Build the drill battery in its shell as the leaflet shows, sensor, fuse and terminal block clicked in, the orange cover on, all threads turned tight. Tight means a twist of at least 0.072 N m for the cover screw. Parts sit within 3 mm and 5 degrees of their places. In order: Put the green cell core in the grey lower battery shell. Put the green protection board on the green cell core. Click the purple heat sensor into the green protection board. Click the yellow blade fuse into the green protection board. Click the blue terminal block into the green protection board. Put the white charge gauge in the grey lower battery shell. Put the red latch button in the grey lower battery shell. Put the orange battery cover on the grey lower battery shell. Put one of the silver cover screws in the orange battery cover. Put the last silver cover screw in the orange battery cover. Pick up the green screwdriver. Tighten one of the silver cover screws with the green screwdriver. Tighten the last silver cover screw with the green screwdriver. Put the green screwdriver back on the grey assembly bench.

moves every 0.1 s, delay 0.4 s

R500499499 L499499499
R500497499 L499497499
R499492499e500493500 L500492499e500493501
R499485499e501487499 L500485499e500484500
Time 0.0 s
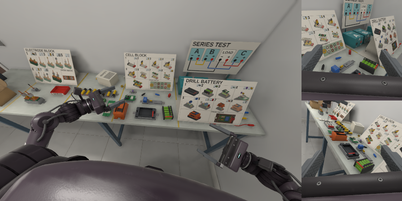C551 R554608289421507560554461575110e626532221 L457596340581509559559497419110e399608226

R500479499e500480500 L499479499e500479500
R500475499e499475501 L499475498e499479501
R499475499e499476501 L500475499e499480502
R499477499e499478500 L500477499e499480502
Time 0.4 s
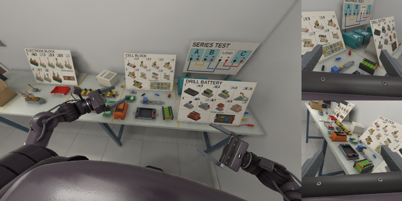C551 R554608289421507560554462575110e626532221 L457595340581509559559497419110e399607226

R499480499e500481500 L499480499e500481501
R500482499e501483500 L499482499e500481500
R500480499e500481500 L500480499e500480500
R500479498e500480499 L500479499e500480501
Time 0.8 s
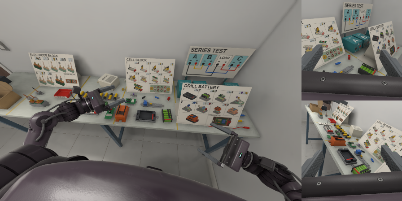C551 R554606289421507560554462575110e626531221 L457594340581509559559497419110e398608226

R499480498e500481499 L499479499e500480501
R499480499e500481500 L499480499e500480500
R499482499e501484499 L499483499e500480499
R500489499e502490498 L499489499e501483499
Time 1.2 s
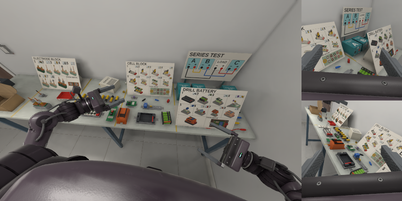C551 R554606289421507560554462575110e626531221 L457594340581509559559497419110e398609226

R500496499
hold
hold
hold
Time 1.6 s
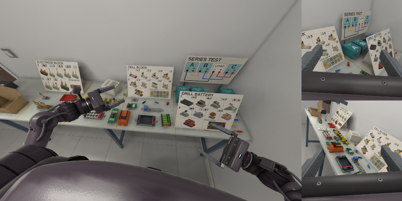C551 R554608289421507560554461575110e626532221 L457596340581509559559497419110e399608226

hold
R502497500498501500500 L498498501499500501482
R507496501496502499500 L497497504497500502500
R512494502493504498500 L494497509495500503500
R516492503491505498500 L491496514492501505500
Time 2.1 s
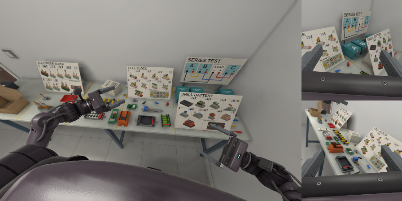C551 R554608289421507560554462575110e626532221 L457596340581509559559497419110e399608226

R521490505488506497500 L489494519490501506500
R524489506485507497500 L489493522488501507500
R524490506484508497500 L491491524487501508500
R522492507485508497500 L494489525488501508500
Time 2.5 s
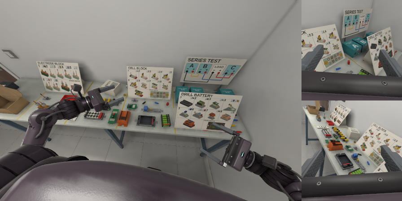C551 R558606290423513563556467576110e623523223 L455595343580515558559494419093e393605234

R521495508485508496500 L497489522490501507500
R519498509484508496500e479475497 L499490517491501506500
R516500510484508497500e483482492 L500492511494500504500
R514501511485507497500e487488490 L500494507497500503500
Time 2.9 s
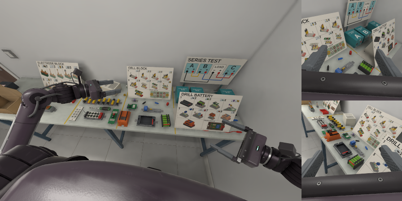C551 R570602294433534566564483575110e613506224 L452591355578536550558485420092e381593252

R515504510485507496500e491493491
R516506510485508496500e495496494 L500498499500500500500
R518511511485509495500e501501499
R521516511485509495500e506505503
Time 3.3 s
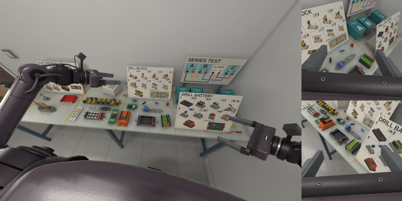C551 R578602299443553562572497569110e605497221 L451588361576547545559481422092e376580263

R522521509487509495500e512511503
R522526504488510494500e516516502
R520530495490511493500e517518500
R516533487491510493500e514516503
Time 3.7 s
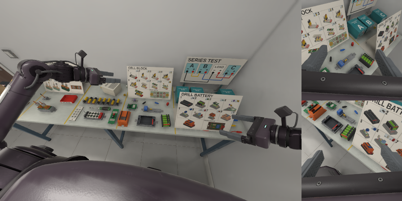C551 R584606304453569556580506560110e605497220 L451588362576547545559480422092e376580263

R511531481493508494500e510511507
R507528479495507494500e507507508
R504521483497505496500e505505506
R502513489498503498500
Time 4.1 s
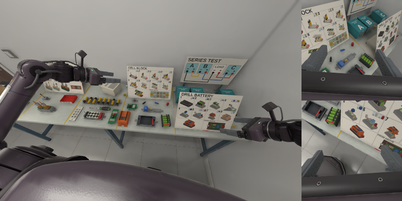C551 R593618304468581549589508545110e612504220 L451588362576547545559480422092e376580263

R501505494499502499500
R500501497
hold
hold
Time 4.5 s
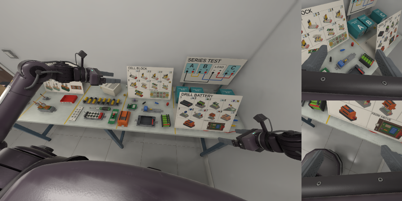C551 R597630297478587545593504536110e614507222 L451588362576547545559480422092e376580263

hold
hold
R500499498 L500498497
hold
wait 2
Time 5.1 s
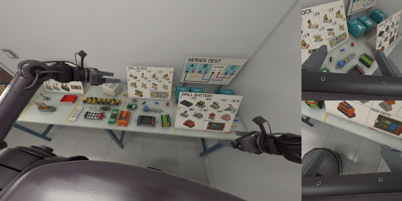C551 R596631296479587545593504536110e614507222 L451588362576547545559480422092e376580263

B501499500
B505492502
B513480507
B521468511
B526460512
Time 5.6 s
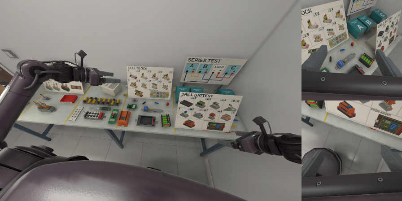C551 R596630296479587545593504536110e614507222 L451588361576547545559480422092e376580263

B528458512
R503501500500500500500 B525462511
B518473509
B508487505
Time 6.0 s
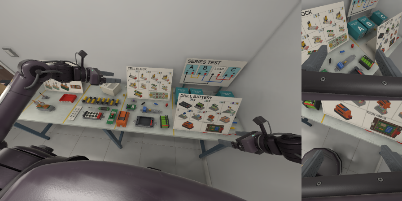C551 R598630297480587545593503535110e620507225 L453588362576546545559480422092e381580265

hold
hold
B500500500
B502498501
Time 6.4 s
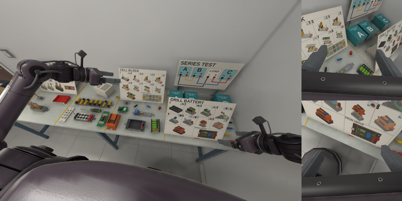C551 R594631295478587545593505536110e609506220 L449587361575548545559481422092e372580261

B503496501
B503495501
B504494501
B504494502
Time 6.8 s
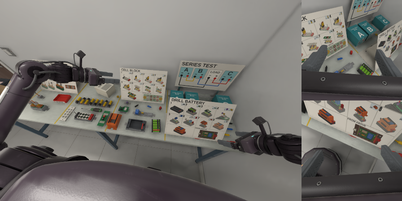C551 R597630297480587545593503535110e616507223 L452588362576546545559480422092e378580264

L496499496 B504494502
B503494502
B504494502
B505493502
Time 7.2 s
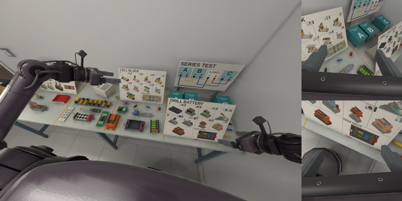C551 R596631296479587545593504536110e613506222 L451588361576547545559481422092e375580262

R501500499 B505492503
B505491503
B506491503
B506492502
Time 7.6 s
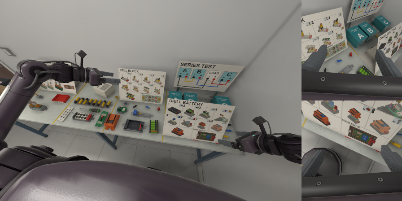C551 R597630296480587545593504536110e615507223 L451588361576547545559480422092e377580263

B505492502
B505491503
B506491503
B506491503
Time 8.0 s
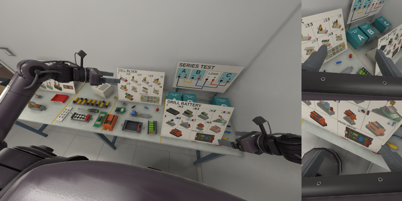C551 R596630296479587545593504536110e613506222 L451588361576547545559481422092e376580263

B506491503
B505492503
B505492502
B505492502
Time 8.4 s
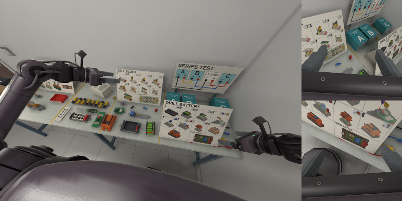C551 R596630296479587545593504536110e614506222 L451588361576547545559480422092e376580263

B505492503
B505493502
B504494502
B504494502
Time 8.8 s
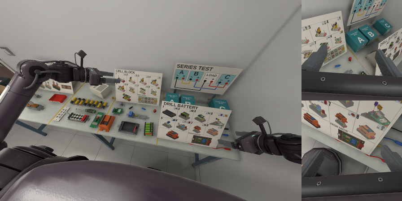C551 R596630296479587545593504536110e614506222 L451588361576547545559481422092e376580263

B504494502
B503495501
B502496501
B502497501
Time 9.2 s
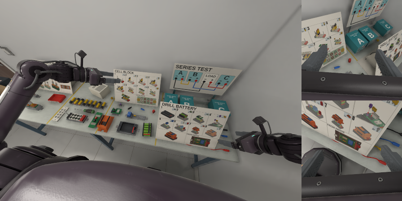C551 R596631296479587545593504536110e614506222 L451588361576547545559481422092e376580263

B502498501
B501498501
hold
hold
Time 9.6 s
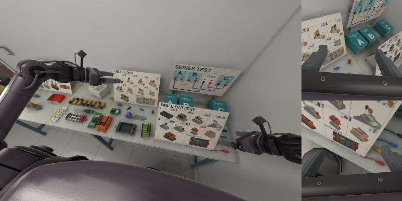C551 R596630296479587545593504536110e613506222 L451588361576547545559481422092e376580263

hold
hold
hold
hold
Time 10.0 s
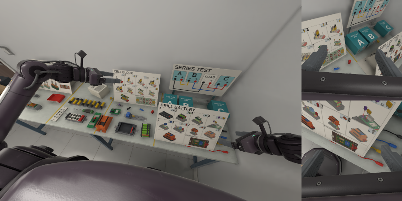C551 R596630296479587545593504536110e614506222 L451588361576547545559480422092e376580263

hold
hold
hold
hold
hold
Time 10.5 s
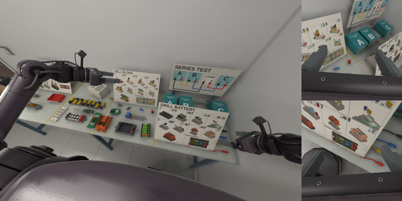C551 R596630296479587545593504536110e614507222 L451588361576547545559480422092e376580263

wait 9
L500500498
L503504497500498501500
L506509495500496502500
L510517491499494503500
L514524488499491504500
L519532486498489506500
L521537484498488506500
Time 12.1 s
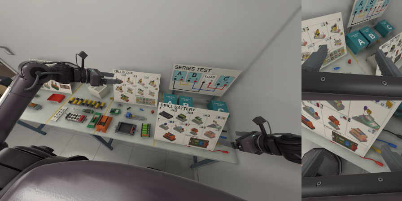C551 R596630296479587545593504536110e614506222 L453591360573549548563482424092e376582262

L521541483498487506500
L521542483497486506500
L520542484497487506500
L519542485497487506500
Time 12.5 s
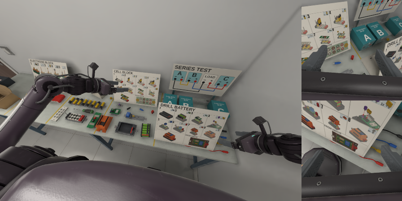C551 R596630296479587545593504536110e614506222 L461606354559556558576485437092e378588256

L518543485497487506500
L518542484497488505500
L518541484496488504500
L517541484496488504500
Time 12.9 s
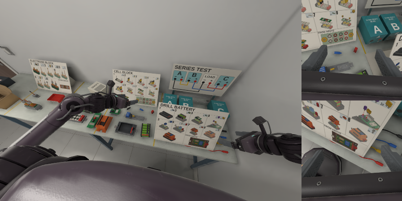C551 R596630296479587545593504535110e614507222 L471625348541563566588490454092e382594254

L516540485496489504500
L515541486496489504500
L515542486496489503500
L514543485496490503500e528517527
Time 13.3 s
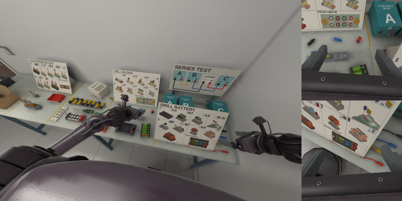C551 R596630296479587545593504535110e613507223 L478641343526569568595494469092e390604253

L512539486497491503500e530518519
L510534488498492502500
L507526492498495501500
L503519495499497501500
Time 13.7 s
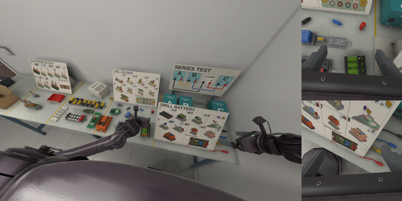C551 R596630296479587545593504535110e613506222 L485662336510575565599498487092e399610264

L500512497
L499507499
L499503499
hold
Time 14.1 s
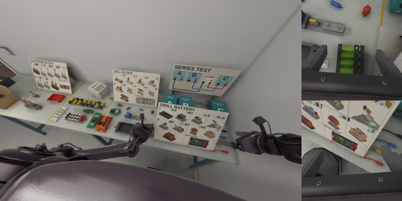C551 R596630296479587545593504536110e613506222 L488673333504576564600501494092e407615268

hold
hold
hold
L498500500
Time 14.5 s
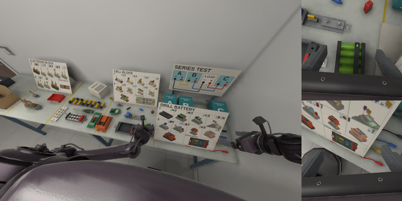C551 R596630296479587545593504536110e613506222 L488675333504576565600500494092e408616267

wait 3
L499502498
L499506497
L499510496499500499500
L499513496
L499514496
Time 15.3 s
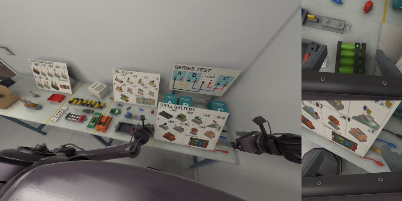C551 R596630296479587545593504536110e613506222 L488675333504576565600500494092e408616267

L499514496
L499512497
L498510497
L498507498
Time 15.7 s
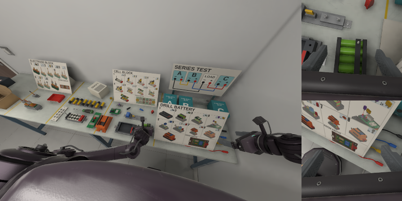C551 R596630296479587545593504536110e613506222 L488681332504577564600500494092e409616265

L499504498
hold
hold
L499500500500499500471
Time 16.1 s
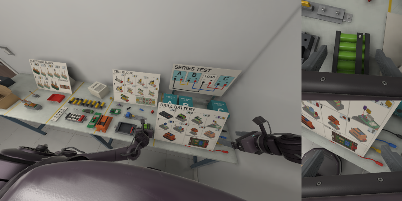C551 R596630296479587545593504536110e613506222 L488685331504577564600500494092e409617264

hold
hold
hold
hold
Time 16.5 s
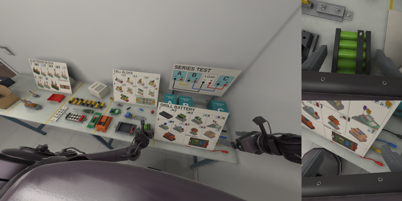C551 R596630296479587545593504536110e613506222 L488686331504577564600500494092e410617264

hold
hold
L499499499500500500492
hold
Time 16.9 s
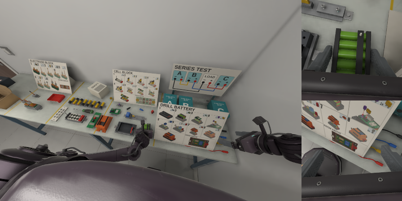C551 R596630296479587545593504536110e613506222 L488686331504577564600500495069e410617264

hold
L499497499
L499494499
L499489500
L499485500
L498481499500499499500e498498500
L496479500500497499500
L493479503500495500500
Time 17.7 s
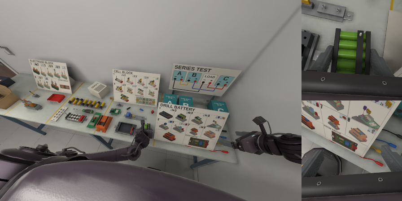C551 R596630296479587545593504536110e613506222 L488683331503577563600500495069e409617264

L489479505500491500500
L485479507499487500500
L482479508499485500500e505493529
L483480506499484499500e505484545
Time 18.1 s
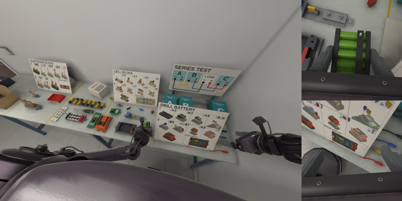C551 R596631296479587545593504536110e613507222 L486675332500578563600500501069e408616266

L484482503499483499500e506472558
L484483501499483500500e506462561
L484483499500482500500e503462548
L484483496500481500500e500472529
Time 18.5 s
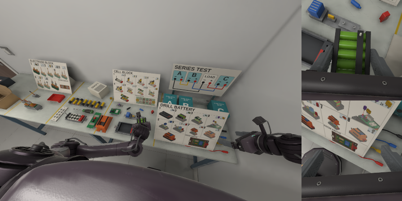C551 R596630296479587545593504536110e613506222 L479667335486579560597499524069e410612279

L485484494500481500500e498483514
L486486493500481500500
L486489493500482500500
L487492494500482501500e500500500
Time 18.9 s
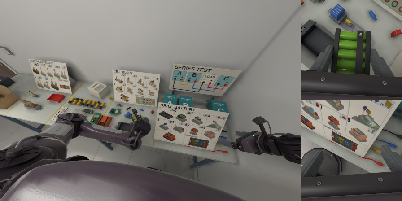C551 R596631296479587545593504536110e613506222 L472660334471580553587499549069e411597298

L487494494501482501500e497506493
L488497494501483500500e493515483
L490498494500484500500e491526469
L488502495500484501500e494532461
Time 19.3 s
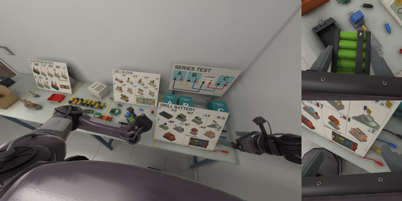C551 R596630296479587545593504536110e613506222 L467657332457580542570500572069e410594301

L486508498501483501500e501531460
L485516501502482501500e508527467
L485523504501483501500e512518482
L487527505501485501500
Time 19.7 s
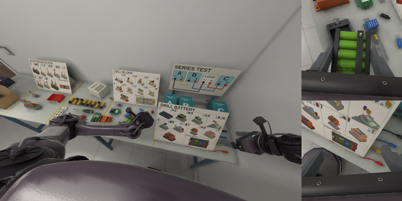C551 R596630296479587545593504536110e613506222 L462658330447579530549500587069e407603289

L490526505501487501500
L493521503500491501500
L495515501500495501500
L497509500
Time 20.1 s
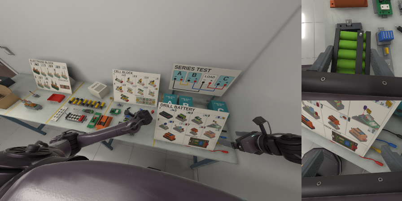C551 R596631296479587545593504535110e613506222 L456669332439578516526500597069e411612279

L499504499
L500501499
hold
hold
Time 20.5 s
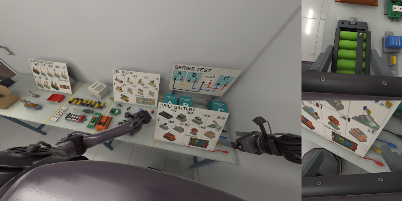C551 R596630296479587545593504536110e613506222 L454675332437577512519500598069e414614278

hold
L499498499
L498498499
L497498499
L496499500
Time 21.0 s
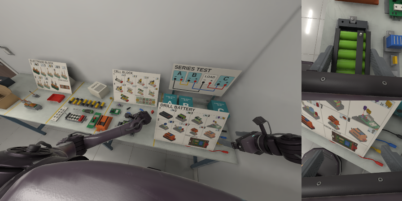C551 R596630296479587545593504536110e613506222 L454676332437577512519500598069e415614278

L495499500
L494499500
L494499500
L494499500
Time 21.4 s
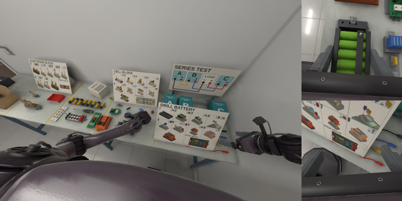C551 R596630296479587545593504536110e613506222 L453676333438577512519500598069e414614278

L495499500
L495499500
L494499500
L494499500
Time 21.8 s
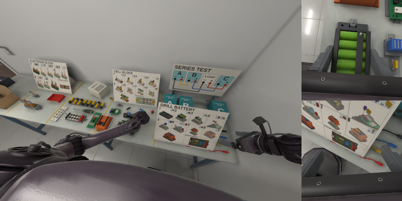C551 R596630296479587545593504536110e613506222 L451677333437577512519500598069e413614277

L495499500
L495499500
L495499500
L496500500
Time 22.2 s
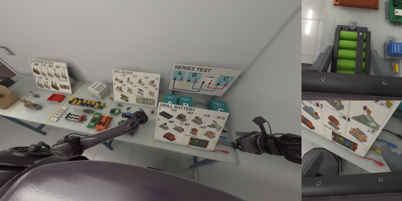C551 R596630296479587545593504536110e613506222 L449677334438577512519500598069e412614277

L497501500
L498503499
L500503499
L500503499
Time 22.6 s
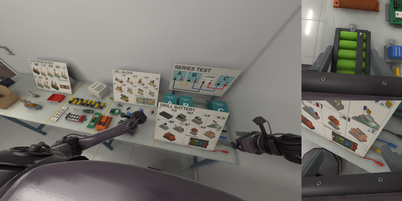C551 R596630296479587545593504536110e613506222 L447678334438577512519500598069e411614276

L500503499
L500504499
L500504499
L499504499
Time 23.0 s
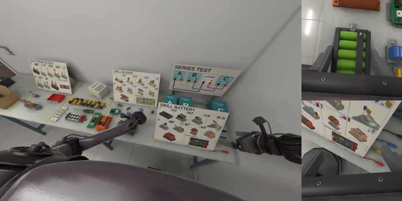C551 R596630296479587545593504536110e613506222 L447680334437577512519500598069e411614276

L499503499
L500503499
L500503499
L500503499
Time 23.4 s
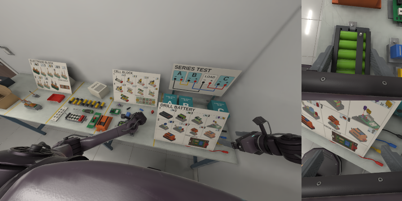C551 R596630296479587545593504536110e613506222 L447682334437577512519500598069e412615275

L499502499
L499501499
hold
L499502499
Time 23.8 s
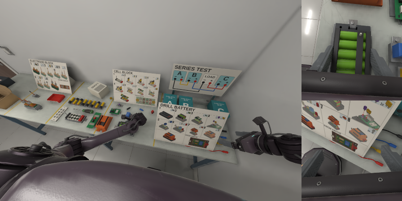C551 R596630296479587545593504536110e613506222 L447684334437577512519500598069e413615275

hold
L499499499
hold
hold
hold
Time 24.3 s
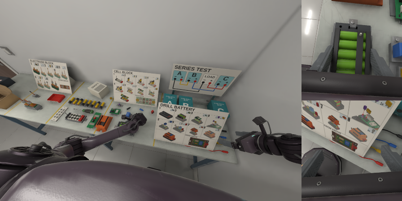C551 R596631296479587545593504536110e613507223 L447684334437577512519500598069e413615276

hold
hold
L499500499500500500510
hold
hold
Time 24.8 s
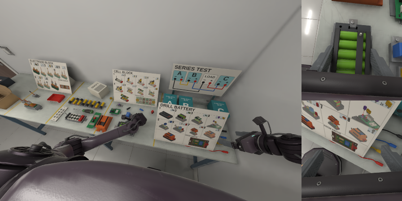C551 R596630296479587545593504536110e613506222 L447684334437577512519500598069e413615275

hold
hold
hold
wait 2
L499497499
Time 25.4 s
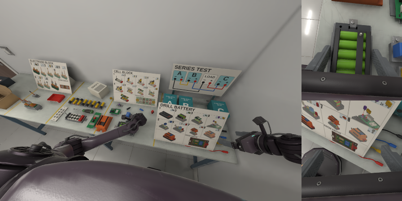C551 R596631296479587545593504536110e613506222 L447684334437577512519500598079e413615275

L499494499
L500490499
L500487499
L500484501
L498482504500500500460
L492482511500500500460
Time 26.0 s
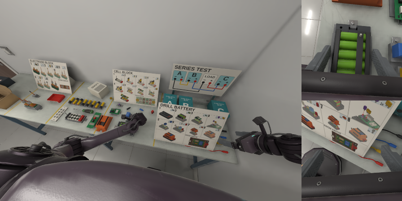C551 R596631296479587545593504536110e613506222 L447681334437577512519500598079e412615276

L485484518501500500460
L478487526501500500460
L472491533500500500460
L468495536
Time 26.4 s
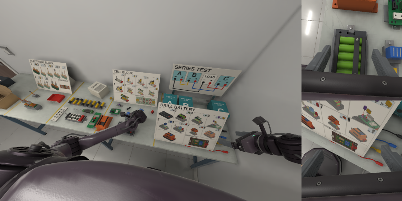C551 R596631296479587545593504536110e613506222 L446675337437577512519500598076e410613277

L467498538
L468502539
L468504538
L469507537
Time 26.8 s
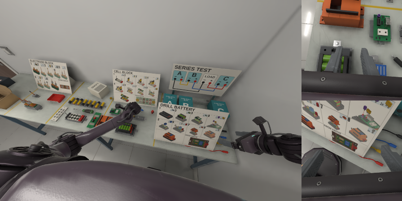C551 R596630296479587545593504536110e613506222 L434671351437577512519500598021e410612278

L471510534
L476513528
L482514521501500500500
L489513513
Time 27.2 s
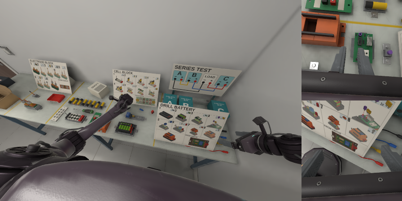C551 R596630296479587545593504536110e613506222 L420673368437577512519500598021e414612283

L494511506
L497508502
L499505500
hold
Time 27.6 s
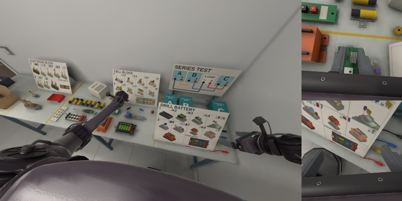C551 R596630296479587545593504536110e613506222 L412679378437577512519500598021e419610288

hold
hold
hold
L501501498
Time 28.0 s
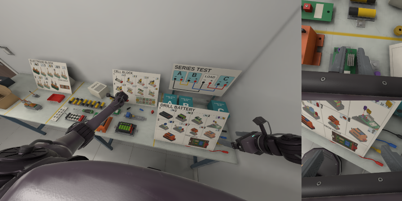C551 R596630296479587545593504536110e613506222 L411681379437577513519499598021e420610290

L502504498
L502507499499500500500
L502508499
L502509499
L501509498
L500507498
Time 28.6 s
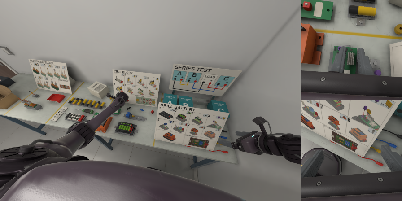C551 R596630296479587545593504536110e613506222 L412683378437577512519500598021e422610290

L500504499
L500502499
hold
hold
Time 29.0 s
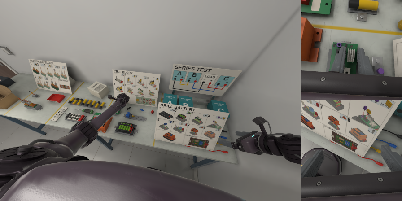C551 R596630296479587545593504536110e613506222 L413687378437577512519500598021e424610291

L499499499500500500488
hold
hold
hold
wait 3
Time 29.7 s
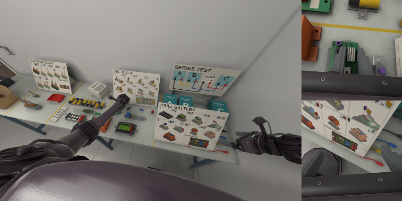C551 R596630296479587545593504536110e613506222 L413688378437577512519500598021e425610292

L499499499500500500496
L499499499500500500504
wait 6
L500497498
L500494498
L499490499
L499487499
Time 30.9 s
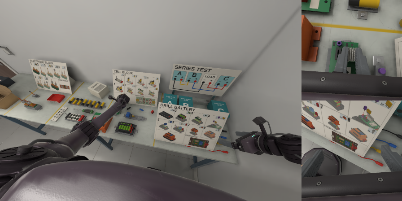C551 R596630296479587545593504536110e613506222 L413688378437577512519501598013e425610292

L500483497
L503479495
L507475490
L512473484
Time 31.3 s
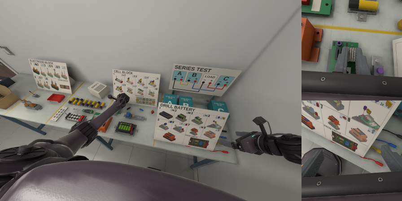C551 R596630296479587545593504536110e613506222 L413683378437577512519500598013e422610291

L517472477
L522473470
L527478465
L529484463
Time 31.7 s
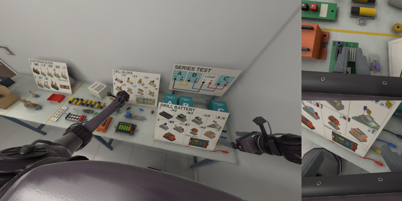C551 R596630296479587545593504536110e613506222 L417674374437577512519500598013e416611286

L531491461e493499496
L531498461
L530507462
L527514465
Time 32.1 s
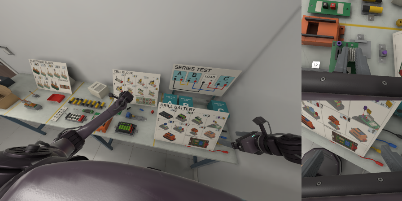C551 R596630296479587545593504536110e613506222 L430663358437577512519500598013e410611280

L522518471
L516519479
L510516486
L505512492
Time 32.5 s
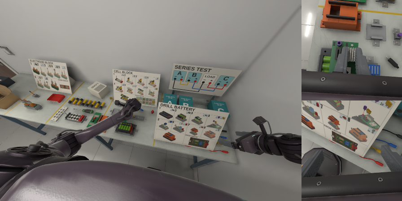C551 R596630296479587545593504536110e613506222 L443667343437577512519500598013e409611279

L502508497
L500505499
hold
hold
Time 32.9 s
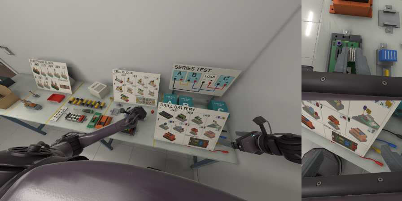C551 R596630296479587545593504536110e613506222 L447673338437577512519501598013e411613278

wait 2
L498500499
L496500500500501500500
L495500500
L494501500
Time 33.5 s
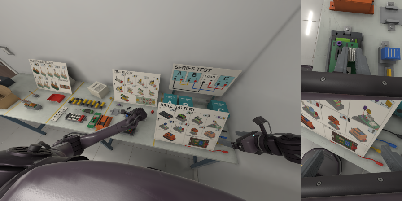C551 R596630296479587545593504536110e613506222 L447675338437577512519500598013e412614278

L494501500501501500500
L494501501
L495501501
L496502500
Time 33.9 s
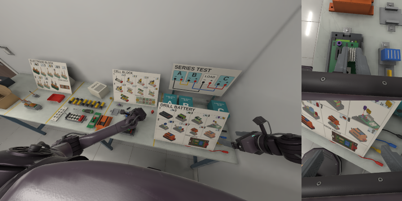C551 R596630296479587545593504536110e613506222 L445675338437577512520501598013e411613277

L497504499
L498505499
L500505499
L500504499
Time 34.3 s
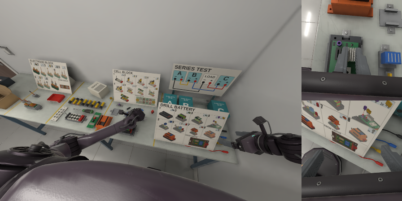C551 R596630296479587545593504536110e613506222 L444676338437576513521500598013e410613276

L499504499
L499504499
L499503499
hold
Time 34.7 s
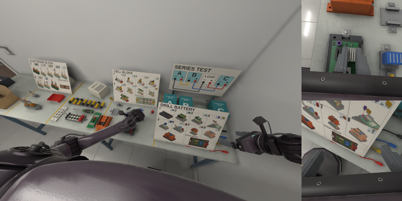C551 R596630296479587545593504536110e613506222 L444678338437577513520500598013e410614276

L499500499
hold
hold
hold
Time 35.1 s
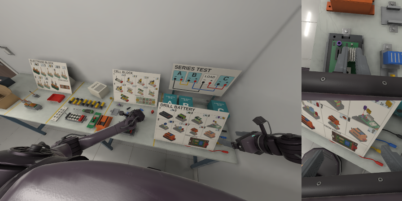C551 R596630296479587545593504536110e613506222 L444679339437576513521500598013e411614276

hold
hold
L499500499500500499510
L499500499500500499507
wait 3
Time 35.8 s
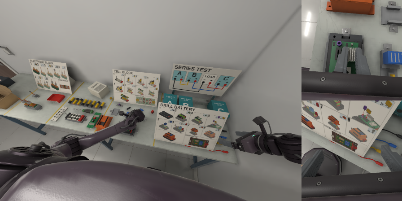C551 R596630296479587545593504536110e613506222 L444679338437577513521500598013e411614276

hold
hold
hold
hold
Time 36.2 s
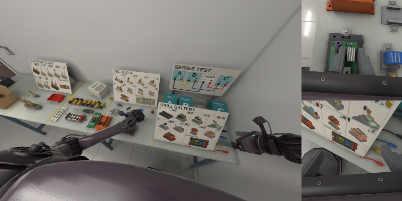C551 R596630296479587545593504536110e613506222 L444679338437577513521500598023e411614276

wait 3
L499497499
L499494499
L500490499
L501487499
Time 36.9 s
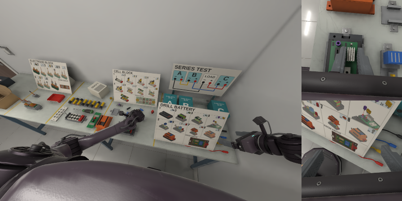C551 R596630296479587545593504536110e613506222 L444679338438577513521500598020e411614276

L500485501500501500500
L499485505500502500508
L495488513500504500500
L491492522500506500500
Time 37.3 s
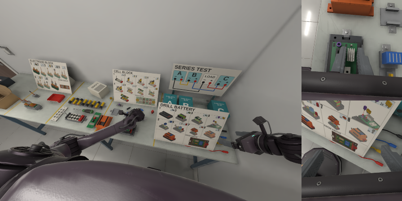C551 R596630296479587545593504536110e613506222 L444674338438577513521500598020e410613276

L485498533500508500500
L482503541500511500500
L480506545500512499500
L479507547501513499500
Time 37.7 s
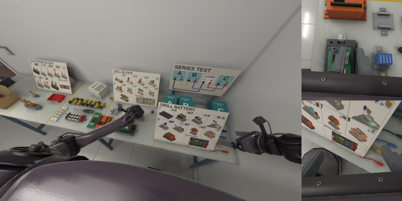C551 R596630296479587545593504536110e613506222 L442670344438577517526500596028e409612277

L479507548501513500500
L480506548501513500500
L481507546500513500500
L481508543500512500500
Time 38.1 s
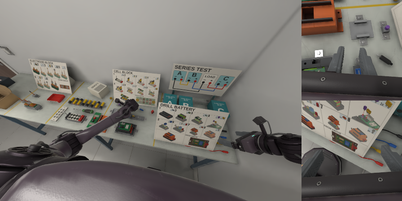C551 R596630296479587545593504536110e613506222 L434672364443577527543500590028e410612279

L484509536501510499500
L488510527501508499500
L493509517501506500500
L497508508
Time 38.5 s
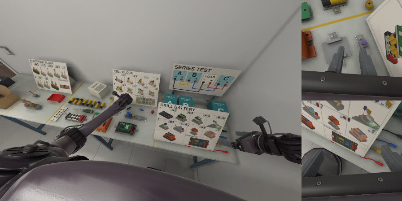C551 R596630296479587545593504536110e613506222 L425676385448577537559501581028e414610286

L498507502
L499504500
L500502499
hold
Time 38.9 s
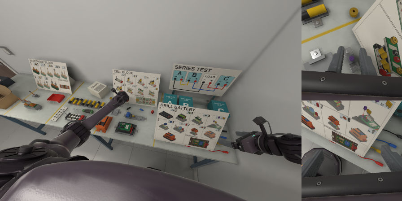C551 R596630296479587545593504536110e613506222 L422680393452577542565500576028e417608290

hold
hold
L500501498
L500504497500501500500
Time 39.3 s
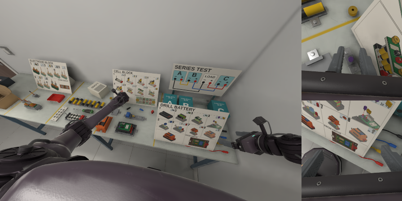C551 R596630296479587545593504536110e613506222 L422682394452577542565500576028e417608291

L501507497
L501509497
L501509498
L501508498
L501506498
L500503499
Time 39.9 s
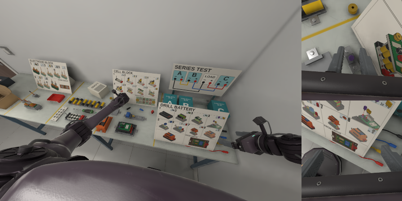C551 R596630296479587545593504536110e613506222 L422685393452577542566500575028e418608291

hold
hold
L500499499500500500472
hold
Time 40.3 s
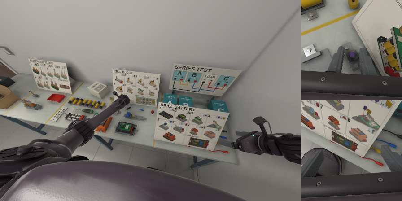C551 R596630296479587545593504536110e613506222 L423688392452577542566500575028e420609291

hold
hold
hold
hold
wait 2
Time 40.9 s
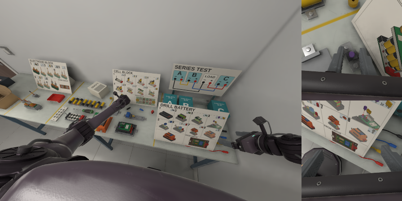C551 R596630296479587545593504536110e613506222 L423688393452577542566500575015e420609292

L499497499
L499494499e502502499
L499490498
L499487498
L499484496
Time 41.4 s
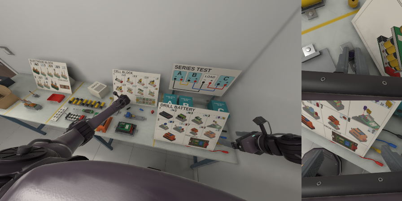C551 R596630296479587545593504536110e613506222 L423687393452577542566500575010e420609291

L501481492
L503480484
L506481475
L508482464
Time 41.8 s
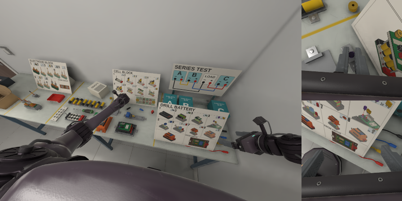C551 R596630296479587545593504536110e613506222 L423682392452577542566500575010e417609289

L509483456500501500500
L511486452
L511489450
L511493449
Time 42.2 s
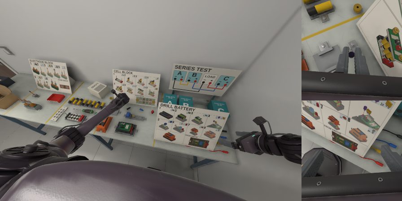C551 R596630296479587545593504536110e613506222 L426674382452577543566500575010e409610281

L512495448
L512498449
L511502452
L509506459
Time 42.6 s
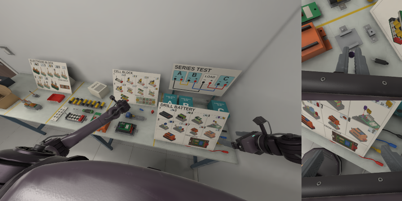C551 R596630296479587545593504536110e613506222 L432668357453577543567499574010e398608270

L507508467
L504509479
L502509489
L500507495
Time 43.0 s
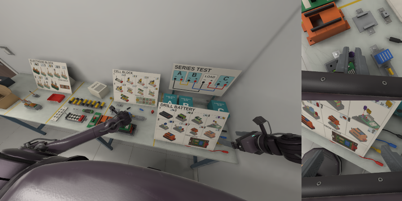C551 R596630296479587545593504536110e613506222 L436669340453577543567500574010e390601268

L500504498
hold
hold
hold
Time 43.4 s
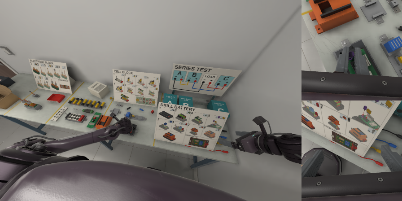C551 R596630296479587545593504536110e613506222 L437673334452577543567500574010e389599269

hold
L500501499
L500502499
L499503499500499500500
L499504498
L499504498
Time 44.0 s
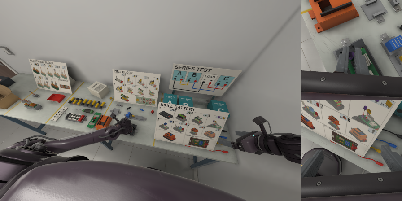C551 R596630296479587545593504536110e613506222 L438673334452577543567500574010e389599269

L499504499
L500505499
L500505499
L500505499
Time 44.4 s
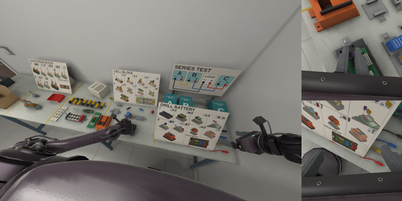C551 R596630296479587545593504536110e613506222 L437675333452577542566500575010e390600270

L500505499
L500507499
L500509499
L500510499
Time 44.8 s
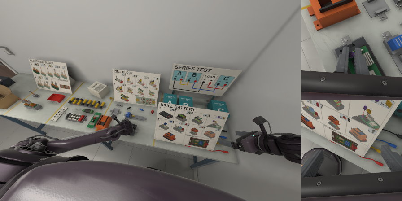C551 R596630296479587545593504536110e613506222 L437677333452577542566500575010e390600271

L500512499
L500514499
L500516499
hold
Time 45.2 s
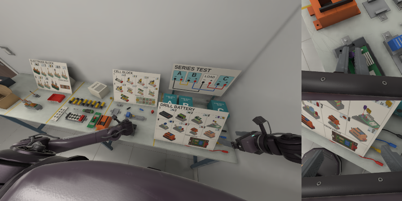C551 R596630297479587545593504536110e613507224 L437677335451576543566500576010e391600273

L500515499
hold
hold
hold
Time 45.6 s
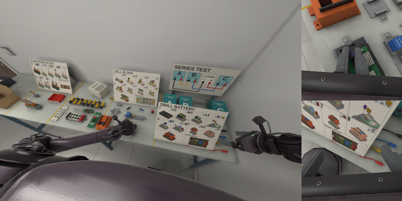C551 R596631297479587545593504536110e613507224 L437678335450575543565500576011e391600274

L500507499
L500502499498501498510
L500501499498501498505
hold
hold
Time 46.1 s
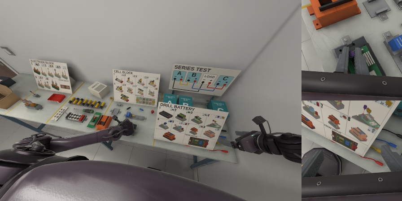C551 R596630297479587545593504536110e613507224 L437678335451576543566500575010e391600273

hold
L499499498
hold
hold
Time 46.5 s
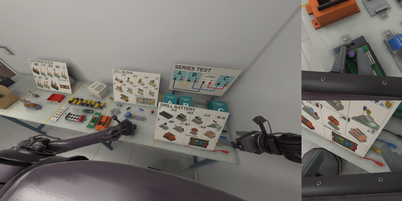C551 R596630296479587545593504536110e613506222 L438678333452577542566500575020e391601270

hold
hold
hold
L500500499
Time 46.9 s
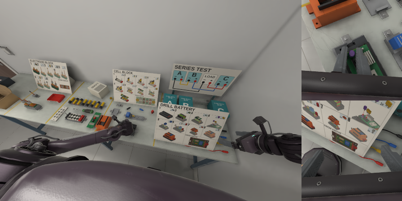C551 R596630296479587545593504536110e613506222 L438678333452577542566500575015e391601270

hold
L500500499
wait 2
L500498499
L500495499
L500491498
L501488498
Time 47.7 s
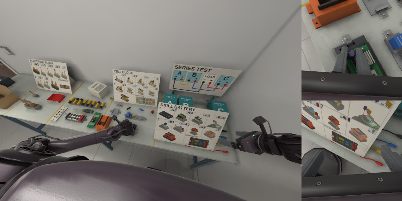C551 R596630296479587545593504536110e613506222 L438678333452577542566500575015e391601270

L502484499500499500500
L504483501500498500507
L507484507500496499500
L510487513499493499500e518516504
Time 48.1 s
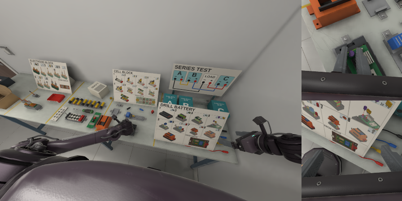C551 R596630296479587545593504536110e613506222 L438676333452577542566500575015e390600270

L513492520498489499500e528522510
L518497526499485498500
L520503529499484497500
L521508530499484497500
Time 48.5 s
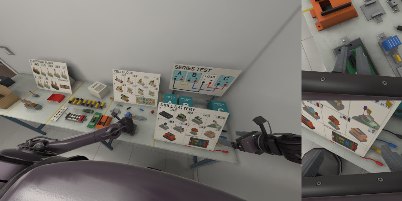C551 R596630296479587545593504536110e613506222 L442668336451578538561500579015e394604270

L520513529499484497500
L519516527500485497500
L516518522500488498500
L511518516500491498500
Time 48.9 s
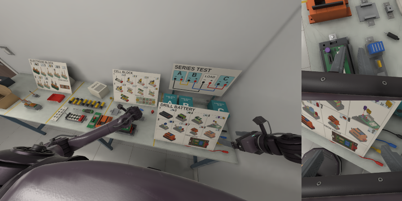C551 R596630296479587545593504535110e613506222 L450669349446581524541500591022e412614277

L506516510500494499500
L502513505500497499500
L500509501501499499500
L499505499
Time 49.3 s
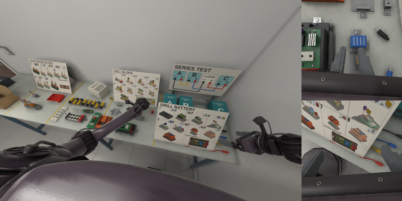C551 R596630296479587545593504536110e613506222 L457677359445583512522501598022e429616285

L499502499
hold
hold
hold
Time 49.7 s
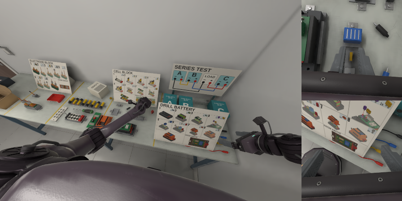C551 R596630296479587545593504536110e613506222 L458682361445583511519500598022e433616286

hold
L497499499
hold
hold
hold
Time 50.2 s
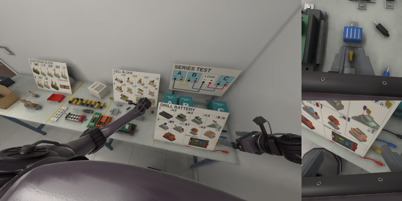C551 R596630296479587545593504536110e613506222 L458682361445583511519500598022e433616286

L500502500
L500504500
L500506499
L501508499500499500500
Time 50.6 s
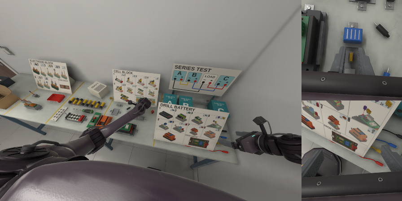C551 R596630296479587545593504536110e613506222 L458682361445583511519500598022e432616286

L501509499
L500509499
L499507499
L499504499
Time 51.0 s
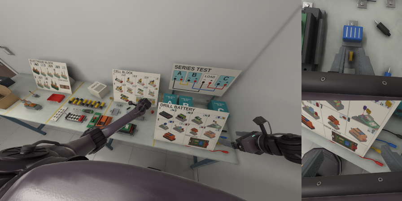C551 R596630296479587545593504536110e613506222 L459685361445583510519500598022e434616287

hold
hold
L500499499500500500478
hold
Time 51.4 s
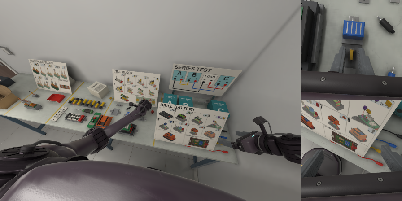C551 R596630296479587545593504536110e613506222 L459688361445583510518500598022e436616287

L499499500
hold
hold
hold
hold
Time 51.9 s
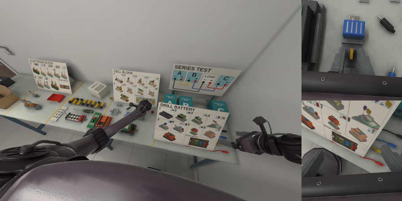C551 R596630296479587545593504536110e613506222 L459688361445583510518500598007e436616287

hold
L499497499
L499495499
L499491499
L498487499
L497483497
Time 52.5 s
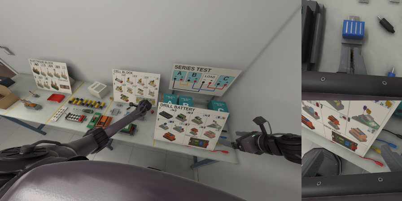C551 R596630296479587545593504536110e613506222 L459688361445583510518500598004e436616287

L495481495
L492479488
L488478481
L483478472
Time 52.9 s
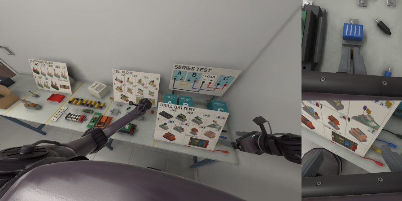C551 R596630296479587545593504536110e613506222 L459681360445583510519500598004e433616286

L479480464
L476487461
L476493461e468494478
L479500466e473493482
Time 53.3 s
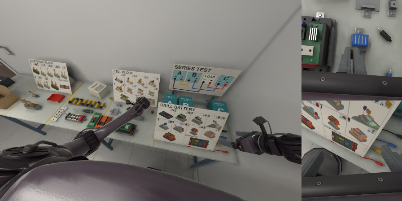C551 R596630296479587545593504536110e613506222 L454673353445583511519500598004e423616281

L484506474
L490508483
L495508491500501500500
L498507496
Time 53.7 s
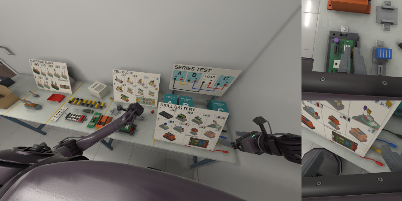C551 R596630296479587545593504536110e613506222 L444670335445583511519500598004e409614271

L499504498500500500500
hold
L499500499
hold
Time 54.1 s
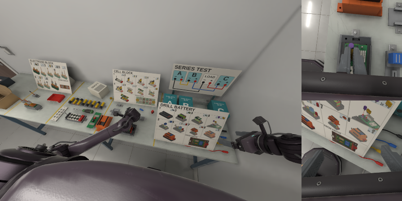C551 R596630296479587545593504536110e613506222 L442673332445583511519500598004e405614268

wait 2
L499501499
L499502499
L499503499
L500504499
L500505499
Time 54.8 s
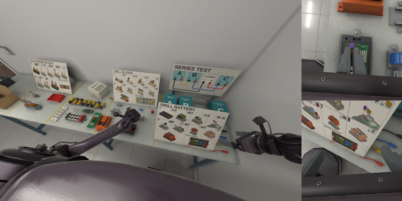C551 R596630296479587545593504536110e613506222 L442673332445583511519500598004e405614268

L499504500
L499504499
L499506499
L499507499
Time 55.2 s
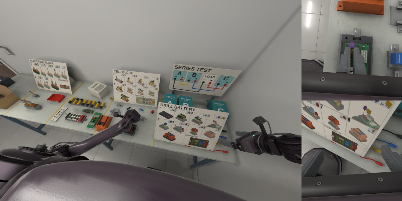C551 R596630296479587545593504536110e613506222 L442675332445583511519500598004e406614267

L499509499
L499511499
L499512499
L499514499
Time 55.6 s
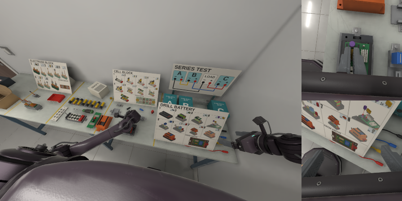C551 R596630296479587545593504536110e613507223 L442676332444582511519500598004e406614269

L499515499
L498514499
L498516499
hold
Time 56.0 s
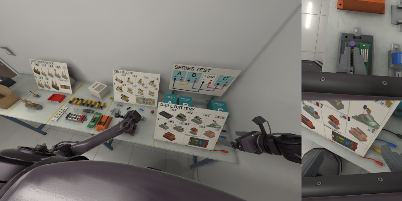C551 R596631297479587545593504536110e613507224 L442677333444582511519500598004e407615270

R498500502 L498501501500500499500
hold
hold
hold
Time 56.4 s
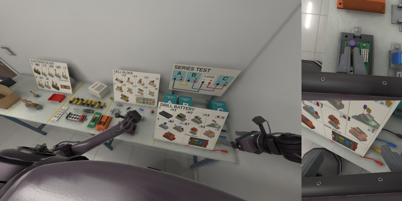C551 R596631297479587545593504536110e613507225 L442678334443582511519499598004e407615271

hold
hold
L499501498499501499510
L498501498499501499509
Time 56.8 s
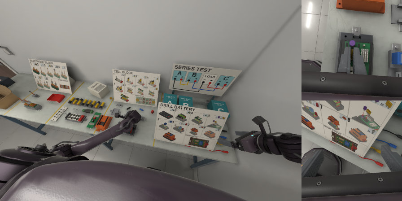C551 R596631296479587545593504535110e613506222 L442677332444582510518500598004e407614268

hold
hold
hold
R499499499 L499500499
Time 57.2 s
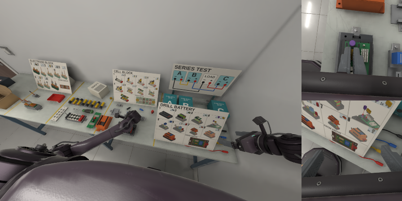C551 R596630296479587545593504536110e613506222 L442677332444582511519500598004e407614268

hold
hold
L500497499
L500495499
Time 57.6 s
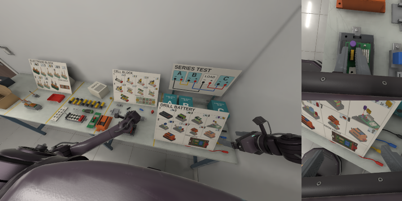C551 R596630296479587545593504536110e613506222 L442678332445583511519500598013e407615267

L500491499
L500488499
L501486500
L502486503500501500540
L502489512500501500540
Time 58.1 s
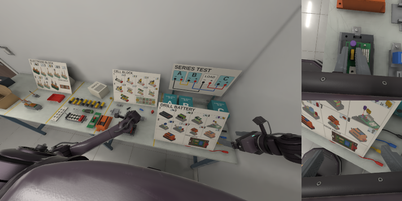C551 R596630296479587545593504536110e613506222 L443676332445583511519500598013e406614268

L502493521500500501540
L502499530500499503540
L503503538501500503540
L504506542501500503500
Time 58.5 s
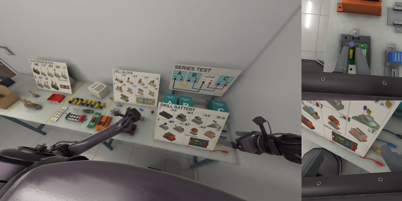C551 R596630296479587545593504536110e613506222 L443671333445583511520500598013e406614269

L503508540501500503500
L502509533501500503500
L501510524501500502500
L500510514501501501500
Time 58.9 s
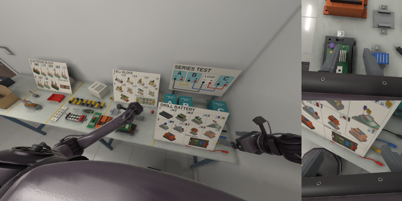C551 R596631296479587545593504535110e613506222 L445671348441580511520501598053e416615279

L500509507
L499507502
L499505500
hold
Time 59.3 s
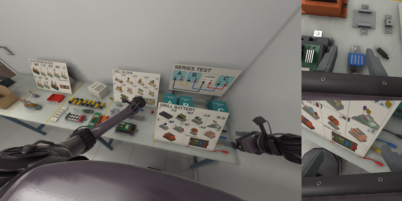C551 R596631296479587545593504536110e613506222 L446675361438578512519501598059e424614286

hold
hold
L500501499
L501504499500499501500
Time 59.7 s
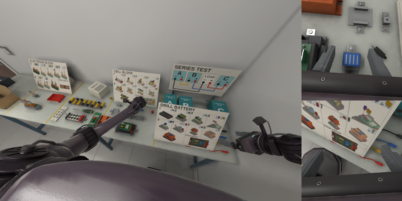C551 R596630296479587545593504536110e613506222 L446678363438577512520500598062e425614287

L502507499
L501509500501500501500
L501510500
L501510499
L500508498
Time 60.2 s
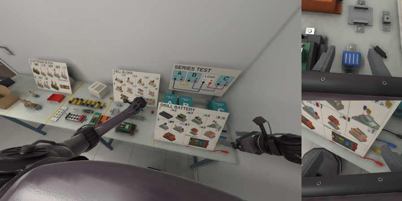C551 R596630296479587545593504536110e613506222 L447680363437577512519501598062e427614288

L499505499
L499502499
hold
L499499499500500500460
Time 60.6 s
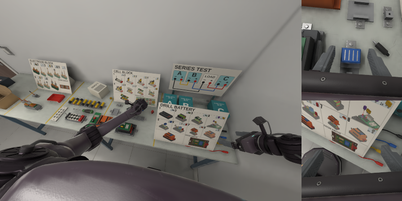C551 R596631296479587545593504536110e613506222 L447684363437576513519500598062e429614288

L499499499500500500460
L499499499500500499460
hold
L499500499500500500460
L499500499500500500460
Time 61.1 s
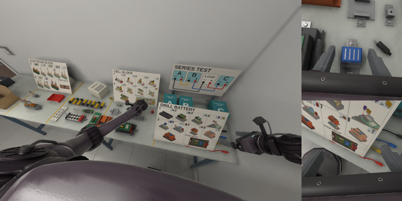C551 R596631296479587545593504536110e613506222 L448685363436576513519500598062e429614288

L499500499500500500490
L499500499500500500490
L499500499500500500490
hold
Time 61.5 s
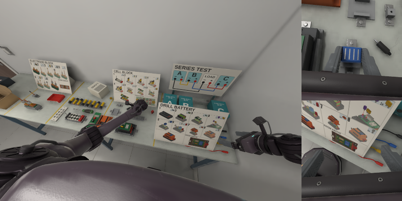C551 R596631296479587545593504536110e613506222 L448685363437576513519500598037e429614288

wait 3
L499498499
L499495499
L499491499
L499487499
L499483498
L499481495
L501479488
L503477481
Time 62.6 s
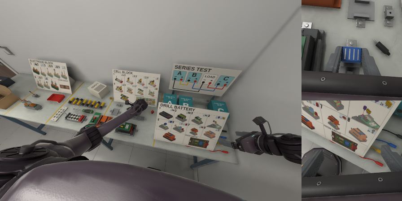C551 R596631296479587545593504536110e613506222 L448681363437577512519500598037e428614288

L505478471
L507481463e484498493
L508486458
L508492458
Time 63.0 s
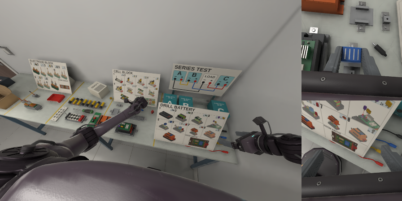C551 R596631296479587545593504536110e613506222 L449672358437577513520500598037e422613286

L507500463
L505506472500499500500e498504489
L503508482e502505491
L502508490
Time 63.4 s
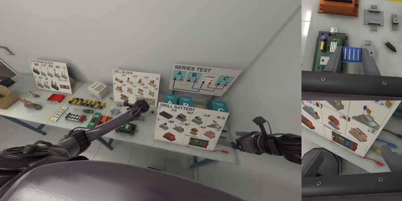C551 R596631296479587545593504536110e613506222 L453666341437577513520500598037e415613282

L500506496
L499504499
hold
hold
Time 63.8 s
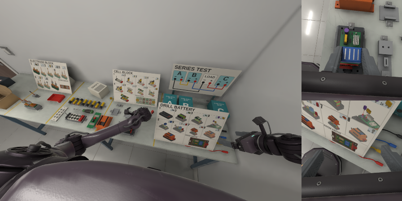C551 R596631296479587545593504536110e613507222 L455669332437576512519500598037e414614278

hold
L498500499
hold
L497500500
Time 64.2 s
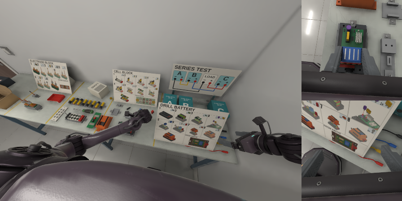C551 R596631296479587545593504536110e613507222 L455670332437577512519500598037e414615278

L495500501
L494501501
L494501500500501500500
L494501500
L494501501
L495502500
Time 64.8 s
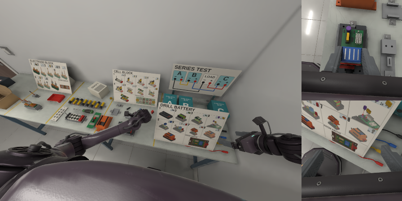C551 R596631296479587545593504536110e613507222 L454671333437577512519500598037e413614277

L497503500
L498504500
L499505500
L500505499
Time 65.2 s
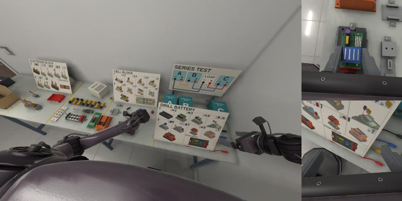C551 R596631296479587545593504536110e613507222 L451671333437577513520500598037e412614276

L500505499
L499505499
L499506499
L499508499
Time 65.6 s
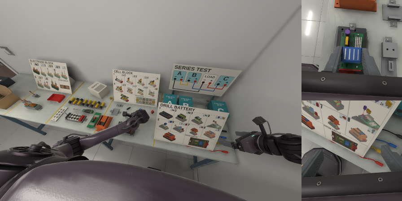C551 R596631296479587545593504536110e613507222 L451674333437577513520500598037e412614276

L499511499
L499513499
L499514498
L499515498
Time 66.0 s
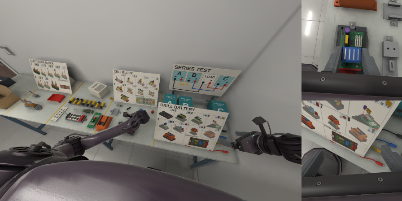C551 R596631296479587545593504536110e613507223 L451674334436576513519499598037e413615278

L499501501500500500500
L499501500499500499500
hold
hold
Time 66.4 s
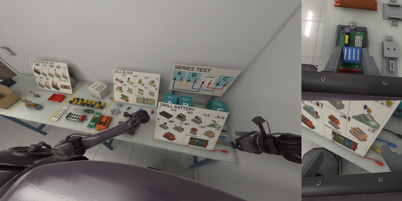C551 R596631297479587545593504536110e614507224 L451675335436576513519499598037e414615279

hold
hold
L499500500500500500500
hold
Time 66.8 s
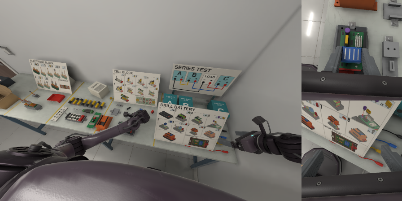C551 R596631296479587545593504535110e613507222 L451674334436576512519500598037e413615277

hold
hold
L499500499
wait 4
L499500499500500500511
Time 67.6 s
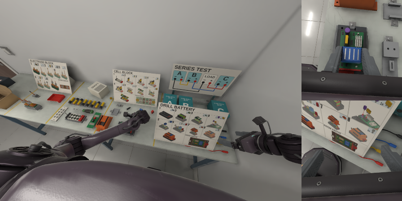C551 R596631296479587545593504536110e613507222 L451674333436576512519500598037e413615277

hold
hold
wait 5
L499498499
L499495498500501499500
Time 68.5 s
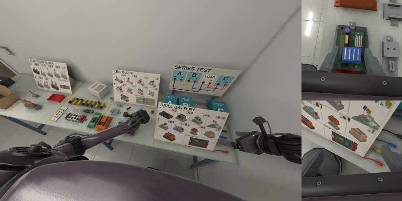C551 R596631296479587545593504536110e613507222 L451675333436576512519500598048e413615277

L499491498
L500487499
L499484500500499499500
L495483500500497499492
L486485500500495498500
L477488502501492496500e492501487
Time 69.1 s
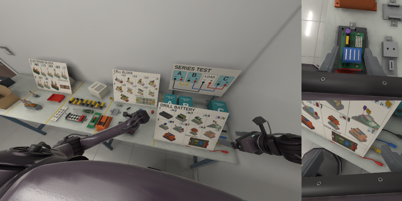C551 R596631296479587545593504536110e613507222 L452671333437576513520500598048e412614277

L467492503501488494500
L460495503501485493500
L456496505501484493500
L455496506501484493500
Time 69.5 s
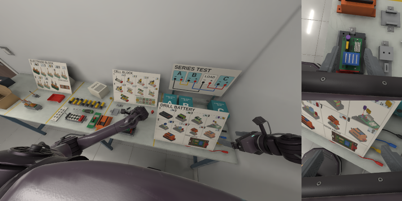C551 R596631296479587545593504536110e613507222 L447665333438578509514499599048e409614273

L456496506502484493500
L458496507503484493500
L460496508503484494500
L462496509503484494500
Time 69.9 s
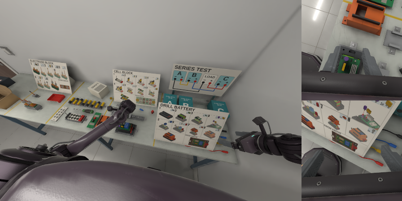C551 R596631296479587545593504536110e614507222 L430663336446584497491498600040e406615264

L464496510504483494500
L465496511504483495500
L466496511504484495500
L466496511505484495500
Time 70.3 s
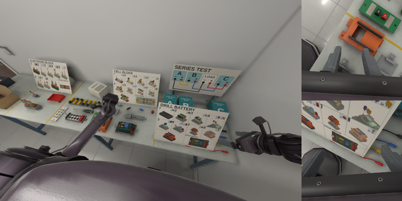C551 R596631296479587545593504536110e614507222 L412661339458590488466497594040e409617261

L467496511505483495500
L467495512505483495500
L466495512504484495500
L467496512504484495500
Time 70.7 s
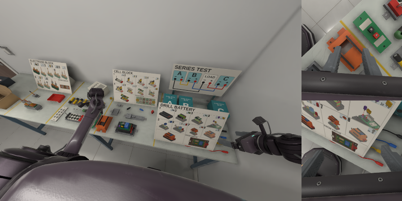C551 R596631296479587545593504536110e614507222 L397660344470594484443495582040e413618265

L471496511504485496500
L476496509504488497500
L483497505503492498500
L489498502501495499500
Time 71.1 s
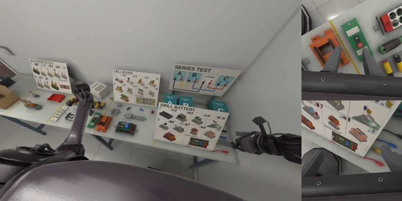C551 R596631296479587545593504536110e614507222 L380658351484597485421497561040e414616275

L495498501
L499498500501499500500
hold
L500499498500500500500
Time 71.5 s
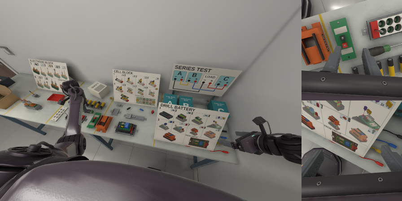C551 R596631296479587545593504536110e614507222 L373657354490599486414498550040e414613280

L500500498
B500505496
B501513489
B501523482
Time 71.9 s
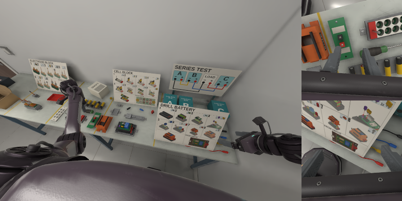C551 R596631296479587545593504536110e614507222 L372657354490599487413498549040e414613281

B501532476
B502540469
B503546464
L499500500 B503552459
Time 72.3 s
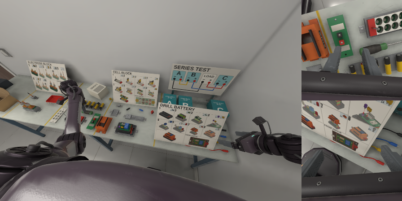C551 R596631296479587545593504536110e612507223 L371656354489599487413497549040e412613281

B504555456
B504558454
B504559454
B504558454
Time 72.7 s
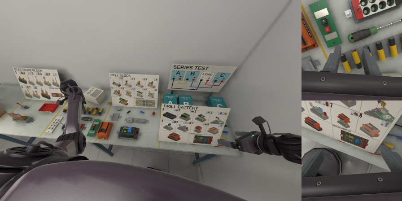C551 R596631296479587545593504536110e617507224 L371657354490599487413498549040e416613279

B504556455
B504553457
B504549461
B503543467
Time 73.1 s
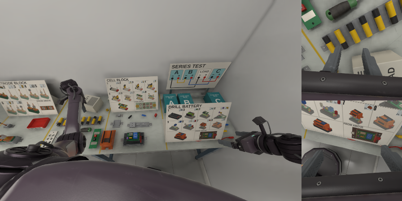C551 R597631296479587545593504536110e617507224 L372657354490599487413498549040e416613279

B502535472
B501527478
B500518485
B500509493
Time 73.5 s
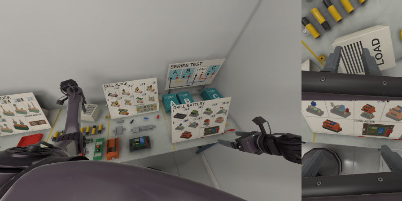C551 R597630296480587545593503536110e617507223 L372657354490599486413498549040e416613279

hold
hold
hold
hold
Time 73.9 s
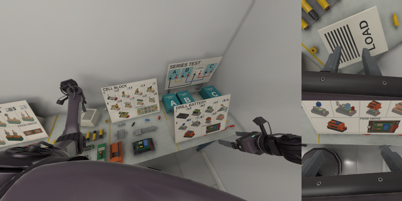C551 R597630296480587545593503535110e615507222 L373657354490599486413498549040e415613280

hold
hold
hold
hold
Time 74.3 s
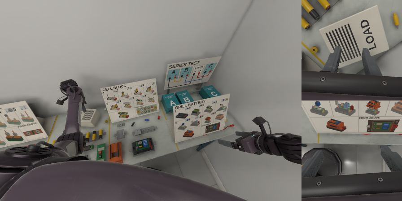C551 R596631296479587545593504535110e613507222 L371657354490599486413498549040e413613281

hold
L501499499501498500500
L502499499501495499500
L503498500501492498500
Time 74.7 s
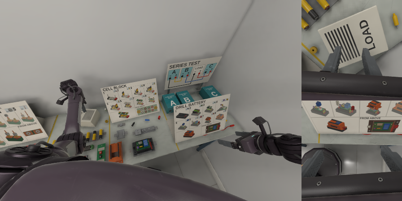C551 R596631296479587545593504536110e614507222 L372657354490599487413498549040e414613281

L505498500502489498500
L506498501503485497500
L507498501504483497500
L508498503504482497500
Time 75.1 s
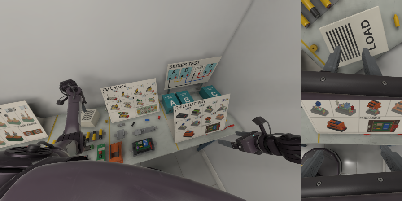C551 R596631296479587545593504536110e614507222 L372657354492599487410499543040e414612282

L510501506503482496500
L514506513503482496500
L519511521504483497500
L523516528504484497500
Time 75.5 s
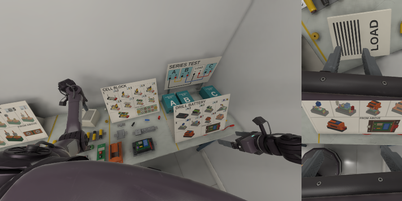C551 R596631296479587545593504536110e614507222 L375656355499600491402501519040e416613283

L526520531503484497500
L524521528503486498500
L518520523503489498500
L512517514502493499500
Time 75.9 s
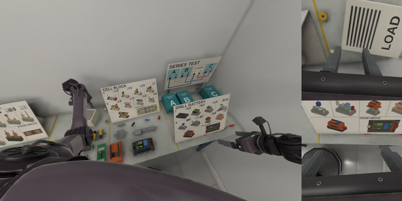C551 R596631296479587545593504536110e614507222 L385663367507600498401507489040e423610290

L507513507501497499500
L502509502501499500500
L500505500
hold
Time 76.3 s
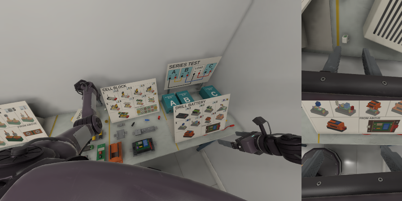C551 R596631296479587545593504536110e613506222 L391670375510600502404510475040e429605299

hold
hold
hold
L500499498
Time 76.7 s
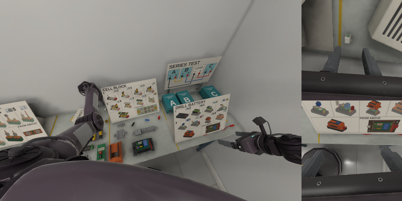C551 R596631296479587545593504536110e614506222 L392673376510599503404510475040e430604300

L500499497
hold
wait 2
L502503499
L503507499
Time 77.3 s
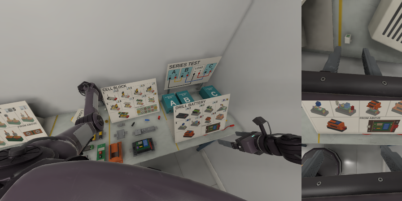C551 R596631296479587545593504536110e614507222 L392673376510599503404510475040e430605300

L505513499500499500500
L506518499
L506520500500499500500
L505518500500499500500
L504515499
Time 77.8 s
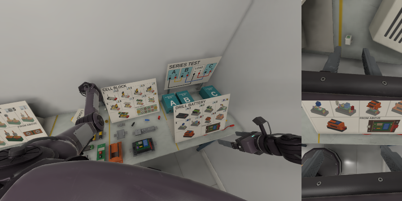C551 R596631296479587545593504536110e614507222 L394677376510600503404510474040e431605300

L504512499
L503508499
L501505499
hold
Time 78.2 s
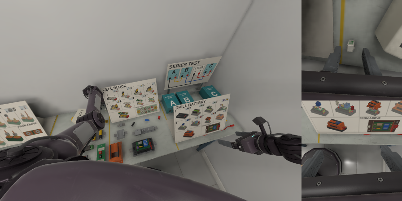C551 R596631296479587545593504536110e614507222 L396686376510600502404510473040e431603302

L500500498
L500499498500500500470
hold
hold
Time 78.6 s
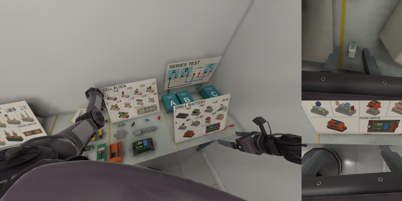C551 R596631296479587545593504536110e614507222 L397688377510599502404510473040e431602302

hold
L500499499
hold
hold
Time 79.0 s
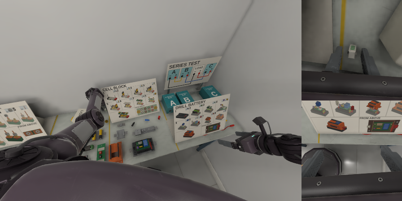C551 R596631296479587545593504536110e614507222 L397689376510599502404510473021e431602302

L500499499500500500497
L500499499500500500497
L500499498500500500497
L500499498500500500497
L500499498500500500497
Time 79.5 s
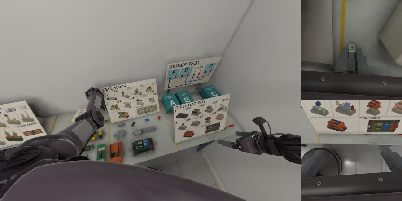C551 R596631296479587545593504536110e614507222 L397688377510600502404510473012e431602303

L500499498500500500497
L500499499501500500497
L500499499501500500497
L500499498500500500497
L500498498500500500497
L499494498500500500497
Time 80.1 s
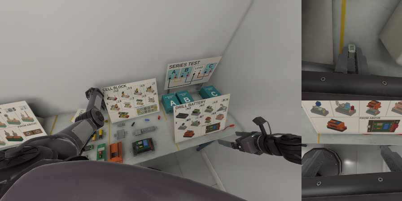C551 R596631296479587545593504536110e614507222 L397688377510600503404510473012e431602302

L497489498500500500497
L495481497500500500497
L493473496500500500497
L492467493500501500497e498503497
L492464489499502500497e495505493
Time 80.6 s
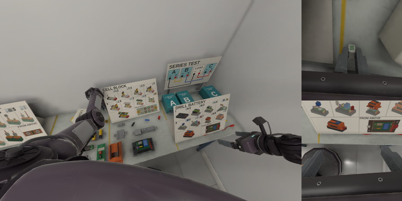C551 R596631296479587545593504536110e614506222 L396686376509600503404510473012e431603302

L498466482499505500497e494513483
L505472473499508500497e493520474
L512478464499511501497
L518481458498514502497
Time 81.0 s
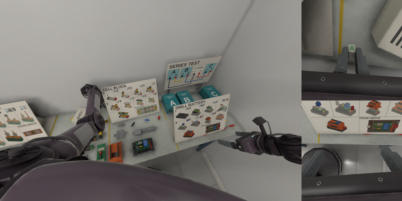C551 R596631296479587545593504536110e614506222 L393675375509600503404510474012e431606298

L521484455498516501497
L522486455498517501497
L521489458498517502497
L520491463498518502497e500510463
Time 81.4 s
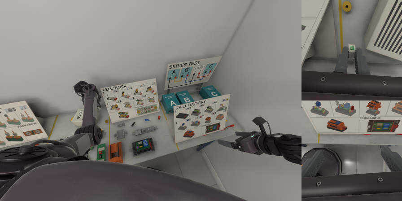C551 R596631296479587545593504536110e614507222 L397663362508600500401508487012e426617282

L519493468499518501497e511510467
L519495472499518501497e514508471
L519496474500518502497e512506473
L518496474500518502497e509504473
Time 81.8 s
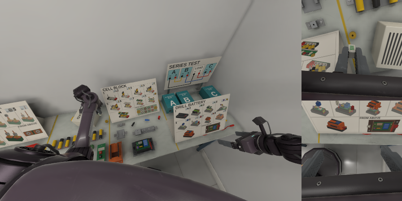C551 R596631296479587545593504536110e614507222 L408657343504600496401504517012e423623263

L518496474500518501497
L519497475500518501497
L522499475500518501497
L526501474500518501497
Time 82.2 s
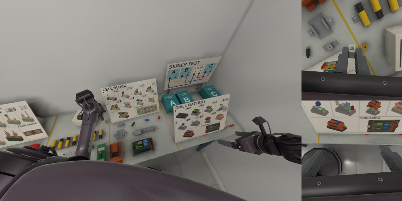C551 R596631296479587545593504535110e613507222 L415655332500600496408502540012e428626249

L530503472500518500497
L533506472500518499497
L537510472501518499497
L538514473501517499497
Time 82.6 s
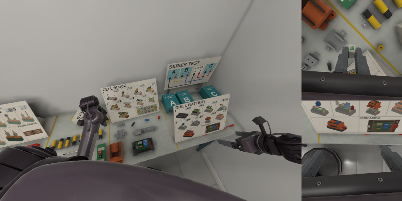C551 R596631296479587545593504536110e614507223 L425654321497600496423500564012e429625236

L538519476500516499497
L539523479500515498497
L538526481501514498497
L536528484501512498497
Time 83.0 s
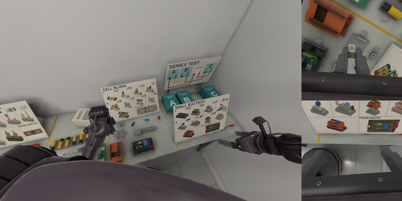C551 R596631296479587545593504536110e613507223 L443658308496600498446500584012e429621222

L530527487500510498497
L524523490500508498497
L515517493500505499497
L507512496500503499497
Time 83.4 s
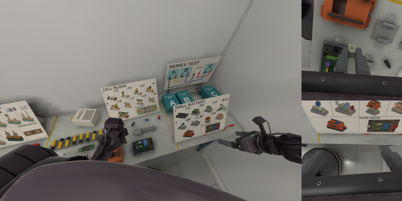C551 R596631296479587545593504536110e613507223 L460670300498600500466500594012e425618218

L502508498500501499497
L500505499500500499497
L499502499500500500497
L499500499500500500497
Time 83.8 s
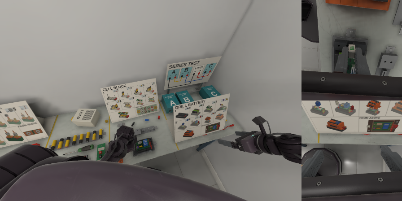C551 R596631296479587545593504536110e613507223 L468678297499600499474500597012e424618218

L499499500500500500497
L499499500500500500497
L498500499501500500497
L499501499501500500497
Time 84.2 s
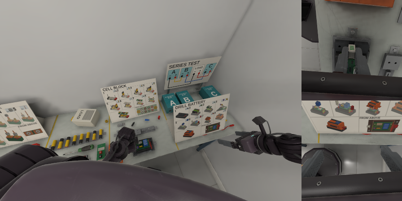C551 R596631296479587545593504536110e613507223 L468679296500600499474501597012e425618218

L499501499500500499497
L499502500500500499497
L500504499501500500497
L500505500501500500497
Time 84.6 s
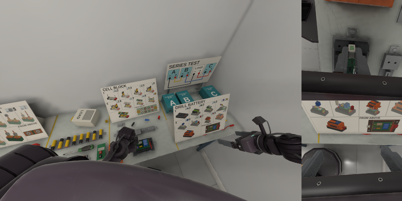C551 R596631296479587545593504536110e613507223 L468680296499600500474500597012e424618218

L499505500500500500497
L498505499500500500497
L498507499500500500505
L499500500
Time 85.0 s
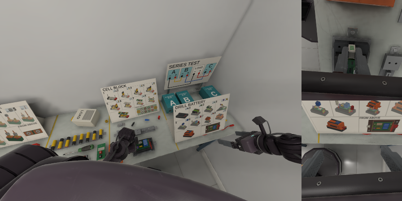C551 R596631296479587545593504536110e613507223 L468681297500600500474500597012e425618218

L499500499
hold
hold
hold
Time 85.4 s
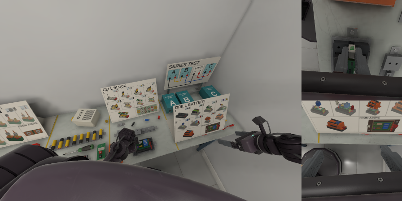C551 R596631297479587545593504536110e613507224 L468682297500600501474499597012e426618218

hold
hold
L498501499
L498502499
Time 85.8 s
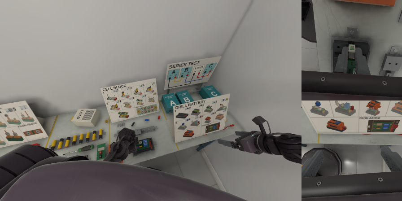C551 R596631296479587545593504536110e613507223 L468681297500600501474499597012e425618218

hold
hold
hold
L499503499
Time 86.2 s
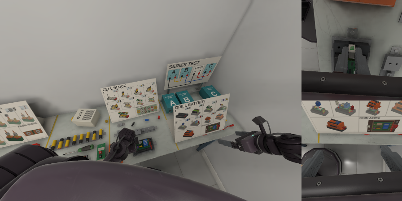C551 R596631296479587545593504536110e613507223 L468682297500600501474499597012e425618218

hold
L498502499
L498502498
hold
L497503499
L497503500
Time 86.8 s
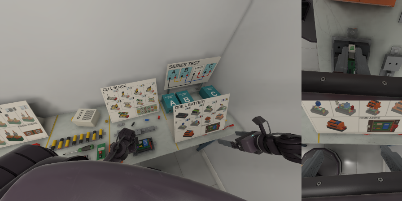C551 R596631297479587545593504536110e613507223 L468682297500600501474499597012e426618218

L498502500
hold
L499503500
L500503501
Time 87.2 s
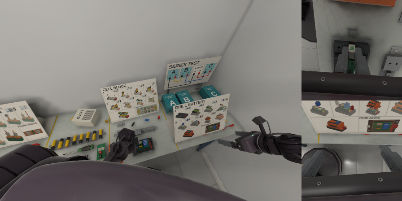C551 R596631297479587545593504536110e613507223 L468682297500600501475500597012e426618217

L500502500
L500502498
hold
L500502497
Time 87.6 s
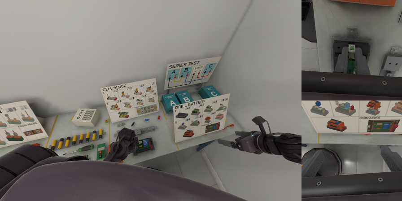C551 R596631297479587545593504536110e613507223 L468682297500600500474500597012e426618218

L500502496
L498502496
L497503496
L496503498
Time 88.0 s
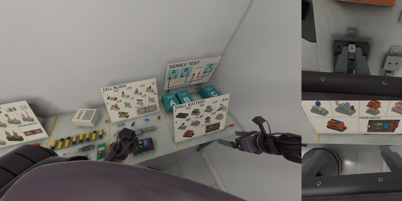C551 R596631296479587545593504535110e614507223 L469681297500600501474499597012e425618218

L495502499
hold
L496503500
L496503501
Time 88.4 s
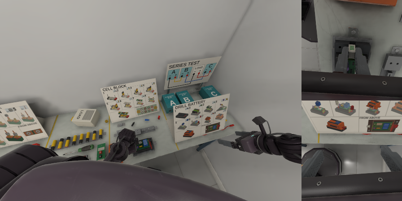C551 R596631296479587545593504536110e613507223 L469681296500600501474499597012e425618217

L497502501
hold
L499501499
L499502499
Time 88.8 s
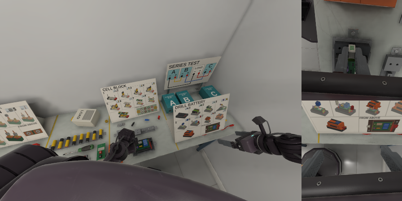C551 R596631297479587545593504536110e613507223 L467682297500600500474500597012e426618217

L499503499
hold
L499502499
L499503499
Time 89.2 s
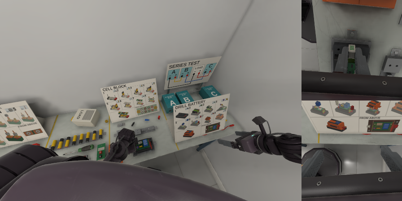C551 R596631296479587545593504536110e613507223 L468683296500600500474500597012e426618217

L499503499
L499502500
L499502500499500499500
L499503499
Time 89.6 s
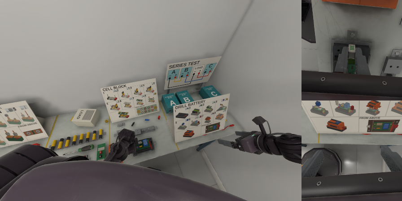C551 R596631296479587545593504536110e613507223 L468684296500600500474500597012e426618217

L499503499
L498502499
L498502499
L499503499
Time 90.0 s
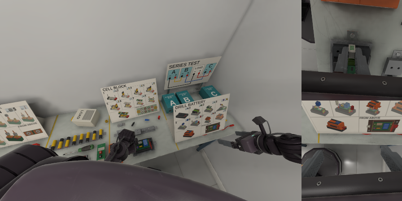C551 R596631296479587545593504536110e613507223 L468685297501600499474501597012e428618216

L499504499
hold
hold
L498503499
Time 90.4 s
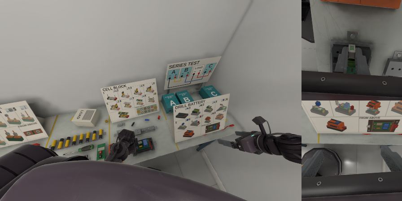C551 R596631297479587545593504536110e613507223 L468686297501600500474500597012e428618216

L498502499
L498502499499500501500
L499500499500500500500
hold
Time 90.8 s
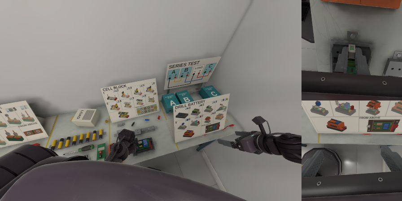C551 R596631297479587545593504536110e613507223 L467685297501600500474501597012e428618216

hold
hold
hold
L499500500500500500511
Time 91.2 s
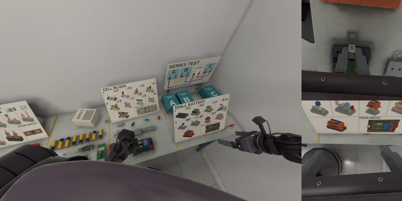C551 R596631296479587545593504536110e613507223 L468685296501600499474501597012e428618216

hold
hold
hold
hold
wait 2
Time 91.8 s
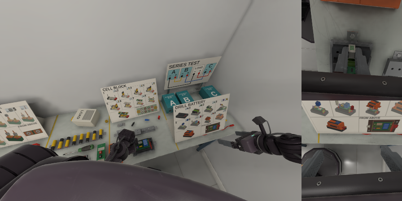C551 R596631296479587545593504536110e613507223 L468685297501600500474501597017e428618216

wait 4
L498500500
hold
hold
R498500499500500500460
R496504495500501500460 L499498499
R494508491501502499460 L499495500
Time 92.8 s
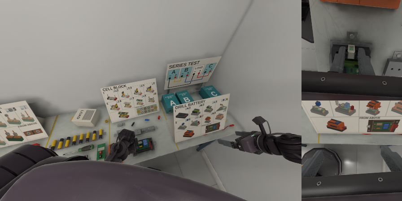C551 R596631296479587545593504536110e613507223 L467686297501600499474501597023e428618216

R490515485502503499460 L500490500
R486523479502505499465 L500486500
R484528474503507499500 L499483501500501500500
R482530471504509498500 L496482503500503501500
R483528472504511498500 L489483506500505504500
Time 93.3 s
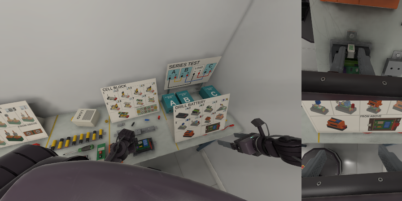C551 R595634294481586547594503534085e615509222 L467684297501600499474501597023e428618216

R485524474503513498500 L481485509499508506500
R488518478502513498500 L475487512499511507500
R492513483502512498500 L472489514500513509500
R495508488502509499500 L473491515500515510500
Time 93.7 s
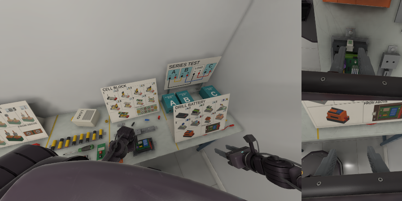C551 R587648281490584553598499520057e622523221 L465676299498600500478500598023e424618219

R496504492501506499500 L476491516500515510500
R498501496 L479492516501515511500
R498500498 L482492517501515511500
R499500499 L483492518502515510500
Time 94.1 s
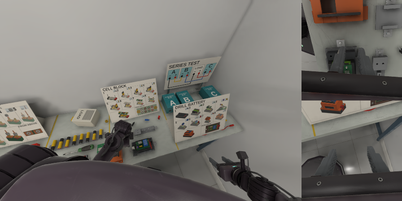C551 R584654274501583556600497503057e627537217 L456671304486599500495499600023e418619226

L483491519502514510500
L484489520503514510500
L484487522504515510500
L485487523504515510500
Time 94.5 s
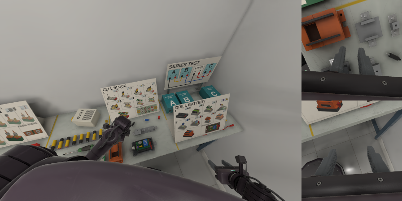C551 R584655273503582557600496500057e627538216 L447667313469595508522499598023e409618236

L485486524504514510500
L486484524505514510500
L487483524505514510500
L489483521505513509500
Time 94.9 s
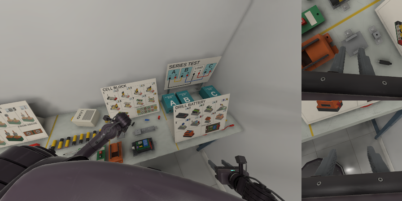C551 R584655273503582557600496500057e627538216 L440662323458588521543500590023e401614246

L491485517504511507500
L494489512503507504500
L496492508502504503500
L498496503
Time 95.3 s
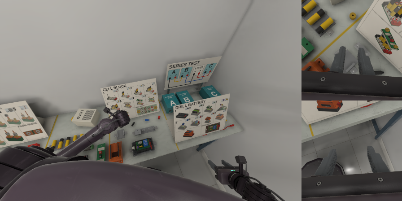C551 R584655273503582557600496500057e627538216 L435656332451580534559501581023e393607255

L499499500501501500500
hold
hold
hold
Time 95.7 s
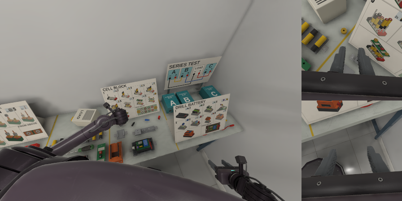C551 R584655273503582557600496500057e627538216 L433651337450575542567503574023e390604258

hold
hold
hold
hold
B499501504
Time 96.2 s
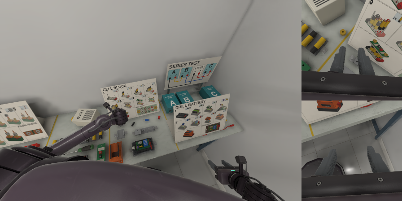C551 R584655273503582557600496500057e627538216 L433651337450575543567502574023e390603258

B497502515
B495505530
B492507545
L497500499 B489509556
B488510564
B487510567
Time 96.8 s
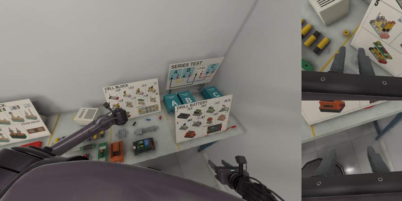C551 R583655272503582557600496500057e626538216 L432651337450575543567502574023e389603258

B487510568
B488509564
B490508556
B492507545
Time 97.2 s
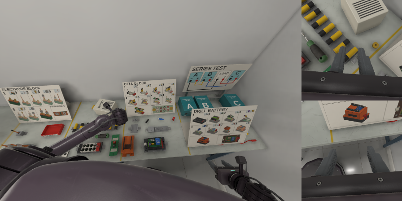C551 R584655272503582557600496500057e628538213 L433651337450575543567502574023e392603261

B494505532
B497503516
hold
hold
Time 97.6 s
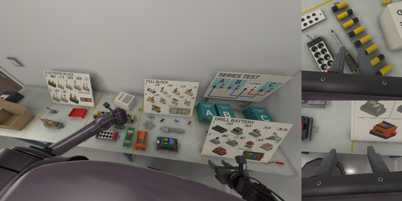C551 R584655273504582557600496500057e628538215 L433651338451575543567502574023e391603260

hold
hold
hold
hold
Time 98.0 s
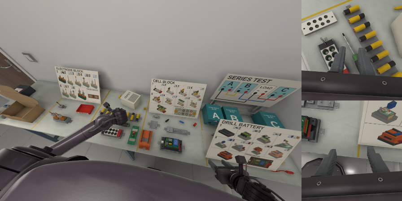C551 R584655273503582557600496500057e627538216 L433651338450575543567502574023e390603258

hold
hold
hold
R500500501500502500500
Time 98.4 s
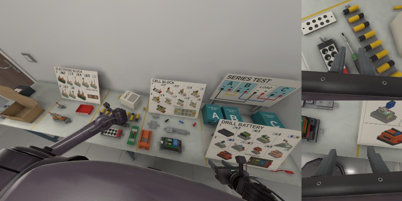C551 R584655273503582557600496500057e627538216 L433651337450575543567502574023e390603258

R500501502500505500500
R499502505500509500500
R499503507500512500500
R500505510500515500500
R501505512500517500500
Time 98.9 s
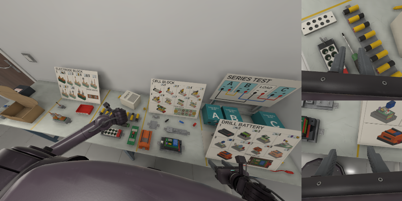C551 R584655273505582556600496496057e627540215 L433651337450575543567502574023e390603258

R501505511500518500500
R501505511500518500500
R500506511500518500500
R500506512500518500500
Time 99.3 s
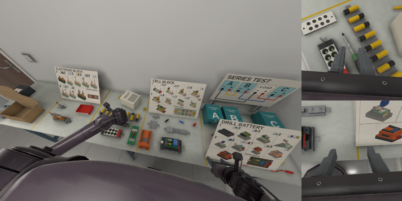C551 R584657277516583554597496478057e628552211 L433651337450575543567502574023e390603258

R499506511500518500500
R500505511500518500500
R500505511500518500500
R499506510500518500500
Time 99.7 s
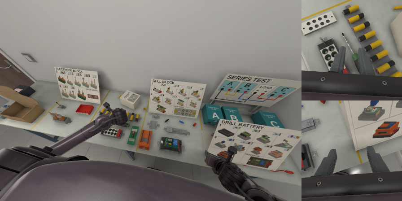C551 R584660283530583548587496452057e625568208 L433651337450575543567502574023e390603258

R499506511500518500500
R500505511500519500500
R499506510500519500500e486528519
R499506510501518500500
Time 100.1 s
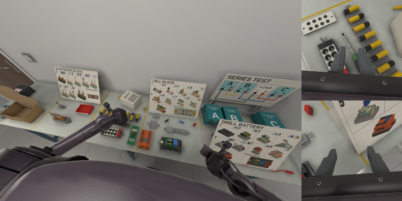C551 R585663288542583537570496429057e620585209 L433651337450575543567502574023e390603258

R499505510501518500500
R499505510500518500500
R500505512500518500500
R500504514500518500500
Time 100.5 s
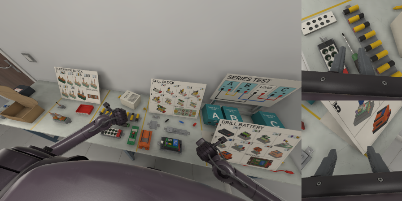C551 R585666293551583524547496412057e613598217 L433651337450575543567502574023e390603258

R501502518500518500500
R502501521501518501500
R502500523501518501500
R503499525501518500500
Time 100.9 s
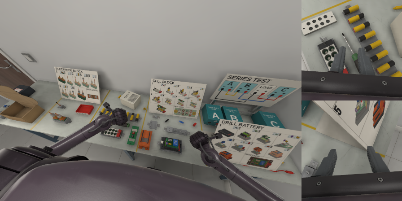C551 R584668300556583507517497402057e605607225 L433651337450575543567502574023e390603258

R503498526501518500500
R503499526501518500500
R502499526501518500500
R502499526502518501500
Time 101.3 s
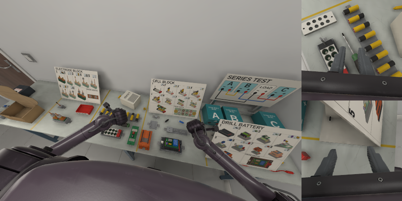C551 R586669310555583492489498401057e596613236 L433651337450575543567502574023e390603258

R503499526502518501500
R503499526501518500500
R502499526501517500500
R502500525502516500500
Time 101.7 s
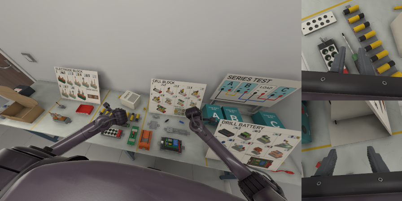C551 R586668321551583479465498406057e586615250 L433651337450575543567502574023e390603257

R502502520502514500500
R501505515501511501500
R501507509501507501500
R501508504501503500500
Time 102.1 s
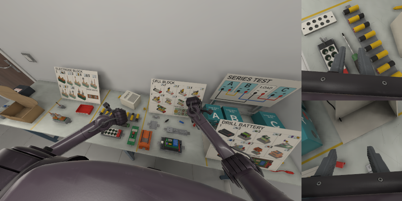C551 R587668333543584467441499420057e576611265 L433651337450575543567502574023e390603257

R501506501
R501504499500500500500
R500502498
hold
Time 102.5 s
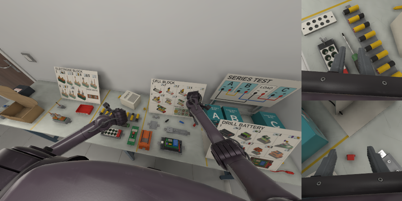C551 R588671339537585462429500429057e570607272 L433651337450575543567502574023e390603257

hold
hold
hold
hold
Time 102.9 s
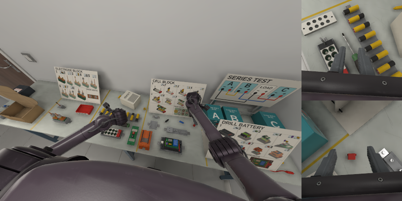C551 R588673339537585462429500429057e569607273 L433651337450575543567502574023e390603257

R502499498
hold
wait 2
R500503498500501500500
R501507499500502500500
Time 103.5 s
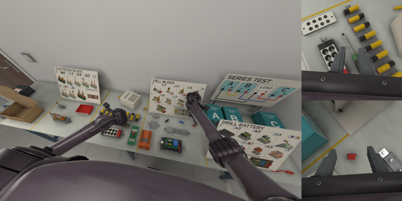C551 R588673339537585462429500429057e569607273 L433651337450575543567502574023e390603257

R501513501501502500500
R501517501501503500500
R500519500500503500500e482484519
R500518500500502500500
R499515500
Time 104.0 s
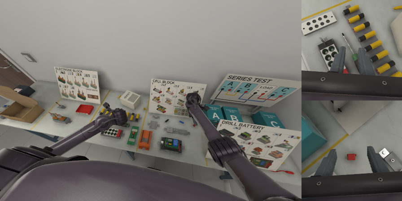C551 R588677340537585462427500431057e567606275 L433651337450575543567502574023e390603257

R499511499
R500507498
R500504498
R500501497
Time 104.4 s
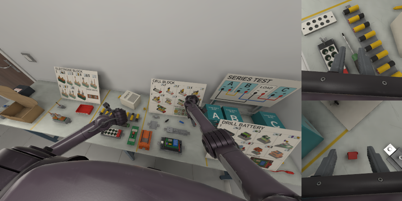C551 R588684340535585460425500434057e560598282 L433651337450575543567502574023e390603257

hold
hold
R501498497500500500460
R501498496500500500460
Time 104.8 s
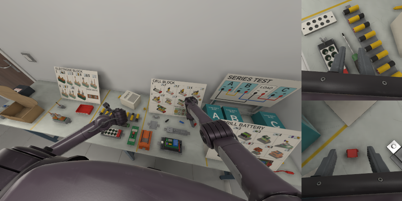C551 R587688341535585460425500434057e559593286 L433651337450575543567502574023e390603257

R501498496500500500460
hold
hold
hold
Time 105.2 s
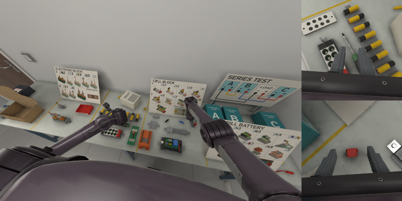C551 R588688341535585460425500434057e559593286 L433651337450575543567502574023e390603257

R500497497501500500460
hold
hold
R501498496500500500500
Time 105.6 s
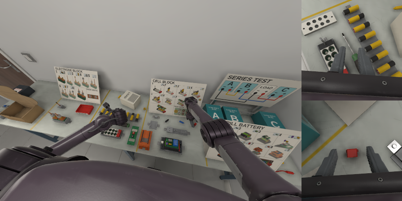C551 R588688341535585460425500433040e559593286 L433651337450575543567502574023e390603257

hold
R501498496500500500495
R500498496
hold
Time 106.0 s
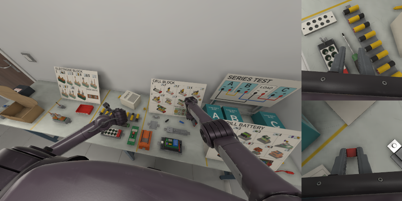C551 R588688341535585460425500434018e559593286 L433651337450575543567502574023e390603257

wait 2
R501495496
R500492495e496507496
R499487492e495511492
R499482489e497513490
R499479489499499499500e502513490
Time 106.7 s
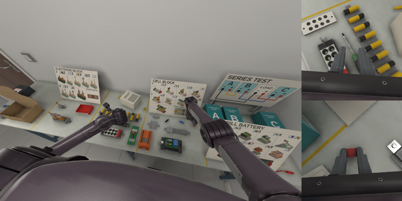C551 R588687341535585460425500434018e559594286 L433651337450575543567502574023e390603257

R498479489499497498500e506512490
R498484491499494498500
R498489494498491497500
R499494496497488496500
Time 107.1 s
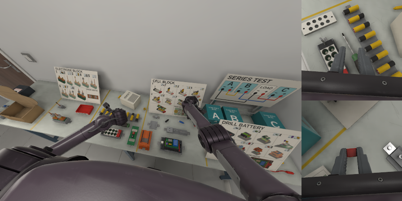C551 R587681339536585461426500433018e559600281 L433651337450575543567502574023e390603257

R498499497497485496500
R497501498497483495500
R497502499498482495500
R498502500498482495500
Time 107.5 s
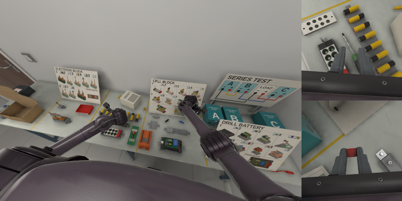C551 R585676337543583464433502425018e562605277 L433651337450575543567502574023e390603257

R497501500497483496500
R497502500497483496500
R497502500498483495500
R497501499498482495500
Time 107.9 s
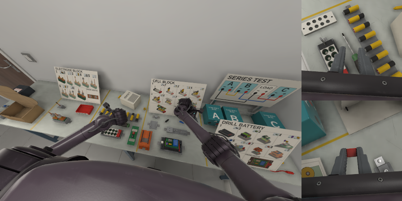C551 R584677337557578474455502411018e565608272 L433652337450575543567502574023e390603257

R496500498498482496500
R496498496499483497500
R496497494500483497500
R497496492501482498500
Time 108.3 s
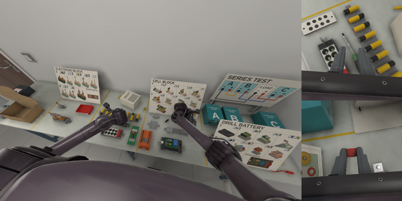C551 R582679337569572489485500401018e569610268 L433652337450575543567502574023e390603257

R496496491501482498500e522499489
R495496491501482498500e520497491
R495495492501482498500e521495490
R495495491501482498500e521494490
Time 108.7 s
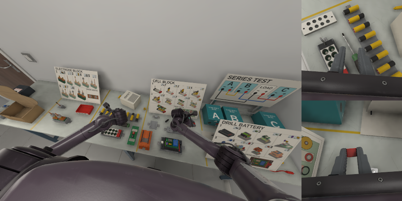C551 R580678336573569506508500400018e579611263 L433652337450575543567502574023e390603257

R494495490501482498500
R494495491502482498500
R494495491502482497500
R494496491501482497500
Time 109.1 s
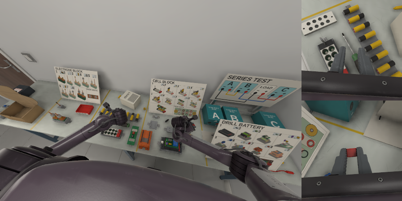C551 R577676332569566530539500408018e589608259 L433651337450575543567502574023e390603257

R493495491501482498500
R493495490501482498500
R493496490501482498500
R492496490501482498500
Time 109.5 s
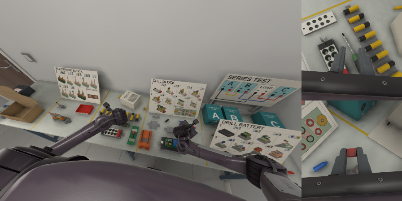C551 R575674329562563547561500421018e598604256 L433651337450575543567502574023e390603257

R493496490501483498500
R496497494501490499500
hold
R499500499
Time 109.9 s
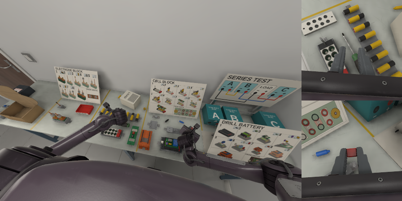C551 R571672325546560565582499443018e606600250 L433651337450575543567502574023e390603257

hold
R499499498500499500500
R497497495499492500500
R495496491499485500500
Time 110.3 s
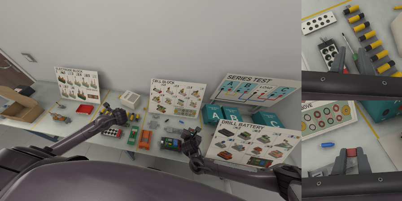C551 R570672324540559570587498451018e608598248 L433651337450575543567502574023e390603258

R494497489499482500500
R493497489498481500500
R493496490497482500500
R493497491497482500500
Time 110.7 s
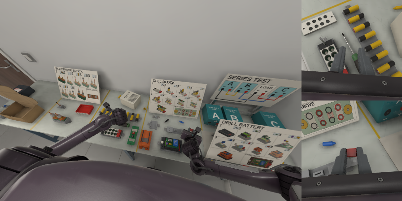C551 R569671322532560573592497461018e612595244 L433651337450575543567502574023e390603257

R493497491498482500500
R493497489498482500500
R493496488497481500500
R493496489497481500500
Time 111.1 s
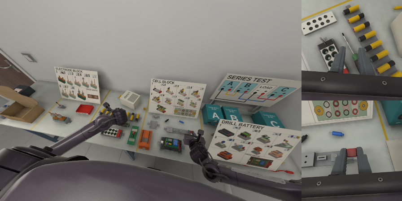C551 R566670318514562577599496485018e619586237 L433651337450575543567502574023e390603258

R494497489497482500500
R493497488497482501500
R493497489497482500500
R494497489498482500500
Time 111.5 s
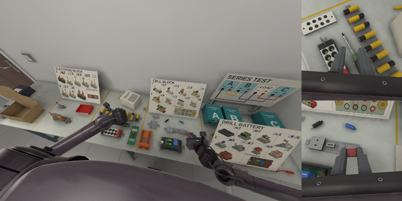C551 R563669314492565575599496514018e624577231 L433651337450575543567502574023e390603258

R494497489498482500500
R494498489497482499500
R494501490497482498500
R494503492497482497500
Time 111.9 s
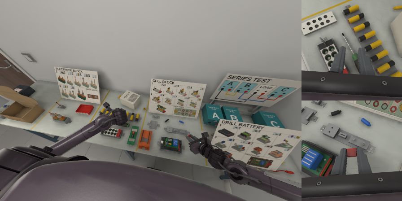C551 R560667309472568567591497540018e627570227 L433651337450575543567502574023e390603258

R494504494497482496500
R493505495496483496500
R494506495496483496500
R495506495497482496500
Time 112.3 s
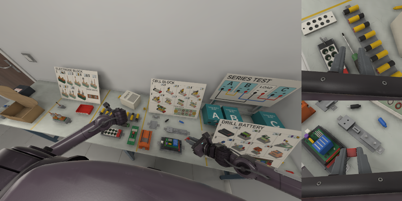C551 R557668305457572554577498564018e627567226 L433651337450575543567502574023e390603258

R495506495497482495500
R495506495497483495500e497500522
R496506495497483495500
R496507495497484496500
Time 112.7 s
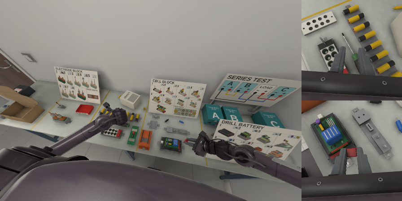C551 R555670303448577537556498583018e627568232 L433651337450575543567502574023e390603258

R496508495497486497500
R497508496498489497500
R498508497499493498500
R499507498499496499500
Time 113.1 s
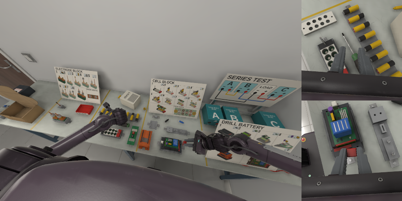C551 R553674301446583518530499595018e625569241 L433651337450575543567502574023e390603257

R499506498
R500504498
hold
R500500499
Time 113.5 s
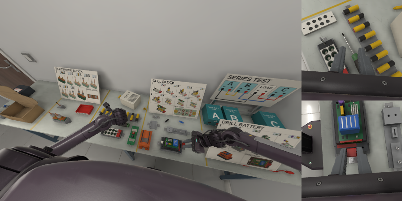C551 R552677300447584509518501598018e623571246 L433651337450575543567502574023e390603257

hold
hold
hold
hold
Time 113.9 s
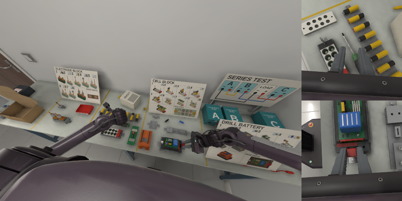C551 R552679300447585509518501598018e623571247 L433651337450575543567502574023e390603257

R499499500
R498499500
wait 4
R499500499
R498500500501499499500
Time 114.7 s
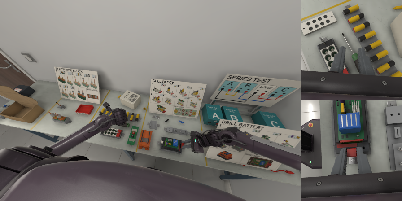C551 R552679300447584509518501598018e623571247 L433651337450575543567502574023e390603257

R497500501501498499500
R496500501500498500500
R496501501500498500500
R498502500
R499504499
R499505499
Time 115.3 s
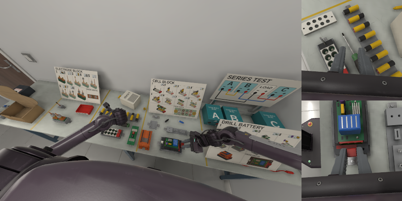C551 R550679300448585508515500599018e622572248 L433651337450575543567502574023e390603257

R500505499
R500504499
R500507499
R500500499
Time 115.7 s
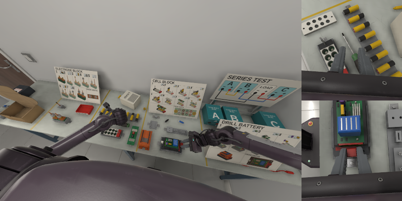C551 R550681301447585508514500599018e621573250 L433651337450575543567502574023e390603257

hold
hold
hold
hold
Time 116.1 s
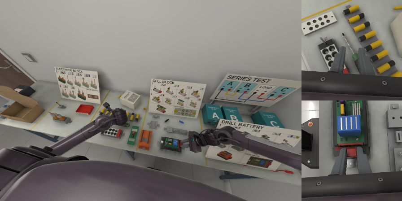C551 R550681301448585508514500599018e621573250 L433651337450575543567502574023e390603258

hold
R500500499
R500501499
hold
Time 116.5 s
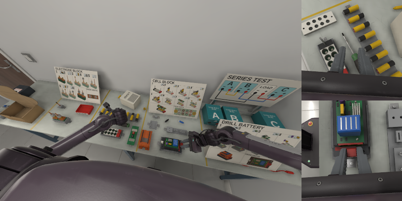C551 R550681301448585508514500599018e621573250 L433651337450575543567502574023e390603257

R500502499
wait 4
R500502498
R499502498
R499502499
R499502500
hold
R500501500
R501501500
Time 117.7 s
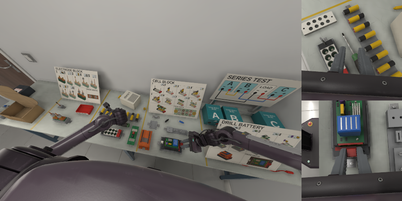C551 R550681301447585508514500599018e621573250 L433651337450575543567502574023e390603258

R501502500
R502502499
hold
R502502498
R502502497
R502502496
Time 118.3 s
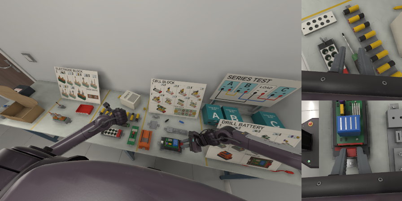C551 R550681301447585508514500599018e622573250 L433651337450575543567502574023e390603258

R500502496
R499502496
hold
R498502497
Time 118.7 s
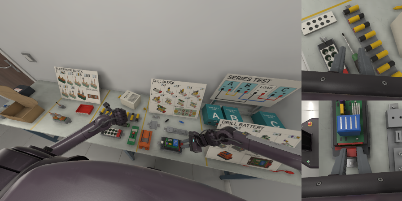C551 R550681301447584508514499599018e622573249 L433651337450575543567502574023e390603257

R497502497
R496502498
R497502500
hold
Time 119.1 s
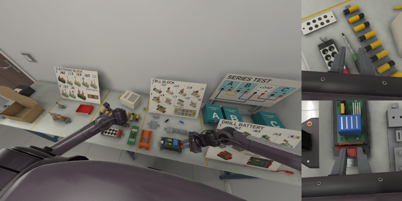C551 R550681301448585509515499599018e622573249 L433651337450575543567502574023e390603257

R496502501
R496502502
R497501503
R498501504
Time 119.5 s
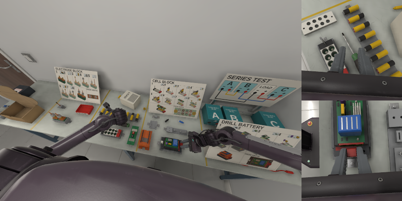C551 R549681301448585508515500599018e621573250 L433651337450575543567502574023e389603258

R500501502
R502501500
R503501499
R505502498
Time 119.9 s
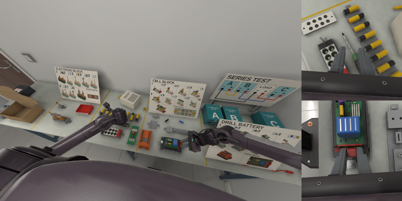C551 R549681302447585508514500599018e621573251 L433651337450575543567502574023e390603258

R505502497
R505502496
R504502495500500499500
R503502495
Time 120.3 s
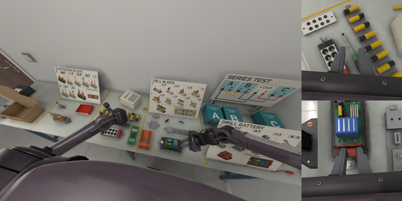C551 R550681302447584508514500599018e621573250 L433651337450575543567502574023e390603257

R502502495
R500502495
R499503495
hold
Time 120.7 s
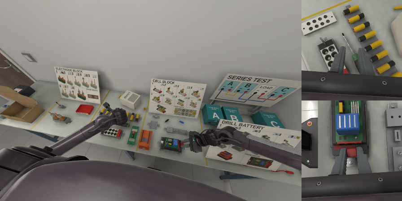C551 R551681301447584508514499599018e622573249 L433651337450575543567502574023e390603257

R498502495
R497502495
R497502495
R496502495
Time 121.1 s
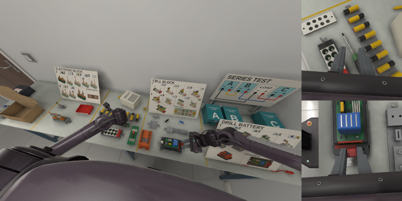C551 R551681301447585509515499599018e622573248 L433651337450575543567502574023e390603258

R495502495
R494502495
R494502495
R498502498
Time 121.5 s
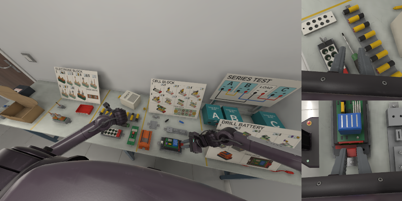C551 R550681300448585509515498599018e622573248 L433651337450575543567502574023e389603257

R499502498
R499501498
R499502498499501500500
hold
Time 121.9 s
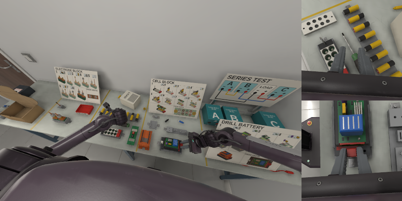C551 R549681300448585509514499599018e621573249 L433651337450575543567502574023e389603258

R500502498500501500500
hold
R501501499
R502500499
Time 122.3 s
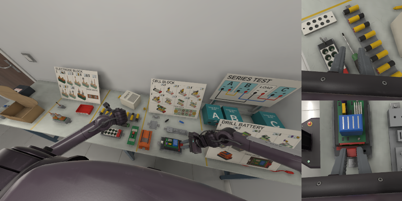C551 R550681300448585509516499599018e622573249 L433651337450575543567502574023e390603258

R502501499
R502502499
R501502499501501499500
R501502499
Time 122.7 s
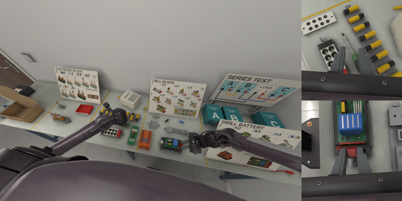C551 R550682300447585509516500599018e622573248 L433651337450575543567502574023e390603257

R500502499500500500500
R500502499
R500502499500500500500
R500502499
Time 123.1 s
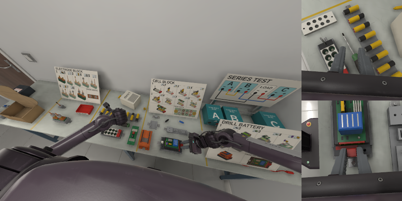C551 R550683300448585510517499599018e622574248 L433651337450575543567502574023e390603257

R500502499
R500502499
R500502499
R500502499
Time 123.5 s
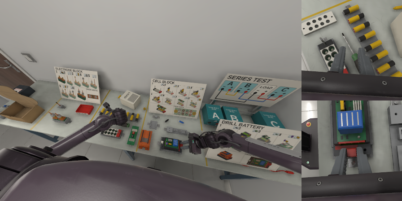C551 R550684300447584510517499599018e621574248 L433651337450575543567502574023e390603257

R500502499
R500503499
hold
R500504499500500500500
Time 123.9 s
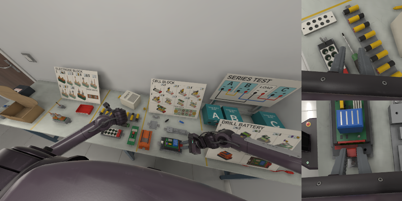C551 R550685300447584510517499599018e621575249 L433651337450575543567502574023e390603257

R500503499
hold
R500502498499500500500
hold
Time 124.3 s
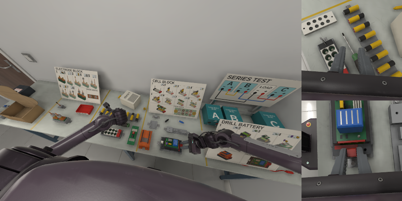C551 R550685300447584509517499599018e621575249 L433651337450575543567502574023e390603258

R500499499500500500500
hold
hold
hold
hold
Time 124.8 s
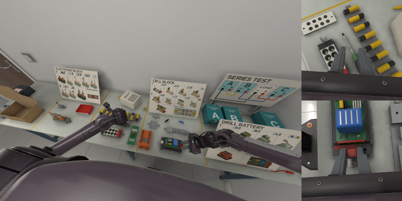C551 R550685300446584509517500599018e621575249 L433651337450575543567502574023e390603257

R500500499500500500511
hold
hold
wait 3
R500497499
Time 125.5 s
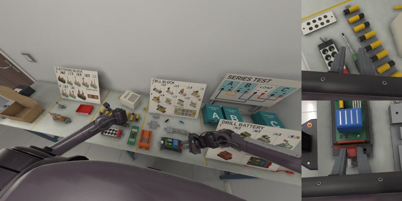C551 R550685300446584509517500599029e621575249 L433651337450575543567502574023e390603257

R500494499
R501489499
R501486499
R500483500501501500500
R498482500500503500540
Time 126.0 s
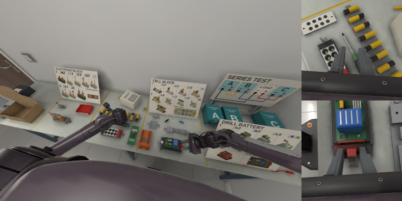C551 R550684300446584509517500599029e621575249 L433651337450575543567502574023e390603257

R494483501500506500540
R488485503500509500540
R482487505500513500540
R478489507500516500540
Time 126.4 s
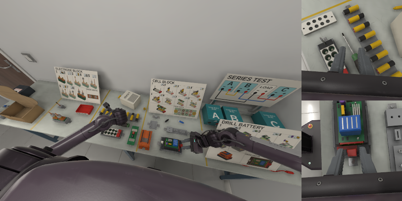C551 R550676300447584511520500598029e623571246 L433651337450575543567502574023e389603257

R475491506500517500540
R474492507501518500527
R474494507501518500500
R475495506500518500500
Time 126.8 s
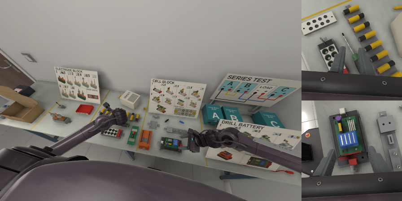C551 R542671303450584522540500592082e623572244 L433651337450575543567502574023e390603257

R475495506500518501500
R475496507501518501500
R475497506501518500500e485516519
R475496506501518500500
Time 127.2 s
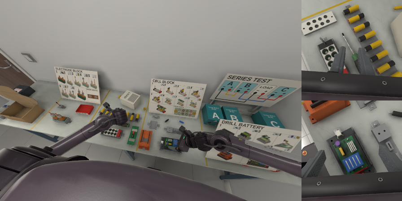C551 R532669306457584533561500579102e621577248 L433651337450575543567502574023e390603257

R476497506500518500500
R476498505500518500500
R476499505500518500500
R476499505500518500500
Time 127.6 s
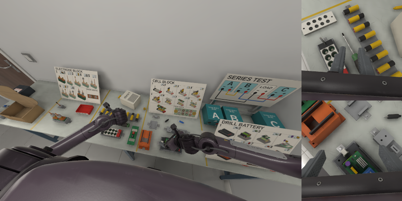C551 R521667309467583545581500559102e614584255 L433651337450575543567502574023e390603257

R476499505501518499500
R477500505501518499500
R477501505500518500500
R477502504500518500500
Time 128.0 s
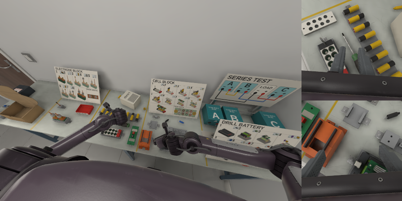C551 R509667312483584552595500531102e603595262 L433651337450575543567502574023e390603257

R478504504501517500500
R479505504501516500500
R482507503501514500500
R486509502501511500500
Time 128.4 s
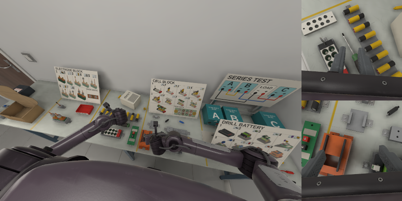C551 R498667315498584555600500503102e586608263 L433651337450575543567502574023e390603257

R492510500500507500500
R497509500500504500500
R500507499
R500504499
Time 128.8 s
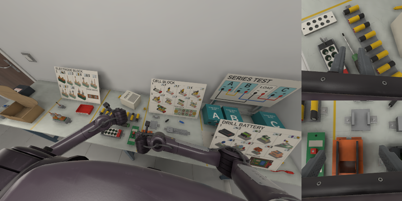C551 R491671316509583555599499485102e572612265 L433651337450575543567502574023e390603257

R500502499
hold
hold
R501499499
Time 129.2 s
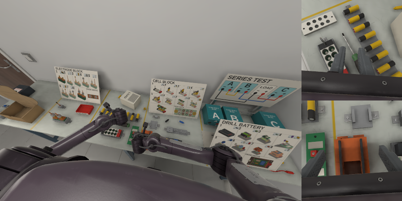C551 R490674317511583555598499481102e570612266 L433651337450575543567502574023e390603257

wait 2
R502499499
hold
R502500498
hold
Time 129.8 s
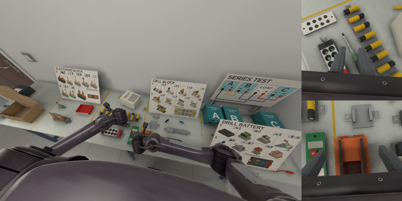C551 R490674317511583555598499482102e570612266 L433651337450575543567502574023e390603257

R501499499
hold
R500501499
R499504498500500501500
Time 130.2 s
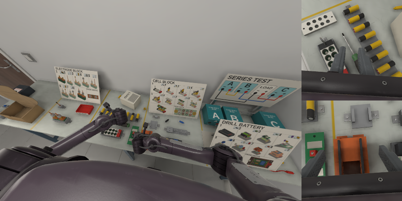C551 R490674316511583555598499482102e570612266 L433651337450575543567502574023e390603257

R498508497
R498512497
R499513497
R499514496
R499513497
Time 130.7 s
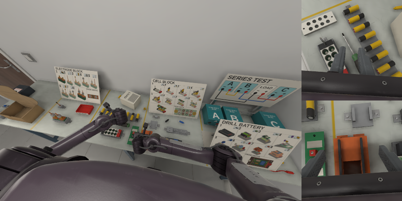C551 R490677316510583555598500482102e570612267 L433651337450575543567502574023e390603257

R500512497
R501510497
R501506498
R501503499
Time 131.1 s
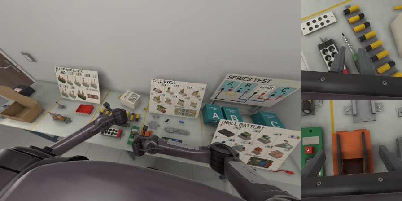C551 R489683315510583555598500482102e568611268 L433651337450575543567502574023e390603257

R501501499
hold
R500499499501500500472
hold
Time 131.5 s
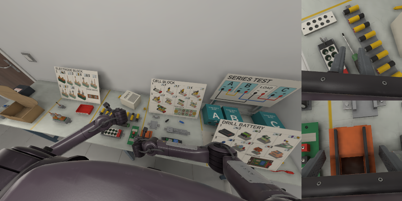C551 R489686315510583555598500482102e567611269 L433651337450575543567502574023e390603257

hold
hold
hold
hold
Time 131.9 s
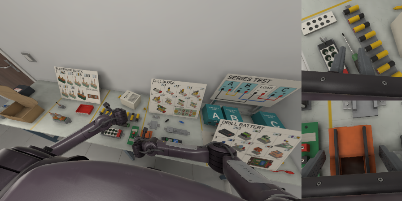C551 R489686315510583555598500482099e567611269 L433651337450575543567502574023e390603257

hold
R501500498500500501494
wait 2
R501500499
hold
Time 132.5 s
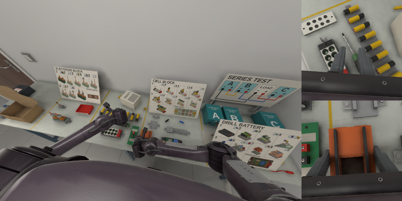C551 R489686315510583555598500482077e567611269 L433651337450575543567502574023e390603257

hold
R501498499
R501495499
R501490499
R501486499
R501482499500499500500
R503480499500498500500
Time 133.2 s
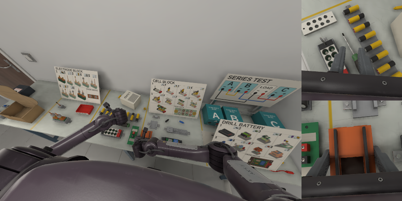C551 R489685315510583555598501482077e567611269 L433651337450575543567502574023e390603257

R506479498501495500500
R510478497501491500500
R514476497500487500500
R517475496500485500500
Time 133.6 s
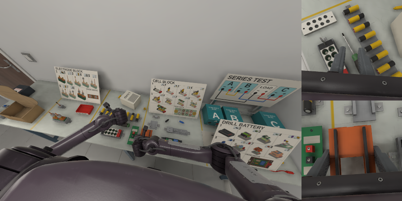C551 R490677315508583555599501484077e570611268 L433651337450575543567502574023e390603257

R519477495500484500500
R520480495500483500500e534488489
R520483495500482500500e535484490
R520486495500482500500e533480493
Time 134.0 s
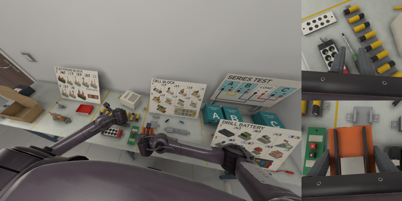C551 R496667313496583556600501505077e582608266 L433651337450575543567502574023e390603257

R520488495500482500500e532477493
R520489494500482500500
R520489493500482500500
R520491494500482500500
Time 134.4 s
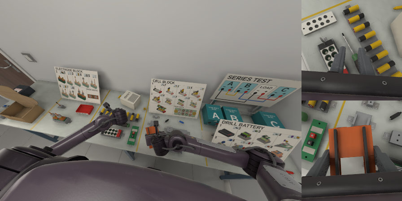C551 R505660312481583553595501532077e597601262 L433651337450575543567502574023e390603257

R520493494500482500500
R521494493500482500500
R521495493500482500500
R520496493500482500500
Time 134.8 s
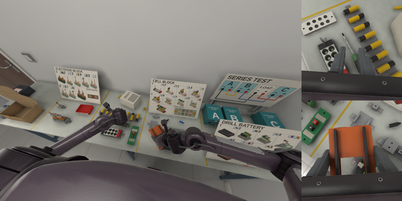C551 R513656309467583546582501557077e610590257 L433651337450575543567502574023e390603257

R520498494500482500500
R521499494500482500500
R521501493500482500500
R521504493500482500500
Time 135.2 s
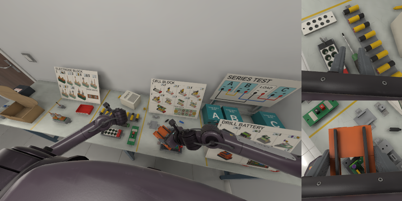C551 R522654307456583535563500578077e619580250 L433651337450575543567502574023e390603257

R521507493500483500500
R519510493500484500500
R516512494500486500500
R513511495500489500500
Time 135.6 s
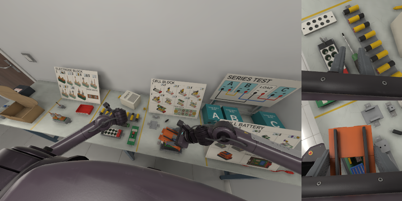C551 R530655305449583523542500591077e623574245 L433651337450575543567502574023e390603257

R508510496500493500500
R504508498500496500500
R501506498
R500504498
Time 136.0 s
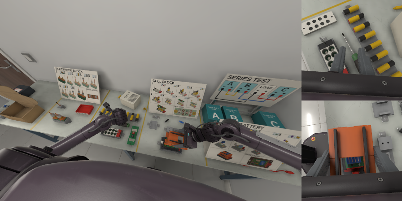C551 R538660302445583512521501598077e623573244 L433651337450575543567502574023e390603257

hold
hold
hold
hold
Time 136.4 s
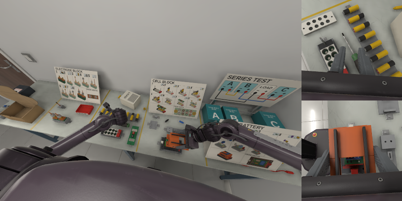C551 R539663302444583509518501598077e623574244 L433651337450575543567502574023e390603257

hold
R498499500
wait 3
R497500499
R494500499
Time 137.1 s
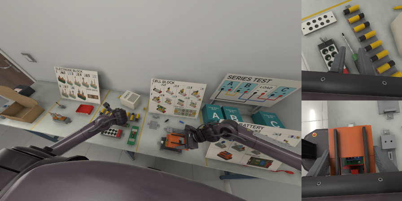C551 R538663302444583509518501598077e623574245 L433651337450575543567502574023e390603257

R490502500501500500500
R487504501
R489508501
R492512501
R496514500
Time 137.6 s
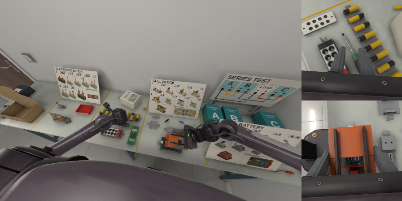C551 R536664302444582510518500598077e622575246 L433651337450575543567502574023e389603257

R499514499
R501511498
R501506499
R500502499
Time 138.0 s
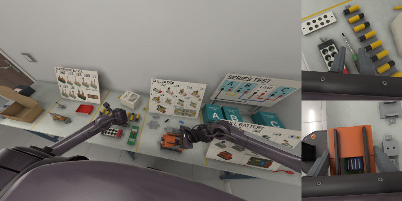C551 R532668303444583510518500598077e620579249 L433651337450575543567502574023e390603257

hold
hold
hold
R500500499
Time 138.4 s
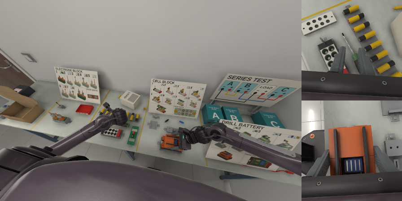C551 R532672303444582510518500598077e619580249 L433651337450575543567502574023e390603257

R500501499
R500503499
R500504499
R500505498
R500505499
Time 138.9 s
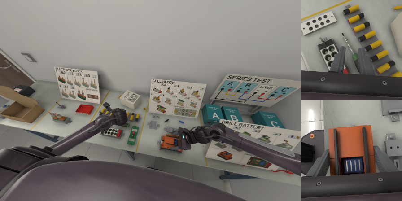C551 R532673303444583510518500598077e619581249 L433651337450575543567502574023e390603257

R500504499
R500504499
R500505499
R500505499
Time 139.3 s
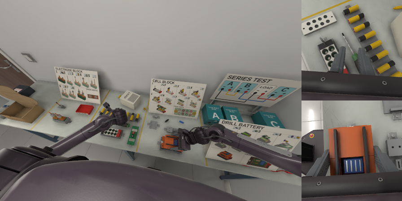C551 R532676303444582510518500598077e618582250 L433651337450575543567502574023e390603257

R500504499
R500504499
R500503499
R500501499
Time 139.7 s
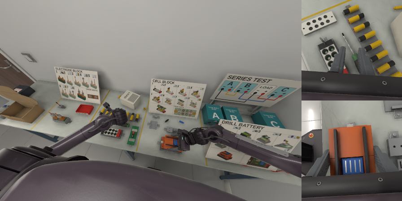C551 R532678303444582510518500598077e617583250 L433651337450575543567502574023e390603257

hold
hold
hold
R500500499500500500510
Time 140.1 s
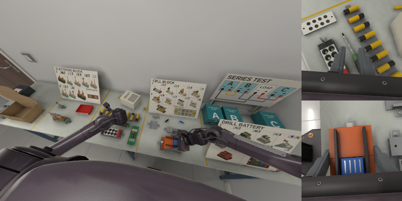C551 R532679303444583510518500598077e617583250 L433651337450575543567502574023e390603257

hold
hold
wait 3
R500497499 L504501499500502500497
R500494499 L510502499500505500500
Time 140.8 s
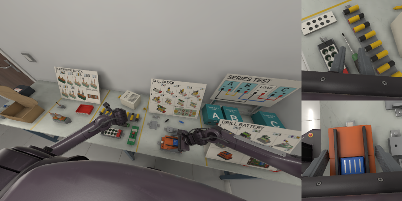C551 R532679303444583510518500598087e617583250 L433651337450575543567502574023e390603257

R501491499 L518503499499508499500
R502488498 L525504499498512499500
R504485498 L531506498498515498500
R507482498 L536508498498517498500
R512479497 L538508498498518498500
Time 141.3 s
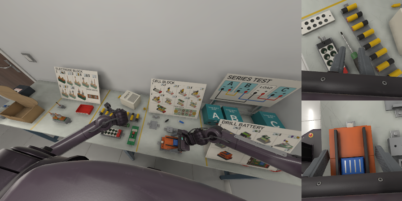C551 R532678303444583510518500598087e618582250 L436652337453575546571502570020e390603259

R519478496499500500500 L538508498498518498500
R526476494498499500500 L539508498498518499500
R531474492498499501500 L539508498498518499500
R535474489498498502500 L538508497497518499500
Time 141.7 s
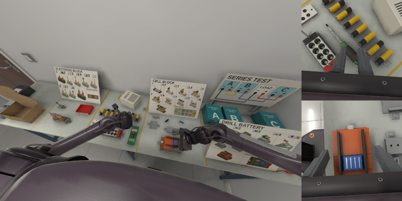C551 R536669302445583510518500598087e621578246 L453656337468578553587502549020e392603265

R537474487499496502500 L539508496497518499500
R538474488501495503500 L538508496497518499500
R537477489502495504500 L538508497497519499500
R533482492502495504500 L538508497497518499500
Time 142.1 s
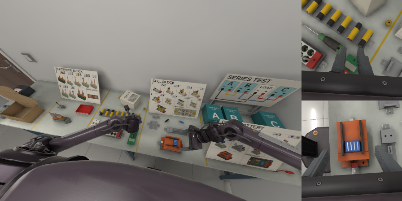C551 R547660300444582508517502599087e626569237 L468659336482580557596502526020e396603274

R527486494502494504500 L538508496498518499500
R519491497502496503500 L537508496498518499500
R512495499502498502500 L536508497497518500500e520507509
R505497499501499501500 L537508496497518500500e522510507
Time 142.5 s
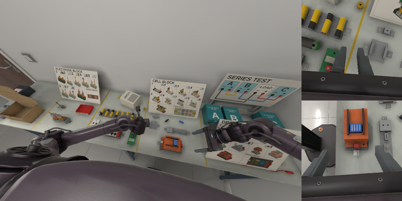C551 R564649295439579505510501599087e628561226 L485663336499583556600502498020e402605282

L537508495497518500500e523507511
L536507495498518501500e524505512
L536507495498518501500
L536508495497518501500
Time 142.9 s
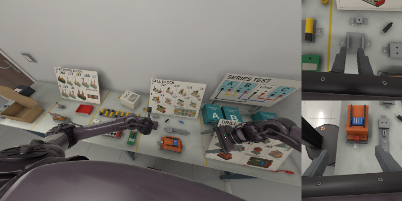C551 R572646294436576504505499600087e628560223 L502667334514585550596502471020e410607287

L536508495497518501500
L536507495498518501500
L535507495498518501500
L535507495498518501500
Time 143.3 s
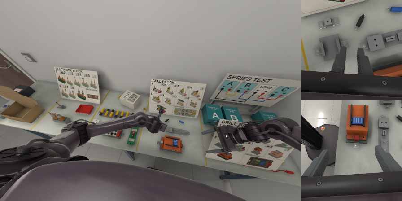C551 R572646294436576504505499600087e628560224 L521671332527588540582501442020e422609293

L535507495498518501500
L534507495498518502500
L532508495499517502500
L527509496499514501500
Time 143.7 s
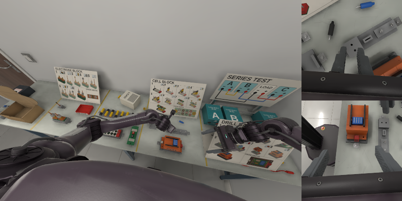C551 R572646294436576504505499600087e628559223 L537675330534589528563501422020e435608298

L521510497499511500500
L512510497500507500500
L505509499500504500500
L501507499
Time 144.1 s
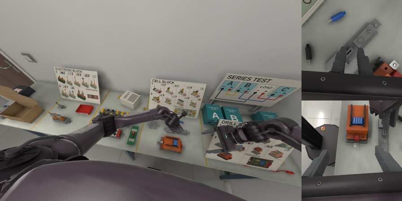C551 R572646294436576504505499600087e628559223 L550679329537591518543500410020e450605301

L500504499500500500500
L499502499
hold
hold
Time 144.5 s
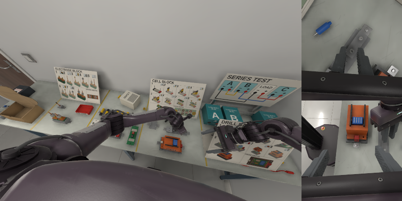C551 R571646294436576504505499600087e628559223 L556683328538591514534500406020e455604301

hold
hold
R498499500 L498499499
L497498499
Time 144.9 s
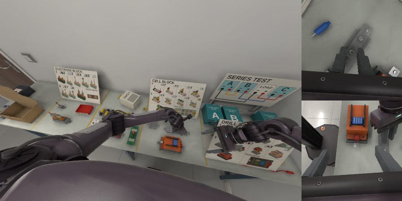C551 R571646294436576504505499600087e628559223 L556684328538591514534500406020e456604301

hold
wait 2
L499502499
L499506498
L498509498
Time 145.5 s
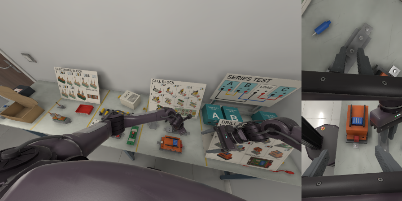C551 R571646294436576504505499600087e628560224 L555684328538591514534500406020e455604301

L497510498
L497509498
L498506499
hold
L499500499
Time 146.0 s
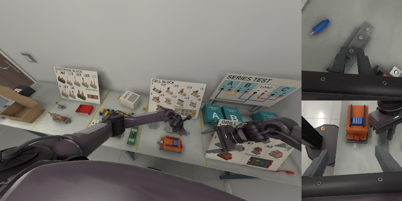C551 R571646294436576504505499600087e628560224 L555688328538591514534500406020e456605300

L499499499500500500487
hold
hold
hold
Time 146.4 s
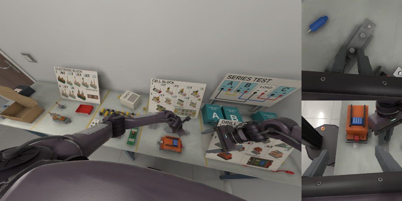C551 R571646294436576504505499600087e628560224 L555690328538591514534500406020e456605300

hold
hold
hold
L499499499500500500497
hold
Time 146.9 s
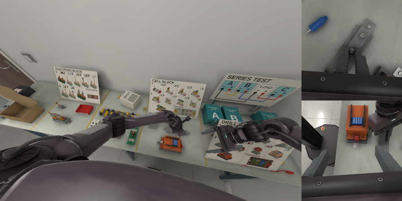C551 R571646294436576504505499600087e628560224 L555690328538591514534500406008e456605300

hold
L499497499
L499494499
L499491499e500501499
L498488499
L497484498500501500500
L495481498500502500500
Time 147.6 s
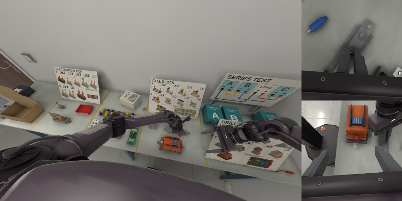C551 R571646294436576504505499600087e628560224 L555689328538592514534500406008e456605300

L490478494500504500500
L483475491500506500500
L476473487500509500500
L469473483500512501500
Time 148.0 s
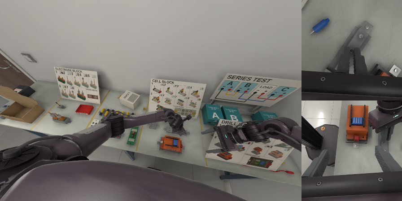C551 R571646294436576504505499600087e628560224 L555683327538591513533500406007e453605301

L464474480500514501500
L461477479500516500500
L458482478500516500500
L457487476500515501500e464495495
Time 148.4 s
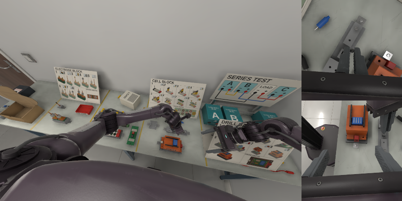C551 R571646294436576504505499600087e628560224 L545671322539592508520501402007e442603303

L460496475499513501500
L465506476499511500500
L472517477499508500500
L480524479499506499500
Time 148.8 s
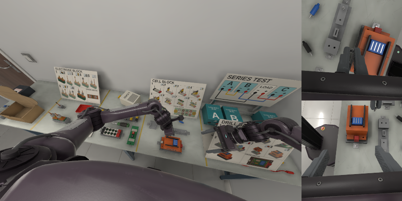C551 R572646294436576504505499600087e628560223 L527662313540592500497501400007e425600303

L489528484
L495528488500502500500
L498521492
L499514496
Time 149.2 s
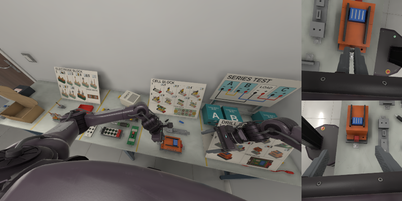C551 R572646294436576504505499600087e628560224 L515669303540592494483500401008e414600297

L499508498
R498499499 L499504499
hold
hold
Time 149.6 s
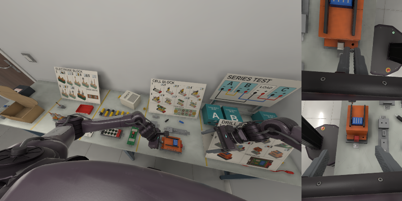C551 R572646294436576504505499600087e628560224 L514679300539592493482500402008e413603294

hold
hold
L500499499
L501499499
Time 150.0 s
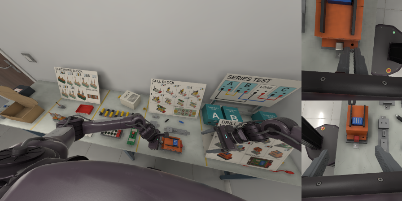C551 R572646294436576504505499600087e628560224 L514680299539592493482500402007e413603294

L502500498
L503500498
L503500498
L503501498500499499500
L502502498
L501503498
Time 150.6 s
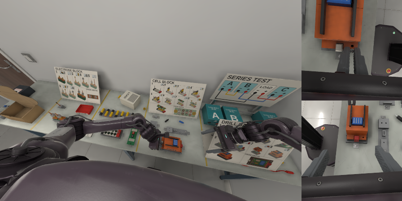C551 R572646294436576504505499600087e628560224 L515680299540592493482500402007e414604294

L500503499
L499504500
L498505500
L499505499
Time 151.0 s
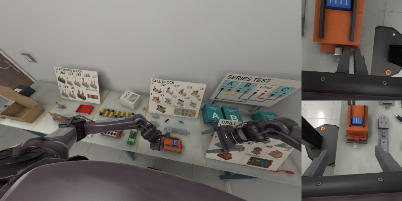C551 R572646294436576504505499600087e628560224 L517681299540591493483500402007e415604294

L499504499
L499503499
L498502499
hold
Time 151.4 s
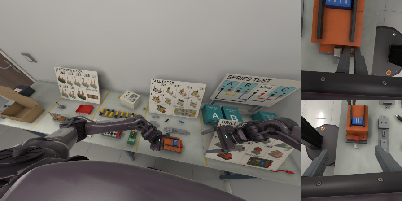C551 R572646294436576504505499600087e628560224 L517683299540591493483500402007e415605293

hold
L499501499
L499500499499500501508
hold
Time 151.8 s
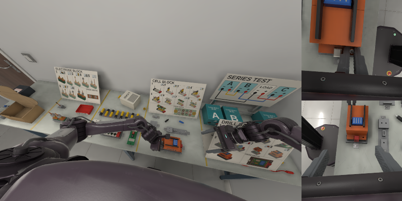C551 R572646294436576504505499600087e628560224 L517684299541591493483500402007e415605293

L498499499500500500500
hold
hold
L499500499
hold
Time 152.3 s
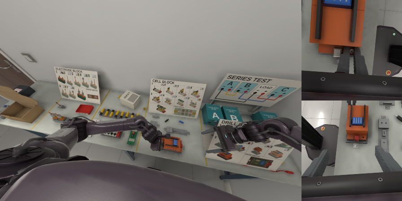C551 R572646294436576504505499600087e628560224 L517684299540591492483499402008e415605294

hold
hold
R497500498500502499460 L499497500
R496502496500504499460 L498494500
R494503494500508498460 L497490499
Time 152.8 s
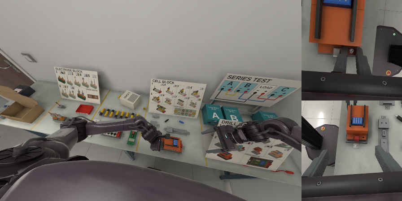C551 R572646294436576504505499600087e628560224 L517684299540591493483500402015e415605294

R492504493499511497500 L497486499
R491507494499514497460 L494482500
R491510496499517496460 L490480501500499499500
R491511501499518496472 L483480502500498498500
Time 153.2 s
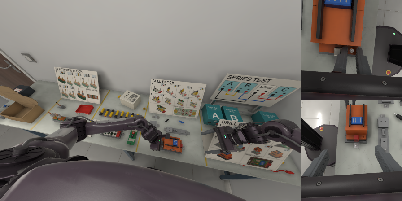C551 R570647293437578508511499599076e628559221 L516682299540591493483499402015e415604294

R492512505499518496500 L476480504500497498500
R493513509498518496500 L467481508499495497500
R494514512498518496500 L461483515500493496500
R495516514498517496500 L459486522500492496500
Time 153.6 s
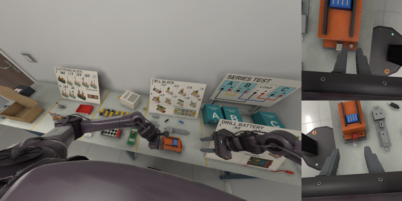C551 R567652293447582522538500592024e628557216 L511672300542591494485500401015e409601294

R495517516498517497500 L460487527500491495500
R497518518498518497500e498513524 L461488531500489494500
R498518521497518497500 L461489533501488494500
R498519525497517497500 L462488532501488493500
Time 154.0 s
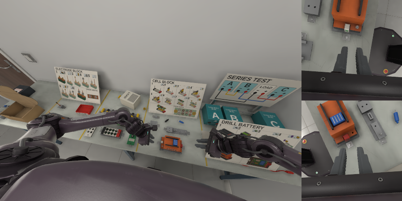C551 R565658298457585531559500581020e628561220 L497666306546589498494500400015e393590289

R499521527497517497500 L462486530501487493500
R500522531497518497500 L465486525501488494500
R501523532497517498500 L471486519501490495500
R502523529497514498500 L479490512500493497500
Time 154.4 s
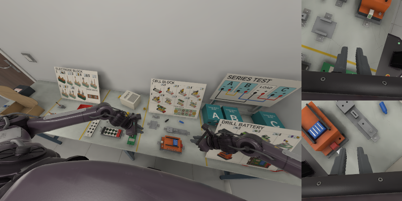C551 R564668309472588537581500559020e627567231 L478660322555583509514501401015e381577280

R502521524498510498500 L487493507500496498500
R501517516499507499500 L494496503
R501514508
R501509502500501500500
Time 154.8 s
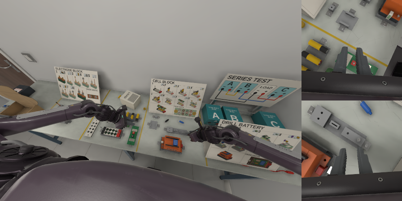C551 R565678323484591538592500539020e622577245 L466655330558579517528500404015e375566274

R501505499
hold
hold
hold
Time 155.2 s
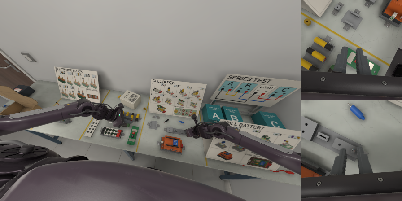C551 R565684326486591538594500534020e618581250 L465654330559579517528500404015e374565273

hold
hold
L501500498
R502499499 L502500498
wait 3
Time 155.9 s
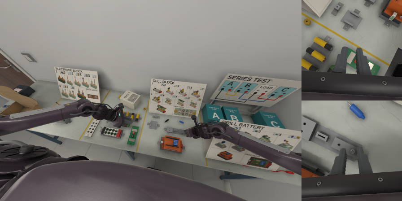C551 R565684326486591538594500534020e618582250 L465654330559579517528500404015e374565273

R500503498
R500506497500501500500
R500510497
R500511498
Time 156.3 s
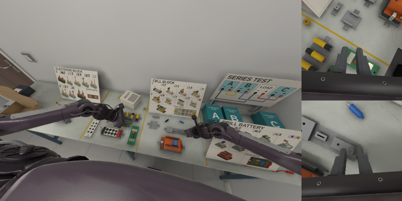C551 R565684326486591538594500534020e618581250 L466654330559579517528500404015e374565273

R500509498
R500506499
hold
hold
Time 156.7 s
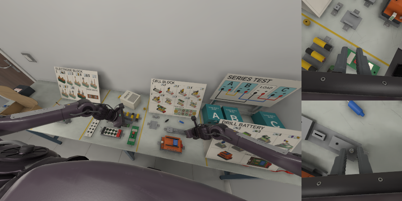C551 R565689326487591538594500534020e617583250 L466654330559579517528500404015e375565273

R500499499500500500487
hold
hold
hold
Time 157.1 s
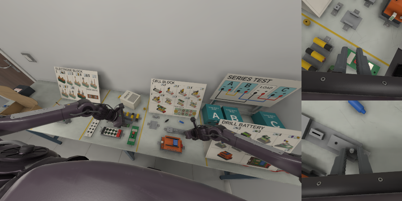C551 R565690326487591538594500534020e617584250 L466654330559579517528500404015e375565273

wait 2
R501497499500500500497
R501494499
R500490499
R500486499
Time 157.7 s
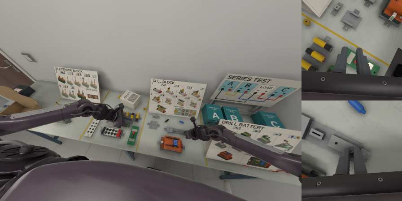C551 R565690326487591538594500533007e616584250 L466654330559579517528500404015e375565273

R499481498500499500500
R498477496500497500500
R498470495500494500500
R496464494500491500500
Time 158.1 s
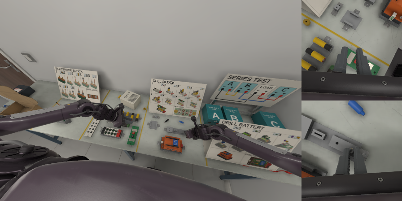C551 R565686326487591538594500533007e618582250 L466654330559579517528500404015e375565273

R495462491500487500500
R494464488500484500500
R493470488500482500500
R492477488500481500500
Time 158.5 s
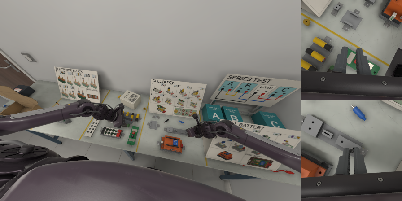C551 R564671323482591536590500544007e621576247 L466654330559579517528500404015e374565273

R493484487500482500500
R493490487499482500500
R493496487499481500500
R493502487500481501500
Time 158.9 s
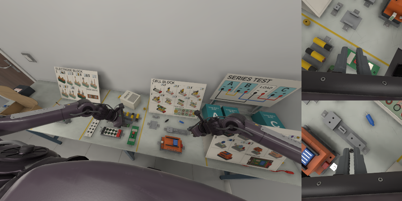C551 R561659318473591531574499567007e624570243 L466654330559579517528500404015e374565273

R494509487500482501500e499499505
R494515487500482500500
R494522487500482500500
R494529487500483500500
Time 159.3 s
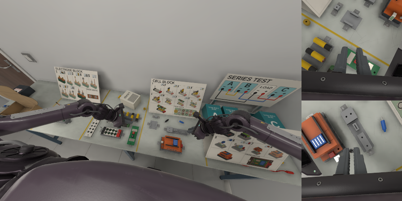C551 R558658313465591521552500585007e625568243 L466654330559579517528500404015e375565273

R495532489500486500500
R496531491500488500500
R497524493500492500500
R499517495500496500500
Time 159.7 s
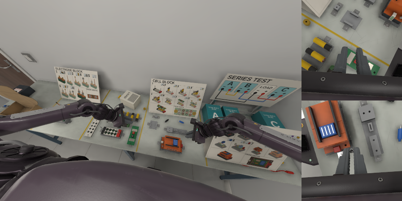C551 R555667308461591512531500595007e623571246 L466654330559579517528500404015e374565273

R500510498
R500504499
hold
hold
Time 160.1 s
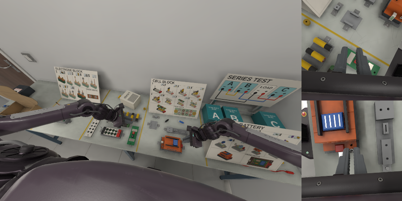C551 R554679305460591507518501598007e620575250 L466654330559579517528500404015e375565273

hold
R500500499
R499500499
R498500500
R497499500
R496499500
R495500500501500500500
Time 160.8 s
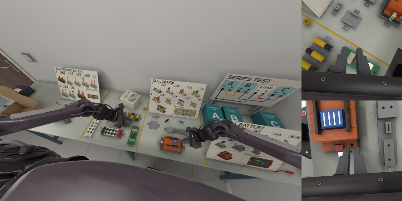C551 R554680306460591507518500598007e620576250 L466654330559579517528500404015e374565273

R496501500
R497502499
R499503499
R500504499
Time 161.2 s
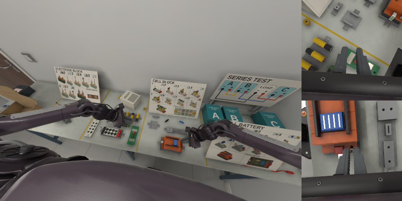C551 R552680306460591507518500598007e619577251 L466654330559579517528500404015e375565273

R500504499
R500504499
R500504499
R500504499
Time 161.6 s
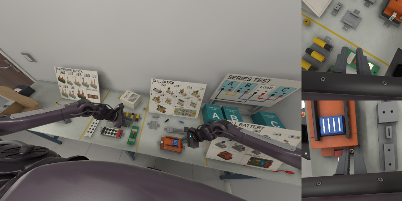C551 R551682306460591508518500598007e619578252 L466654330559579517528500404015e375565273

R500504499
hold
R500499499
hold
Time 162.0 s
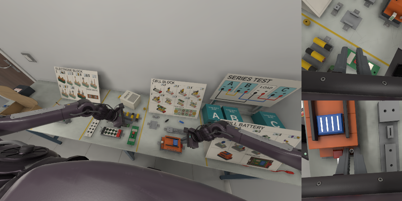C551 R551683306460591508518500598007e618579252 L466654330559579517528500404015e375565273

hold
hold
hold
hold
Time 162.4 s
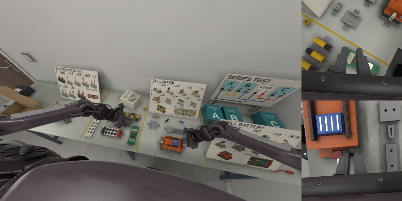C551 R551684306460591507518500598007e618579252 L466654330559579517528500404015e375565273

R500500499500500500505
hold
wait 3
R501499499
hold
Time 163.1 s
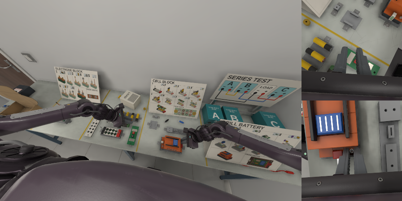C551 R551684306460591508518500598008e618579252 L466654330559579517528500404015e375565273

hold
R500497499 L496502500500502500522
R501494499 L491506503500505500500
R502490499 L485512506500508500500
R503486499 L478518509500511500500
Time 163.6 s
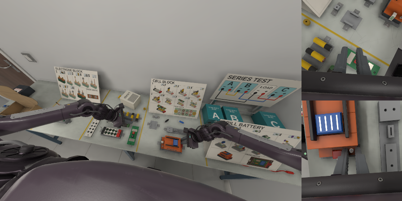C551 R551684306460591507518500598012e618579252 L466654330559579517528500404015e375565273

R504482499500501500500 L471523512500514500500
R507478499500502500500 L467526514500516500500
R514473498500504502500 L466527514500517500500
R519471495500506503500 L468526513500516500500
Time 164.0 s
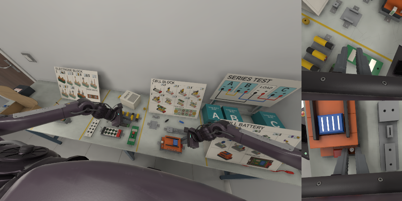C551 R552680306460591508518500598012e619577251 L459660333560579510517499401023e376568275

R519474493501507504500 L476520509500512500500
R518477492502507505500 L485516505501508500500e514504521
R518479491502507505500 L488514503501506501500e512493523
R519478490502509507500 L489512503500505501500e512492521
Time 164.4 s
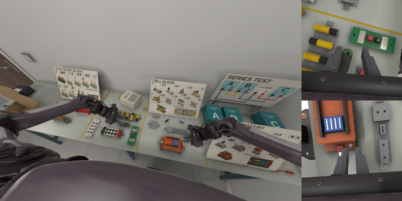C551 R558669305459591510524500597012e624571243 L444672340562579494492499400037e382576282

R521477489504511510500 L492512502500503501500e511497517
R521482491505510510500 L496510500e508501511
R519488493505509509500 L499506499
R515494496503507507500
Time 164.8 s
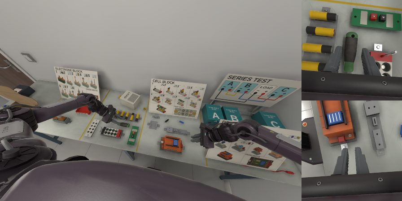C551 R566659302453586518536500593012e628564230 L438679342561578488481499402037e387575291

R511497499502504505500 L500501499
R506500500
R502500499501501501500
hold
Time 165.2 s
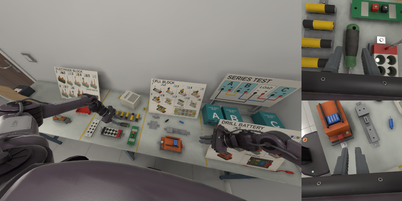C551 R574653300445578530548500587012e628558217 L437682343560579487480499402037e389576294

hold
hold
hold
R500500499
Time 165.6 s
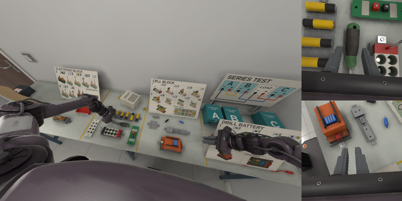C551 R575653300444576533550500587012e628557215 L437682343560579487480499402037e389576293

R499501499
hold
hold
hold
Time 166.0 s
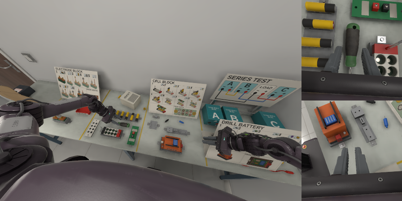C551 R575653300444576533550500587012e628557215 L437682343560579488481499402037e389576293

L499500498
L498502498
L498503499
L498504499501500499500
L498504499
L498504499
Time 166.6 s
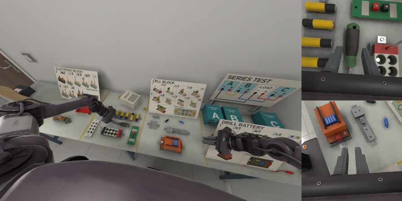C551 R575653300444576533550500587012e628557215 L437682343560579487481499402037e389576293

L499504499
L499505499
L498505499
L499505499
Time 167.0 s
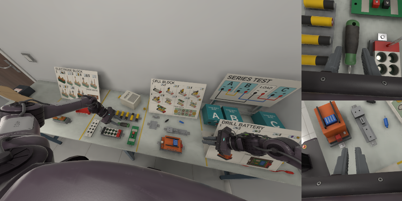C551 R575653300444576533550500587012e628557215 L436684343561579488481500402037e389577293

L500505499
L499505499
L499504499
L499504499
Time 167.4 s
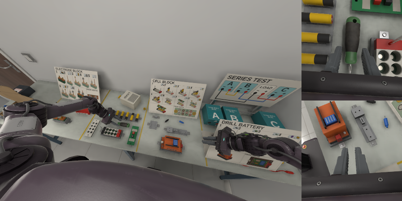C551 R575653300444576533550500587012e628557215 L435687343561579488481500402037e391578294

L499505498
L500504499
L500503499
hold
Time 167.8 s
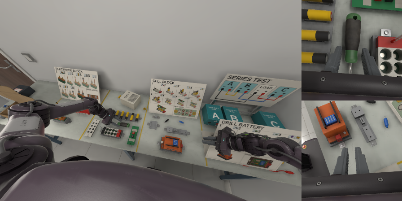C551 R575653300444576533550500587012e628557215 L435690343561579488481500402037e392579295

hold
hold
hold
L500499499500500500483
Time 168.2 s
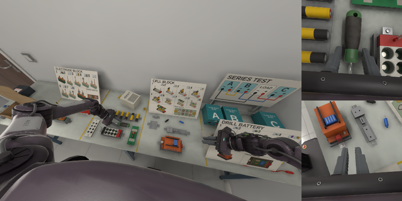C551 R575653300444576533550500587012e628557215 L435691343561579488480500402037e393580295

hold
hold
hold
hold
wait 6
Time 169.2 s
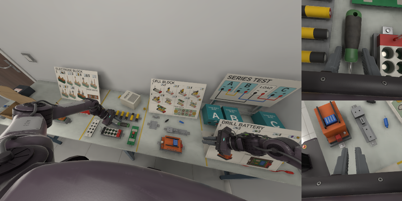C551 R575653300444576533550500587012e628557215 L435691343561579488480500402027e393580296

L500499499500500500490
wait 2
R496496503500498500540 L500497499e500495503
R492491508501496501540 L500494499e498492502
R486486514502494502540 L500490499e496491500
R480481519502491502540 L500487499e496490500
R475475525503488502531 L502482499500500499500e494487499
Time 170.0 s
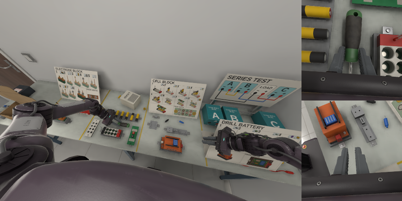C551 R575653300444576532549500587012e628557216 L435691343561579488481500402026e393579296

R472471528503486503500 L506478499500499498500e492486497
R471470529503486504500 L513474499500497497500e490487494
R470469530503486504500 L521471499500496495500
R470470529502485504500 L530467499501494493500
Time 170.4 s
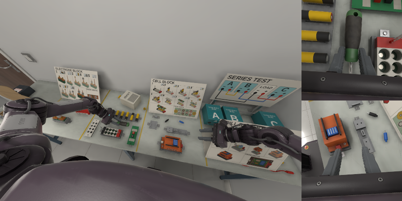C551 R566644309437573527537498593052e629560224 L435685343561578488481500402026e390574295

R470469529502485505500 L537464500501493491500
R471469529502485505500 L540463500501492491500
R471469530502485505500 L541462500501491491500
R471469529502486505500 L541461500502491490500
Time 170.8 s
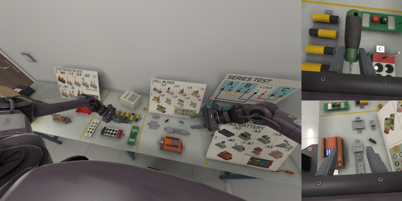C551 R553631322428568514515496599054e626563242 L444673343567574493487502401026e384568290

R472470528502486504500 L541462500502492490500
R472471527502486504500 L541461500502492490500
R472473526501486505500e456472548 L540462500503492491500
R475478521501488504500e458468538 L540461500503492491500
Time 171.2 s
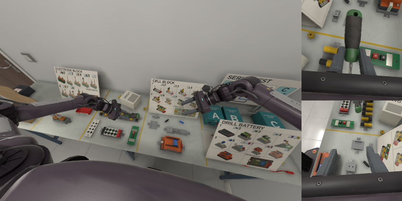C551 R540618336422562498493494600054e617561264 L462657343577564504501505400026e380566284

R479484515501492502500e466475526 L540461500503491491500
R484492506500495502500e476488516 L541461500504492491500
R489498501500497501500e485495510 L541463499504492491500
R494502499e492499506 L536467499503493493500
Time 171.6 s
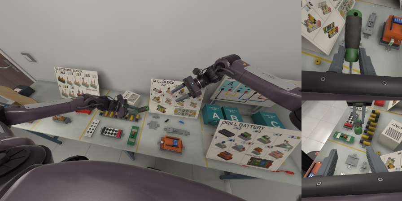C551 R527605348420557482471491595054e600549282 L483637344584551518516507402026e378564281

R497502498e496500503 L530472499503494494500
L521479501503496495500
L513488499502498497500
L505494499501499499500
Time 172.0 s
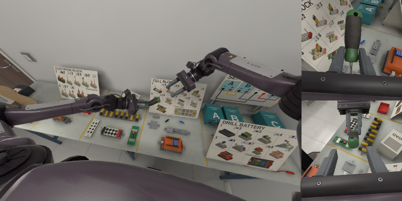C551 R522604350420556478468491594054e594545287 L498623344587541529527509404026e380566283

hold
hold
L501499498
hold
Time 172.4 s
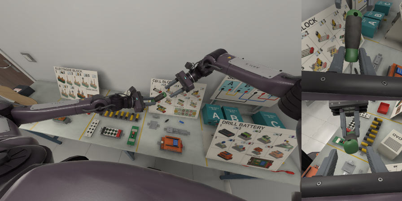C551 R522605350420556478468491594054e594545287 L504618345587536534532511406026e381567285

hold
R501499497
L501499498
R501499497
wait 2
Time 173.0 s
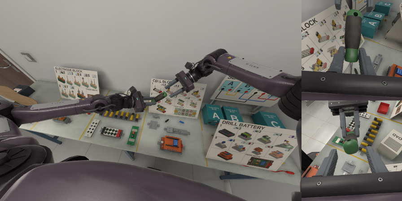C551 R522605350420556478468491594054e594545286 L504618345587536534532511406026e381567285

R497502497501500501500
R493505495
R487509493
R482511493
R480512492501500501500
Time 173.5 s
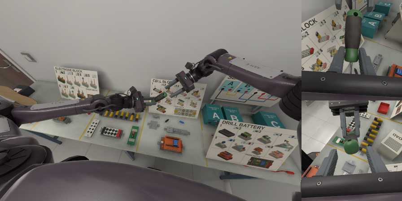C551 R521605350420556479468490594054e595546286 L504618345587536534532511406026e381567285

R482512493
R484511493
R487508494
R491506495
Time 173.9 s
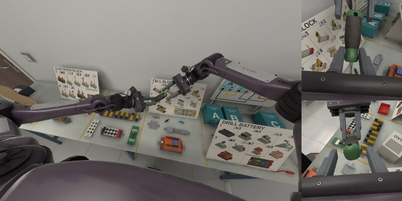C551 R515609348420555479468489594054e594551287 L504618345587536534532511406026e381567285

R494504497
hold
hold
R501499498500500500460
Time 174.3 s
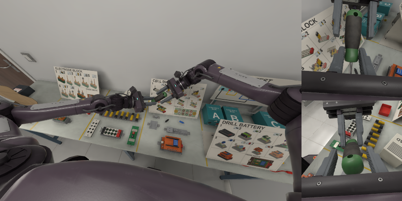C551 R508614346419555479468489594054e594554287 L504618345587536534532511406026e381567285

R501499498500500500460
R501499498500500500460
R501499498500500500460
R501499498500500500462
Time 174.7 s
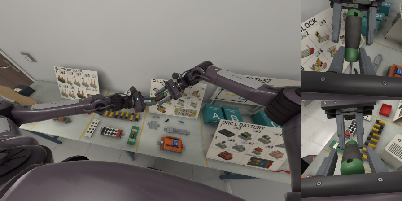C551 R507615345419555479468489594054e593555287 L504618345587536534532511406026e381567285

hold
hold
L501499499
hold
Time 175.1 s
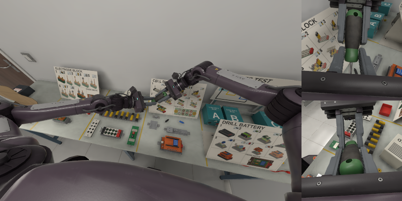C551 R507615346419555479468489594032e593554288 L504618345587536533532511406026e381567285

hold
hold
hold
L501499499500499500521
hold
hold
hold
L501500498500500500500
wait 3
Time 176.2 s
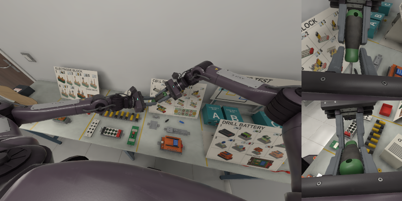C551 R507615345419555479468489594032e593554288 L504617345587536534532511406047e381567285

L498498497
L495496496
L491495495
L487494494
L485493494500501501500
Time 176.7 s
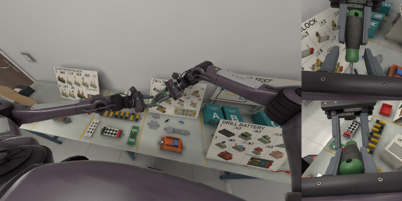C551 R507615345419555479468489594032e593554287 L503617344587536534532510406047e381567285

R501499497 L483493497499501502500
R501498494501500498500 L483497502497501505500
R502496489501501496500 L484502504496502508500
R505494482501501493500 L484510505494503510500
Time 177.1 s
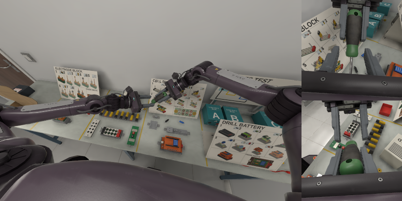C551 R507615345419555479468489594032e593554288 L498615343587536533532510406047e378563280

R510493476501501490500 L483518504493503512500
R516494470502501487500 L480525499493503514500
R522495467502501485500 L476533495493502514500
R529498468503501484500 L475541493493501513500
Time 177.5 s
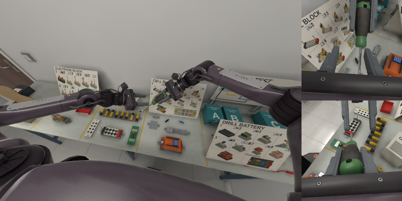C551 R508613340424563481468490594032e597552285 L489618345583550527527507404047e376560278

R534502470503500483500 L476547494494501512500
R537506472503500483500 L480549497495501512500
R538509475503500483500 L484549500495500511500
R539512477503499483500 L488545502496499509500
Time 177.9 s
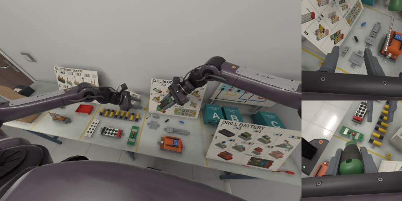C551 R519612327441579486468493595032e606545278 L479634344571568518524501403047e377561280

R537515478504498484500 L491537502497499507500e512511515
R534520478504498484500 L494526501498500505500e510506513
R531524480504499484500 L497515501499500503500
R527529482504499484500 L499507499
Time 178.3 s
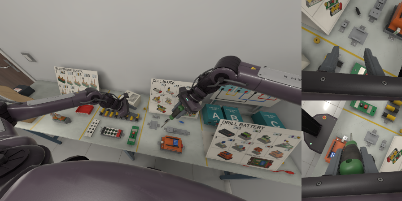C551 R534616318460591489467496594032e612539270 L472653344562578514524498403047e381566286

R523532484505498485500 L500501499500500501500
R516532488504498488500
R511528491503499491500
R507521494502499495500
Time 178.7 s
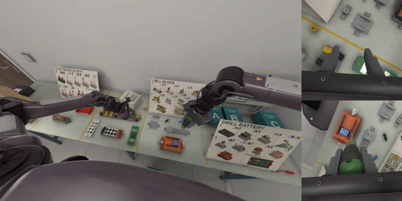C551 R547627309484599495464499593032e613539268 L470661345558581511524497403047e383569289

R504513496501499497500
R501507498
R500504498500497500500
R500501499500484500500
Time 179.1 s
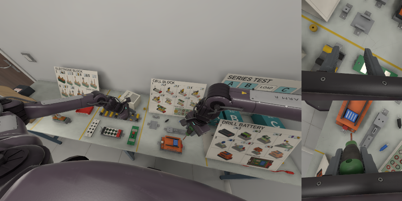C551 R553641306499600500462500592032e612543270 L470661345557581511524497403047e384569289

R501499499500472500500
R501499499500479500500
hold
hold
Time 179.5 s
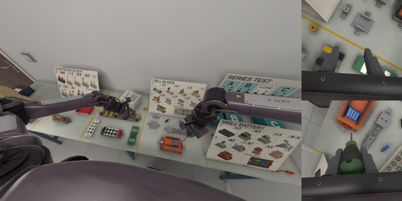C551 R553642306500600500447500584032e611543271 L470661345557581511524497403047e384569289

hold
hold
R500499499
hold
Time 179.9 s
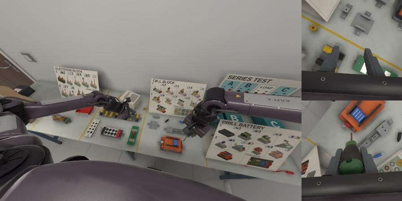C551 R553642306500600500436500577032e611543271 L470661345557581511524497403047e384569289

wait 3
R499500499500499500500
R499501499
R499503499500499501500
R498504499501498501500
R498504499501498501500
R498503499500498500500
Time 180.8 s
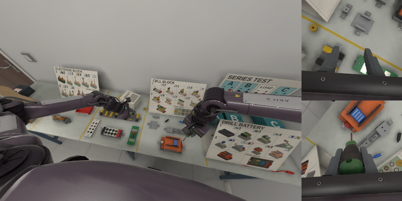C551 R553643306500600500436500577032e611543272 L470661345557581511524497403047e384569289

R498503500500498500500
R498504500
R498504499501499500500
R499504498
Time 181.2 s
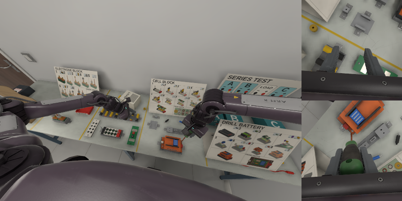C551 R552645306499600500434499575032e610544273 L470661345557581511524497403047e384569289

R500503498500499501500
R500503499
R501503499
R501503499
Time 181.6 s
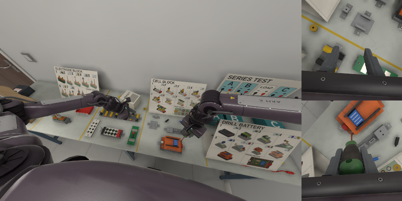C551 R551647306499600501432499574032e610545274 L470661345557581511524497403047e384569289

R501503499
R500503498
R500503499
R500503499
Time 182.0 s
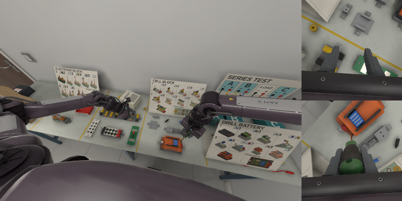C551 R551649306498600500432498573032e610546274 L470661345557581511524497403047e384569289

R501504499
R501500499500500500500
hold
hold
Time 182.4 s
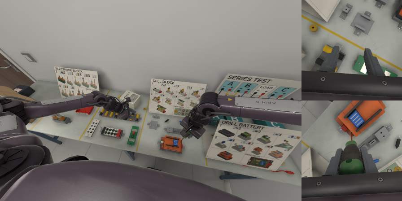C551 R551649307498600500432499573032e609546275 L470661345557581512524497403047e384569290

hold
hold
hold
R500501498
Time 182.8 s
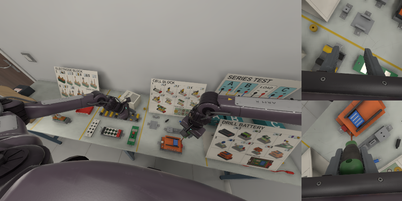C551 R551649306498600500432499573032e609546274 L470661345557581511524497403047e384569289

R500503498500504500500
R500503498500522500500
R501503498500542500500
R501503499500550501500
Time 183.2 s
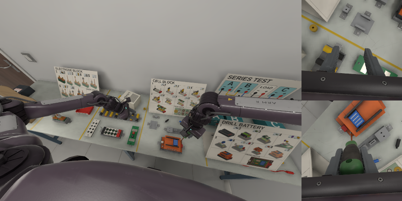C551 R551649306499600500432499573032e609546274 L470661345557581511524497403047e384569289

R501503499500552501500
R501503498501553500500
R501503498501553500500e500508500
R501503499500552500500
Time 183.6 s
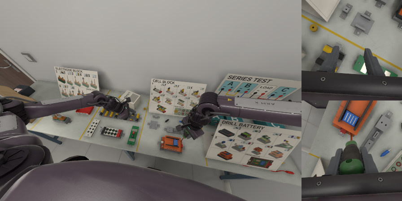C551 R551649307499600501478499597032e610549274 L470661345557581511524497403047e384569290

R501503499500552500500
R501503498501552500500
R501503498501553500500e498498503
R501503498500553500500
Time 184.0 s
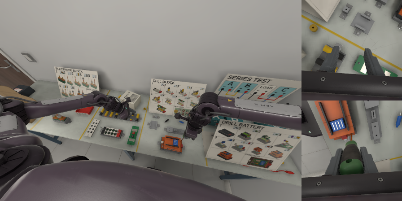C551 R551649307500600501554499584032e611553273 L470661345557581511524497403047e384569290

R501503499500552500500e498500503
R501503498500552500500e496498504
R501503498500552500500
R501503498500552500500e498503502
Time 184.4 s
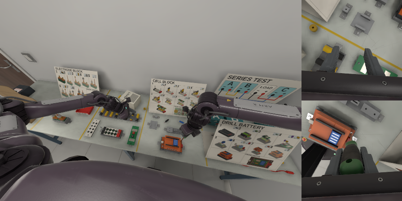C551 R551649306501600501599499511032e610554274 L470661345557581511524497403047e384569290

R501503498500553500500e498497503
R500503498500553500500
R500503498500553500500e499505501
R501503499500552500500e499498502
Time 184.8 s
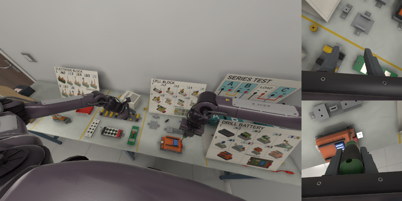C551 R551649306501600500578499437032e610554274 L470662345557581511524497403047e384569290

R501503499500552501500
R501503498500553500500e501506499
R501503498500552500500
R501503498500552501500e500498500
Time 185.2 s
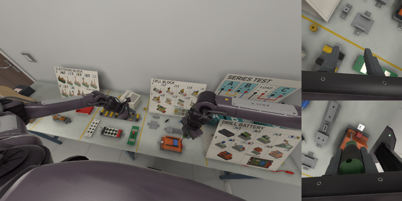C551 R550649307501600499509499400032e609553275 L470661345557581511524497403047e384569290

R501502498500549501500
R500498498500531500500
R500494499500507500500
R500493499500480500500
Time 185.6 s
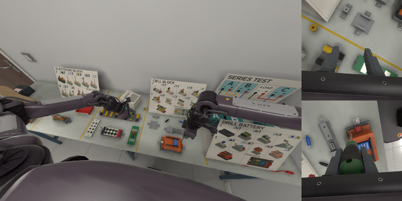C551 R551649306500600499443499418032e610553274 L470661345557581511524497403047e384569290

R500496498500459500500e497489504
R500499498500450500500e494489506
R500499499500449500500
R501499499500449500500
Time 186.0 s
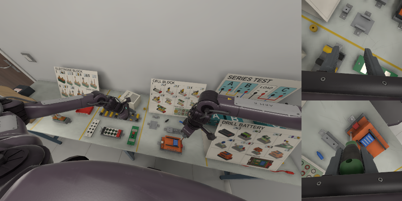C551 R550648306500600499433499426032e610553273 L470661345557581511524497403047e384569289

R501499499500448500500e497491503
R501499499500448500500
R501499498500448500500
R501499498500448500500
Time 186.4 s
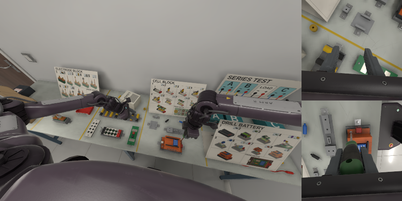C551 R550648306501600498504498400032e609549275 L470662345557581511524497403047e384569289

R500499498500449500500
R501499499500449500500
R501499499500448500500
R500500499500448501500
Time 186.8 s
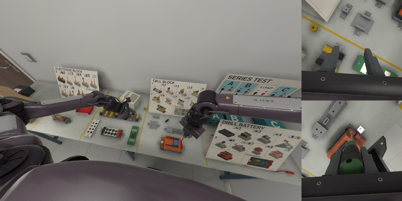C551 R550648306502600500581498441032e608545276 L470661345557581511524497403047e384569289

R500499499500449501500e497490501
R501499498500449500500
R501499499501448500500
R501499499500448500500e501498499
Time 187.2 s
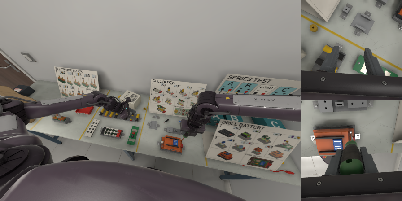C551 R550648306501600501599499516032e607542276 L470661345557581511524497403047e384569289

R501499499500448500500
R501500499500448500500
R500499499500448500500e502501499
R500499499500449500500
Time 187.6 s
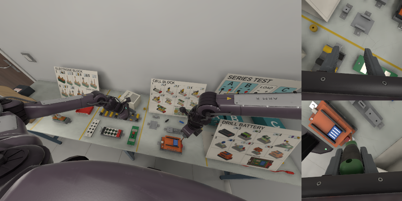C551 R551647306500600501558499582032e606539276 L470661345557581511524497403047e384569289

R501500498500449500500
R501499499500448500500
R500499499500452500500
R500502499500471500500
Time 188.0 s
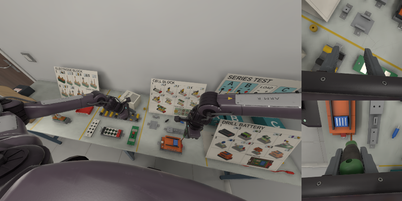C551 R550647306499600501482499598032e606538276 L470661345557581511524497403047e384569289

R501504499500490500500
R501506498
R501505498
R500503499
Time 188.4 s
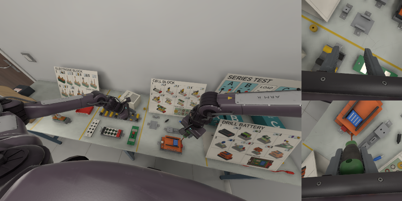C551 R550648306499600500433499574032e605535276 L470661345557581511524497403047e384569289

hold
hold
hold
R501503499500522501500
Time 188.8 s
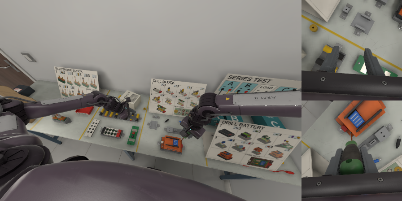C551 R550649307499600500432499574032e604536278 L470661345557581512524497403047e384569290

R501503498501544501500
R501503498501551500500
R501503498500552500500
R501503498500553501500e503511499
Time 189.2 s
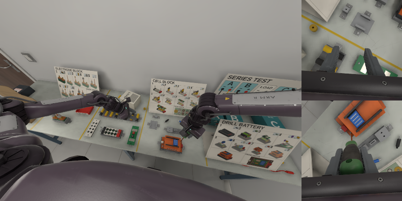C551 R551649307499600500451499587032e605537277 L470661345557581511524497403047e384569290

R501503498501553501500
R501503498501553500500
R501503498500553500500
R501503499500553500500
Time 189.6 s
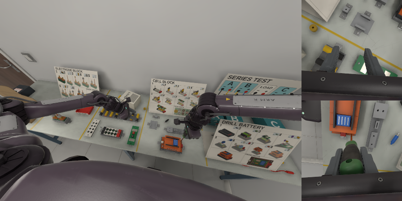C551 R551650306500600501527499596032e607542276 L470661345557581511524497403047e384569290

R501503498500552500500e501511500
R501503498500552501500
R501503498501553500500
R501503498500553500500e500508500
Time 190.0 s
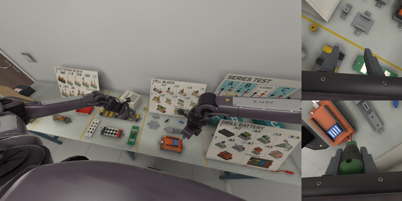C551 R550650306501600501582498557032e608547276 L470662345557581511524497403047e384569290

R501503498500553500500
R501503498500553500500
R501503498500553500500
R501503498500552501500e501505499
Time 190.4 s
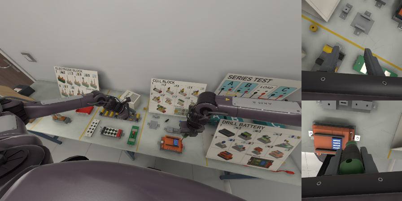C551 R550650306502600501598498481032e609550275 L470661345557581511524497403047e384569290

R501503498500552501500e498498502
R501503498500553500500
R500503498500553500500
R501503498500553500500e501505499
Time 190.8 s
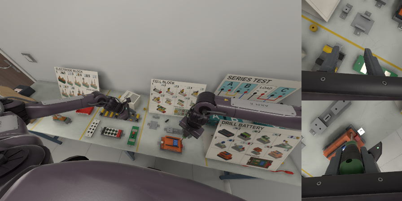C551 R550650306501600499547499412032e609553275 L470662345557581511524497403047e384569290

R501503498500553501500e500498500
R501503498500553501500
R500502498500549500500e501505499
R500498498500530501500
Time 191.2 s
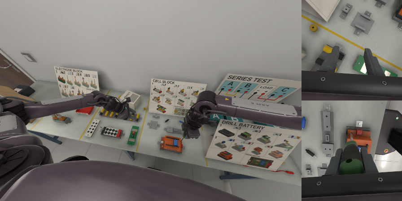C551 R550650306501600499470499405032e610554274 L470662345557581511524497403047e384569290

R501494498500507501500e500491501
R500494498500480500500e497483504
R500497498500459500500e494486506
R500498498500450500500
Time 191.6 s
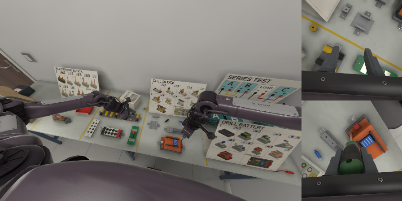C551 R550649306500600499424499434032e610554273 L470661345557581511524497403047e384569289

R500498499500449500500
R501500499500449500500e496490504
R501500499500449500500
R501499499500448500500
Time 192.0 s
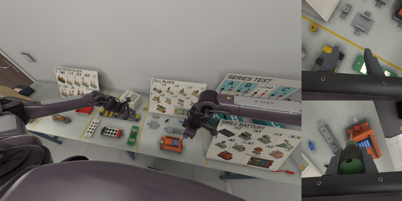C551 R550648306500600498466498406032e609548275 L470661345557581511524497403047e384568289

R501499498500448500500
R501499498501449500500
R501499498501448500500
R501499499500448500500
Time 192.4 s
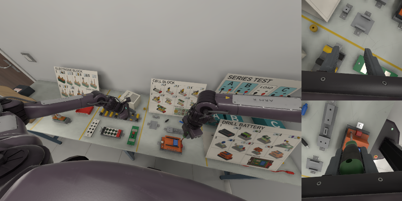C551 R550648306502600498543498410032e607544276 L470661345557581511524497403047e384568289

R500499499500448500500
R500499500500448500500e496489502
R501499499500449500500
R501499499500449500500e501498499
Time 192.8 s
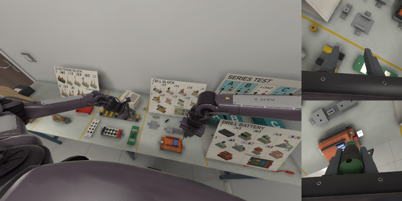C551 R550648306502600500597498477032e606541277 L470661345557581511524497403047e384568289

R500499498500448500500
R501500498500448500500e502503499
R501499499500449500500e503504498
R501499499500449500500
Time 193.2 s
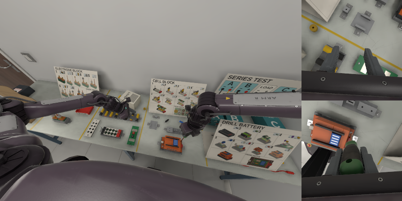C551 R550648306501600502590498544032e606538276 L470661345557581511524497403047e384569289

R501499499500448500500e499498500
R500499499500448500500e501503500
R500499499500448500500e501505500
R501500499500448500500
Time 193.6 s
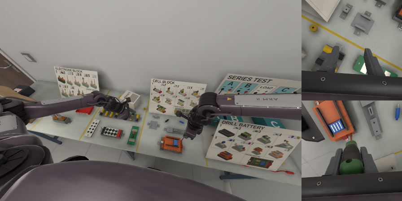C551 R550647306500600502522498598032e606538276 L470661345557581511524497403047e384569289

R501500498500452500500
R500501499500471500500
R500504499500490500500
R501506499
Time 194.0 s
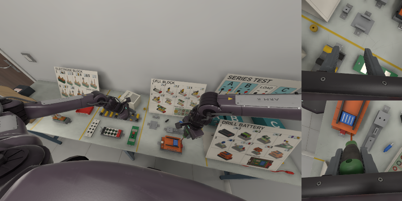C551 R550648306499600501454498589032e607539275 L470661345557581511524497403047e384569289

R501506498
hold
hold
hold
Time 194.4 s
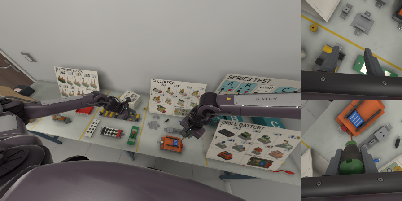C551 R551650306499600500432499574032e606538276 L470661345557581511524497403047e384569289

R501503499500522500500
R501503499500544500500
R501503498500551501500
R501503498501552501500e504511498
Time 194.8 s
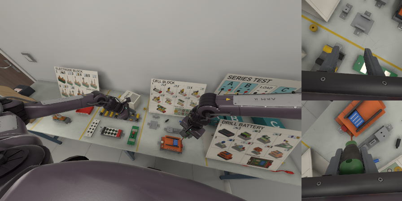C551 R551650306499600501436499577032e606539277 L470661345557581511524497403047e384569290

R501503498501553501500
R501503498500553500500
R501503499500553500500
R501503498500553500500
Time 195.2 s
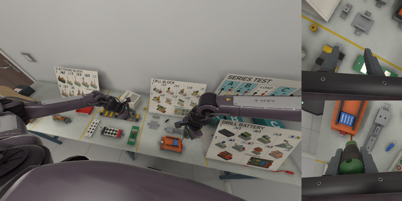C551 R550650306499600501497499600032e608543276 L470662345557581511524497403047e384569290

R501503498501553501500e500508500
R501503498501552501500
R501503498500552500500
R501503498500553500500
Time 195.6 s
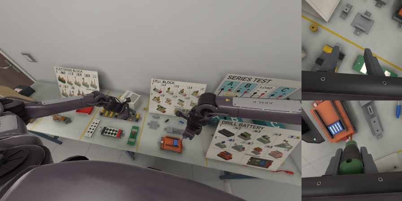C551 R551650306501600501576498565032e609548275 L470662345557581511524497403047e384569290

R501503498500553500500
R501503498500553500500
R501503498500553500500e500509500
R501503498500553501500e499501501
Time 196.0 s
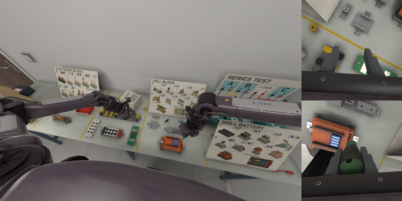C551 R550650306502600501600498501032e609551275 L470662345557581511524497403047e384569290

R501503498500553500500e499497502
R500503498500553500500
R501503498500553500500e501506499
R501503498500552501500e500499500
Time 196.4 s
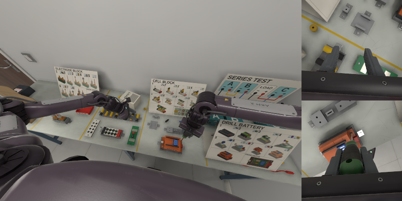C551 R550650306502600499571498429032e609553275 L470661345557581511524497403047e384569290

R501503498500553501500
R500503498500553500500
R500503498500553500500e502507498
R501502498500549501500e500496500
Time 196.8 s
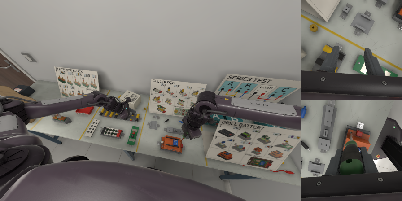C551 R550650306501600498490499401032e610553275 L470662345557581511524497403047e384569290

R501498498500531501500
R500494498500507500500
R500493498500480500500
R500496498500459500500e497489504
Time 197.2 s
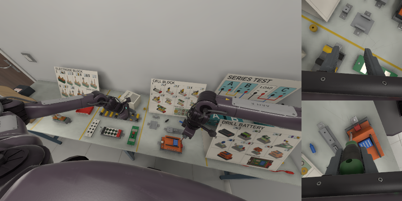C551 R550650307500600498430499429032e610554274 L470661345557581511524497403047e384569290

R500499498500450500500
R500499499500448500500
R501499499500449500500
R501499499500449500500e497491503
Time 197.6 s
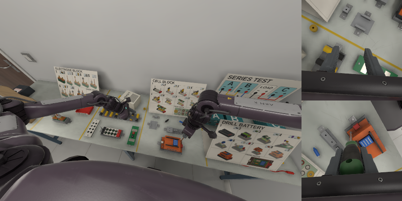C551 R550648306500600498448498415032e610551274 L470661345557581511524497403047e384569289

R501499499500448500500
R501499498500448500500
R501499498500449500500
R501499498500448500500
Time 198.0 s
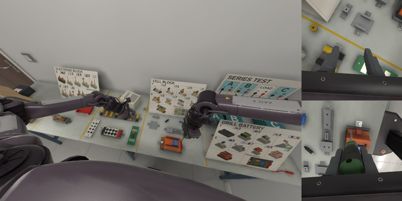C551 R550648306501600499534498406032e608547275 L470661345557581511523497403047e384568289

R501499499500448501500
R500500499500448501500
R501499499501449500500e496490502
R501499499501448500500
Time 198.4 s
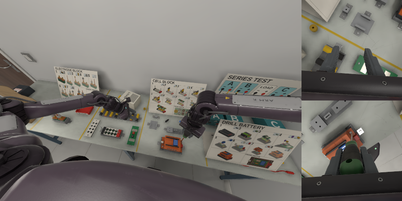C551 R550648306502600500586498449032e607544276 L470661345557581511524497403047e384568289

R500499499500448500500
R500499498500449500500
R501499499500448500500e499499500
R501499499500448500500
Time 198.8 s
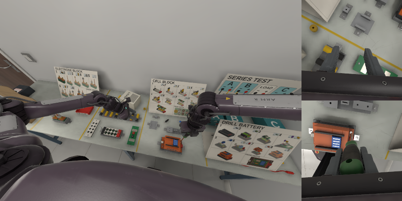C551 R550648306501600502597498526032e606540276 L470662345557581511524497403047e384569289

R501500499500449500500e502504499
R501499499500449500500
R501499498500448500500
R500499499500448500500e500498500
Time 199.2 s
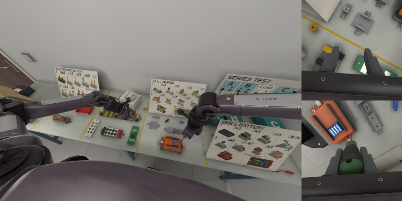C551 R550648306500600502540498592032e606538276 L470661345557581511524497403047e384569289

R500500499500448500500
R501500499500452500500
R501501499500470500500
R500504498
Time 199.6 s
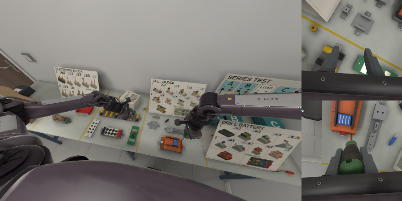C551 R550648306499600501463498593032e606538276 L470662345557581511524497403047e384569289

R500506498
R501506499500500500500
hold
hold
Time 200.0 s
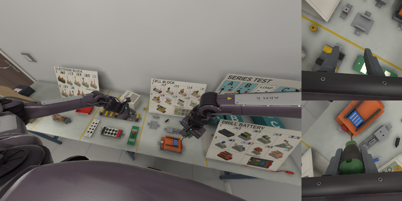C551 R550649306498600500432499574032e605537276 L470661345557581511524497403047e384569289

R501502498500522500500
R501502498500544500500
R501503498500552500500
R501502498501553500500e505511498
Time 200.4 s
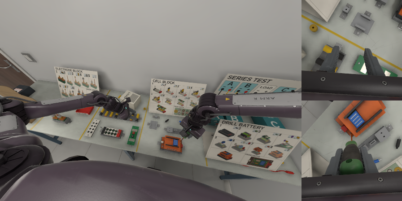C551 R550650307499600500435499576032e605538277 L470661345557581511524497403047e384569290

R501502498501553501500
R501502498500552501500
R501502498500552500500e500510501
R501502498500553500500
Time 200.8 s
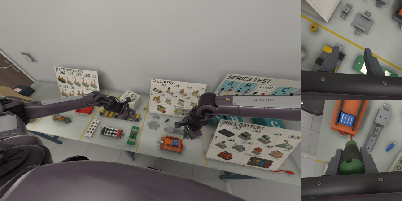C551 R550650306500600501497499600032e607542276 L470661345557581511524497403047e384569289

R501502498500553500500
R501502498500553501500
R501502498500553501500e501509500 Le502502502
R501502498500550501500
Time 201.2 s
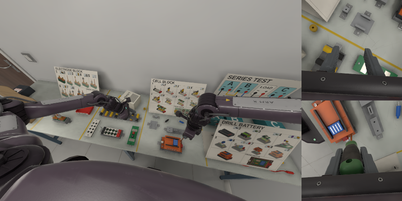C551 R550650306501600502569498572032e608546275 L470661345557581511524497403047e384569289

R501502498500538500500
R501502498500525500500
R501502498500519500500
R501502498500518500500
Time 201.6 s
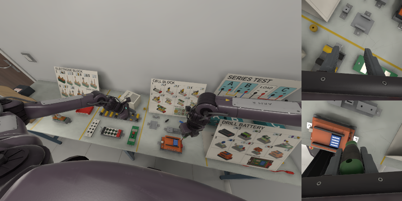C551 R550650306501600501600499496032e609550275 L470661345557581511524497403047e384569289

R501502498500518500500
R501502498500520501500
R501502498500533501500
R500502498500546500500e499507501
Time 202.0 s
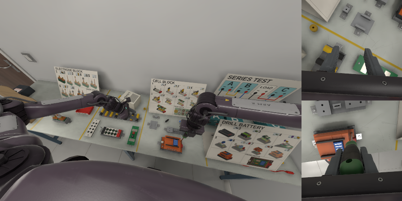C551 R550650306502600501595498470032e609552275 L470661345557581511524497403047e384569289

R500502498499551500500e497497504
R501502498499553501500
R501502498500553501500e502504498
R500502498500552500500
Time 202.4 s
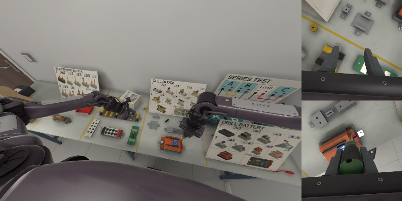C551 R550650306502600500563499423032e609554275 L470662345557581511524497403047e384569289

R500502498500553500500e500499501
R501502498500553501500
R501502498500553501500e501505498
R500501498500549501500
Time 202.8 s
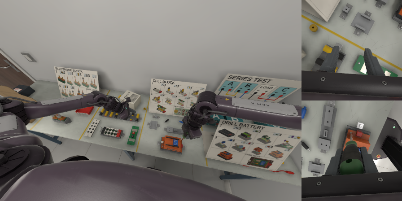C551 R550650306501600499490499401032e609554275 L470661345557581511524497403047e384569289

R500497498500530501500e502500498
R500493498500507501500e499490502
R500493498500480500500e497484504
R500496499500459500500e494487506
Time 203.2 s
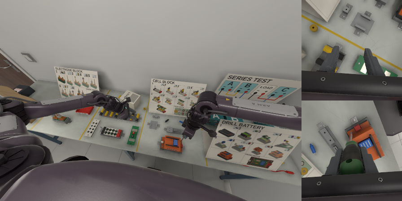C551 R550650306500600499426499433032e610555273 L470662345557581511524497403047e384569289

R500499499500451500500e495491505
R501500499500449500500
R501499499500448500500
R501499498500448500500e495491504
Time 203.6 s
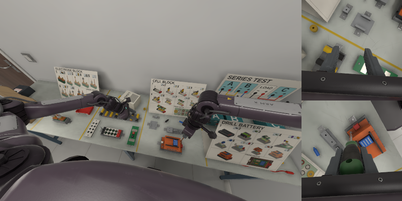C551 R550648306500600498457498410032e609550274 L470662345557581511524497403047e384569289

R501499498500448500500
R500499499501449500500
R501499499501449500500
R501499498500448500500
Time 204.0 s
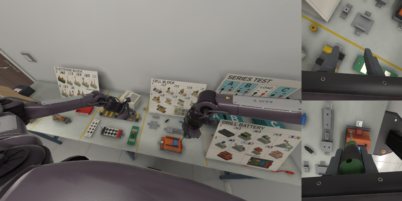C551 R550648306501600498525498403032e608546276 L470661345557581511524497403047e384569289

R501499498500448500500
R501499499500449500500
R500499499500449500500
R500499499500448500500e495489503
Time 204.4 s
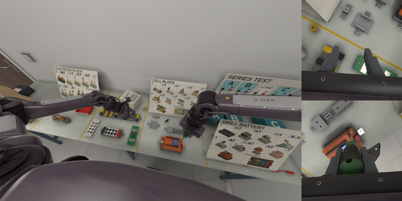C551 R550647306502600500591498458032e607543276 L470661345557581511524497403047e384569289

R501500498500448500500
R501499499500449500500e501500499
R501499499500449500500
R501499499500448500500e503502498
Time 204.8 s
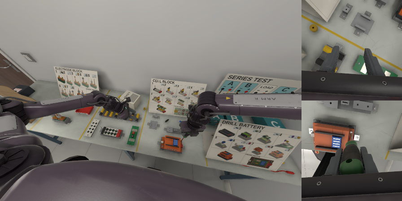C551 R550648306501600501596498526032e605539277 L470661345557581511524497403047e384569289

R501499499500448500500
R501500499500448500500
R500499499500448500500e500499500
R500499499500448500500
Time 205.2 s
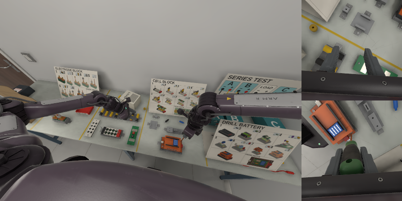C551 R550648306500600502549498587032e606539276 L470661345557581511524497403047e384569289

R501499499500449500500
R501499499500452500500
R500502498500470500500
R500504498
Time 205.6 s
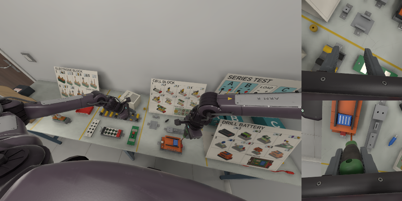C551 R550648306499600501463498593032e606537276 L470661345557581511524497403047e384569289

R501506498
R501505499500500500500
R500503499
hold
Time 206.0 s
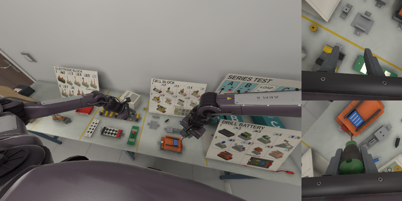C551 R550649306499600501432499574032e605536277 L470661345557581511524497403047e384569289

hold
R501502499500522501500
R501502499500544501500e509519496
R501502498501552501500
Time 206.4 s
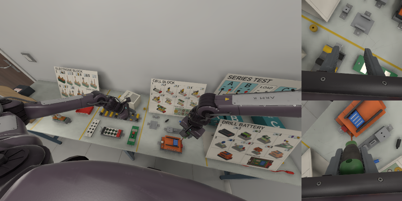C551 R550650306499600500432499573032e604536278 L470661345557581511524497403047e384569289

R501502498501553501500
R501502498500553500500
R500502498500552500500
R501502498500552500500
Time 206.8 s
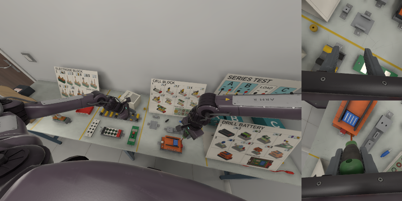C551 R550650306499600501487499599032e607542276 L470662345557581511524497403047e384569289

R501502498500553501500
R501502498500553501500
R501502498500550500500e498503502
R501502498500538500500
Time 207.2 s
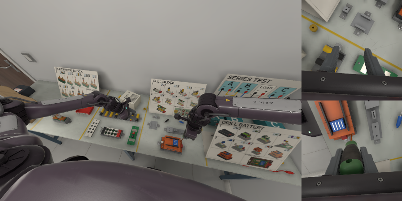C551 R550650306501600502553498585032e609547275 L470662345557581511524497403047e384569289

R501502498500525500500
R501502498500519500500
R501502498500518500500
R501502498500518500500
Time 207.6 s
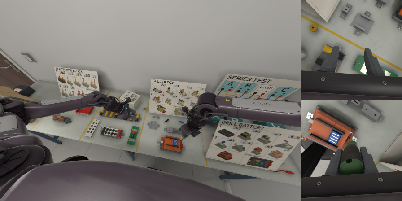C551 R550650306501600501596499526032e609549275 L470662345557581511524497403047e384569289

R501502498500520500500
R501502498500533500500e499505502
R501502498500546500500
R501502498500551500500
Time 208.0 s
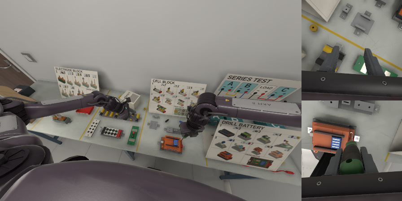C551 R550650306501600501600499503032e609551275 L470662345557581511524497403047e384569289

R501502498500552500500
R501502498500553500500e499505501
R501502498500553501500e498502501
R501502498500553501500e498495502
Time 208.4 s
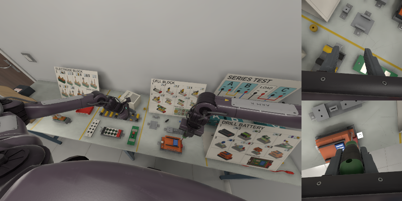C551 R550650306502600500583499445032e610553274 L470662345557581511524497403047e384569289

R500502498500553500500
R500502498500552500500
R501503498500552501500e501507498
R501503498500553501500e500498500
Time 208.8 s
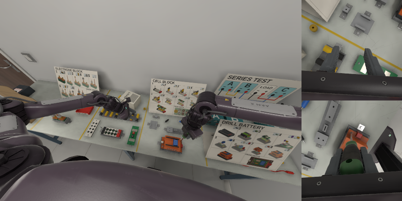C551 R550650306501600499519499402032e609553275 L470661345557581512524497403047e384569289

R500502498500549501500
R500498498500530501500e502500498
R500494498500507501500
R500493498499481500500
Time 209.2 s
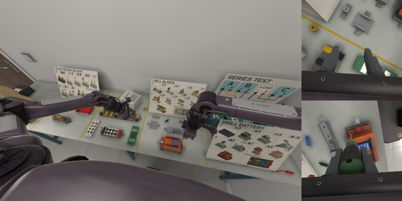C551 R550650306500600499436499423032e610554274 L470661345557581511524497403047e384569289

R500496498500459500500
R500498499500450500500e496490505
R501499499500449500500
R501500499500449500500
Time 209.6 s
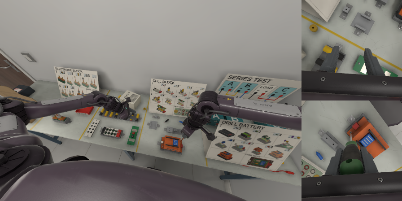C551 R550648306500600498433498426032e610553273 L470661345557581511524497403047e384569289

R501500498500448500500
R501499498501448500500e496489503
R501499498501448500500
R500498499500448500500
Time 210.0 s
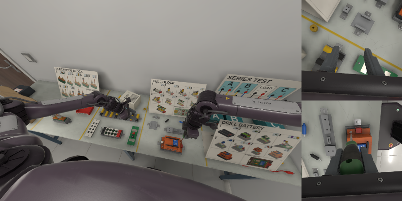C551 R550649306501600498504498400032e609550275 L470662345557581511524497403047e384569289

R501499499500449500500
R501499499500449500500
R501500498500448500500
R501499499500448500500
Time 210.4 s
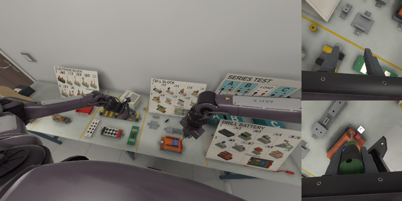C551 R550648306502600500575498434032e607545276 L470661345557581511524497403047e384569289

R500499499500449500500
R500499498500449500500
R501499499500448500500e497489501
R501499499500448500500e499495500
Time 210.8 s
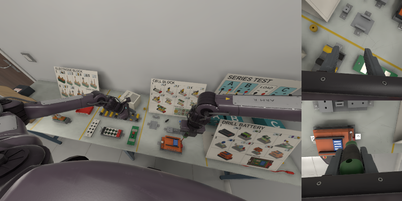C551 R550648306501600501599498516032e607542276 L470661345557581511524497403047e384569289

R501499499500449500500
R501500498500448500500e501499499
R500499499500448500500
R500499499500448500500e501504500
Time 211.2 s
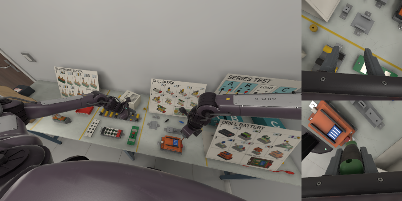C551 R550648306500600502558498582032e606539276 L470661345557581511524497403047e384569289

R501499499500448500500e504506498
R501500499500449500500
R501500499500452500500
R500501499500470500500
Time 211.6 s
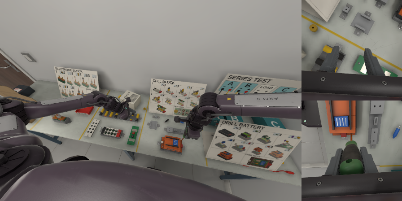C551 R550648306499600501482498598032e606539276 L470661345557581511524497403047e384569289

R500504498
R500505499500499500500
R501505499
R501503498
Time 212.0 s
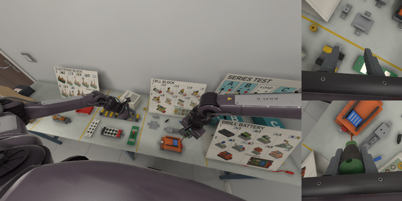C551 R550649306498600501433499574032e606538276 L470661345557581511524497403047e384569289

hold
hold
hold
R500503499500522500500
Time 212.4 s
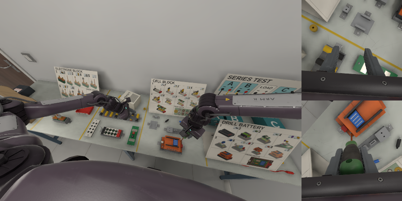C551 R550650306499600500432499574032e606539277 L470661345557581511524497403047e384569289

R500503498500544500500
R501503498500551501500
R502503498500552501500e505512497
R501503498500553501500
R501503498500553500500
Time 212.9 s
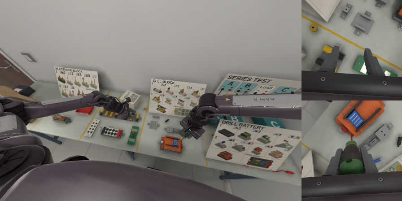C551 R550650306499600501451499587032e606541277 L470662345557581511524497403047e384569289

R501503498500553500500e503510499
R501503498500553500500
R501503498500553500500
R501503497500553500500
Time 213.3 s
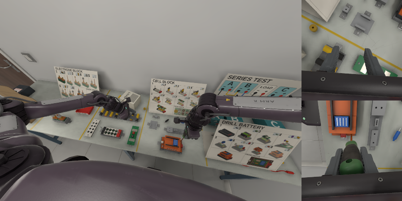C551 R550650306500600501526499596032e608545276 L470661345557581511524497403047e384569289

R501503497500553501500e501510499
R501503497500550501500
R501503498500538500500
R501503498500526500500
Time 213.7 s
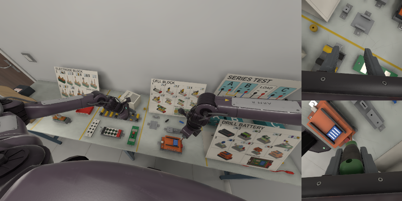C551 R550650306501600501592498540032e609550275 L470662345557581511524497403047e384569289

R501503498500521500500
R501503498500520501500
R501503498500519501500
R501503498500519500500
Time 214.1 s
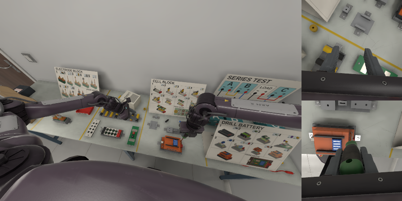C551 R550651306502600501599498485032e609553275 L470662345557581511524497403047e384569290

R501503498500520500500
R501503498500520501500e500501500
R501503498500520501500
R501503498500519501500
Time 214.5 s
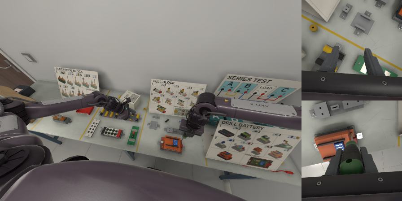C551 R550651306502600501593498462032e609554275 L470662345557581511524497403047e384569290

R501503498500519501500
R501503498500520501500
R501503498499521500500e497500503
R501503498499521500500e497494504
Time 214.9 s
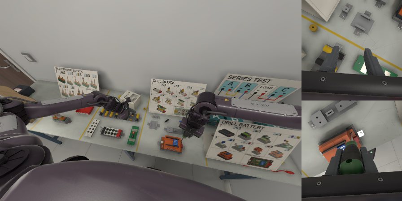C551 R550650306502600500580498440032e609554275 L470661345557581511524497403047e384569289

R501503498500520501500
R501503497500520501500
R501499499500497500500 L501499499
hold
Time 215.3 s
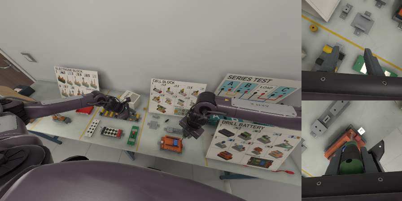C551 R550650306502600499559498419032e609553275 L470661345557581511524497403047e384569289

hold
hold
hold
R501499498500509500500
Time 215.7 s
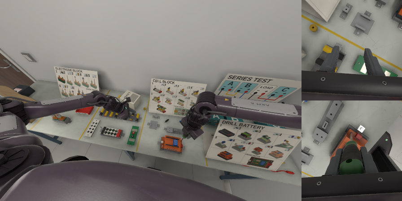C551 R550650306502600499556498417032e609553275 L470661345557581511524497403047e384569289

R501500499500516500500
R501500499500512500500
R501500499500504500500
R501500498500497500500
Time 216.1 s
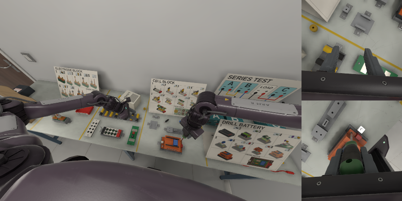C551 R550650306502600499551499414032e609553275 L470661345557581511524497403047e384569289

R500500498500492500500
R500499498500493500500
hold
R501495499
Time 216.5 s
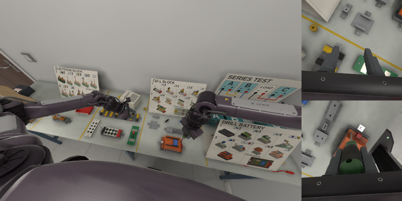C551 R550650306501600499547499412032e609553274 L470661345557581511524497403047e384569289

R501492499
R501493499
R500497499
hold
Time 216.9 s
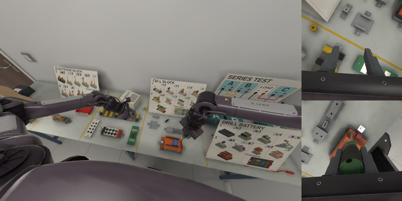C551 R550649306502600499551498414032e609553274 L470661345557581511524497403047e384569289

hold
R500497499e498492502
R501493498e497489502
R501488498e498487501
R500484498e499485500
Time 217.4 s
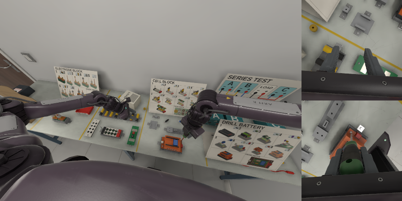C551 R550648306502600499551498414032e609552274 L470661345557581511524497403047e384569289

R500479499e496480501
R499475497500501499500e496475500
R495468496e494472500
R490465494499501499500e493476501
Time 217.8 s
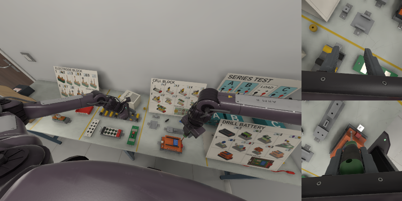C551 R550644306502600499551499414032e609546274 L470661345557581511524497403047e384569289

R481465493e488481506
R471470493499502500500e480485513
R461479494
R455490496
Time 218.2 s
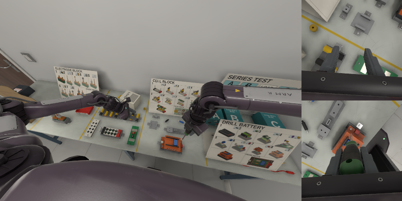C551 R548632305502600499550498413032e607535274 L470661345557581511524497403047e384569289

R453501496500500500500
R456511495
R468521493501499501500
R481529491
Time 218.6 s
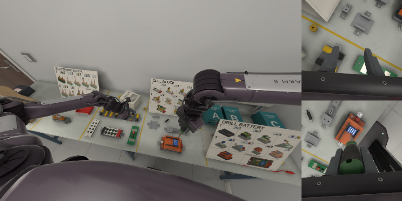C551 R534621303503600498548497412032e596530282 L470661345557581511524497403047e384569289

R494532491501498501500e492516508
R503532492501498501500e499514504
R505525494
R504517497
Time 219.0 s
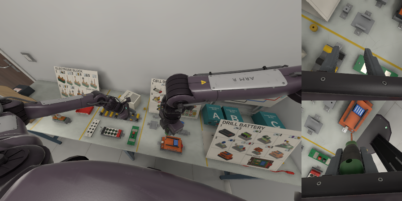C551 R517629300503600498549497413032e584535291 L471661345557581511524497403047e385569289

R502510498
R500504498500496501500
R501501498500479501500
R502500498501461500500
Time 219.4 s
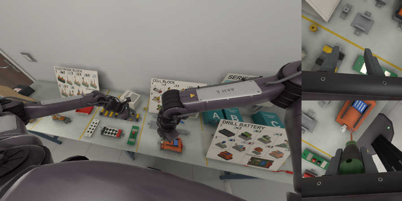C551 R518641299502600499550498414032e582541292 L470661345557581511524497403047e384569289

R501499499501453500500
R501499499500452500500e494486500
R501499499500452500500
R500499499500452500500
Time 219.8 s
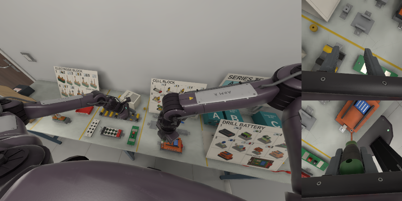C551 R518642298502600499568498427032e582540292 L470661345557581511524497403047e384569289

R501499499500452500500
R501499498500451500500e495486498
R501499498500451500500
R501499498500452500500
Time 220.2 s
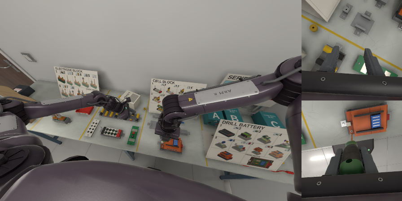C551 R518642299501600501600498501032e580535292 L470661345557581511524497403047e384569289

R501499499500452501500
R501499499500451500500e493487498
R501499499500451500500
R500499499500452500500
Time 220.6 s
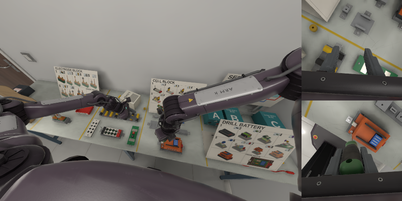C551 R518642298501600502578498562032e577529291 L471661345557581511524497403047e384569289

R501499499500452500500e491487497
R501499498500451500500
R501499498500451501500
R500499499500455501500
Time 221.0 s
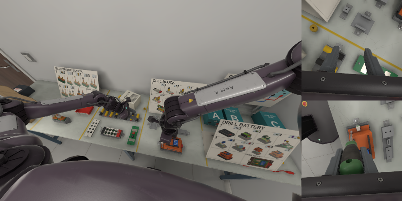C551 R518642299499600501507499600032e575524290 L471661345557581511524497403047e384569289

R500499499500473500500
R501500499500491500500
hold
hold
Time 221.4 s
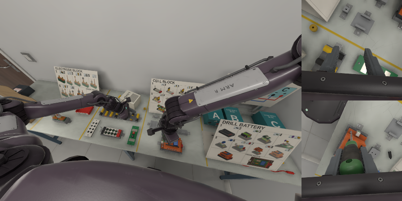C551 R518642299498600500438499579032e571518289 L471661345557581511524497403047e384569289

hold
hold
R501500498
R501502498
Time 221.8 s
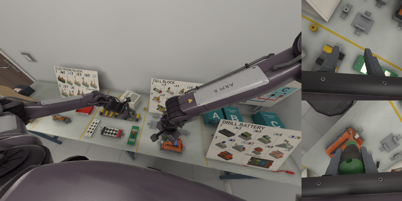C551 R518642299498600500432499574032e570518289 L471661345557581511524497403047e384569289

R502504498501499499500
R502504499
R502504498
R502504498
R502504499
R501504499
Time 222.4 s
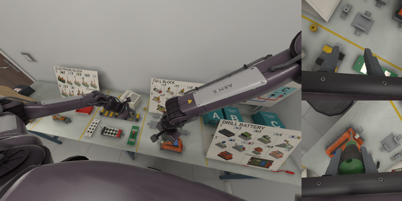C551 R518644298499600501432499573032e569519289 L471661345557581511524497403047e384569289

R501503499
R501503499
R501503498
R500503498
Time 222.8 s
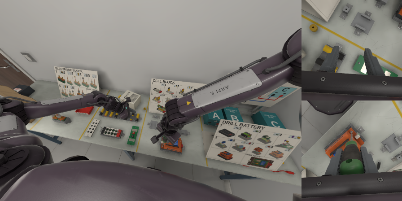C551 R519646298499600501432499573032e569520290 L471661345557581511524497403047e384569289

R500503499
R501502499
R501502498
R501503498
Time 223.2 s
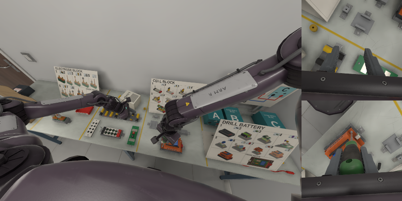C551 R519648298499600501432499573032e569522291 L471661345557581511524497403047e384569289

R501503499
R501499499
hold
hold
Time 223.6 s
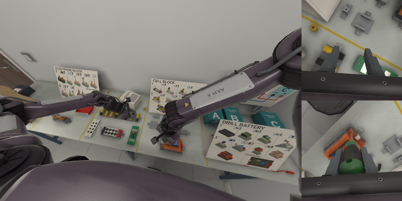C551 R518649298499600501432499573032e568523291 L471661345557581511524497403047e384569289

hold
hold
hold
R501501499
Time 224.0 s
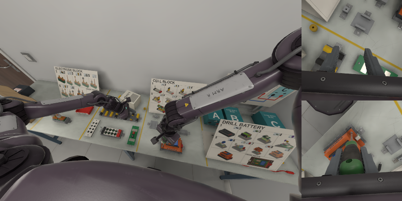C551 R518649298499600500432499573032e568523291 L471661345557581511524497403047e384569289

R501502499500503499500
R501503499500521499500
R501503498501541500500
R502503498501551500500
R502503499500553500500
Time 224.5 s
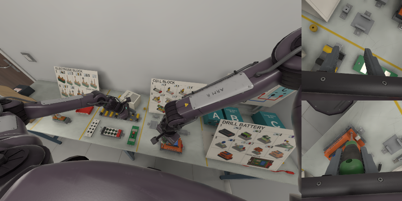C551 R518649299499600500433499574032e568523292 L471661345557581511524497403047e384569289

R502503499500552501500
R502503499500552500500e509514502
R502503498500553500500
R502503498500553500500
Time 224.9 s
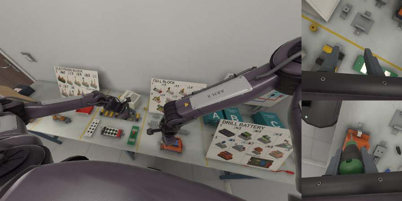C551 R518649299500600501497499600032e573529293 L471661345557581511524497403047e384569290

R502503498500552500500
R502503498500552500500
R501503498500553500500e506515501
R501503498500553500500
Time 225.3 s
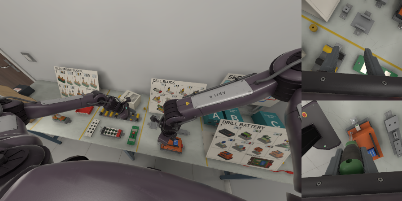C551 R518649299500600501576499565032e578535293 L471661345557581511524497403047e384569289

R501503498500552500500
R501503498499552500500
R501503498499553500500e505515500
R501503498500552500500
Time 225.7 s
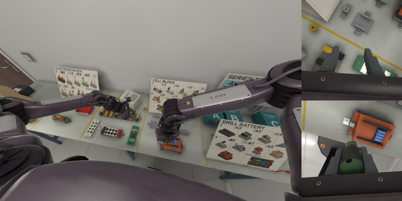C551 R518648299501600501600499501032e581541293 L471661345557581511524497403047e384569289

R501503498500552501500
R501503498500553501500
R501503498500553501500e506512498
R501503498500550501500e502501500
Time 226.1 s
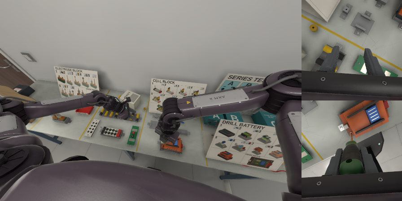C551 R518649299502600500571499430032e583548293 L471661345557581511524497403047e384569289

R501503499499537501500e500497500 Le502500503
R501503499499524500500
R500502498500519500500
R501503498500518500500
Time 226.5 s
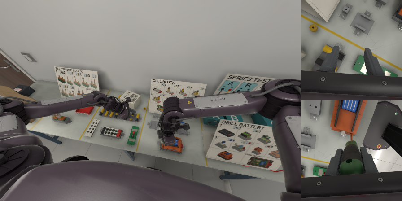C551 R518650299500600500495500400032e585552292 L470662345557581511524497403047e384569289

R501503498500518501500
R501502498500518501500
R501502498500517501500
R501503499500517500500
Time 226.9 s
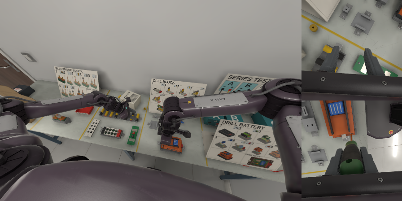C551 R518649299501600499469499405032e585552292 L471661345557581511524497403047e384568290

R500502499500518500500
R501502498500518500500
R501502498500517501500
R501502499500516501500
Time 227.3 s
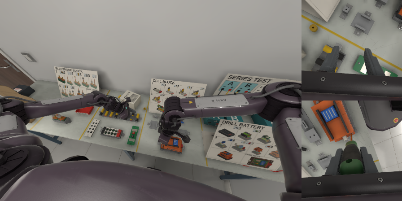C551 R518649299500600499446499416032e586554292 L470661345557581511524497403047e384568290

R501501499500510500500
R501499498
R501498498
R501496499
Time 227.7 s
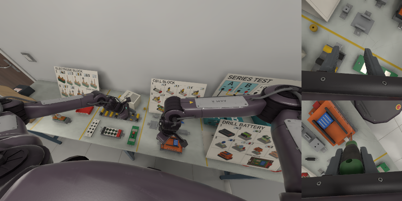C551 R518649299500600499425499434032e587556291 L470661345557581511524497403047e384568290

R501495499
R501495498500497501500
R500497498500478501500
R500499499500461500500
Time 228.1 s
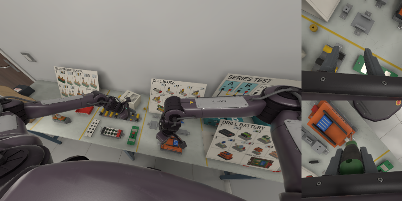C551 R518648298500600499424499435032e587556291 L471661345557581511524497403047e384568289

R500499499500465500500
R501499499500477500500
R501499498500482500500
R501499498500483500500
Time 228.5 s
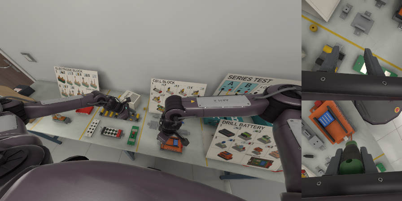C551 R518647298500600499448499415032e587554291 L470661345557581511524497403047e384568289

R501500498500483500500
R501500499501483500500
R501499499501483500500
R501499499500483500500
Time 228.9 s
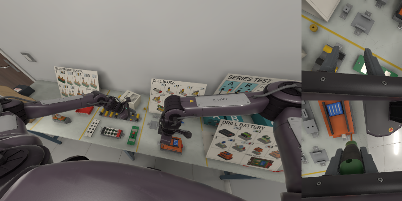C551 R518647298500600498478498403032e586553291 L470661345557581511524497403047e384568289

R500499498500483500500e498495501
R500499498500483500500
R501499498500484500500
R501499499500481500500
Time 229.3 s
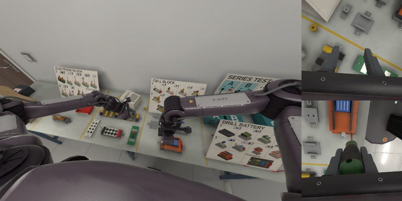C551 R518647298500600499504499400032e586551292 L470661345557581511524497403047e384568289

R501500499500468500500e495490502
R501499499500458500500
R501499498500465500500
R501500498500477500500
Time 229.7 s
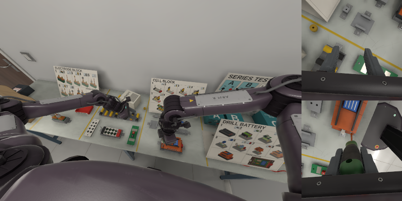C551 R518646298501600499532499405032e585548292 L471660345557581511524497403047e384568289

R501499499500482501500
R501499499500483501500
R501499499500483500500
R501499498500480500500
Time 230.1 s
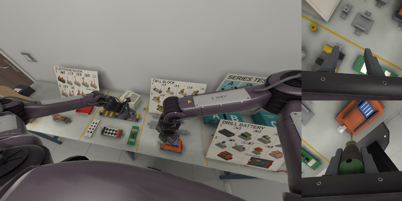C551 R518647298501600499574498433032e583545293 L471661345557581511524497403047e384568289

R500499498501468500500e494489501
R500499499501456500500
R501499499500450500500
R502499498500449500500
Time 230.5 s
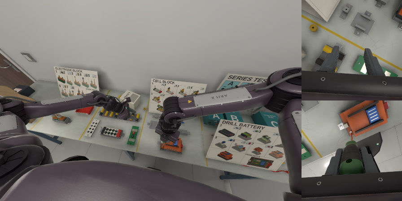C551 R518647298501600499593499462032e583544293 L470661345557581511524497403047e384568289

R501499499500449500500e491486500
R501499499500448500500
R501499499500448500500
R501499499500449500500
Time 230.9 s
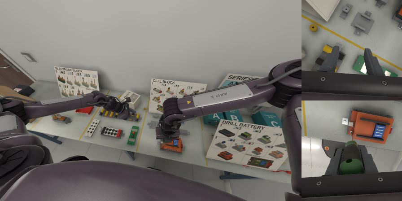C551 R519647298501600501596499527032e580538293 L471661345557581511524497403047e384568289

R501499499500449500500e490484498
R501499499500448500500
R500499498500448500500
R500499499500448500500
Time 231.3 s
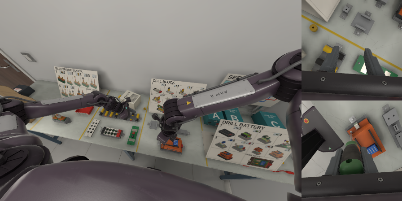C551 R518647298501600501539499592032e576532292 L471661345557581511524497403047e384568289

R501499499500448500500
R501499499500452500500e488487498
R501502499500471500500
R501504498500490500500
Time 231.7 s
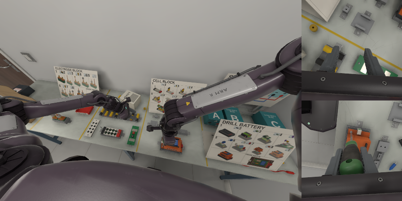C551 R518647298500600501471499596032e572525291 L471661345557581511524497403047e384568289

R501505498
R501505499
hold
R501502499
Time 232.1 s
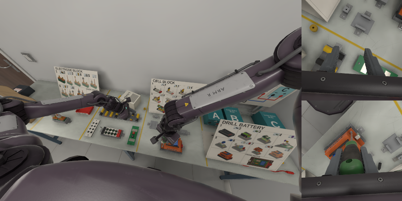C551 R519649298499600501431499573032e568522291 L471661345557581511524497403047e384568289

hold
hold
R502502499500522500500
R502502499500544500500
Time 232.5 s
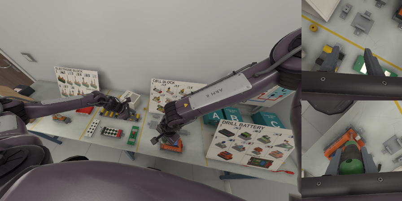C551 R518649299499600501431499573032e568523292 L471661345557581511524497403047e384569290

R502502499500552500500
R502503498500553500500e510516503
R502503498500553500500
R502503498500553500500
R502503498500553500500
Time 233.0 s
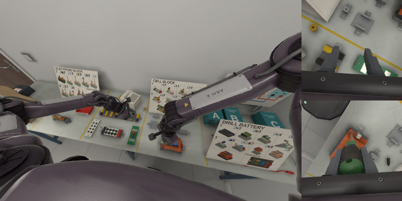C551 R518649299500600501476499597032e572528292 L471661345557581511524497403047e384569290

R502503498500550500500
R502503498500538500500e504511501
R501503498500525500500
R501503498500519499500
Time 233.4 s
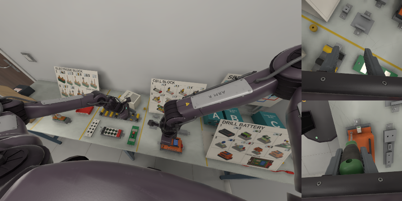C551 R518649299500600501553499585032e577534293 L471661345557581511524497403047e384568290

R501503498500518499500
R502503498499518500500
R502503498499518500500
R502503498500518500500
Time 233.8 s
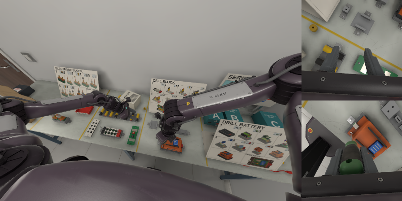C551 R518649299500600501582499557032e578537293 L471661345557581511524497403047e384568290

R502503498500518500500
R502503498500518500500
R501503498499518500500
R501503498499518500500
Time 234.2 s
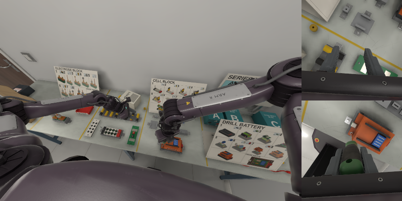C551 R518649299501600501594499533032e580539293 L471661345557581511524497403047e384568289

R502503498500520500500
R502503498500532500500e503509500
R501503498499545500500
R501503498499551500500
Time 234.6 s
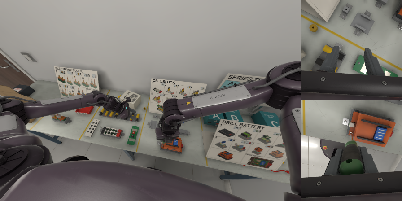C551 R518649299501600501600499503032e581542293 L471661345557581511524497403047e384568290

R501503497500553500500e506516499
R501503497500553500500
R501503498500553501500
R501503498499553501500e506512498
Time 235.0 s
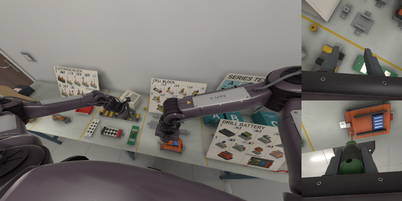C551 R518649299501600500589499454032e583546293 L471661345557581511524497403047e384568290

R501503498499553501500e502504500
R501503498500552501500e501502500
R501503498500552500500
R500503499499553501500
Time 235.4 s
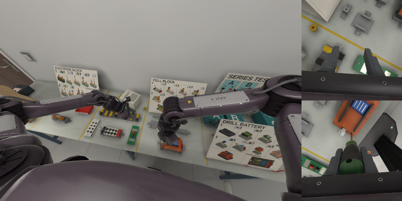C551 R518648299501600500529499404032e585551292 L471660345557581511524497403047e384568289

R501502499500549501500
R501498498500531501500
R501494498500508501500
R501494498500480500500
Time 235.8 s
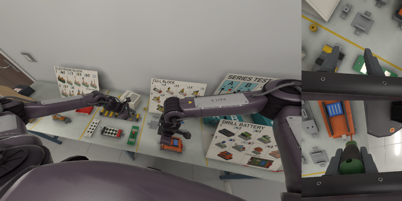C551 R518649299500600499444499417032e586554292 L471661345557581511524497403047e384568290

R500497499500459500500
R500499498500450500500
R501499499500448500500
R501499499500449500500e494486503
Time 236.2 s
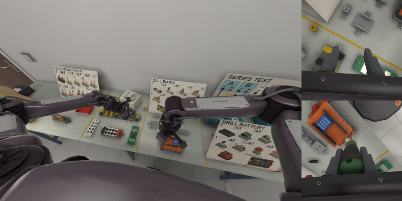C551 R518648298500600499434499425032e587555291 L470661345557581511524497403047e384568289

R501499498500449500500 Le502502502
R501499498500449500500
R501499498500448500500
R501498499500448501500e494486501
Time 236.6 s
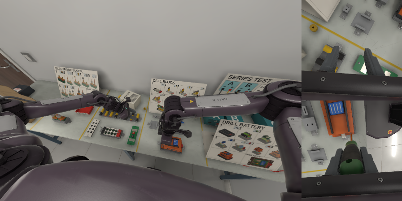C551 R518648298501600499506499400032e585551292 L470661345557581511524497403047e384568289

R501499499500448500500
R501499499501448500500
R501500498500449501500
R501499499500449500500e494484500
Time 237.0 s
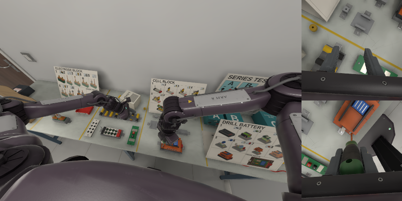C551 R518647298501600499575498434032e583545293 L470661345557581511524497403047e384568289

R501499499500448500500
R501499499500448500500
R501499498500449500500
R501499498500448501500e491486499
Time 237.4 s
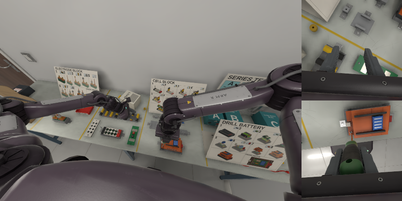C551 R518648298501600500600499497032e580539293 L471661345557581511524497403047e384569289

R501499499500448501500
R501499499500449500500
R501499499500448500500
R500499499500448500500
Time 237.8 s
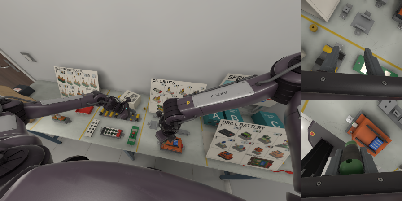C551 R518647298501600501564499576032e577533292 L471661345557581511524497403047e384569289

R500499499500449500500e487485498
R501499499500449500500
R501499498500452500500
R501502498500470500500
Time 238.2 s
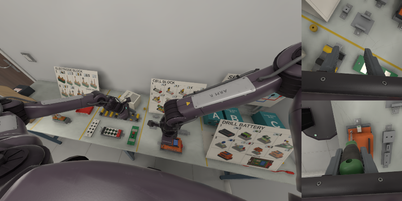C551 R519648298500600501501499600032e573527292 L471661345557581511524497403047e384569289

R501505499500490500500
R501506499
R501505499
R501503499500500500500
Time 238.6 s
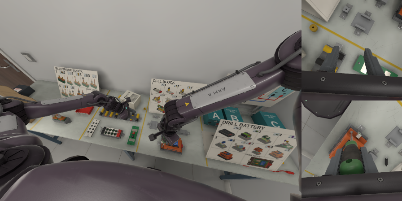C551 R519648298500600501434499575032e568522291 L471661345557581511524497403047e384569289

hold
hold
hold
R501503499500522500500
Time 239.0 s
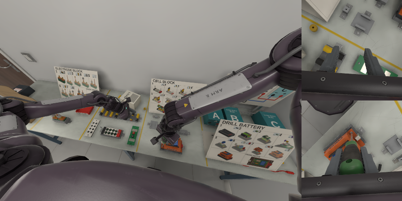C551 R518649299499600500431499573032e568523292 L471661345557581511524497403047e384569289

R502503498500544500500
R502503498501552500500e511516503
R502503498500553500500
R502503499500553500500
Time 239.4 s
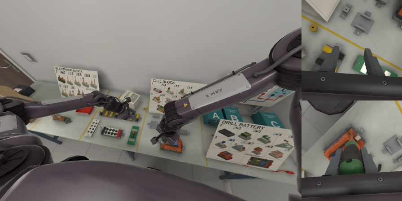C551 R518649299500600500442499581032e569524292 L471661345557581511524497403047e384569290

R502503498500553500500
R502503498500553500500e508516502
R502503498500553500500
R502503498500553500500
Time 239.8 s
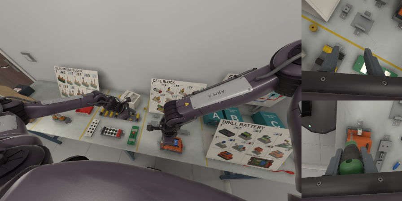C551 R518649299500600501526499597032e574530293 L471661345557581511524497403047e384569290

R502503498500553500500
R501503498499552500500
R501503498499552500500e504515501
R501503498500553500500
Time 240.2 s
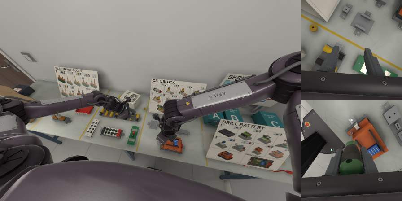C551 R518649298500600501582499558032e579537293 L471661345557581511524497403047e384569289

R501503498500553500500
R501503498499553500500
R502503498499553500500e505515499
R502503498500553501500
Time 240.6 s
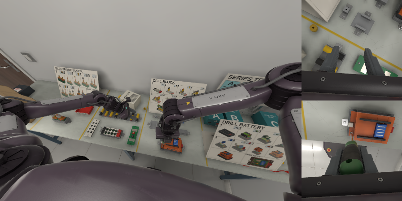C551 R518649298501600501596499473032e581543293 L471661345557581511524497403047e384569289

R501503497500553501500
R501503498499553500500
R501503498499553500500e501506500
R501503498499553501500e501498500
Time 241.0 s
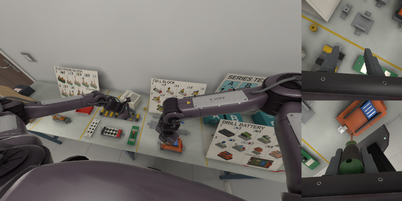C551 R518649298501600500548500412032e584549293 L471661345557581511524497403047e384569289

R501503498500552501500
R501502498500553501500
R501502498499550501500
R501498499499531501500
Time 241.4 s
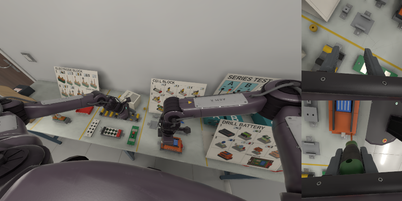C551 R518649299500600499480499402032e585552292 L470661345557581511524497403047e384569289

R501494498499507500500
R500493498500480500500
R500496498501459500500
R501499498500450500500
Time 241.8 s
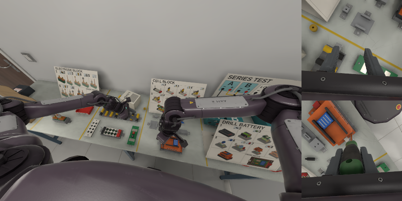C551 R518649298499600499425499434032e587556291 L470661345557581511524497403047e384569289

R501499499500449500500
R501499499500449500500
R501499498500448500500e495488502
R500499498500448500500
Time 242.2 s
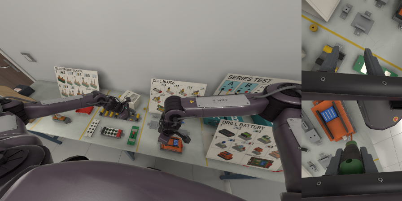C551 R518648298500600499477499403032e587553291 L470661345557581511524497403047e384569289

R501499499500448500500e495485502
R501499499500449500500
R501500499501449500500
R501499498500448501500
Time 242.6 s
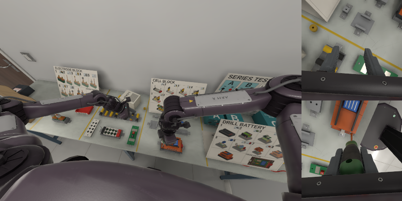C551 R518646298501600499553498415032e584547292 L470660345557581511524497403047e384568289

R501498499500448501500e493485500
R502499499500449500500
R501499498500449500500
R501499499500448500500
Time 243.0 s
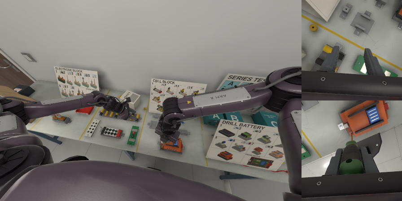C551 R518647298501600500595499468032e582543293 L471661345557581511524497403047e384569289

R501499499500448500500
R501499499500449500500e491485499
R501499498500448501500
R501499499500448501500
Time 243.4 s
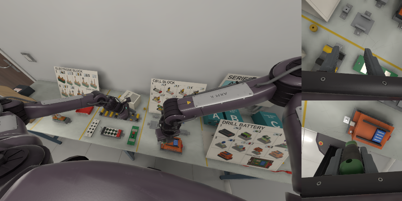C551 R519648298501600501584499554032e579536293 L471661345557581511524497403047e384569289

R501499499500449500500e489486499
R500499499500449500500
R500500499500448500500
R501500499500448500500
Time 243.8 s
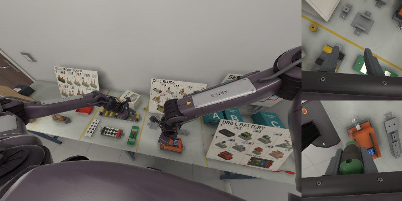C551 R519647298500600501530499595032e576530292 L471661345557581511524497403047e384568289

R501499499500452500500e487486497
R501501498500471500500
R501504498500490500500
R501506499
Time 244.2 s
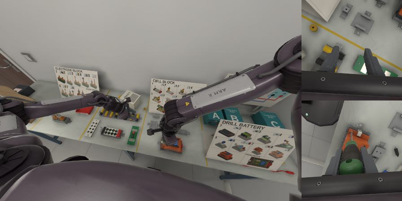C551 R518648298500600500453499588032e571524291 L471661345557581511524497403047e384569289

R501505499
R501503498
hold
hold
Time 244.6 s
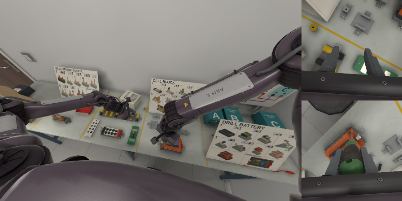C551 R518649298499600500431499573032e568523291 L471661345557581511524497403047e384569289

hold
R502502499500522500500
R502502499500544500500
R502502498500552500500
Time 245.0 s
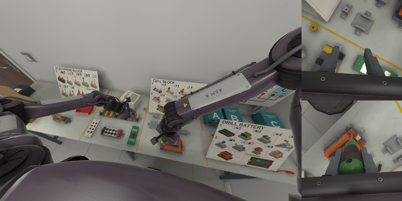C551 R518649299499600501431499573032e568523292 L471661345557581511524497403047e384569290

R502502498500553500500
R502503498500553500500e510516503
R502503498500553500500
R502503498500553500500
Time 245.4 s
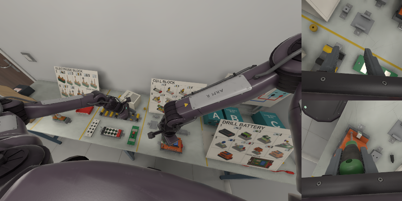C551 R518649298500600501476499597032e572527292 L471661345557581511524497403047e384569289

R501503498500552500500
R502503498500553500500
R502503498500553500500e506515501
R502503498499553500500
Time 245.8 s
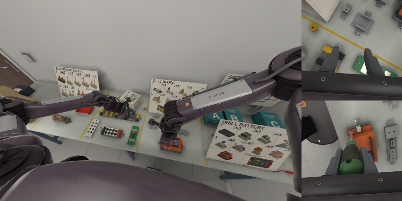C551 R518650298500600501561499579032e577534293 L471661345557581511524497403047e384569290

R501503498499553500500
R501503498499552500500
R502503498499552500500e504514500
R502503498500553500500
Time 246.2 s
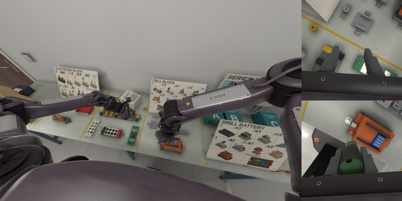C551 R518650298501600501598499522032e580540293 L471661345557581511524497403047e384569289

R501503497500553500500
R501503498499553500500
R501503498499553500500
R501503498499553500500e505514498 Le501501502
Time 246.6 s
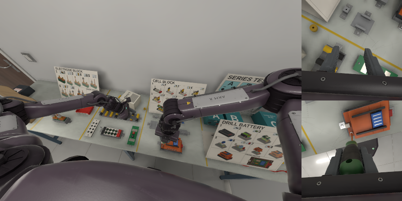C551 R518650298501600500584499446032e583546293 L471662345557581512524497403047e384569289

R502503498499553501500e503505499
R502503498500553501500e501500500
R501503498500553500500
R501503498499553500500
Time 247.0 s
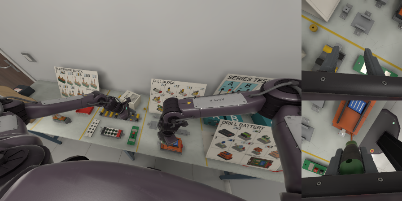C551 R518650299501600500520499402032e585552292 L471661345557581511524497403047e384568290

R501502498499549501500
R501498498500530501500
R501494498500507500500
R501494498499481500500
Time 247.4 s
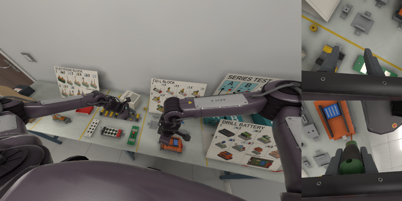C551 R518649299500600499436500423032e586554292 L471661345557581511524497403047e384568290

R501497498500459500500
R501499498500450500500
R500499499500449500500
R501499499500448500500
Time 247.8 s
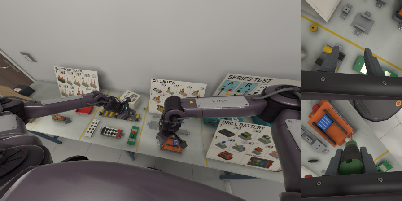C551 R518648298500600499434499425032e587555291 L470661345557581511524497403047e384568289

R501499499500448500500
R501499498500449501500e496486501
R501499498500449500500
R501498499500448500500
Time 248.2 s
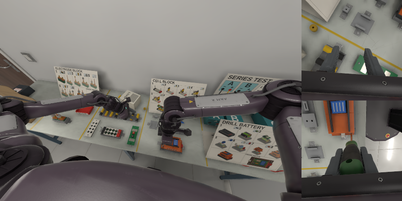C551 R518648298501600499506499400032e585551292 L470661345557581511524497403047e384568289

R500499499500448500500
R501500499500448500500e493486502
R501499499500448501500
R501499499500449501500
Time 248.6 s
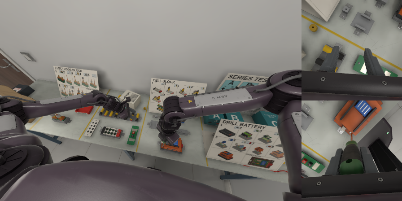C551 R518647298501600499575498434032e583544293 L471660345557581511524497403047e384568289

R502500498500449500500e492487500
R501499498501448500500
R500498499500448500500
R501499499500448500500e492485499
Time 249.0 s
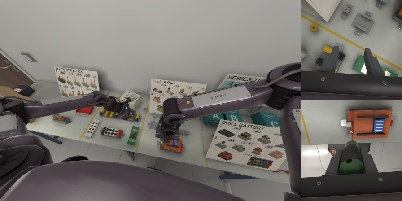C551 R518648298501600500600499507032e581540293 L470662345557581511524497403047e384568289

R501499499500448501500
R501499499500449501500
R501499499500449500500
R501499498500448500500e487485498
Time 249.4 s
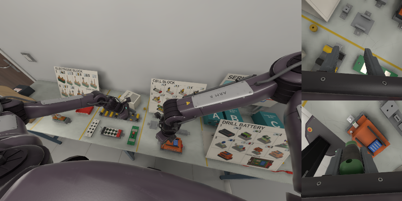C551 R519648298501600501556499583032e577533293 L471661345557581511524497403047e384568289

R500499498500448500500
R500499499500448500500
R501500499500452500500
R501502499500471500500
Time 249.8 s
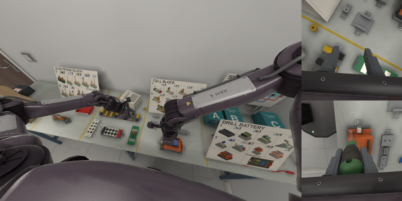C551 R518648298500600501491499600032e573527292 L470661345557581511524497403047e384568289

R501504498500490500500
R501505499
R501505499
R501503498
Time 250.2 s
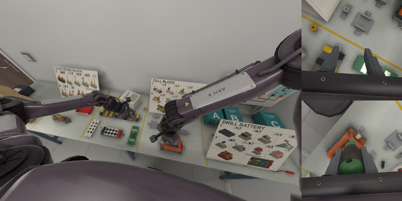C551 R519648298499600500432499573032e569522291 L471661345557581511524497403047e384568289

R501503498
hold
hold
R501503499500522500500
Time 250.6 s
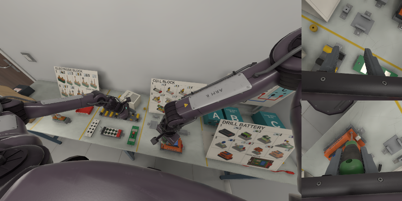C551 R518650298499600500431499573032e568523292 L471661345557581511524497403047e384568290

R501503499500544500500
R502503498500552500500e511517504
R502503498500553501500
R502503498500553500500
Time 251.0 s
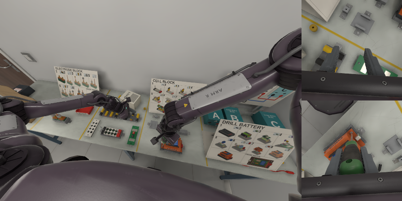C551 R518649299500600501449499586032e569524292 L471661345557581511524497403047e384568290

R502503498500552500500e508517502
R502503498500553500500
R502503498500553500500
R502503498500553500500
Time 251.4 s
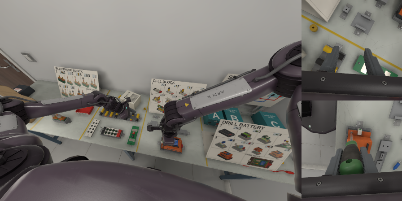C551 R518650298500600501516499599032e574531293 L471661345557581511524497403047e384568290

R502503498500550500500e506515501
R502503498499538500500
R502503498499525499500
R501503498500519499500
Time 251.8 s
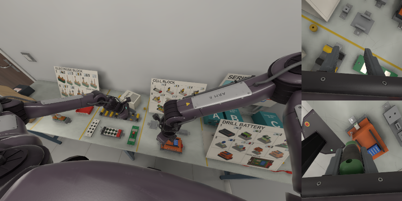C551 R518649298500600501587499550032e579537293 L471661345557581511524497403047e384568290

R502503498500518500500
R502503498500518500500
R502503498499520500500
R502503498499533500500
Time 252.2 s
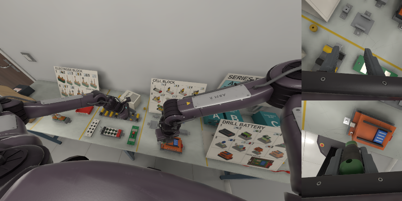C551 R518649298501600501599499514032e580540293 L471661345557581511524497403047e384568290

R502503498499546500500e503513500
R501503498499551500500
R501503498499552500500
R501503497500553500500
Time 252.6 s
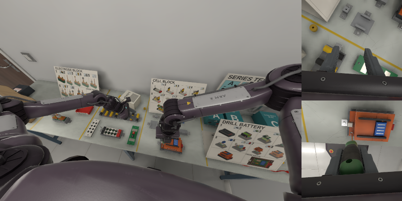C551 R518649298501600500596499472032e582544293 L471661345557581511524497403047e384568290

R501503497499553500500e505515499
R501503498499553500500
R501504498499553500500e502506500
R502504498499553500500e501501500
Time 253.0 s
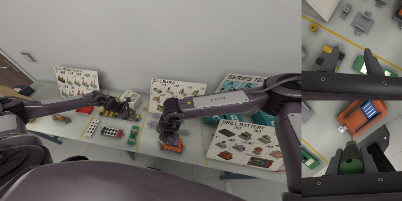C551 R518649298501600500556500417032e584550293 L471661345557581511524497403047e384568290

R502504498499553501500e504506498
R501504498500552501500e507519496
R501503498500549500500
R501499498499531501500
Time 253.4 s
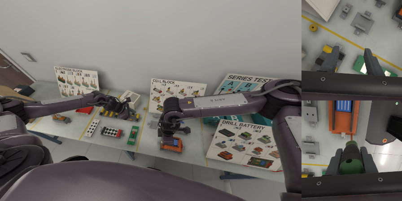C551 R518649299500600499471499404032e585552292 L471661345557581511524497403047e384568290

R502495498499508501500
R501494498500480500500
R500496498500459500500
R500498498500450500500
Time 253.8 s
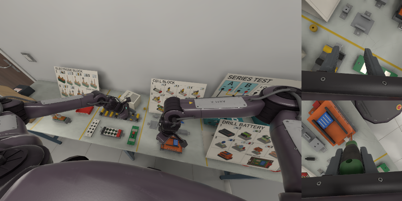C551 R518650299500600499425499434032e587557291 L471661345557581511524497403047e384568290

R501499499500448500500e495487504
R501499499500449500500
R501499499500449500500
R501499498500449500500e495488502
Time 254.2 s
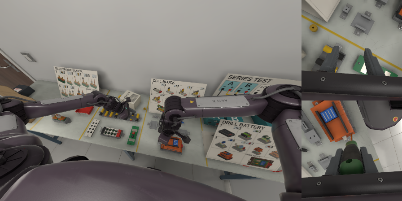C551 R518648298500600498477498403032e587554291 L470661345557581511524497403047e384568289

R501499498501448500500
R501499498501448501500e494485501
R501499498500449500500
R501499499500449500500
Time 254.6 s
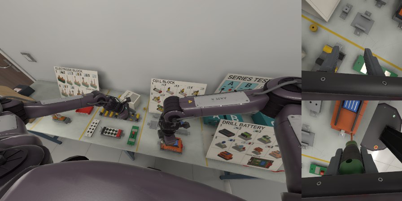C551 R518647298501600499552498415032e584548292 L471661345557581511524497403047e384568289

R501500499500448500500
R501499499500448500500e492486501
R501499499500449500500
R501499499500449500500
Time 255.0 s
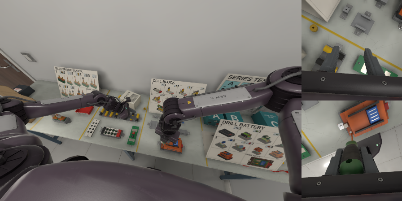C551 R518648298501600500597499478032e582542293 L471661345557581511524497403047e384568289

R501499499500448500500
R501499499500448501500e492484498
R501499499500448501500
R501499498500448500500
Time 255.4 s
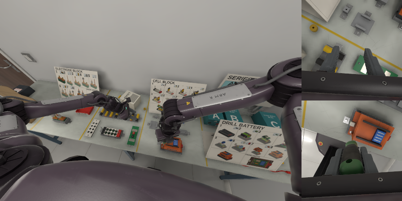C551 R519649298501600501584499554032e579537293 L471662345557581511524497403047e384568289

R501499499500448500500
R500499499500449500500
R500499499500449500500e487485498
R501499499500448500500
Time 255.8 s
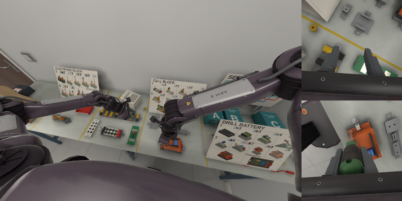C551 R519648298500600501530499595032e575530292 L471661345557581511524497403047e384568289

R501499498500452500500
R501502498500471500500
R501505499500490500500
R501506499
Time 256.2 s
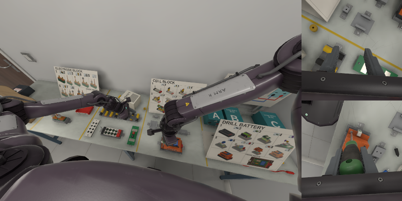C551 R519648298499600501453499588032e570524291 L471661345557581511524497403047e384568289

R501505499
R501503499
hold
hold
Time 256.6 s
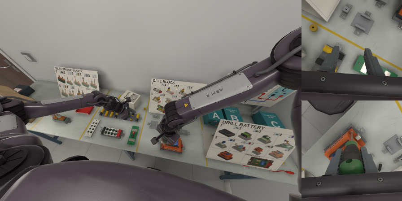C551 R519650298499600500431499573032e568523292 L471661345557581511524497403047e384568289

hold
R501503498500522500500
R501503498500544500500
R502503498500552500500
R502503498500553501500e511517503
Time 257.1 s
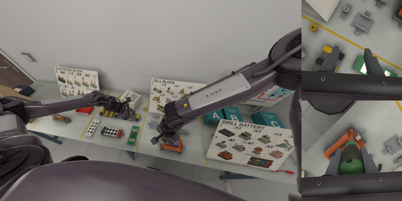C551 R519650299499600500431499573032e568523292 L471661345557581511524497403047e384568290

R502503498500553500500
R502503499500552500500
R502503498500553500500
R502503498500551500500
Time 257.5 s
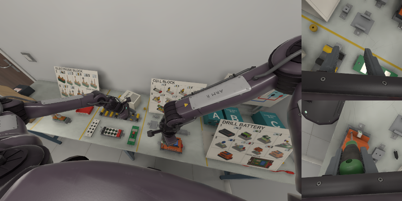C551 R519650298500600501496499600032e573529293 L471661345557581511524497403047e384568290

R502503498500538500500
R502503498500525500500e500507501
R502503498500519499500
R502503498500518499500
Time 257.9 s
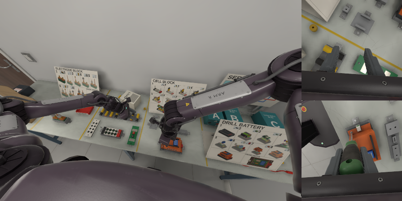C551 R519650298500600501568499574032e578536293 L471661345557581511524497403047e384568290

R502503498500518499500
R502503499499519500500
R502503499499519500500
R502503498500518500500
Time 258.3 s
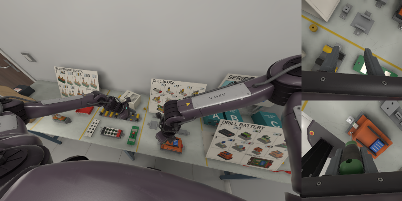C551 R518650298500600501586499551032e579538293 L471661345557581511524497403047e384568290

R502503498500519500500
R500499499500494500500
hold
hold
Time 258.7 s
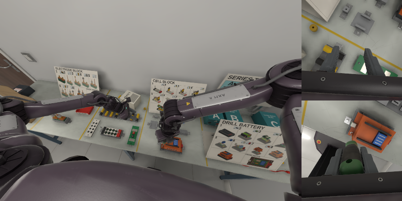C551 R518650298500600501597499526032e580540293 L471661345557581511524497403047e384568290

hold
hold
R501499498500509500500
R501499499500516500500
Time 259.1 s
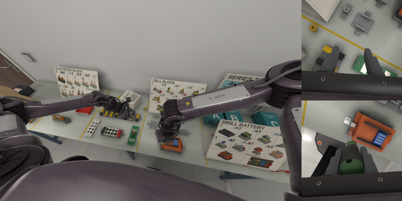C551 R518650298501600501595499531032e580540293 L471661345557581511524497403047e384568289

R501500499500512500500
R501500499500503500500
R501500498500495500500
R501500498500490500500
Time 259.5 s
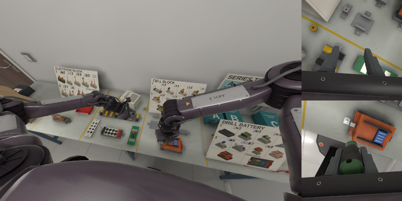C551 R518650298501600501599499517032e580541293 L471661345557581511524497403047e384568289

R501499499500493500500
hold
R501495499
R501491498
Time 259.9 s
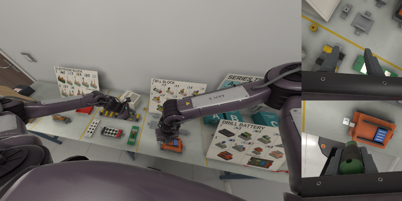C551 R518650298501600501597499525032e580541293 L471661345557581511524497403047e384568289

hold
hold
hold
R501499499500480500500e496492500
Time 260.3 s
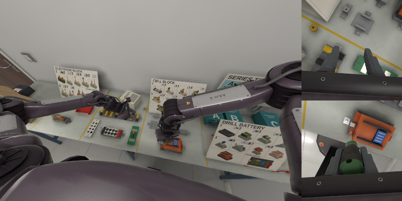C551 R518648298501600501597499525032e580540293 L471661345557581511524497403047e384568289

R501498499500460500500
R500498499500454501500
R500499498500454501500
R501499498500454500500e491485499
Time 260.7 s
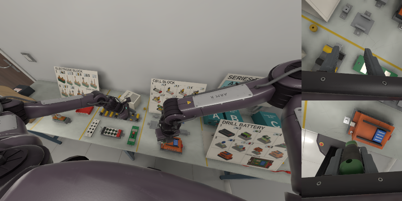C551 R518648298501600500593499537032e580538293 L470661345557581511524497403047e384568289

R501499499500455500500
R501499500500454500500
R501499499500454500500
R501498499500454500500
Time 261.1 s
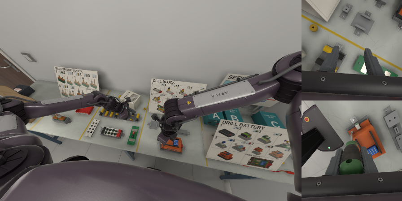C551 R518647298500600501539499592032e577532292 L471661345557581511524497403047e384568289

R501498499500454500500
R501499498500454500500e488486498
R500499498500454501500
R501499499500454500500
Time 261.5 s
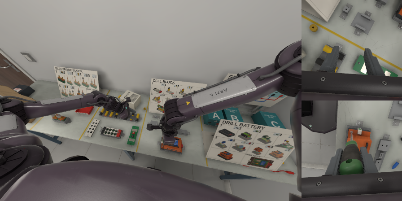C551 R518647298500600500478500598032e573527292 L471661345557581511524497403047e384568289

R501499499500457500500
R501499499500474500500
R501499498500492500500
hold
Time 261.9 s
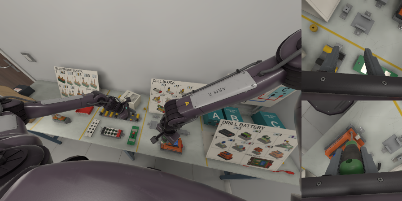C551 R518647299500600500415500553032e568521291 L471661345557581511524497403047e384568289

R501499499
R501499499500503500500
R501499499500517500500
R500499499501533500500
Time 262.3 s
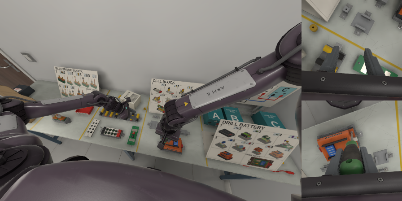C551 R518647298499600499408500540032e566519290 L471661345557581511524497403047e384568289

R501500499501540500500
R501500498500541500500e509511503
R501499498500540500500
R501499498500537500500
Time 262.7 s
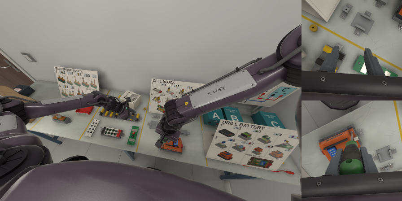C551 R518647299499600500427499568032e569521291 L471661345557581511524497403047e384568289

R501499499500523500500
hold
hold
hold
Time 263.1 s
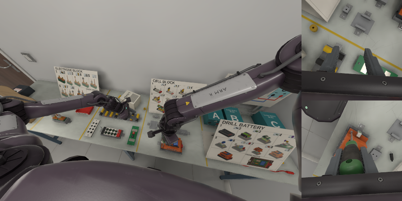C551 R518647298500600500471500596032e573526292 L471661345557581511524497403047e384568289

R501500498
R501501498
R501502498
R500503499
R500503499
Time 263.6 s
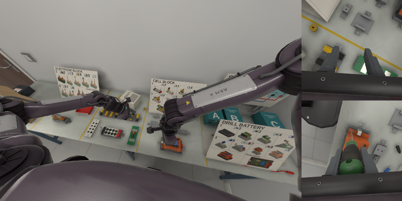C551 R518647299500600500477500597032e573527292 L471661345557581511524497403047e384568289

R501503499
R501503499
R501503498501501501500
R501503498
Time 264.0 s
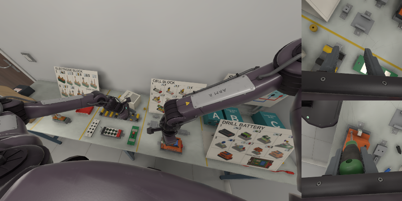C551 R518648298500600500477500597032e573528292 L471661345557581511524497403047e384568289

R501503499500500500500
R500503499
hold
R501504499
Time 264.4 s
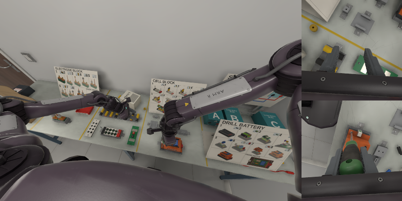C551 R518650298499600501478499598032e573529293 L471661345557581511524497403047e384568289

hold
R501499499
hold
hold
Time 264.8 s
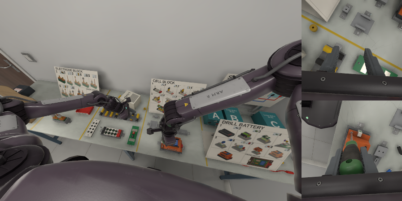C551 R518650299500600500478500598032e573529293 L471661345557581511524497403047e384568290

hold
hold
hold
R501501498
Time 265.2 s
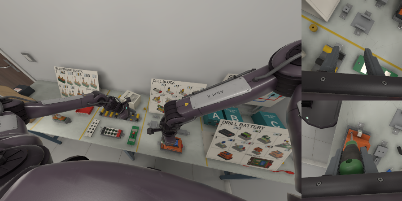C551 R518650299499600500478500598032e573529292 L471661345557581511524497403047e384568289

R501502498500501500500
R501502498500509500500
R501502499500518500500
R501502499500522501500
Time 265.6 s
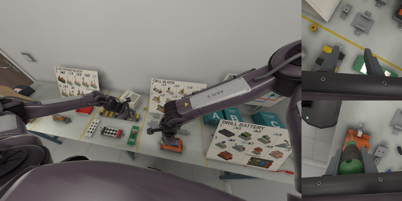C551 R518650299500600500478500598032e573529293 L471661345557581511524497403047e384568290

R501502499500524501500
R501502498501524501500
R501502498501524500500
R501502499500525500500
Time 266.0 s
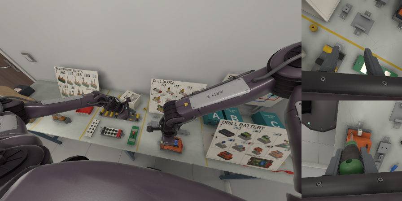C551 R518650299500600500503500600032e574531293 L471661345557581511524497403047e384568290

R501502499500525501500
R501502499500525501500
R501502499500525501500
R501502499500517501500
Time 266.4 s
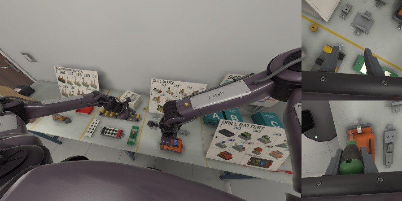C551 R518650299500600501536499593032e576534293 L471661345557581511524497403047e384568290

hold
hold
R501502499500498500500
R501502499500494500500e496499501
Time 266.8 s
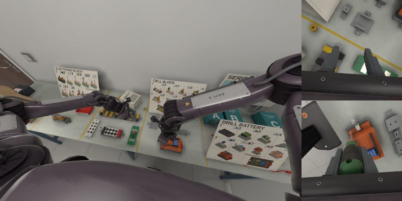C551 R518650298500600501558499581032e578537293 L470661345557581511524497403047e384568290

R501502499500495501500
hold
R501497498
R501493498
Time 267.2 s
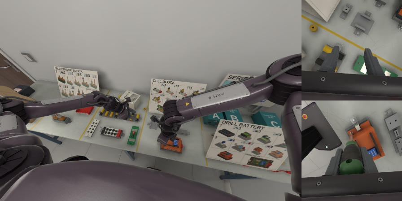C551 R518650299500600501555499584032e577536293 L470661345557581511524497403047e384568290

R501493498
hold
hold
R501499499
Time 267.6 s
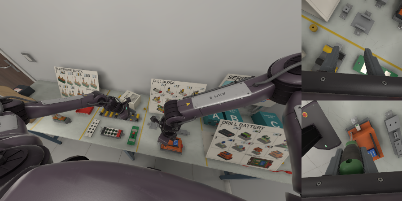C551 R518649298500600501553500585032e578535293 L471662345557581511524497403047e384568289

hold
R501497499 L499497500500501498500
R500493499 L498494500500503496500
R500489499 L495491501500505494500
R500486499500501500500 L493488503499507491500
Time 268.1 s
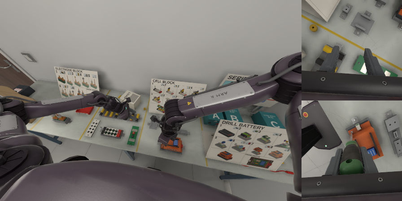C551 R518648298500600501553500585032e578535293 L471662345557581511524497403047e384568290

R497484501500501501500 L490484505498508489500
R494484505501500503500 L489482506498510487500
R489488512502499507500 L488480506497510486500
R483493519503498511500 L488480506496510486500
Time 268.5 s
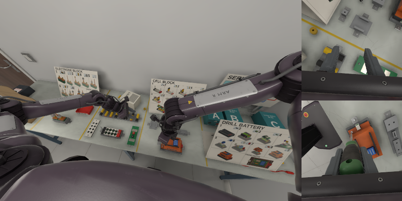C551 R518645298500600501554500584032e579532292 L469659346564577508518495402047e383567288

R477497525504497514500e509507498 L487480506496510485500
R473500530505496516500 L487479506495510485500
R471502532505495517500 L487479505495509486500
R470502532505495518500 L489480505495509487500
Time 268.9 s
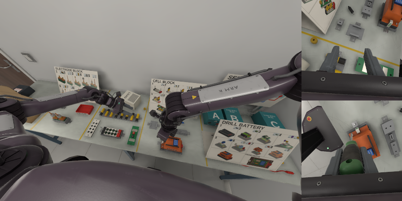C551 R513639304490599503553503585032e583531290 L463650350580560492499488401047e385567290

R470502532505496518500 L493484503495507490500e524495525
R470501532505497518500 L498487502496505492500e518494518
R470500532504497519500 L502493498498504495500e513498511
R469500531504496519500 L506497495499503497500e508501507
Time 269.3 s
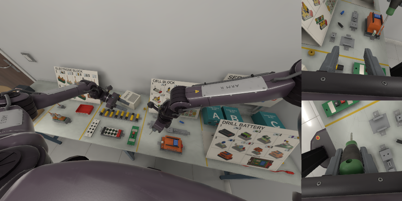C551 R500640318465593508545509589032e586538290 L456641352588540477482483403047e392567299

R469501531503497518500 L506500495499501499500e504502503
R470500531503497518500 L505501497e503502502
R474500527502498517500 L503501498
R479499523502498514500
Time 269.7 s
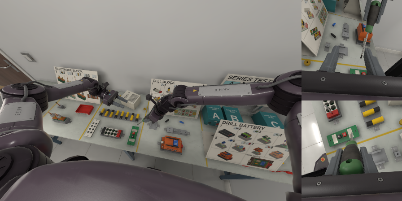C551 R486640333440579510537516592032e586549291 L456638353590532470475481405047e396565303

R485499516502499510500
R491499509501500506500
R496499502500500503500
R499498499
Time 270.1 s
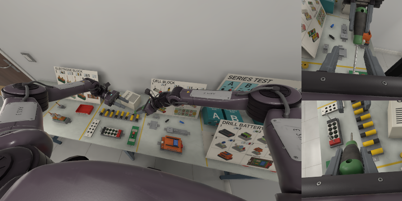C551 R474641346422562510528521594032e580561293 L457639352590531469475480405047e396565303

hold
hold
L504500497
L507502496499500500500
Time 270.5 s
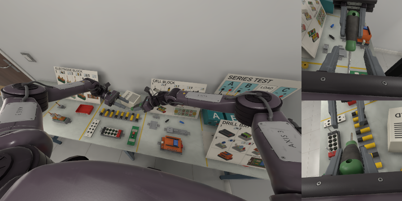C551 R472641348419558510527522594032e578564293 L457639352590531469475480405047e396565303

L510504495498501500500
L512506495
L515506494499500500500
L515505493
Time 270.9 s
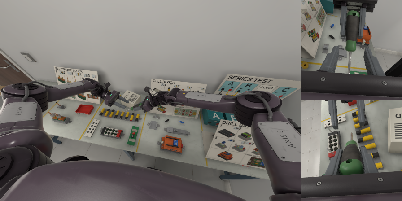C551 R471641349419558510527522594032e578564293 L459639352590531469475480405047e396566303

L514503493
L512502494
L509502495
L506501496
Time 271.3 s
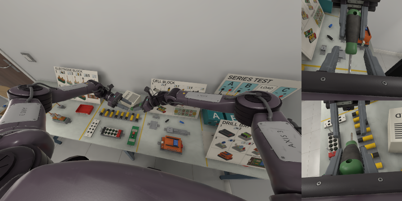C551 R471641349419558510527522594032e578564293 L464642350590530468474478406047e397568303

hold
hold
L501499498500500500473
hold
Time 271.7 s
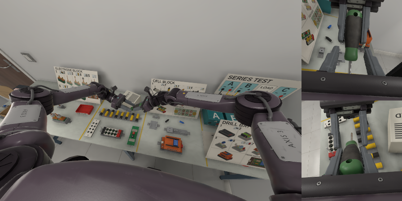C551 R471641349419558510527522594032e578564293 L468643349590530468474478406047e397570303

hold
hold
hold
hold
hold
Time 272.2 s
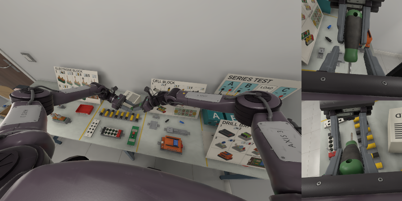C551 R471641349419558510527522594032e578564293 L468644348590530468474478406036e397570303

hold
L501499498500500500490
R501499499501500501522
hold
R501499499500500500500
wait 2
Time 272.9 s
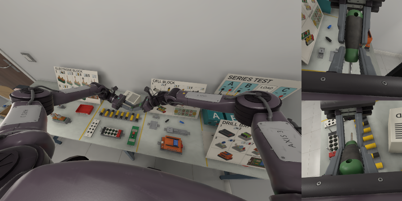C551 R471641348419558510527522594032e578565293 L468644349590531468474478406026e397570303

hold
hold
hold
R504497498
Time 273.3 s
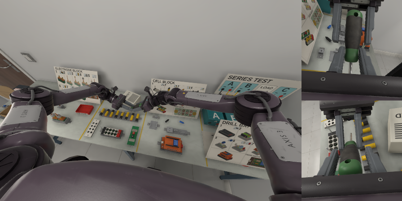C551 R471641349419558509527522594054e578564293 L468644348590530468474478406026e397570303

R508494497
R514490497
R520487496499501500500
R526486496499502500500
R530487496499503499500 L500499498
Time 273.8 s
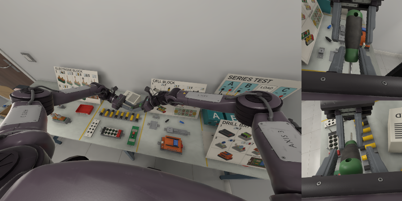C551 R474639348419558510527522594054e579564293 L469644349590530468474478406026e397570303

R532494497499506499500 L497503497501500502500
R533501498499509498500 L493508496503500504500
R536510498500512497500 L486516495505501507500
R537515499501515496500e521501485 L480523495507501509500
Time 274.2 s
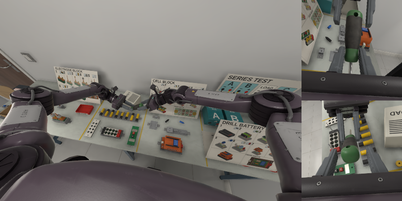C551 R483635347420558511530523593054e589559290 L468644348590530468474478406026e397570303

R537518498500516496500e519503485 L475529494508500511500
R537518497500517496500e518504485 L470534492509500514500
R536516495500517495500 L468535491510500515500
R536513493500517495500 L469534493510500515500
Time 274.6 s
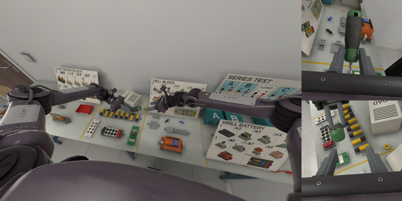C551 R499639348426562526547521585054e599559283 L462651347586541470475482405026e396568302

R535511490500517496500 L469534493509499515500
R534510488499517496500 L471534493508499514500
R534508487499517496500 L476532494507499511500
R534508487499517496500 L482529496506499509500
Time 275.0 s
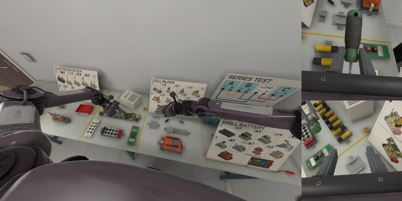C551 R517646346441567545572517568054e608559275 L447668344573565478479492403026e392567299

R534507486499517496500 L489524497504499506500
R534506486499517496500 L495518498502500503500
R534505484499518497500e508499486 L498512498
R534504483498518497500 L500507498
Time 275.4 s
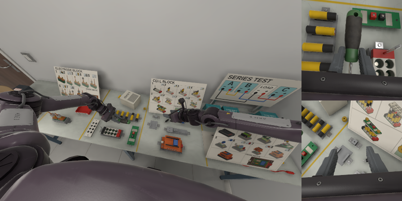C551 R530649341457571556586514549054e615561267 L437681343563576486481498402026e390569297

R534503483498517497500
R534503482498517497500 L501499499
R535502481499518497500
R535500481499517497500
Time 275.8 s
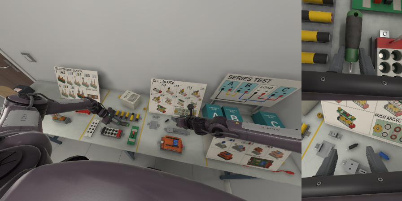C551 R546652334480574564597509520054e620561259 L435688342561578487481499402026e392573298

R536499481498517497500
R536498483498517498500
R532497485499515498500
R527497487499513498500
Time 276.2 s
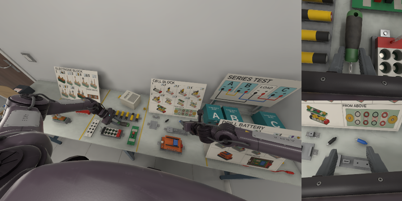C551 R562653326500576565600505494054e624561250 L435688342561578487481499402026e392573298

R519498491499509499500e500497497
R513499494499506499500
R507499497
hold
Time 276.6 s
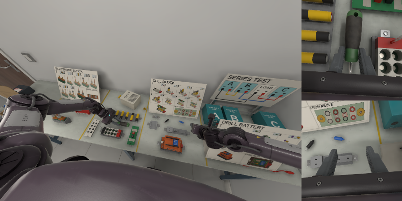C551 R574652321515577562597502474054e626560243 L435688343561578487481499402026e392573298

hold
hold
hold
hold
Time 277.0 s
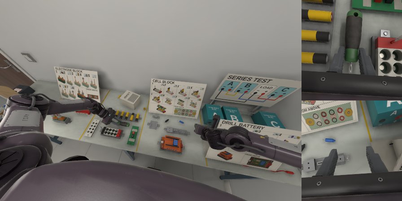C551 R577652320519577560595501469054e626560242 L435688343561578487481499402026e392573298

L499498499
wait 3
L501500499
L501501499
L500502499
L500503499
L501504499
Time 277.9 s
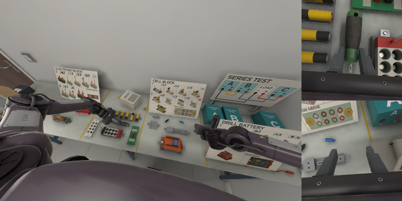C551 R577652320519577560595501469054e626560242 L435688343561578487481499402026e392573298

L501505498
L500504498
R501499498 L500502499
L500501499
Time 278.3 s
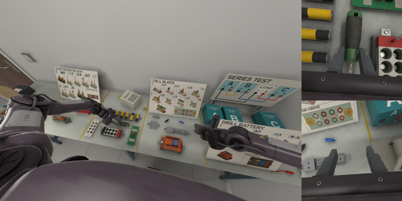C551 R577652320519577560595501469054e626560242 L435690343561578487481499402026e393574299

hold
hold
L500500499
L500499499500499501512
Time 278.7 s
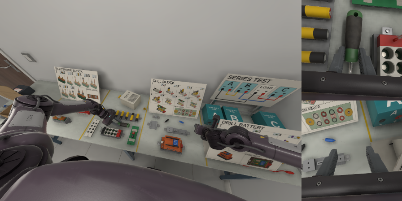C551 R577651320519577560595501469054e626560242 L435691343561578487481499402026e394575299

hold
hold
hold
hold
hold
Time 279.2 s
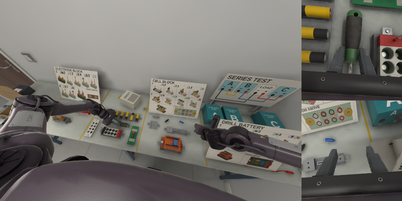C551 R577652320519577560595501469054e626560242 L435691342561578487481498402026e394575299

L500496499
L500494499
L499490499
L499487499
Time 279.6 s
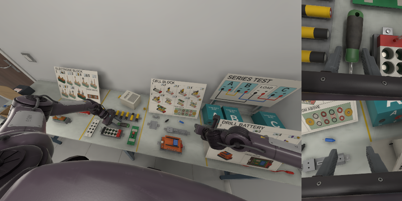C551 R577651320519577560595501469054e626560242 L435691342561578487481498402038e394575299

L499482499
L499478498
L501473498
L503468497500499501500
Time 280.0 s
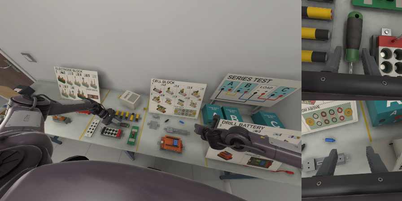C551 R577651320519577560595501469054e626560242 L435688343561579487482499402038e392572298

L507463496
L511462495
L514469496
L514477497
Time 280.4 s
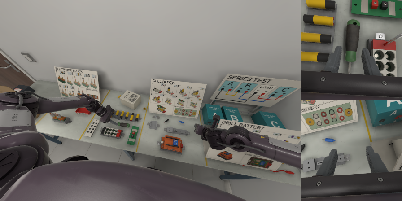C551 R577651320519577560595501469054e627560242 L435678342560579488482499402038e386565294

L512487499500501499500
L509495500500502499500
hold
hold
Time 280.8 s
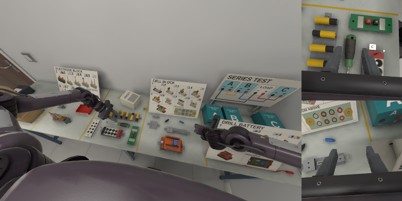C551 R577651320519577560595501469054e627560242 L440662341560579488483499402038e382559290

hold
hold
hold
L501499499
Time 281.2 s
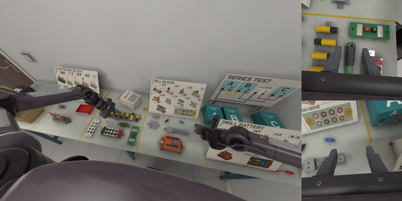C551 R577652320519578560595501469054e626560242 L442661341560579487481499402038e382559290

hold
hold
hold
hold
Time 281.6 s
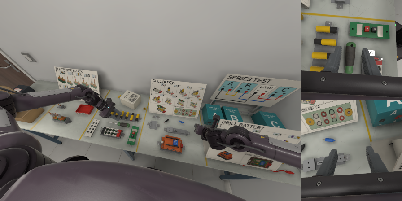C551 R577651320519577560595501469054e627560242 L442661341560579487481499402038e382559290

hold
hold
hold
hold
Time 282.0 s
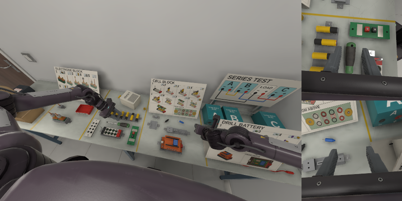C551 R577651320519577560595501469054e626560242 L443661341560579487481499402038e382559290

hold
hold
hold
hold
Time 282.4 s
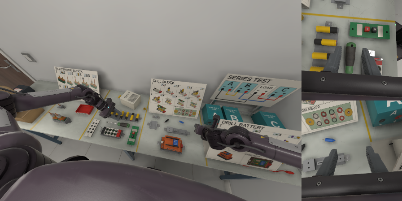C551 R577651320519577560595501469054e626560242 L443661341560579487481499402038e382559290

done
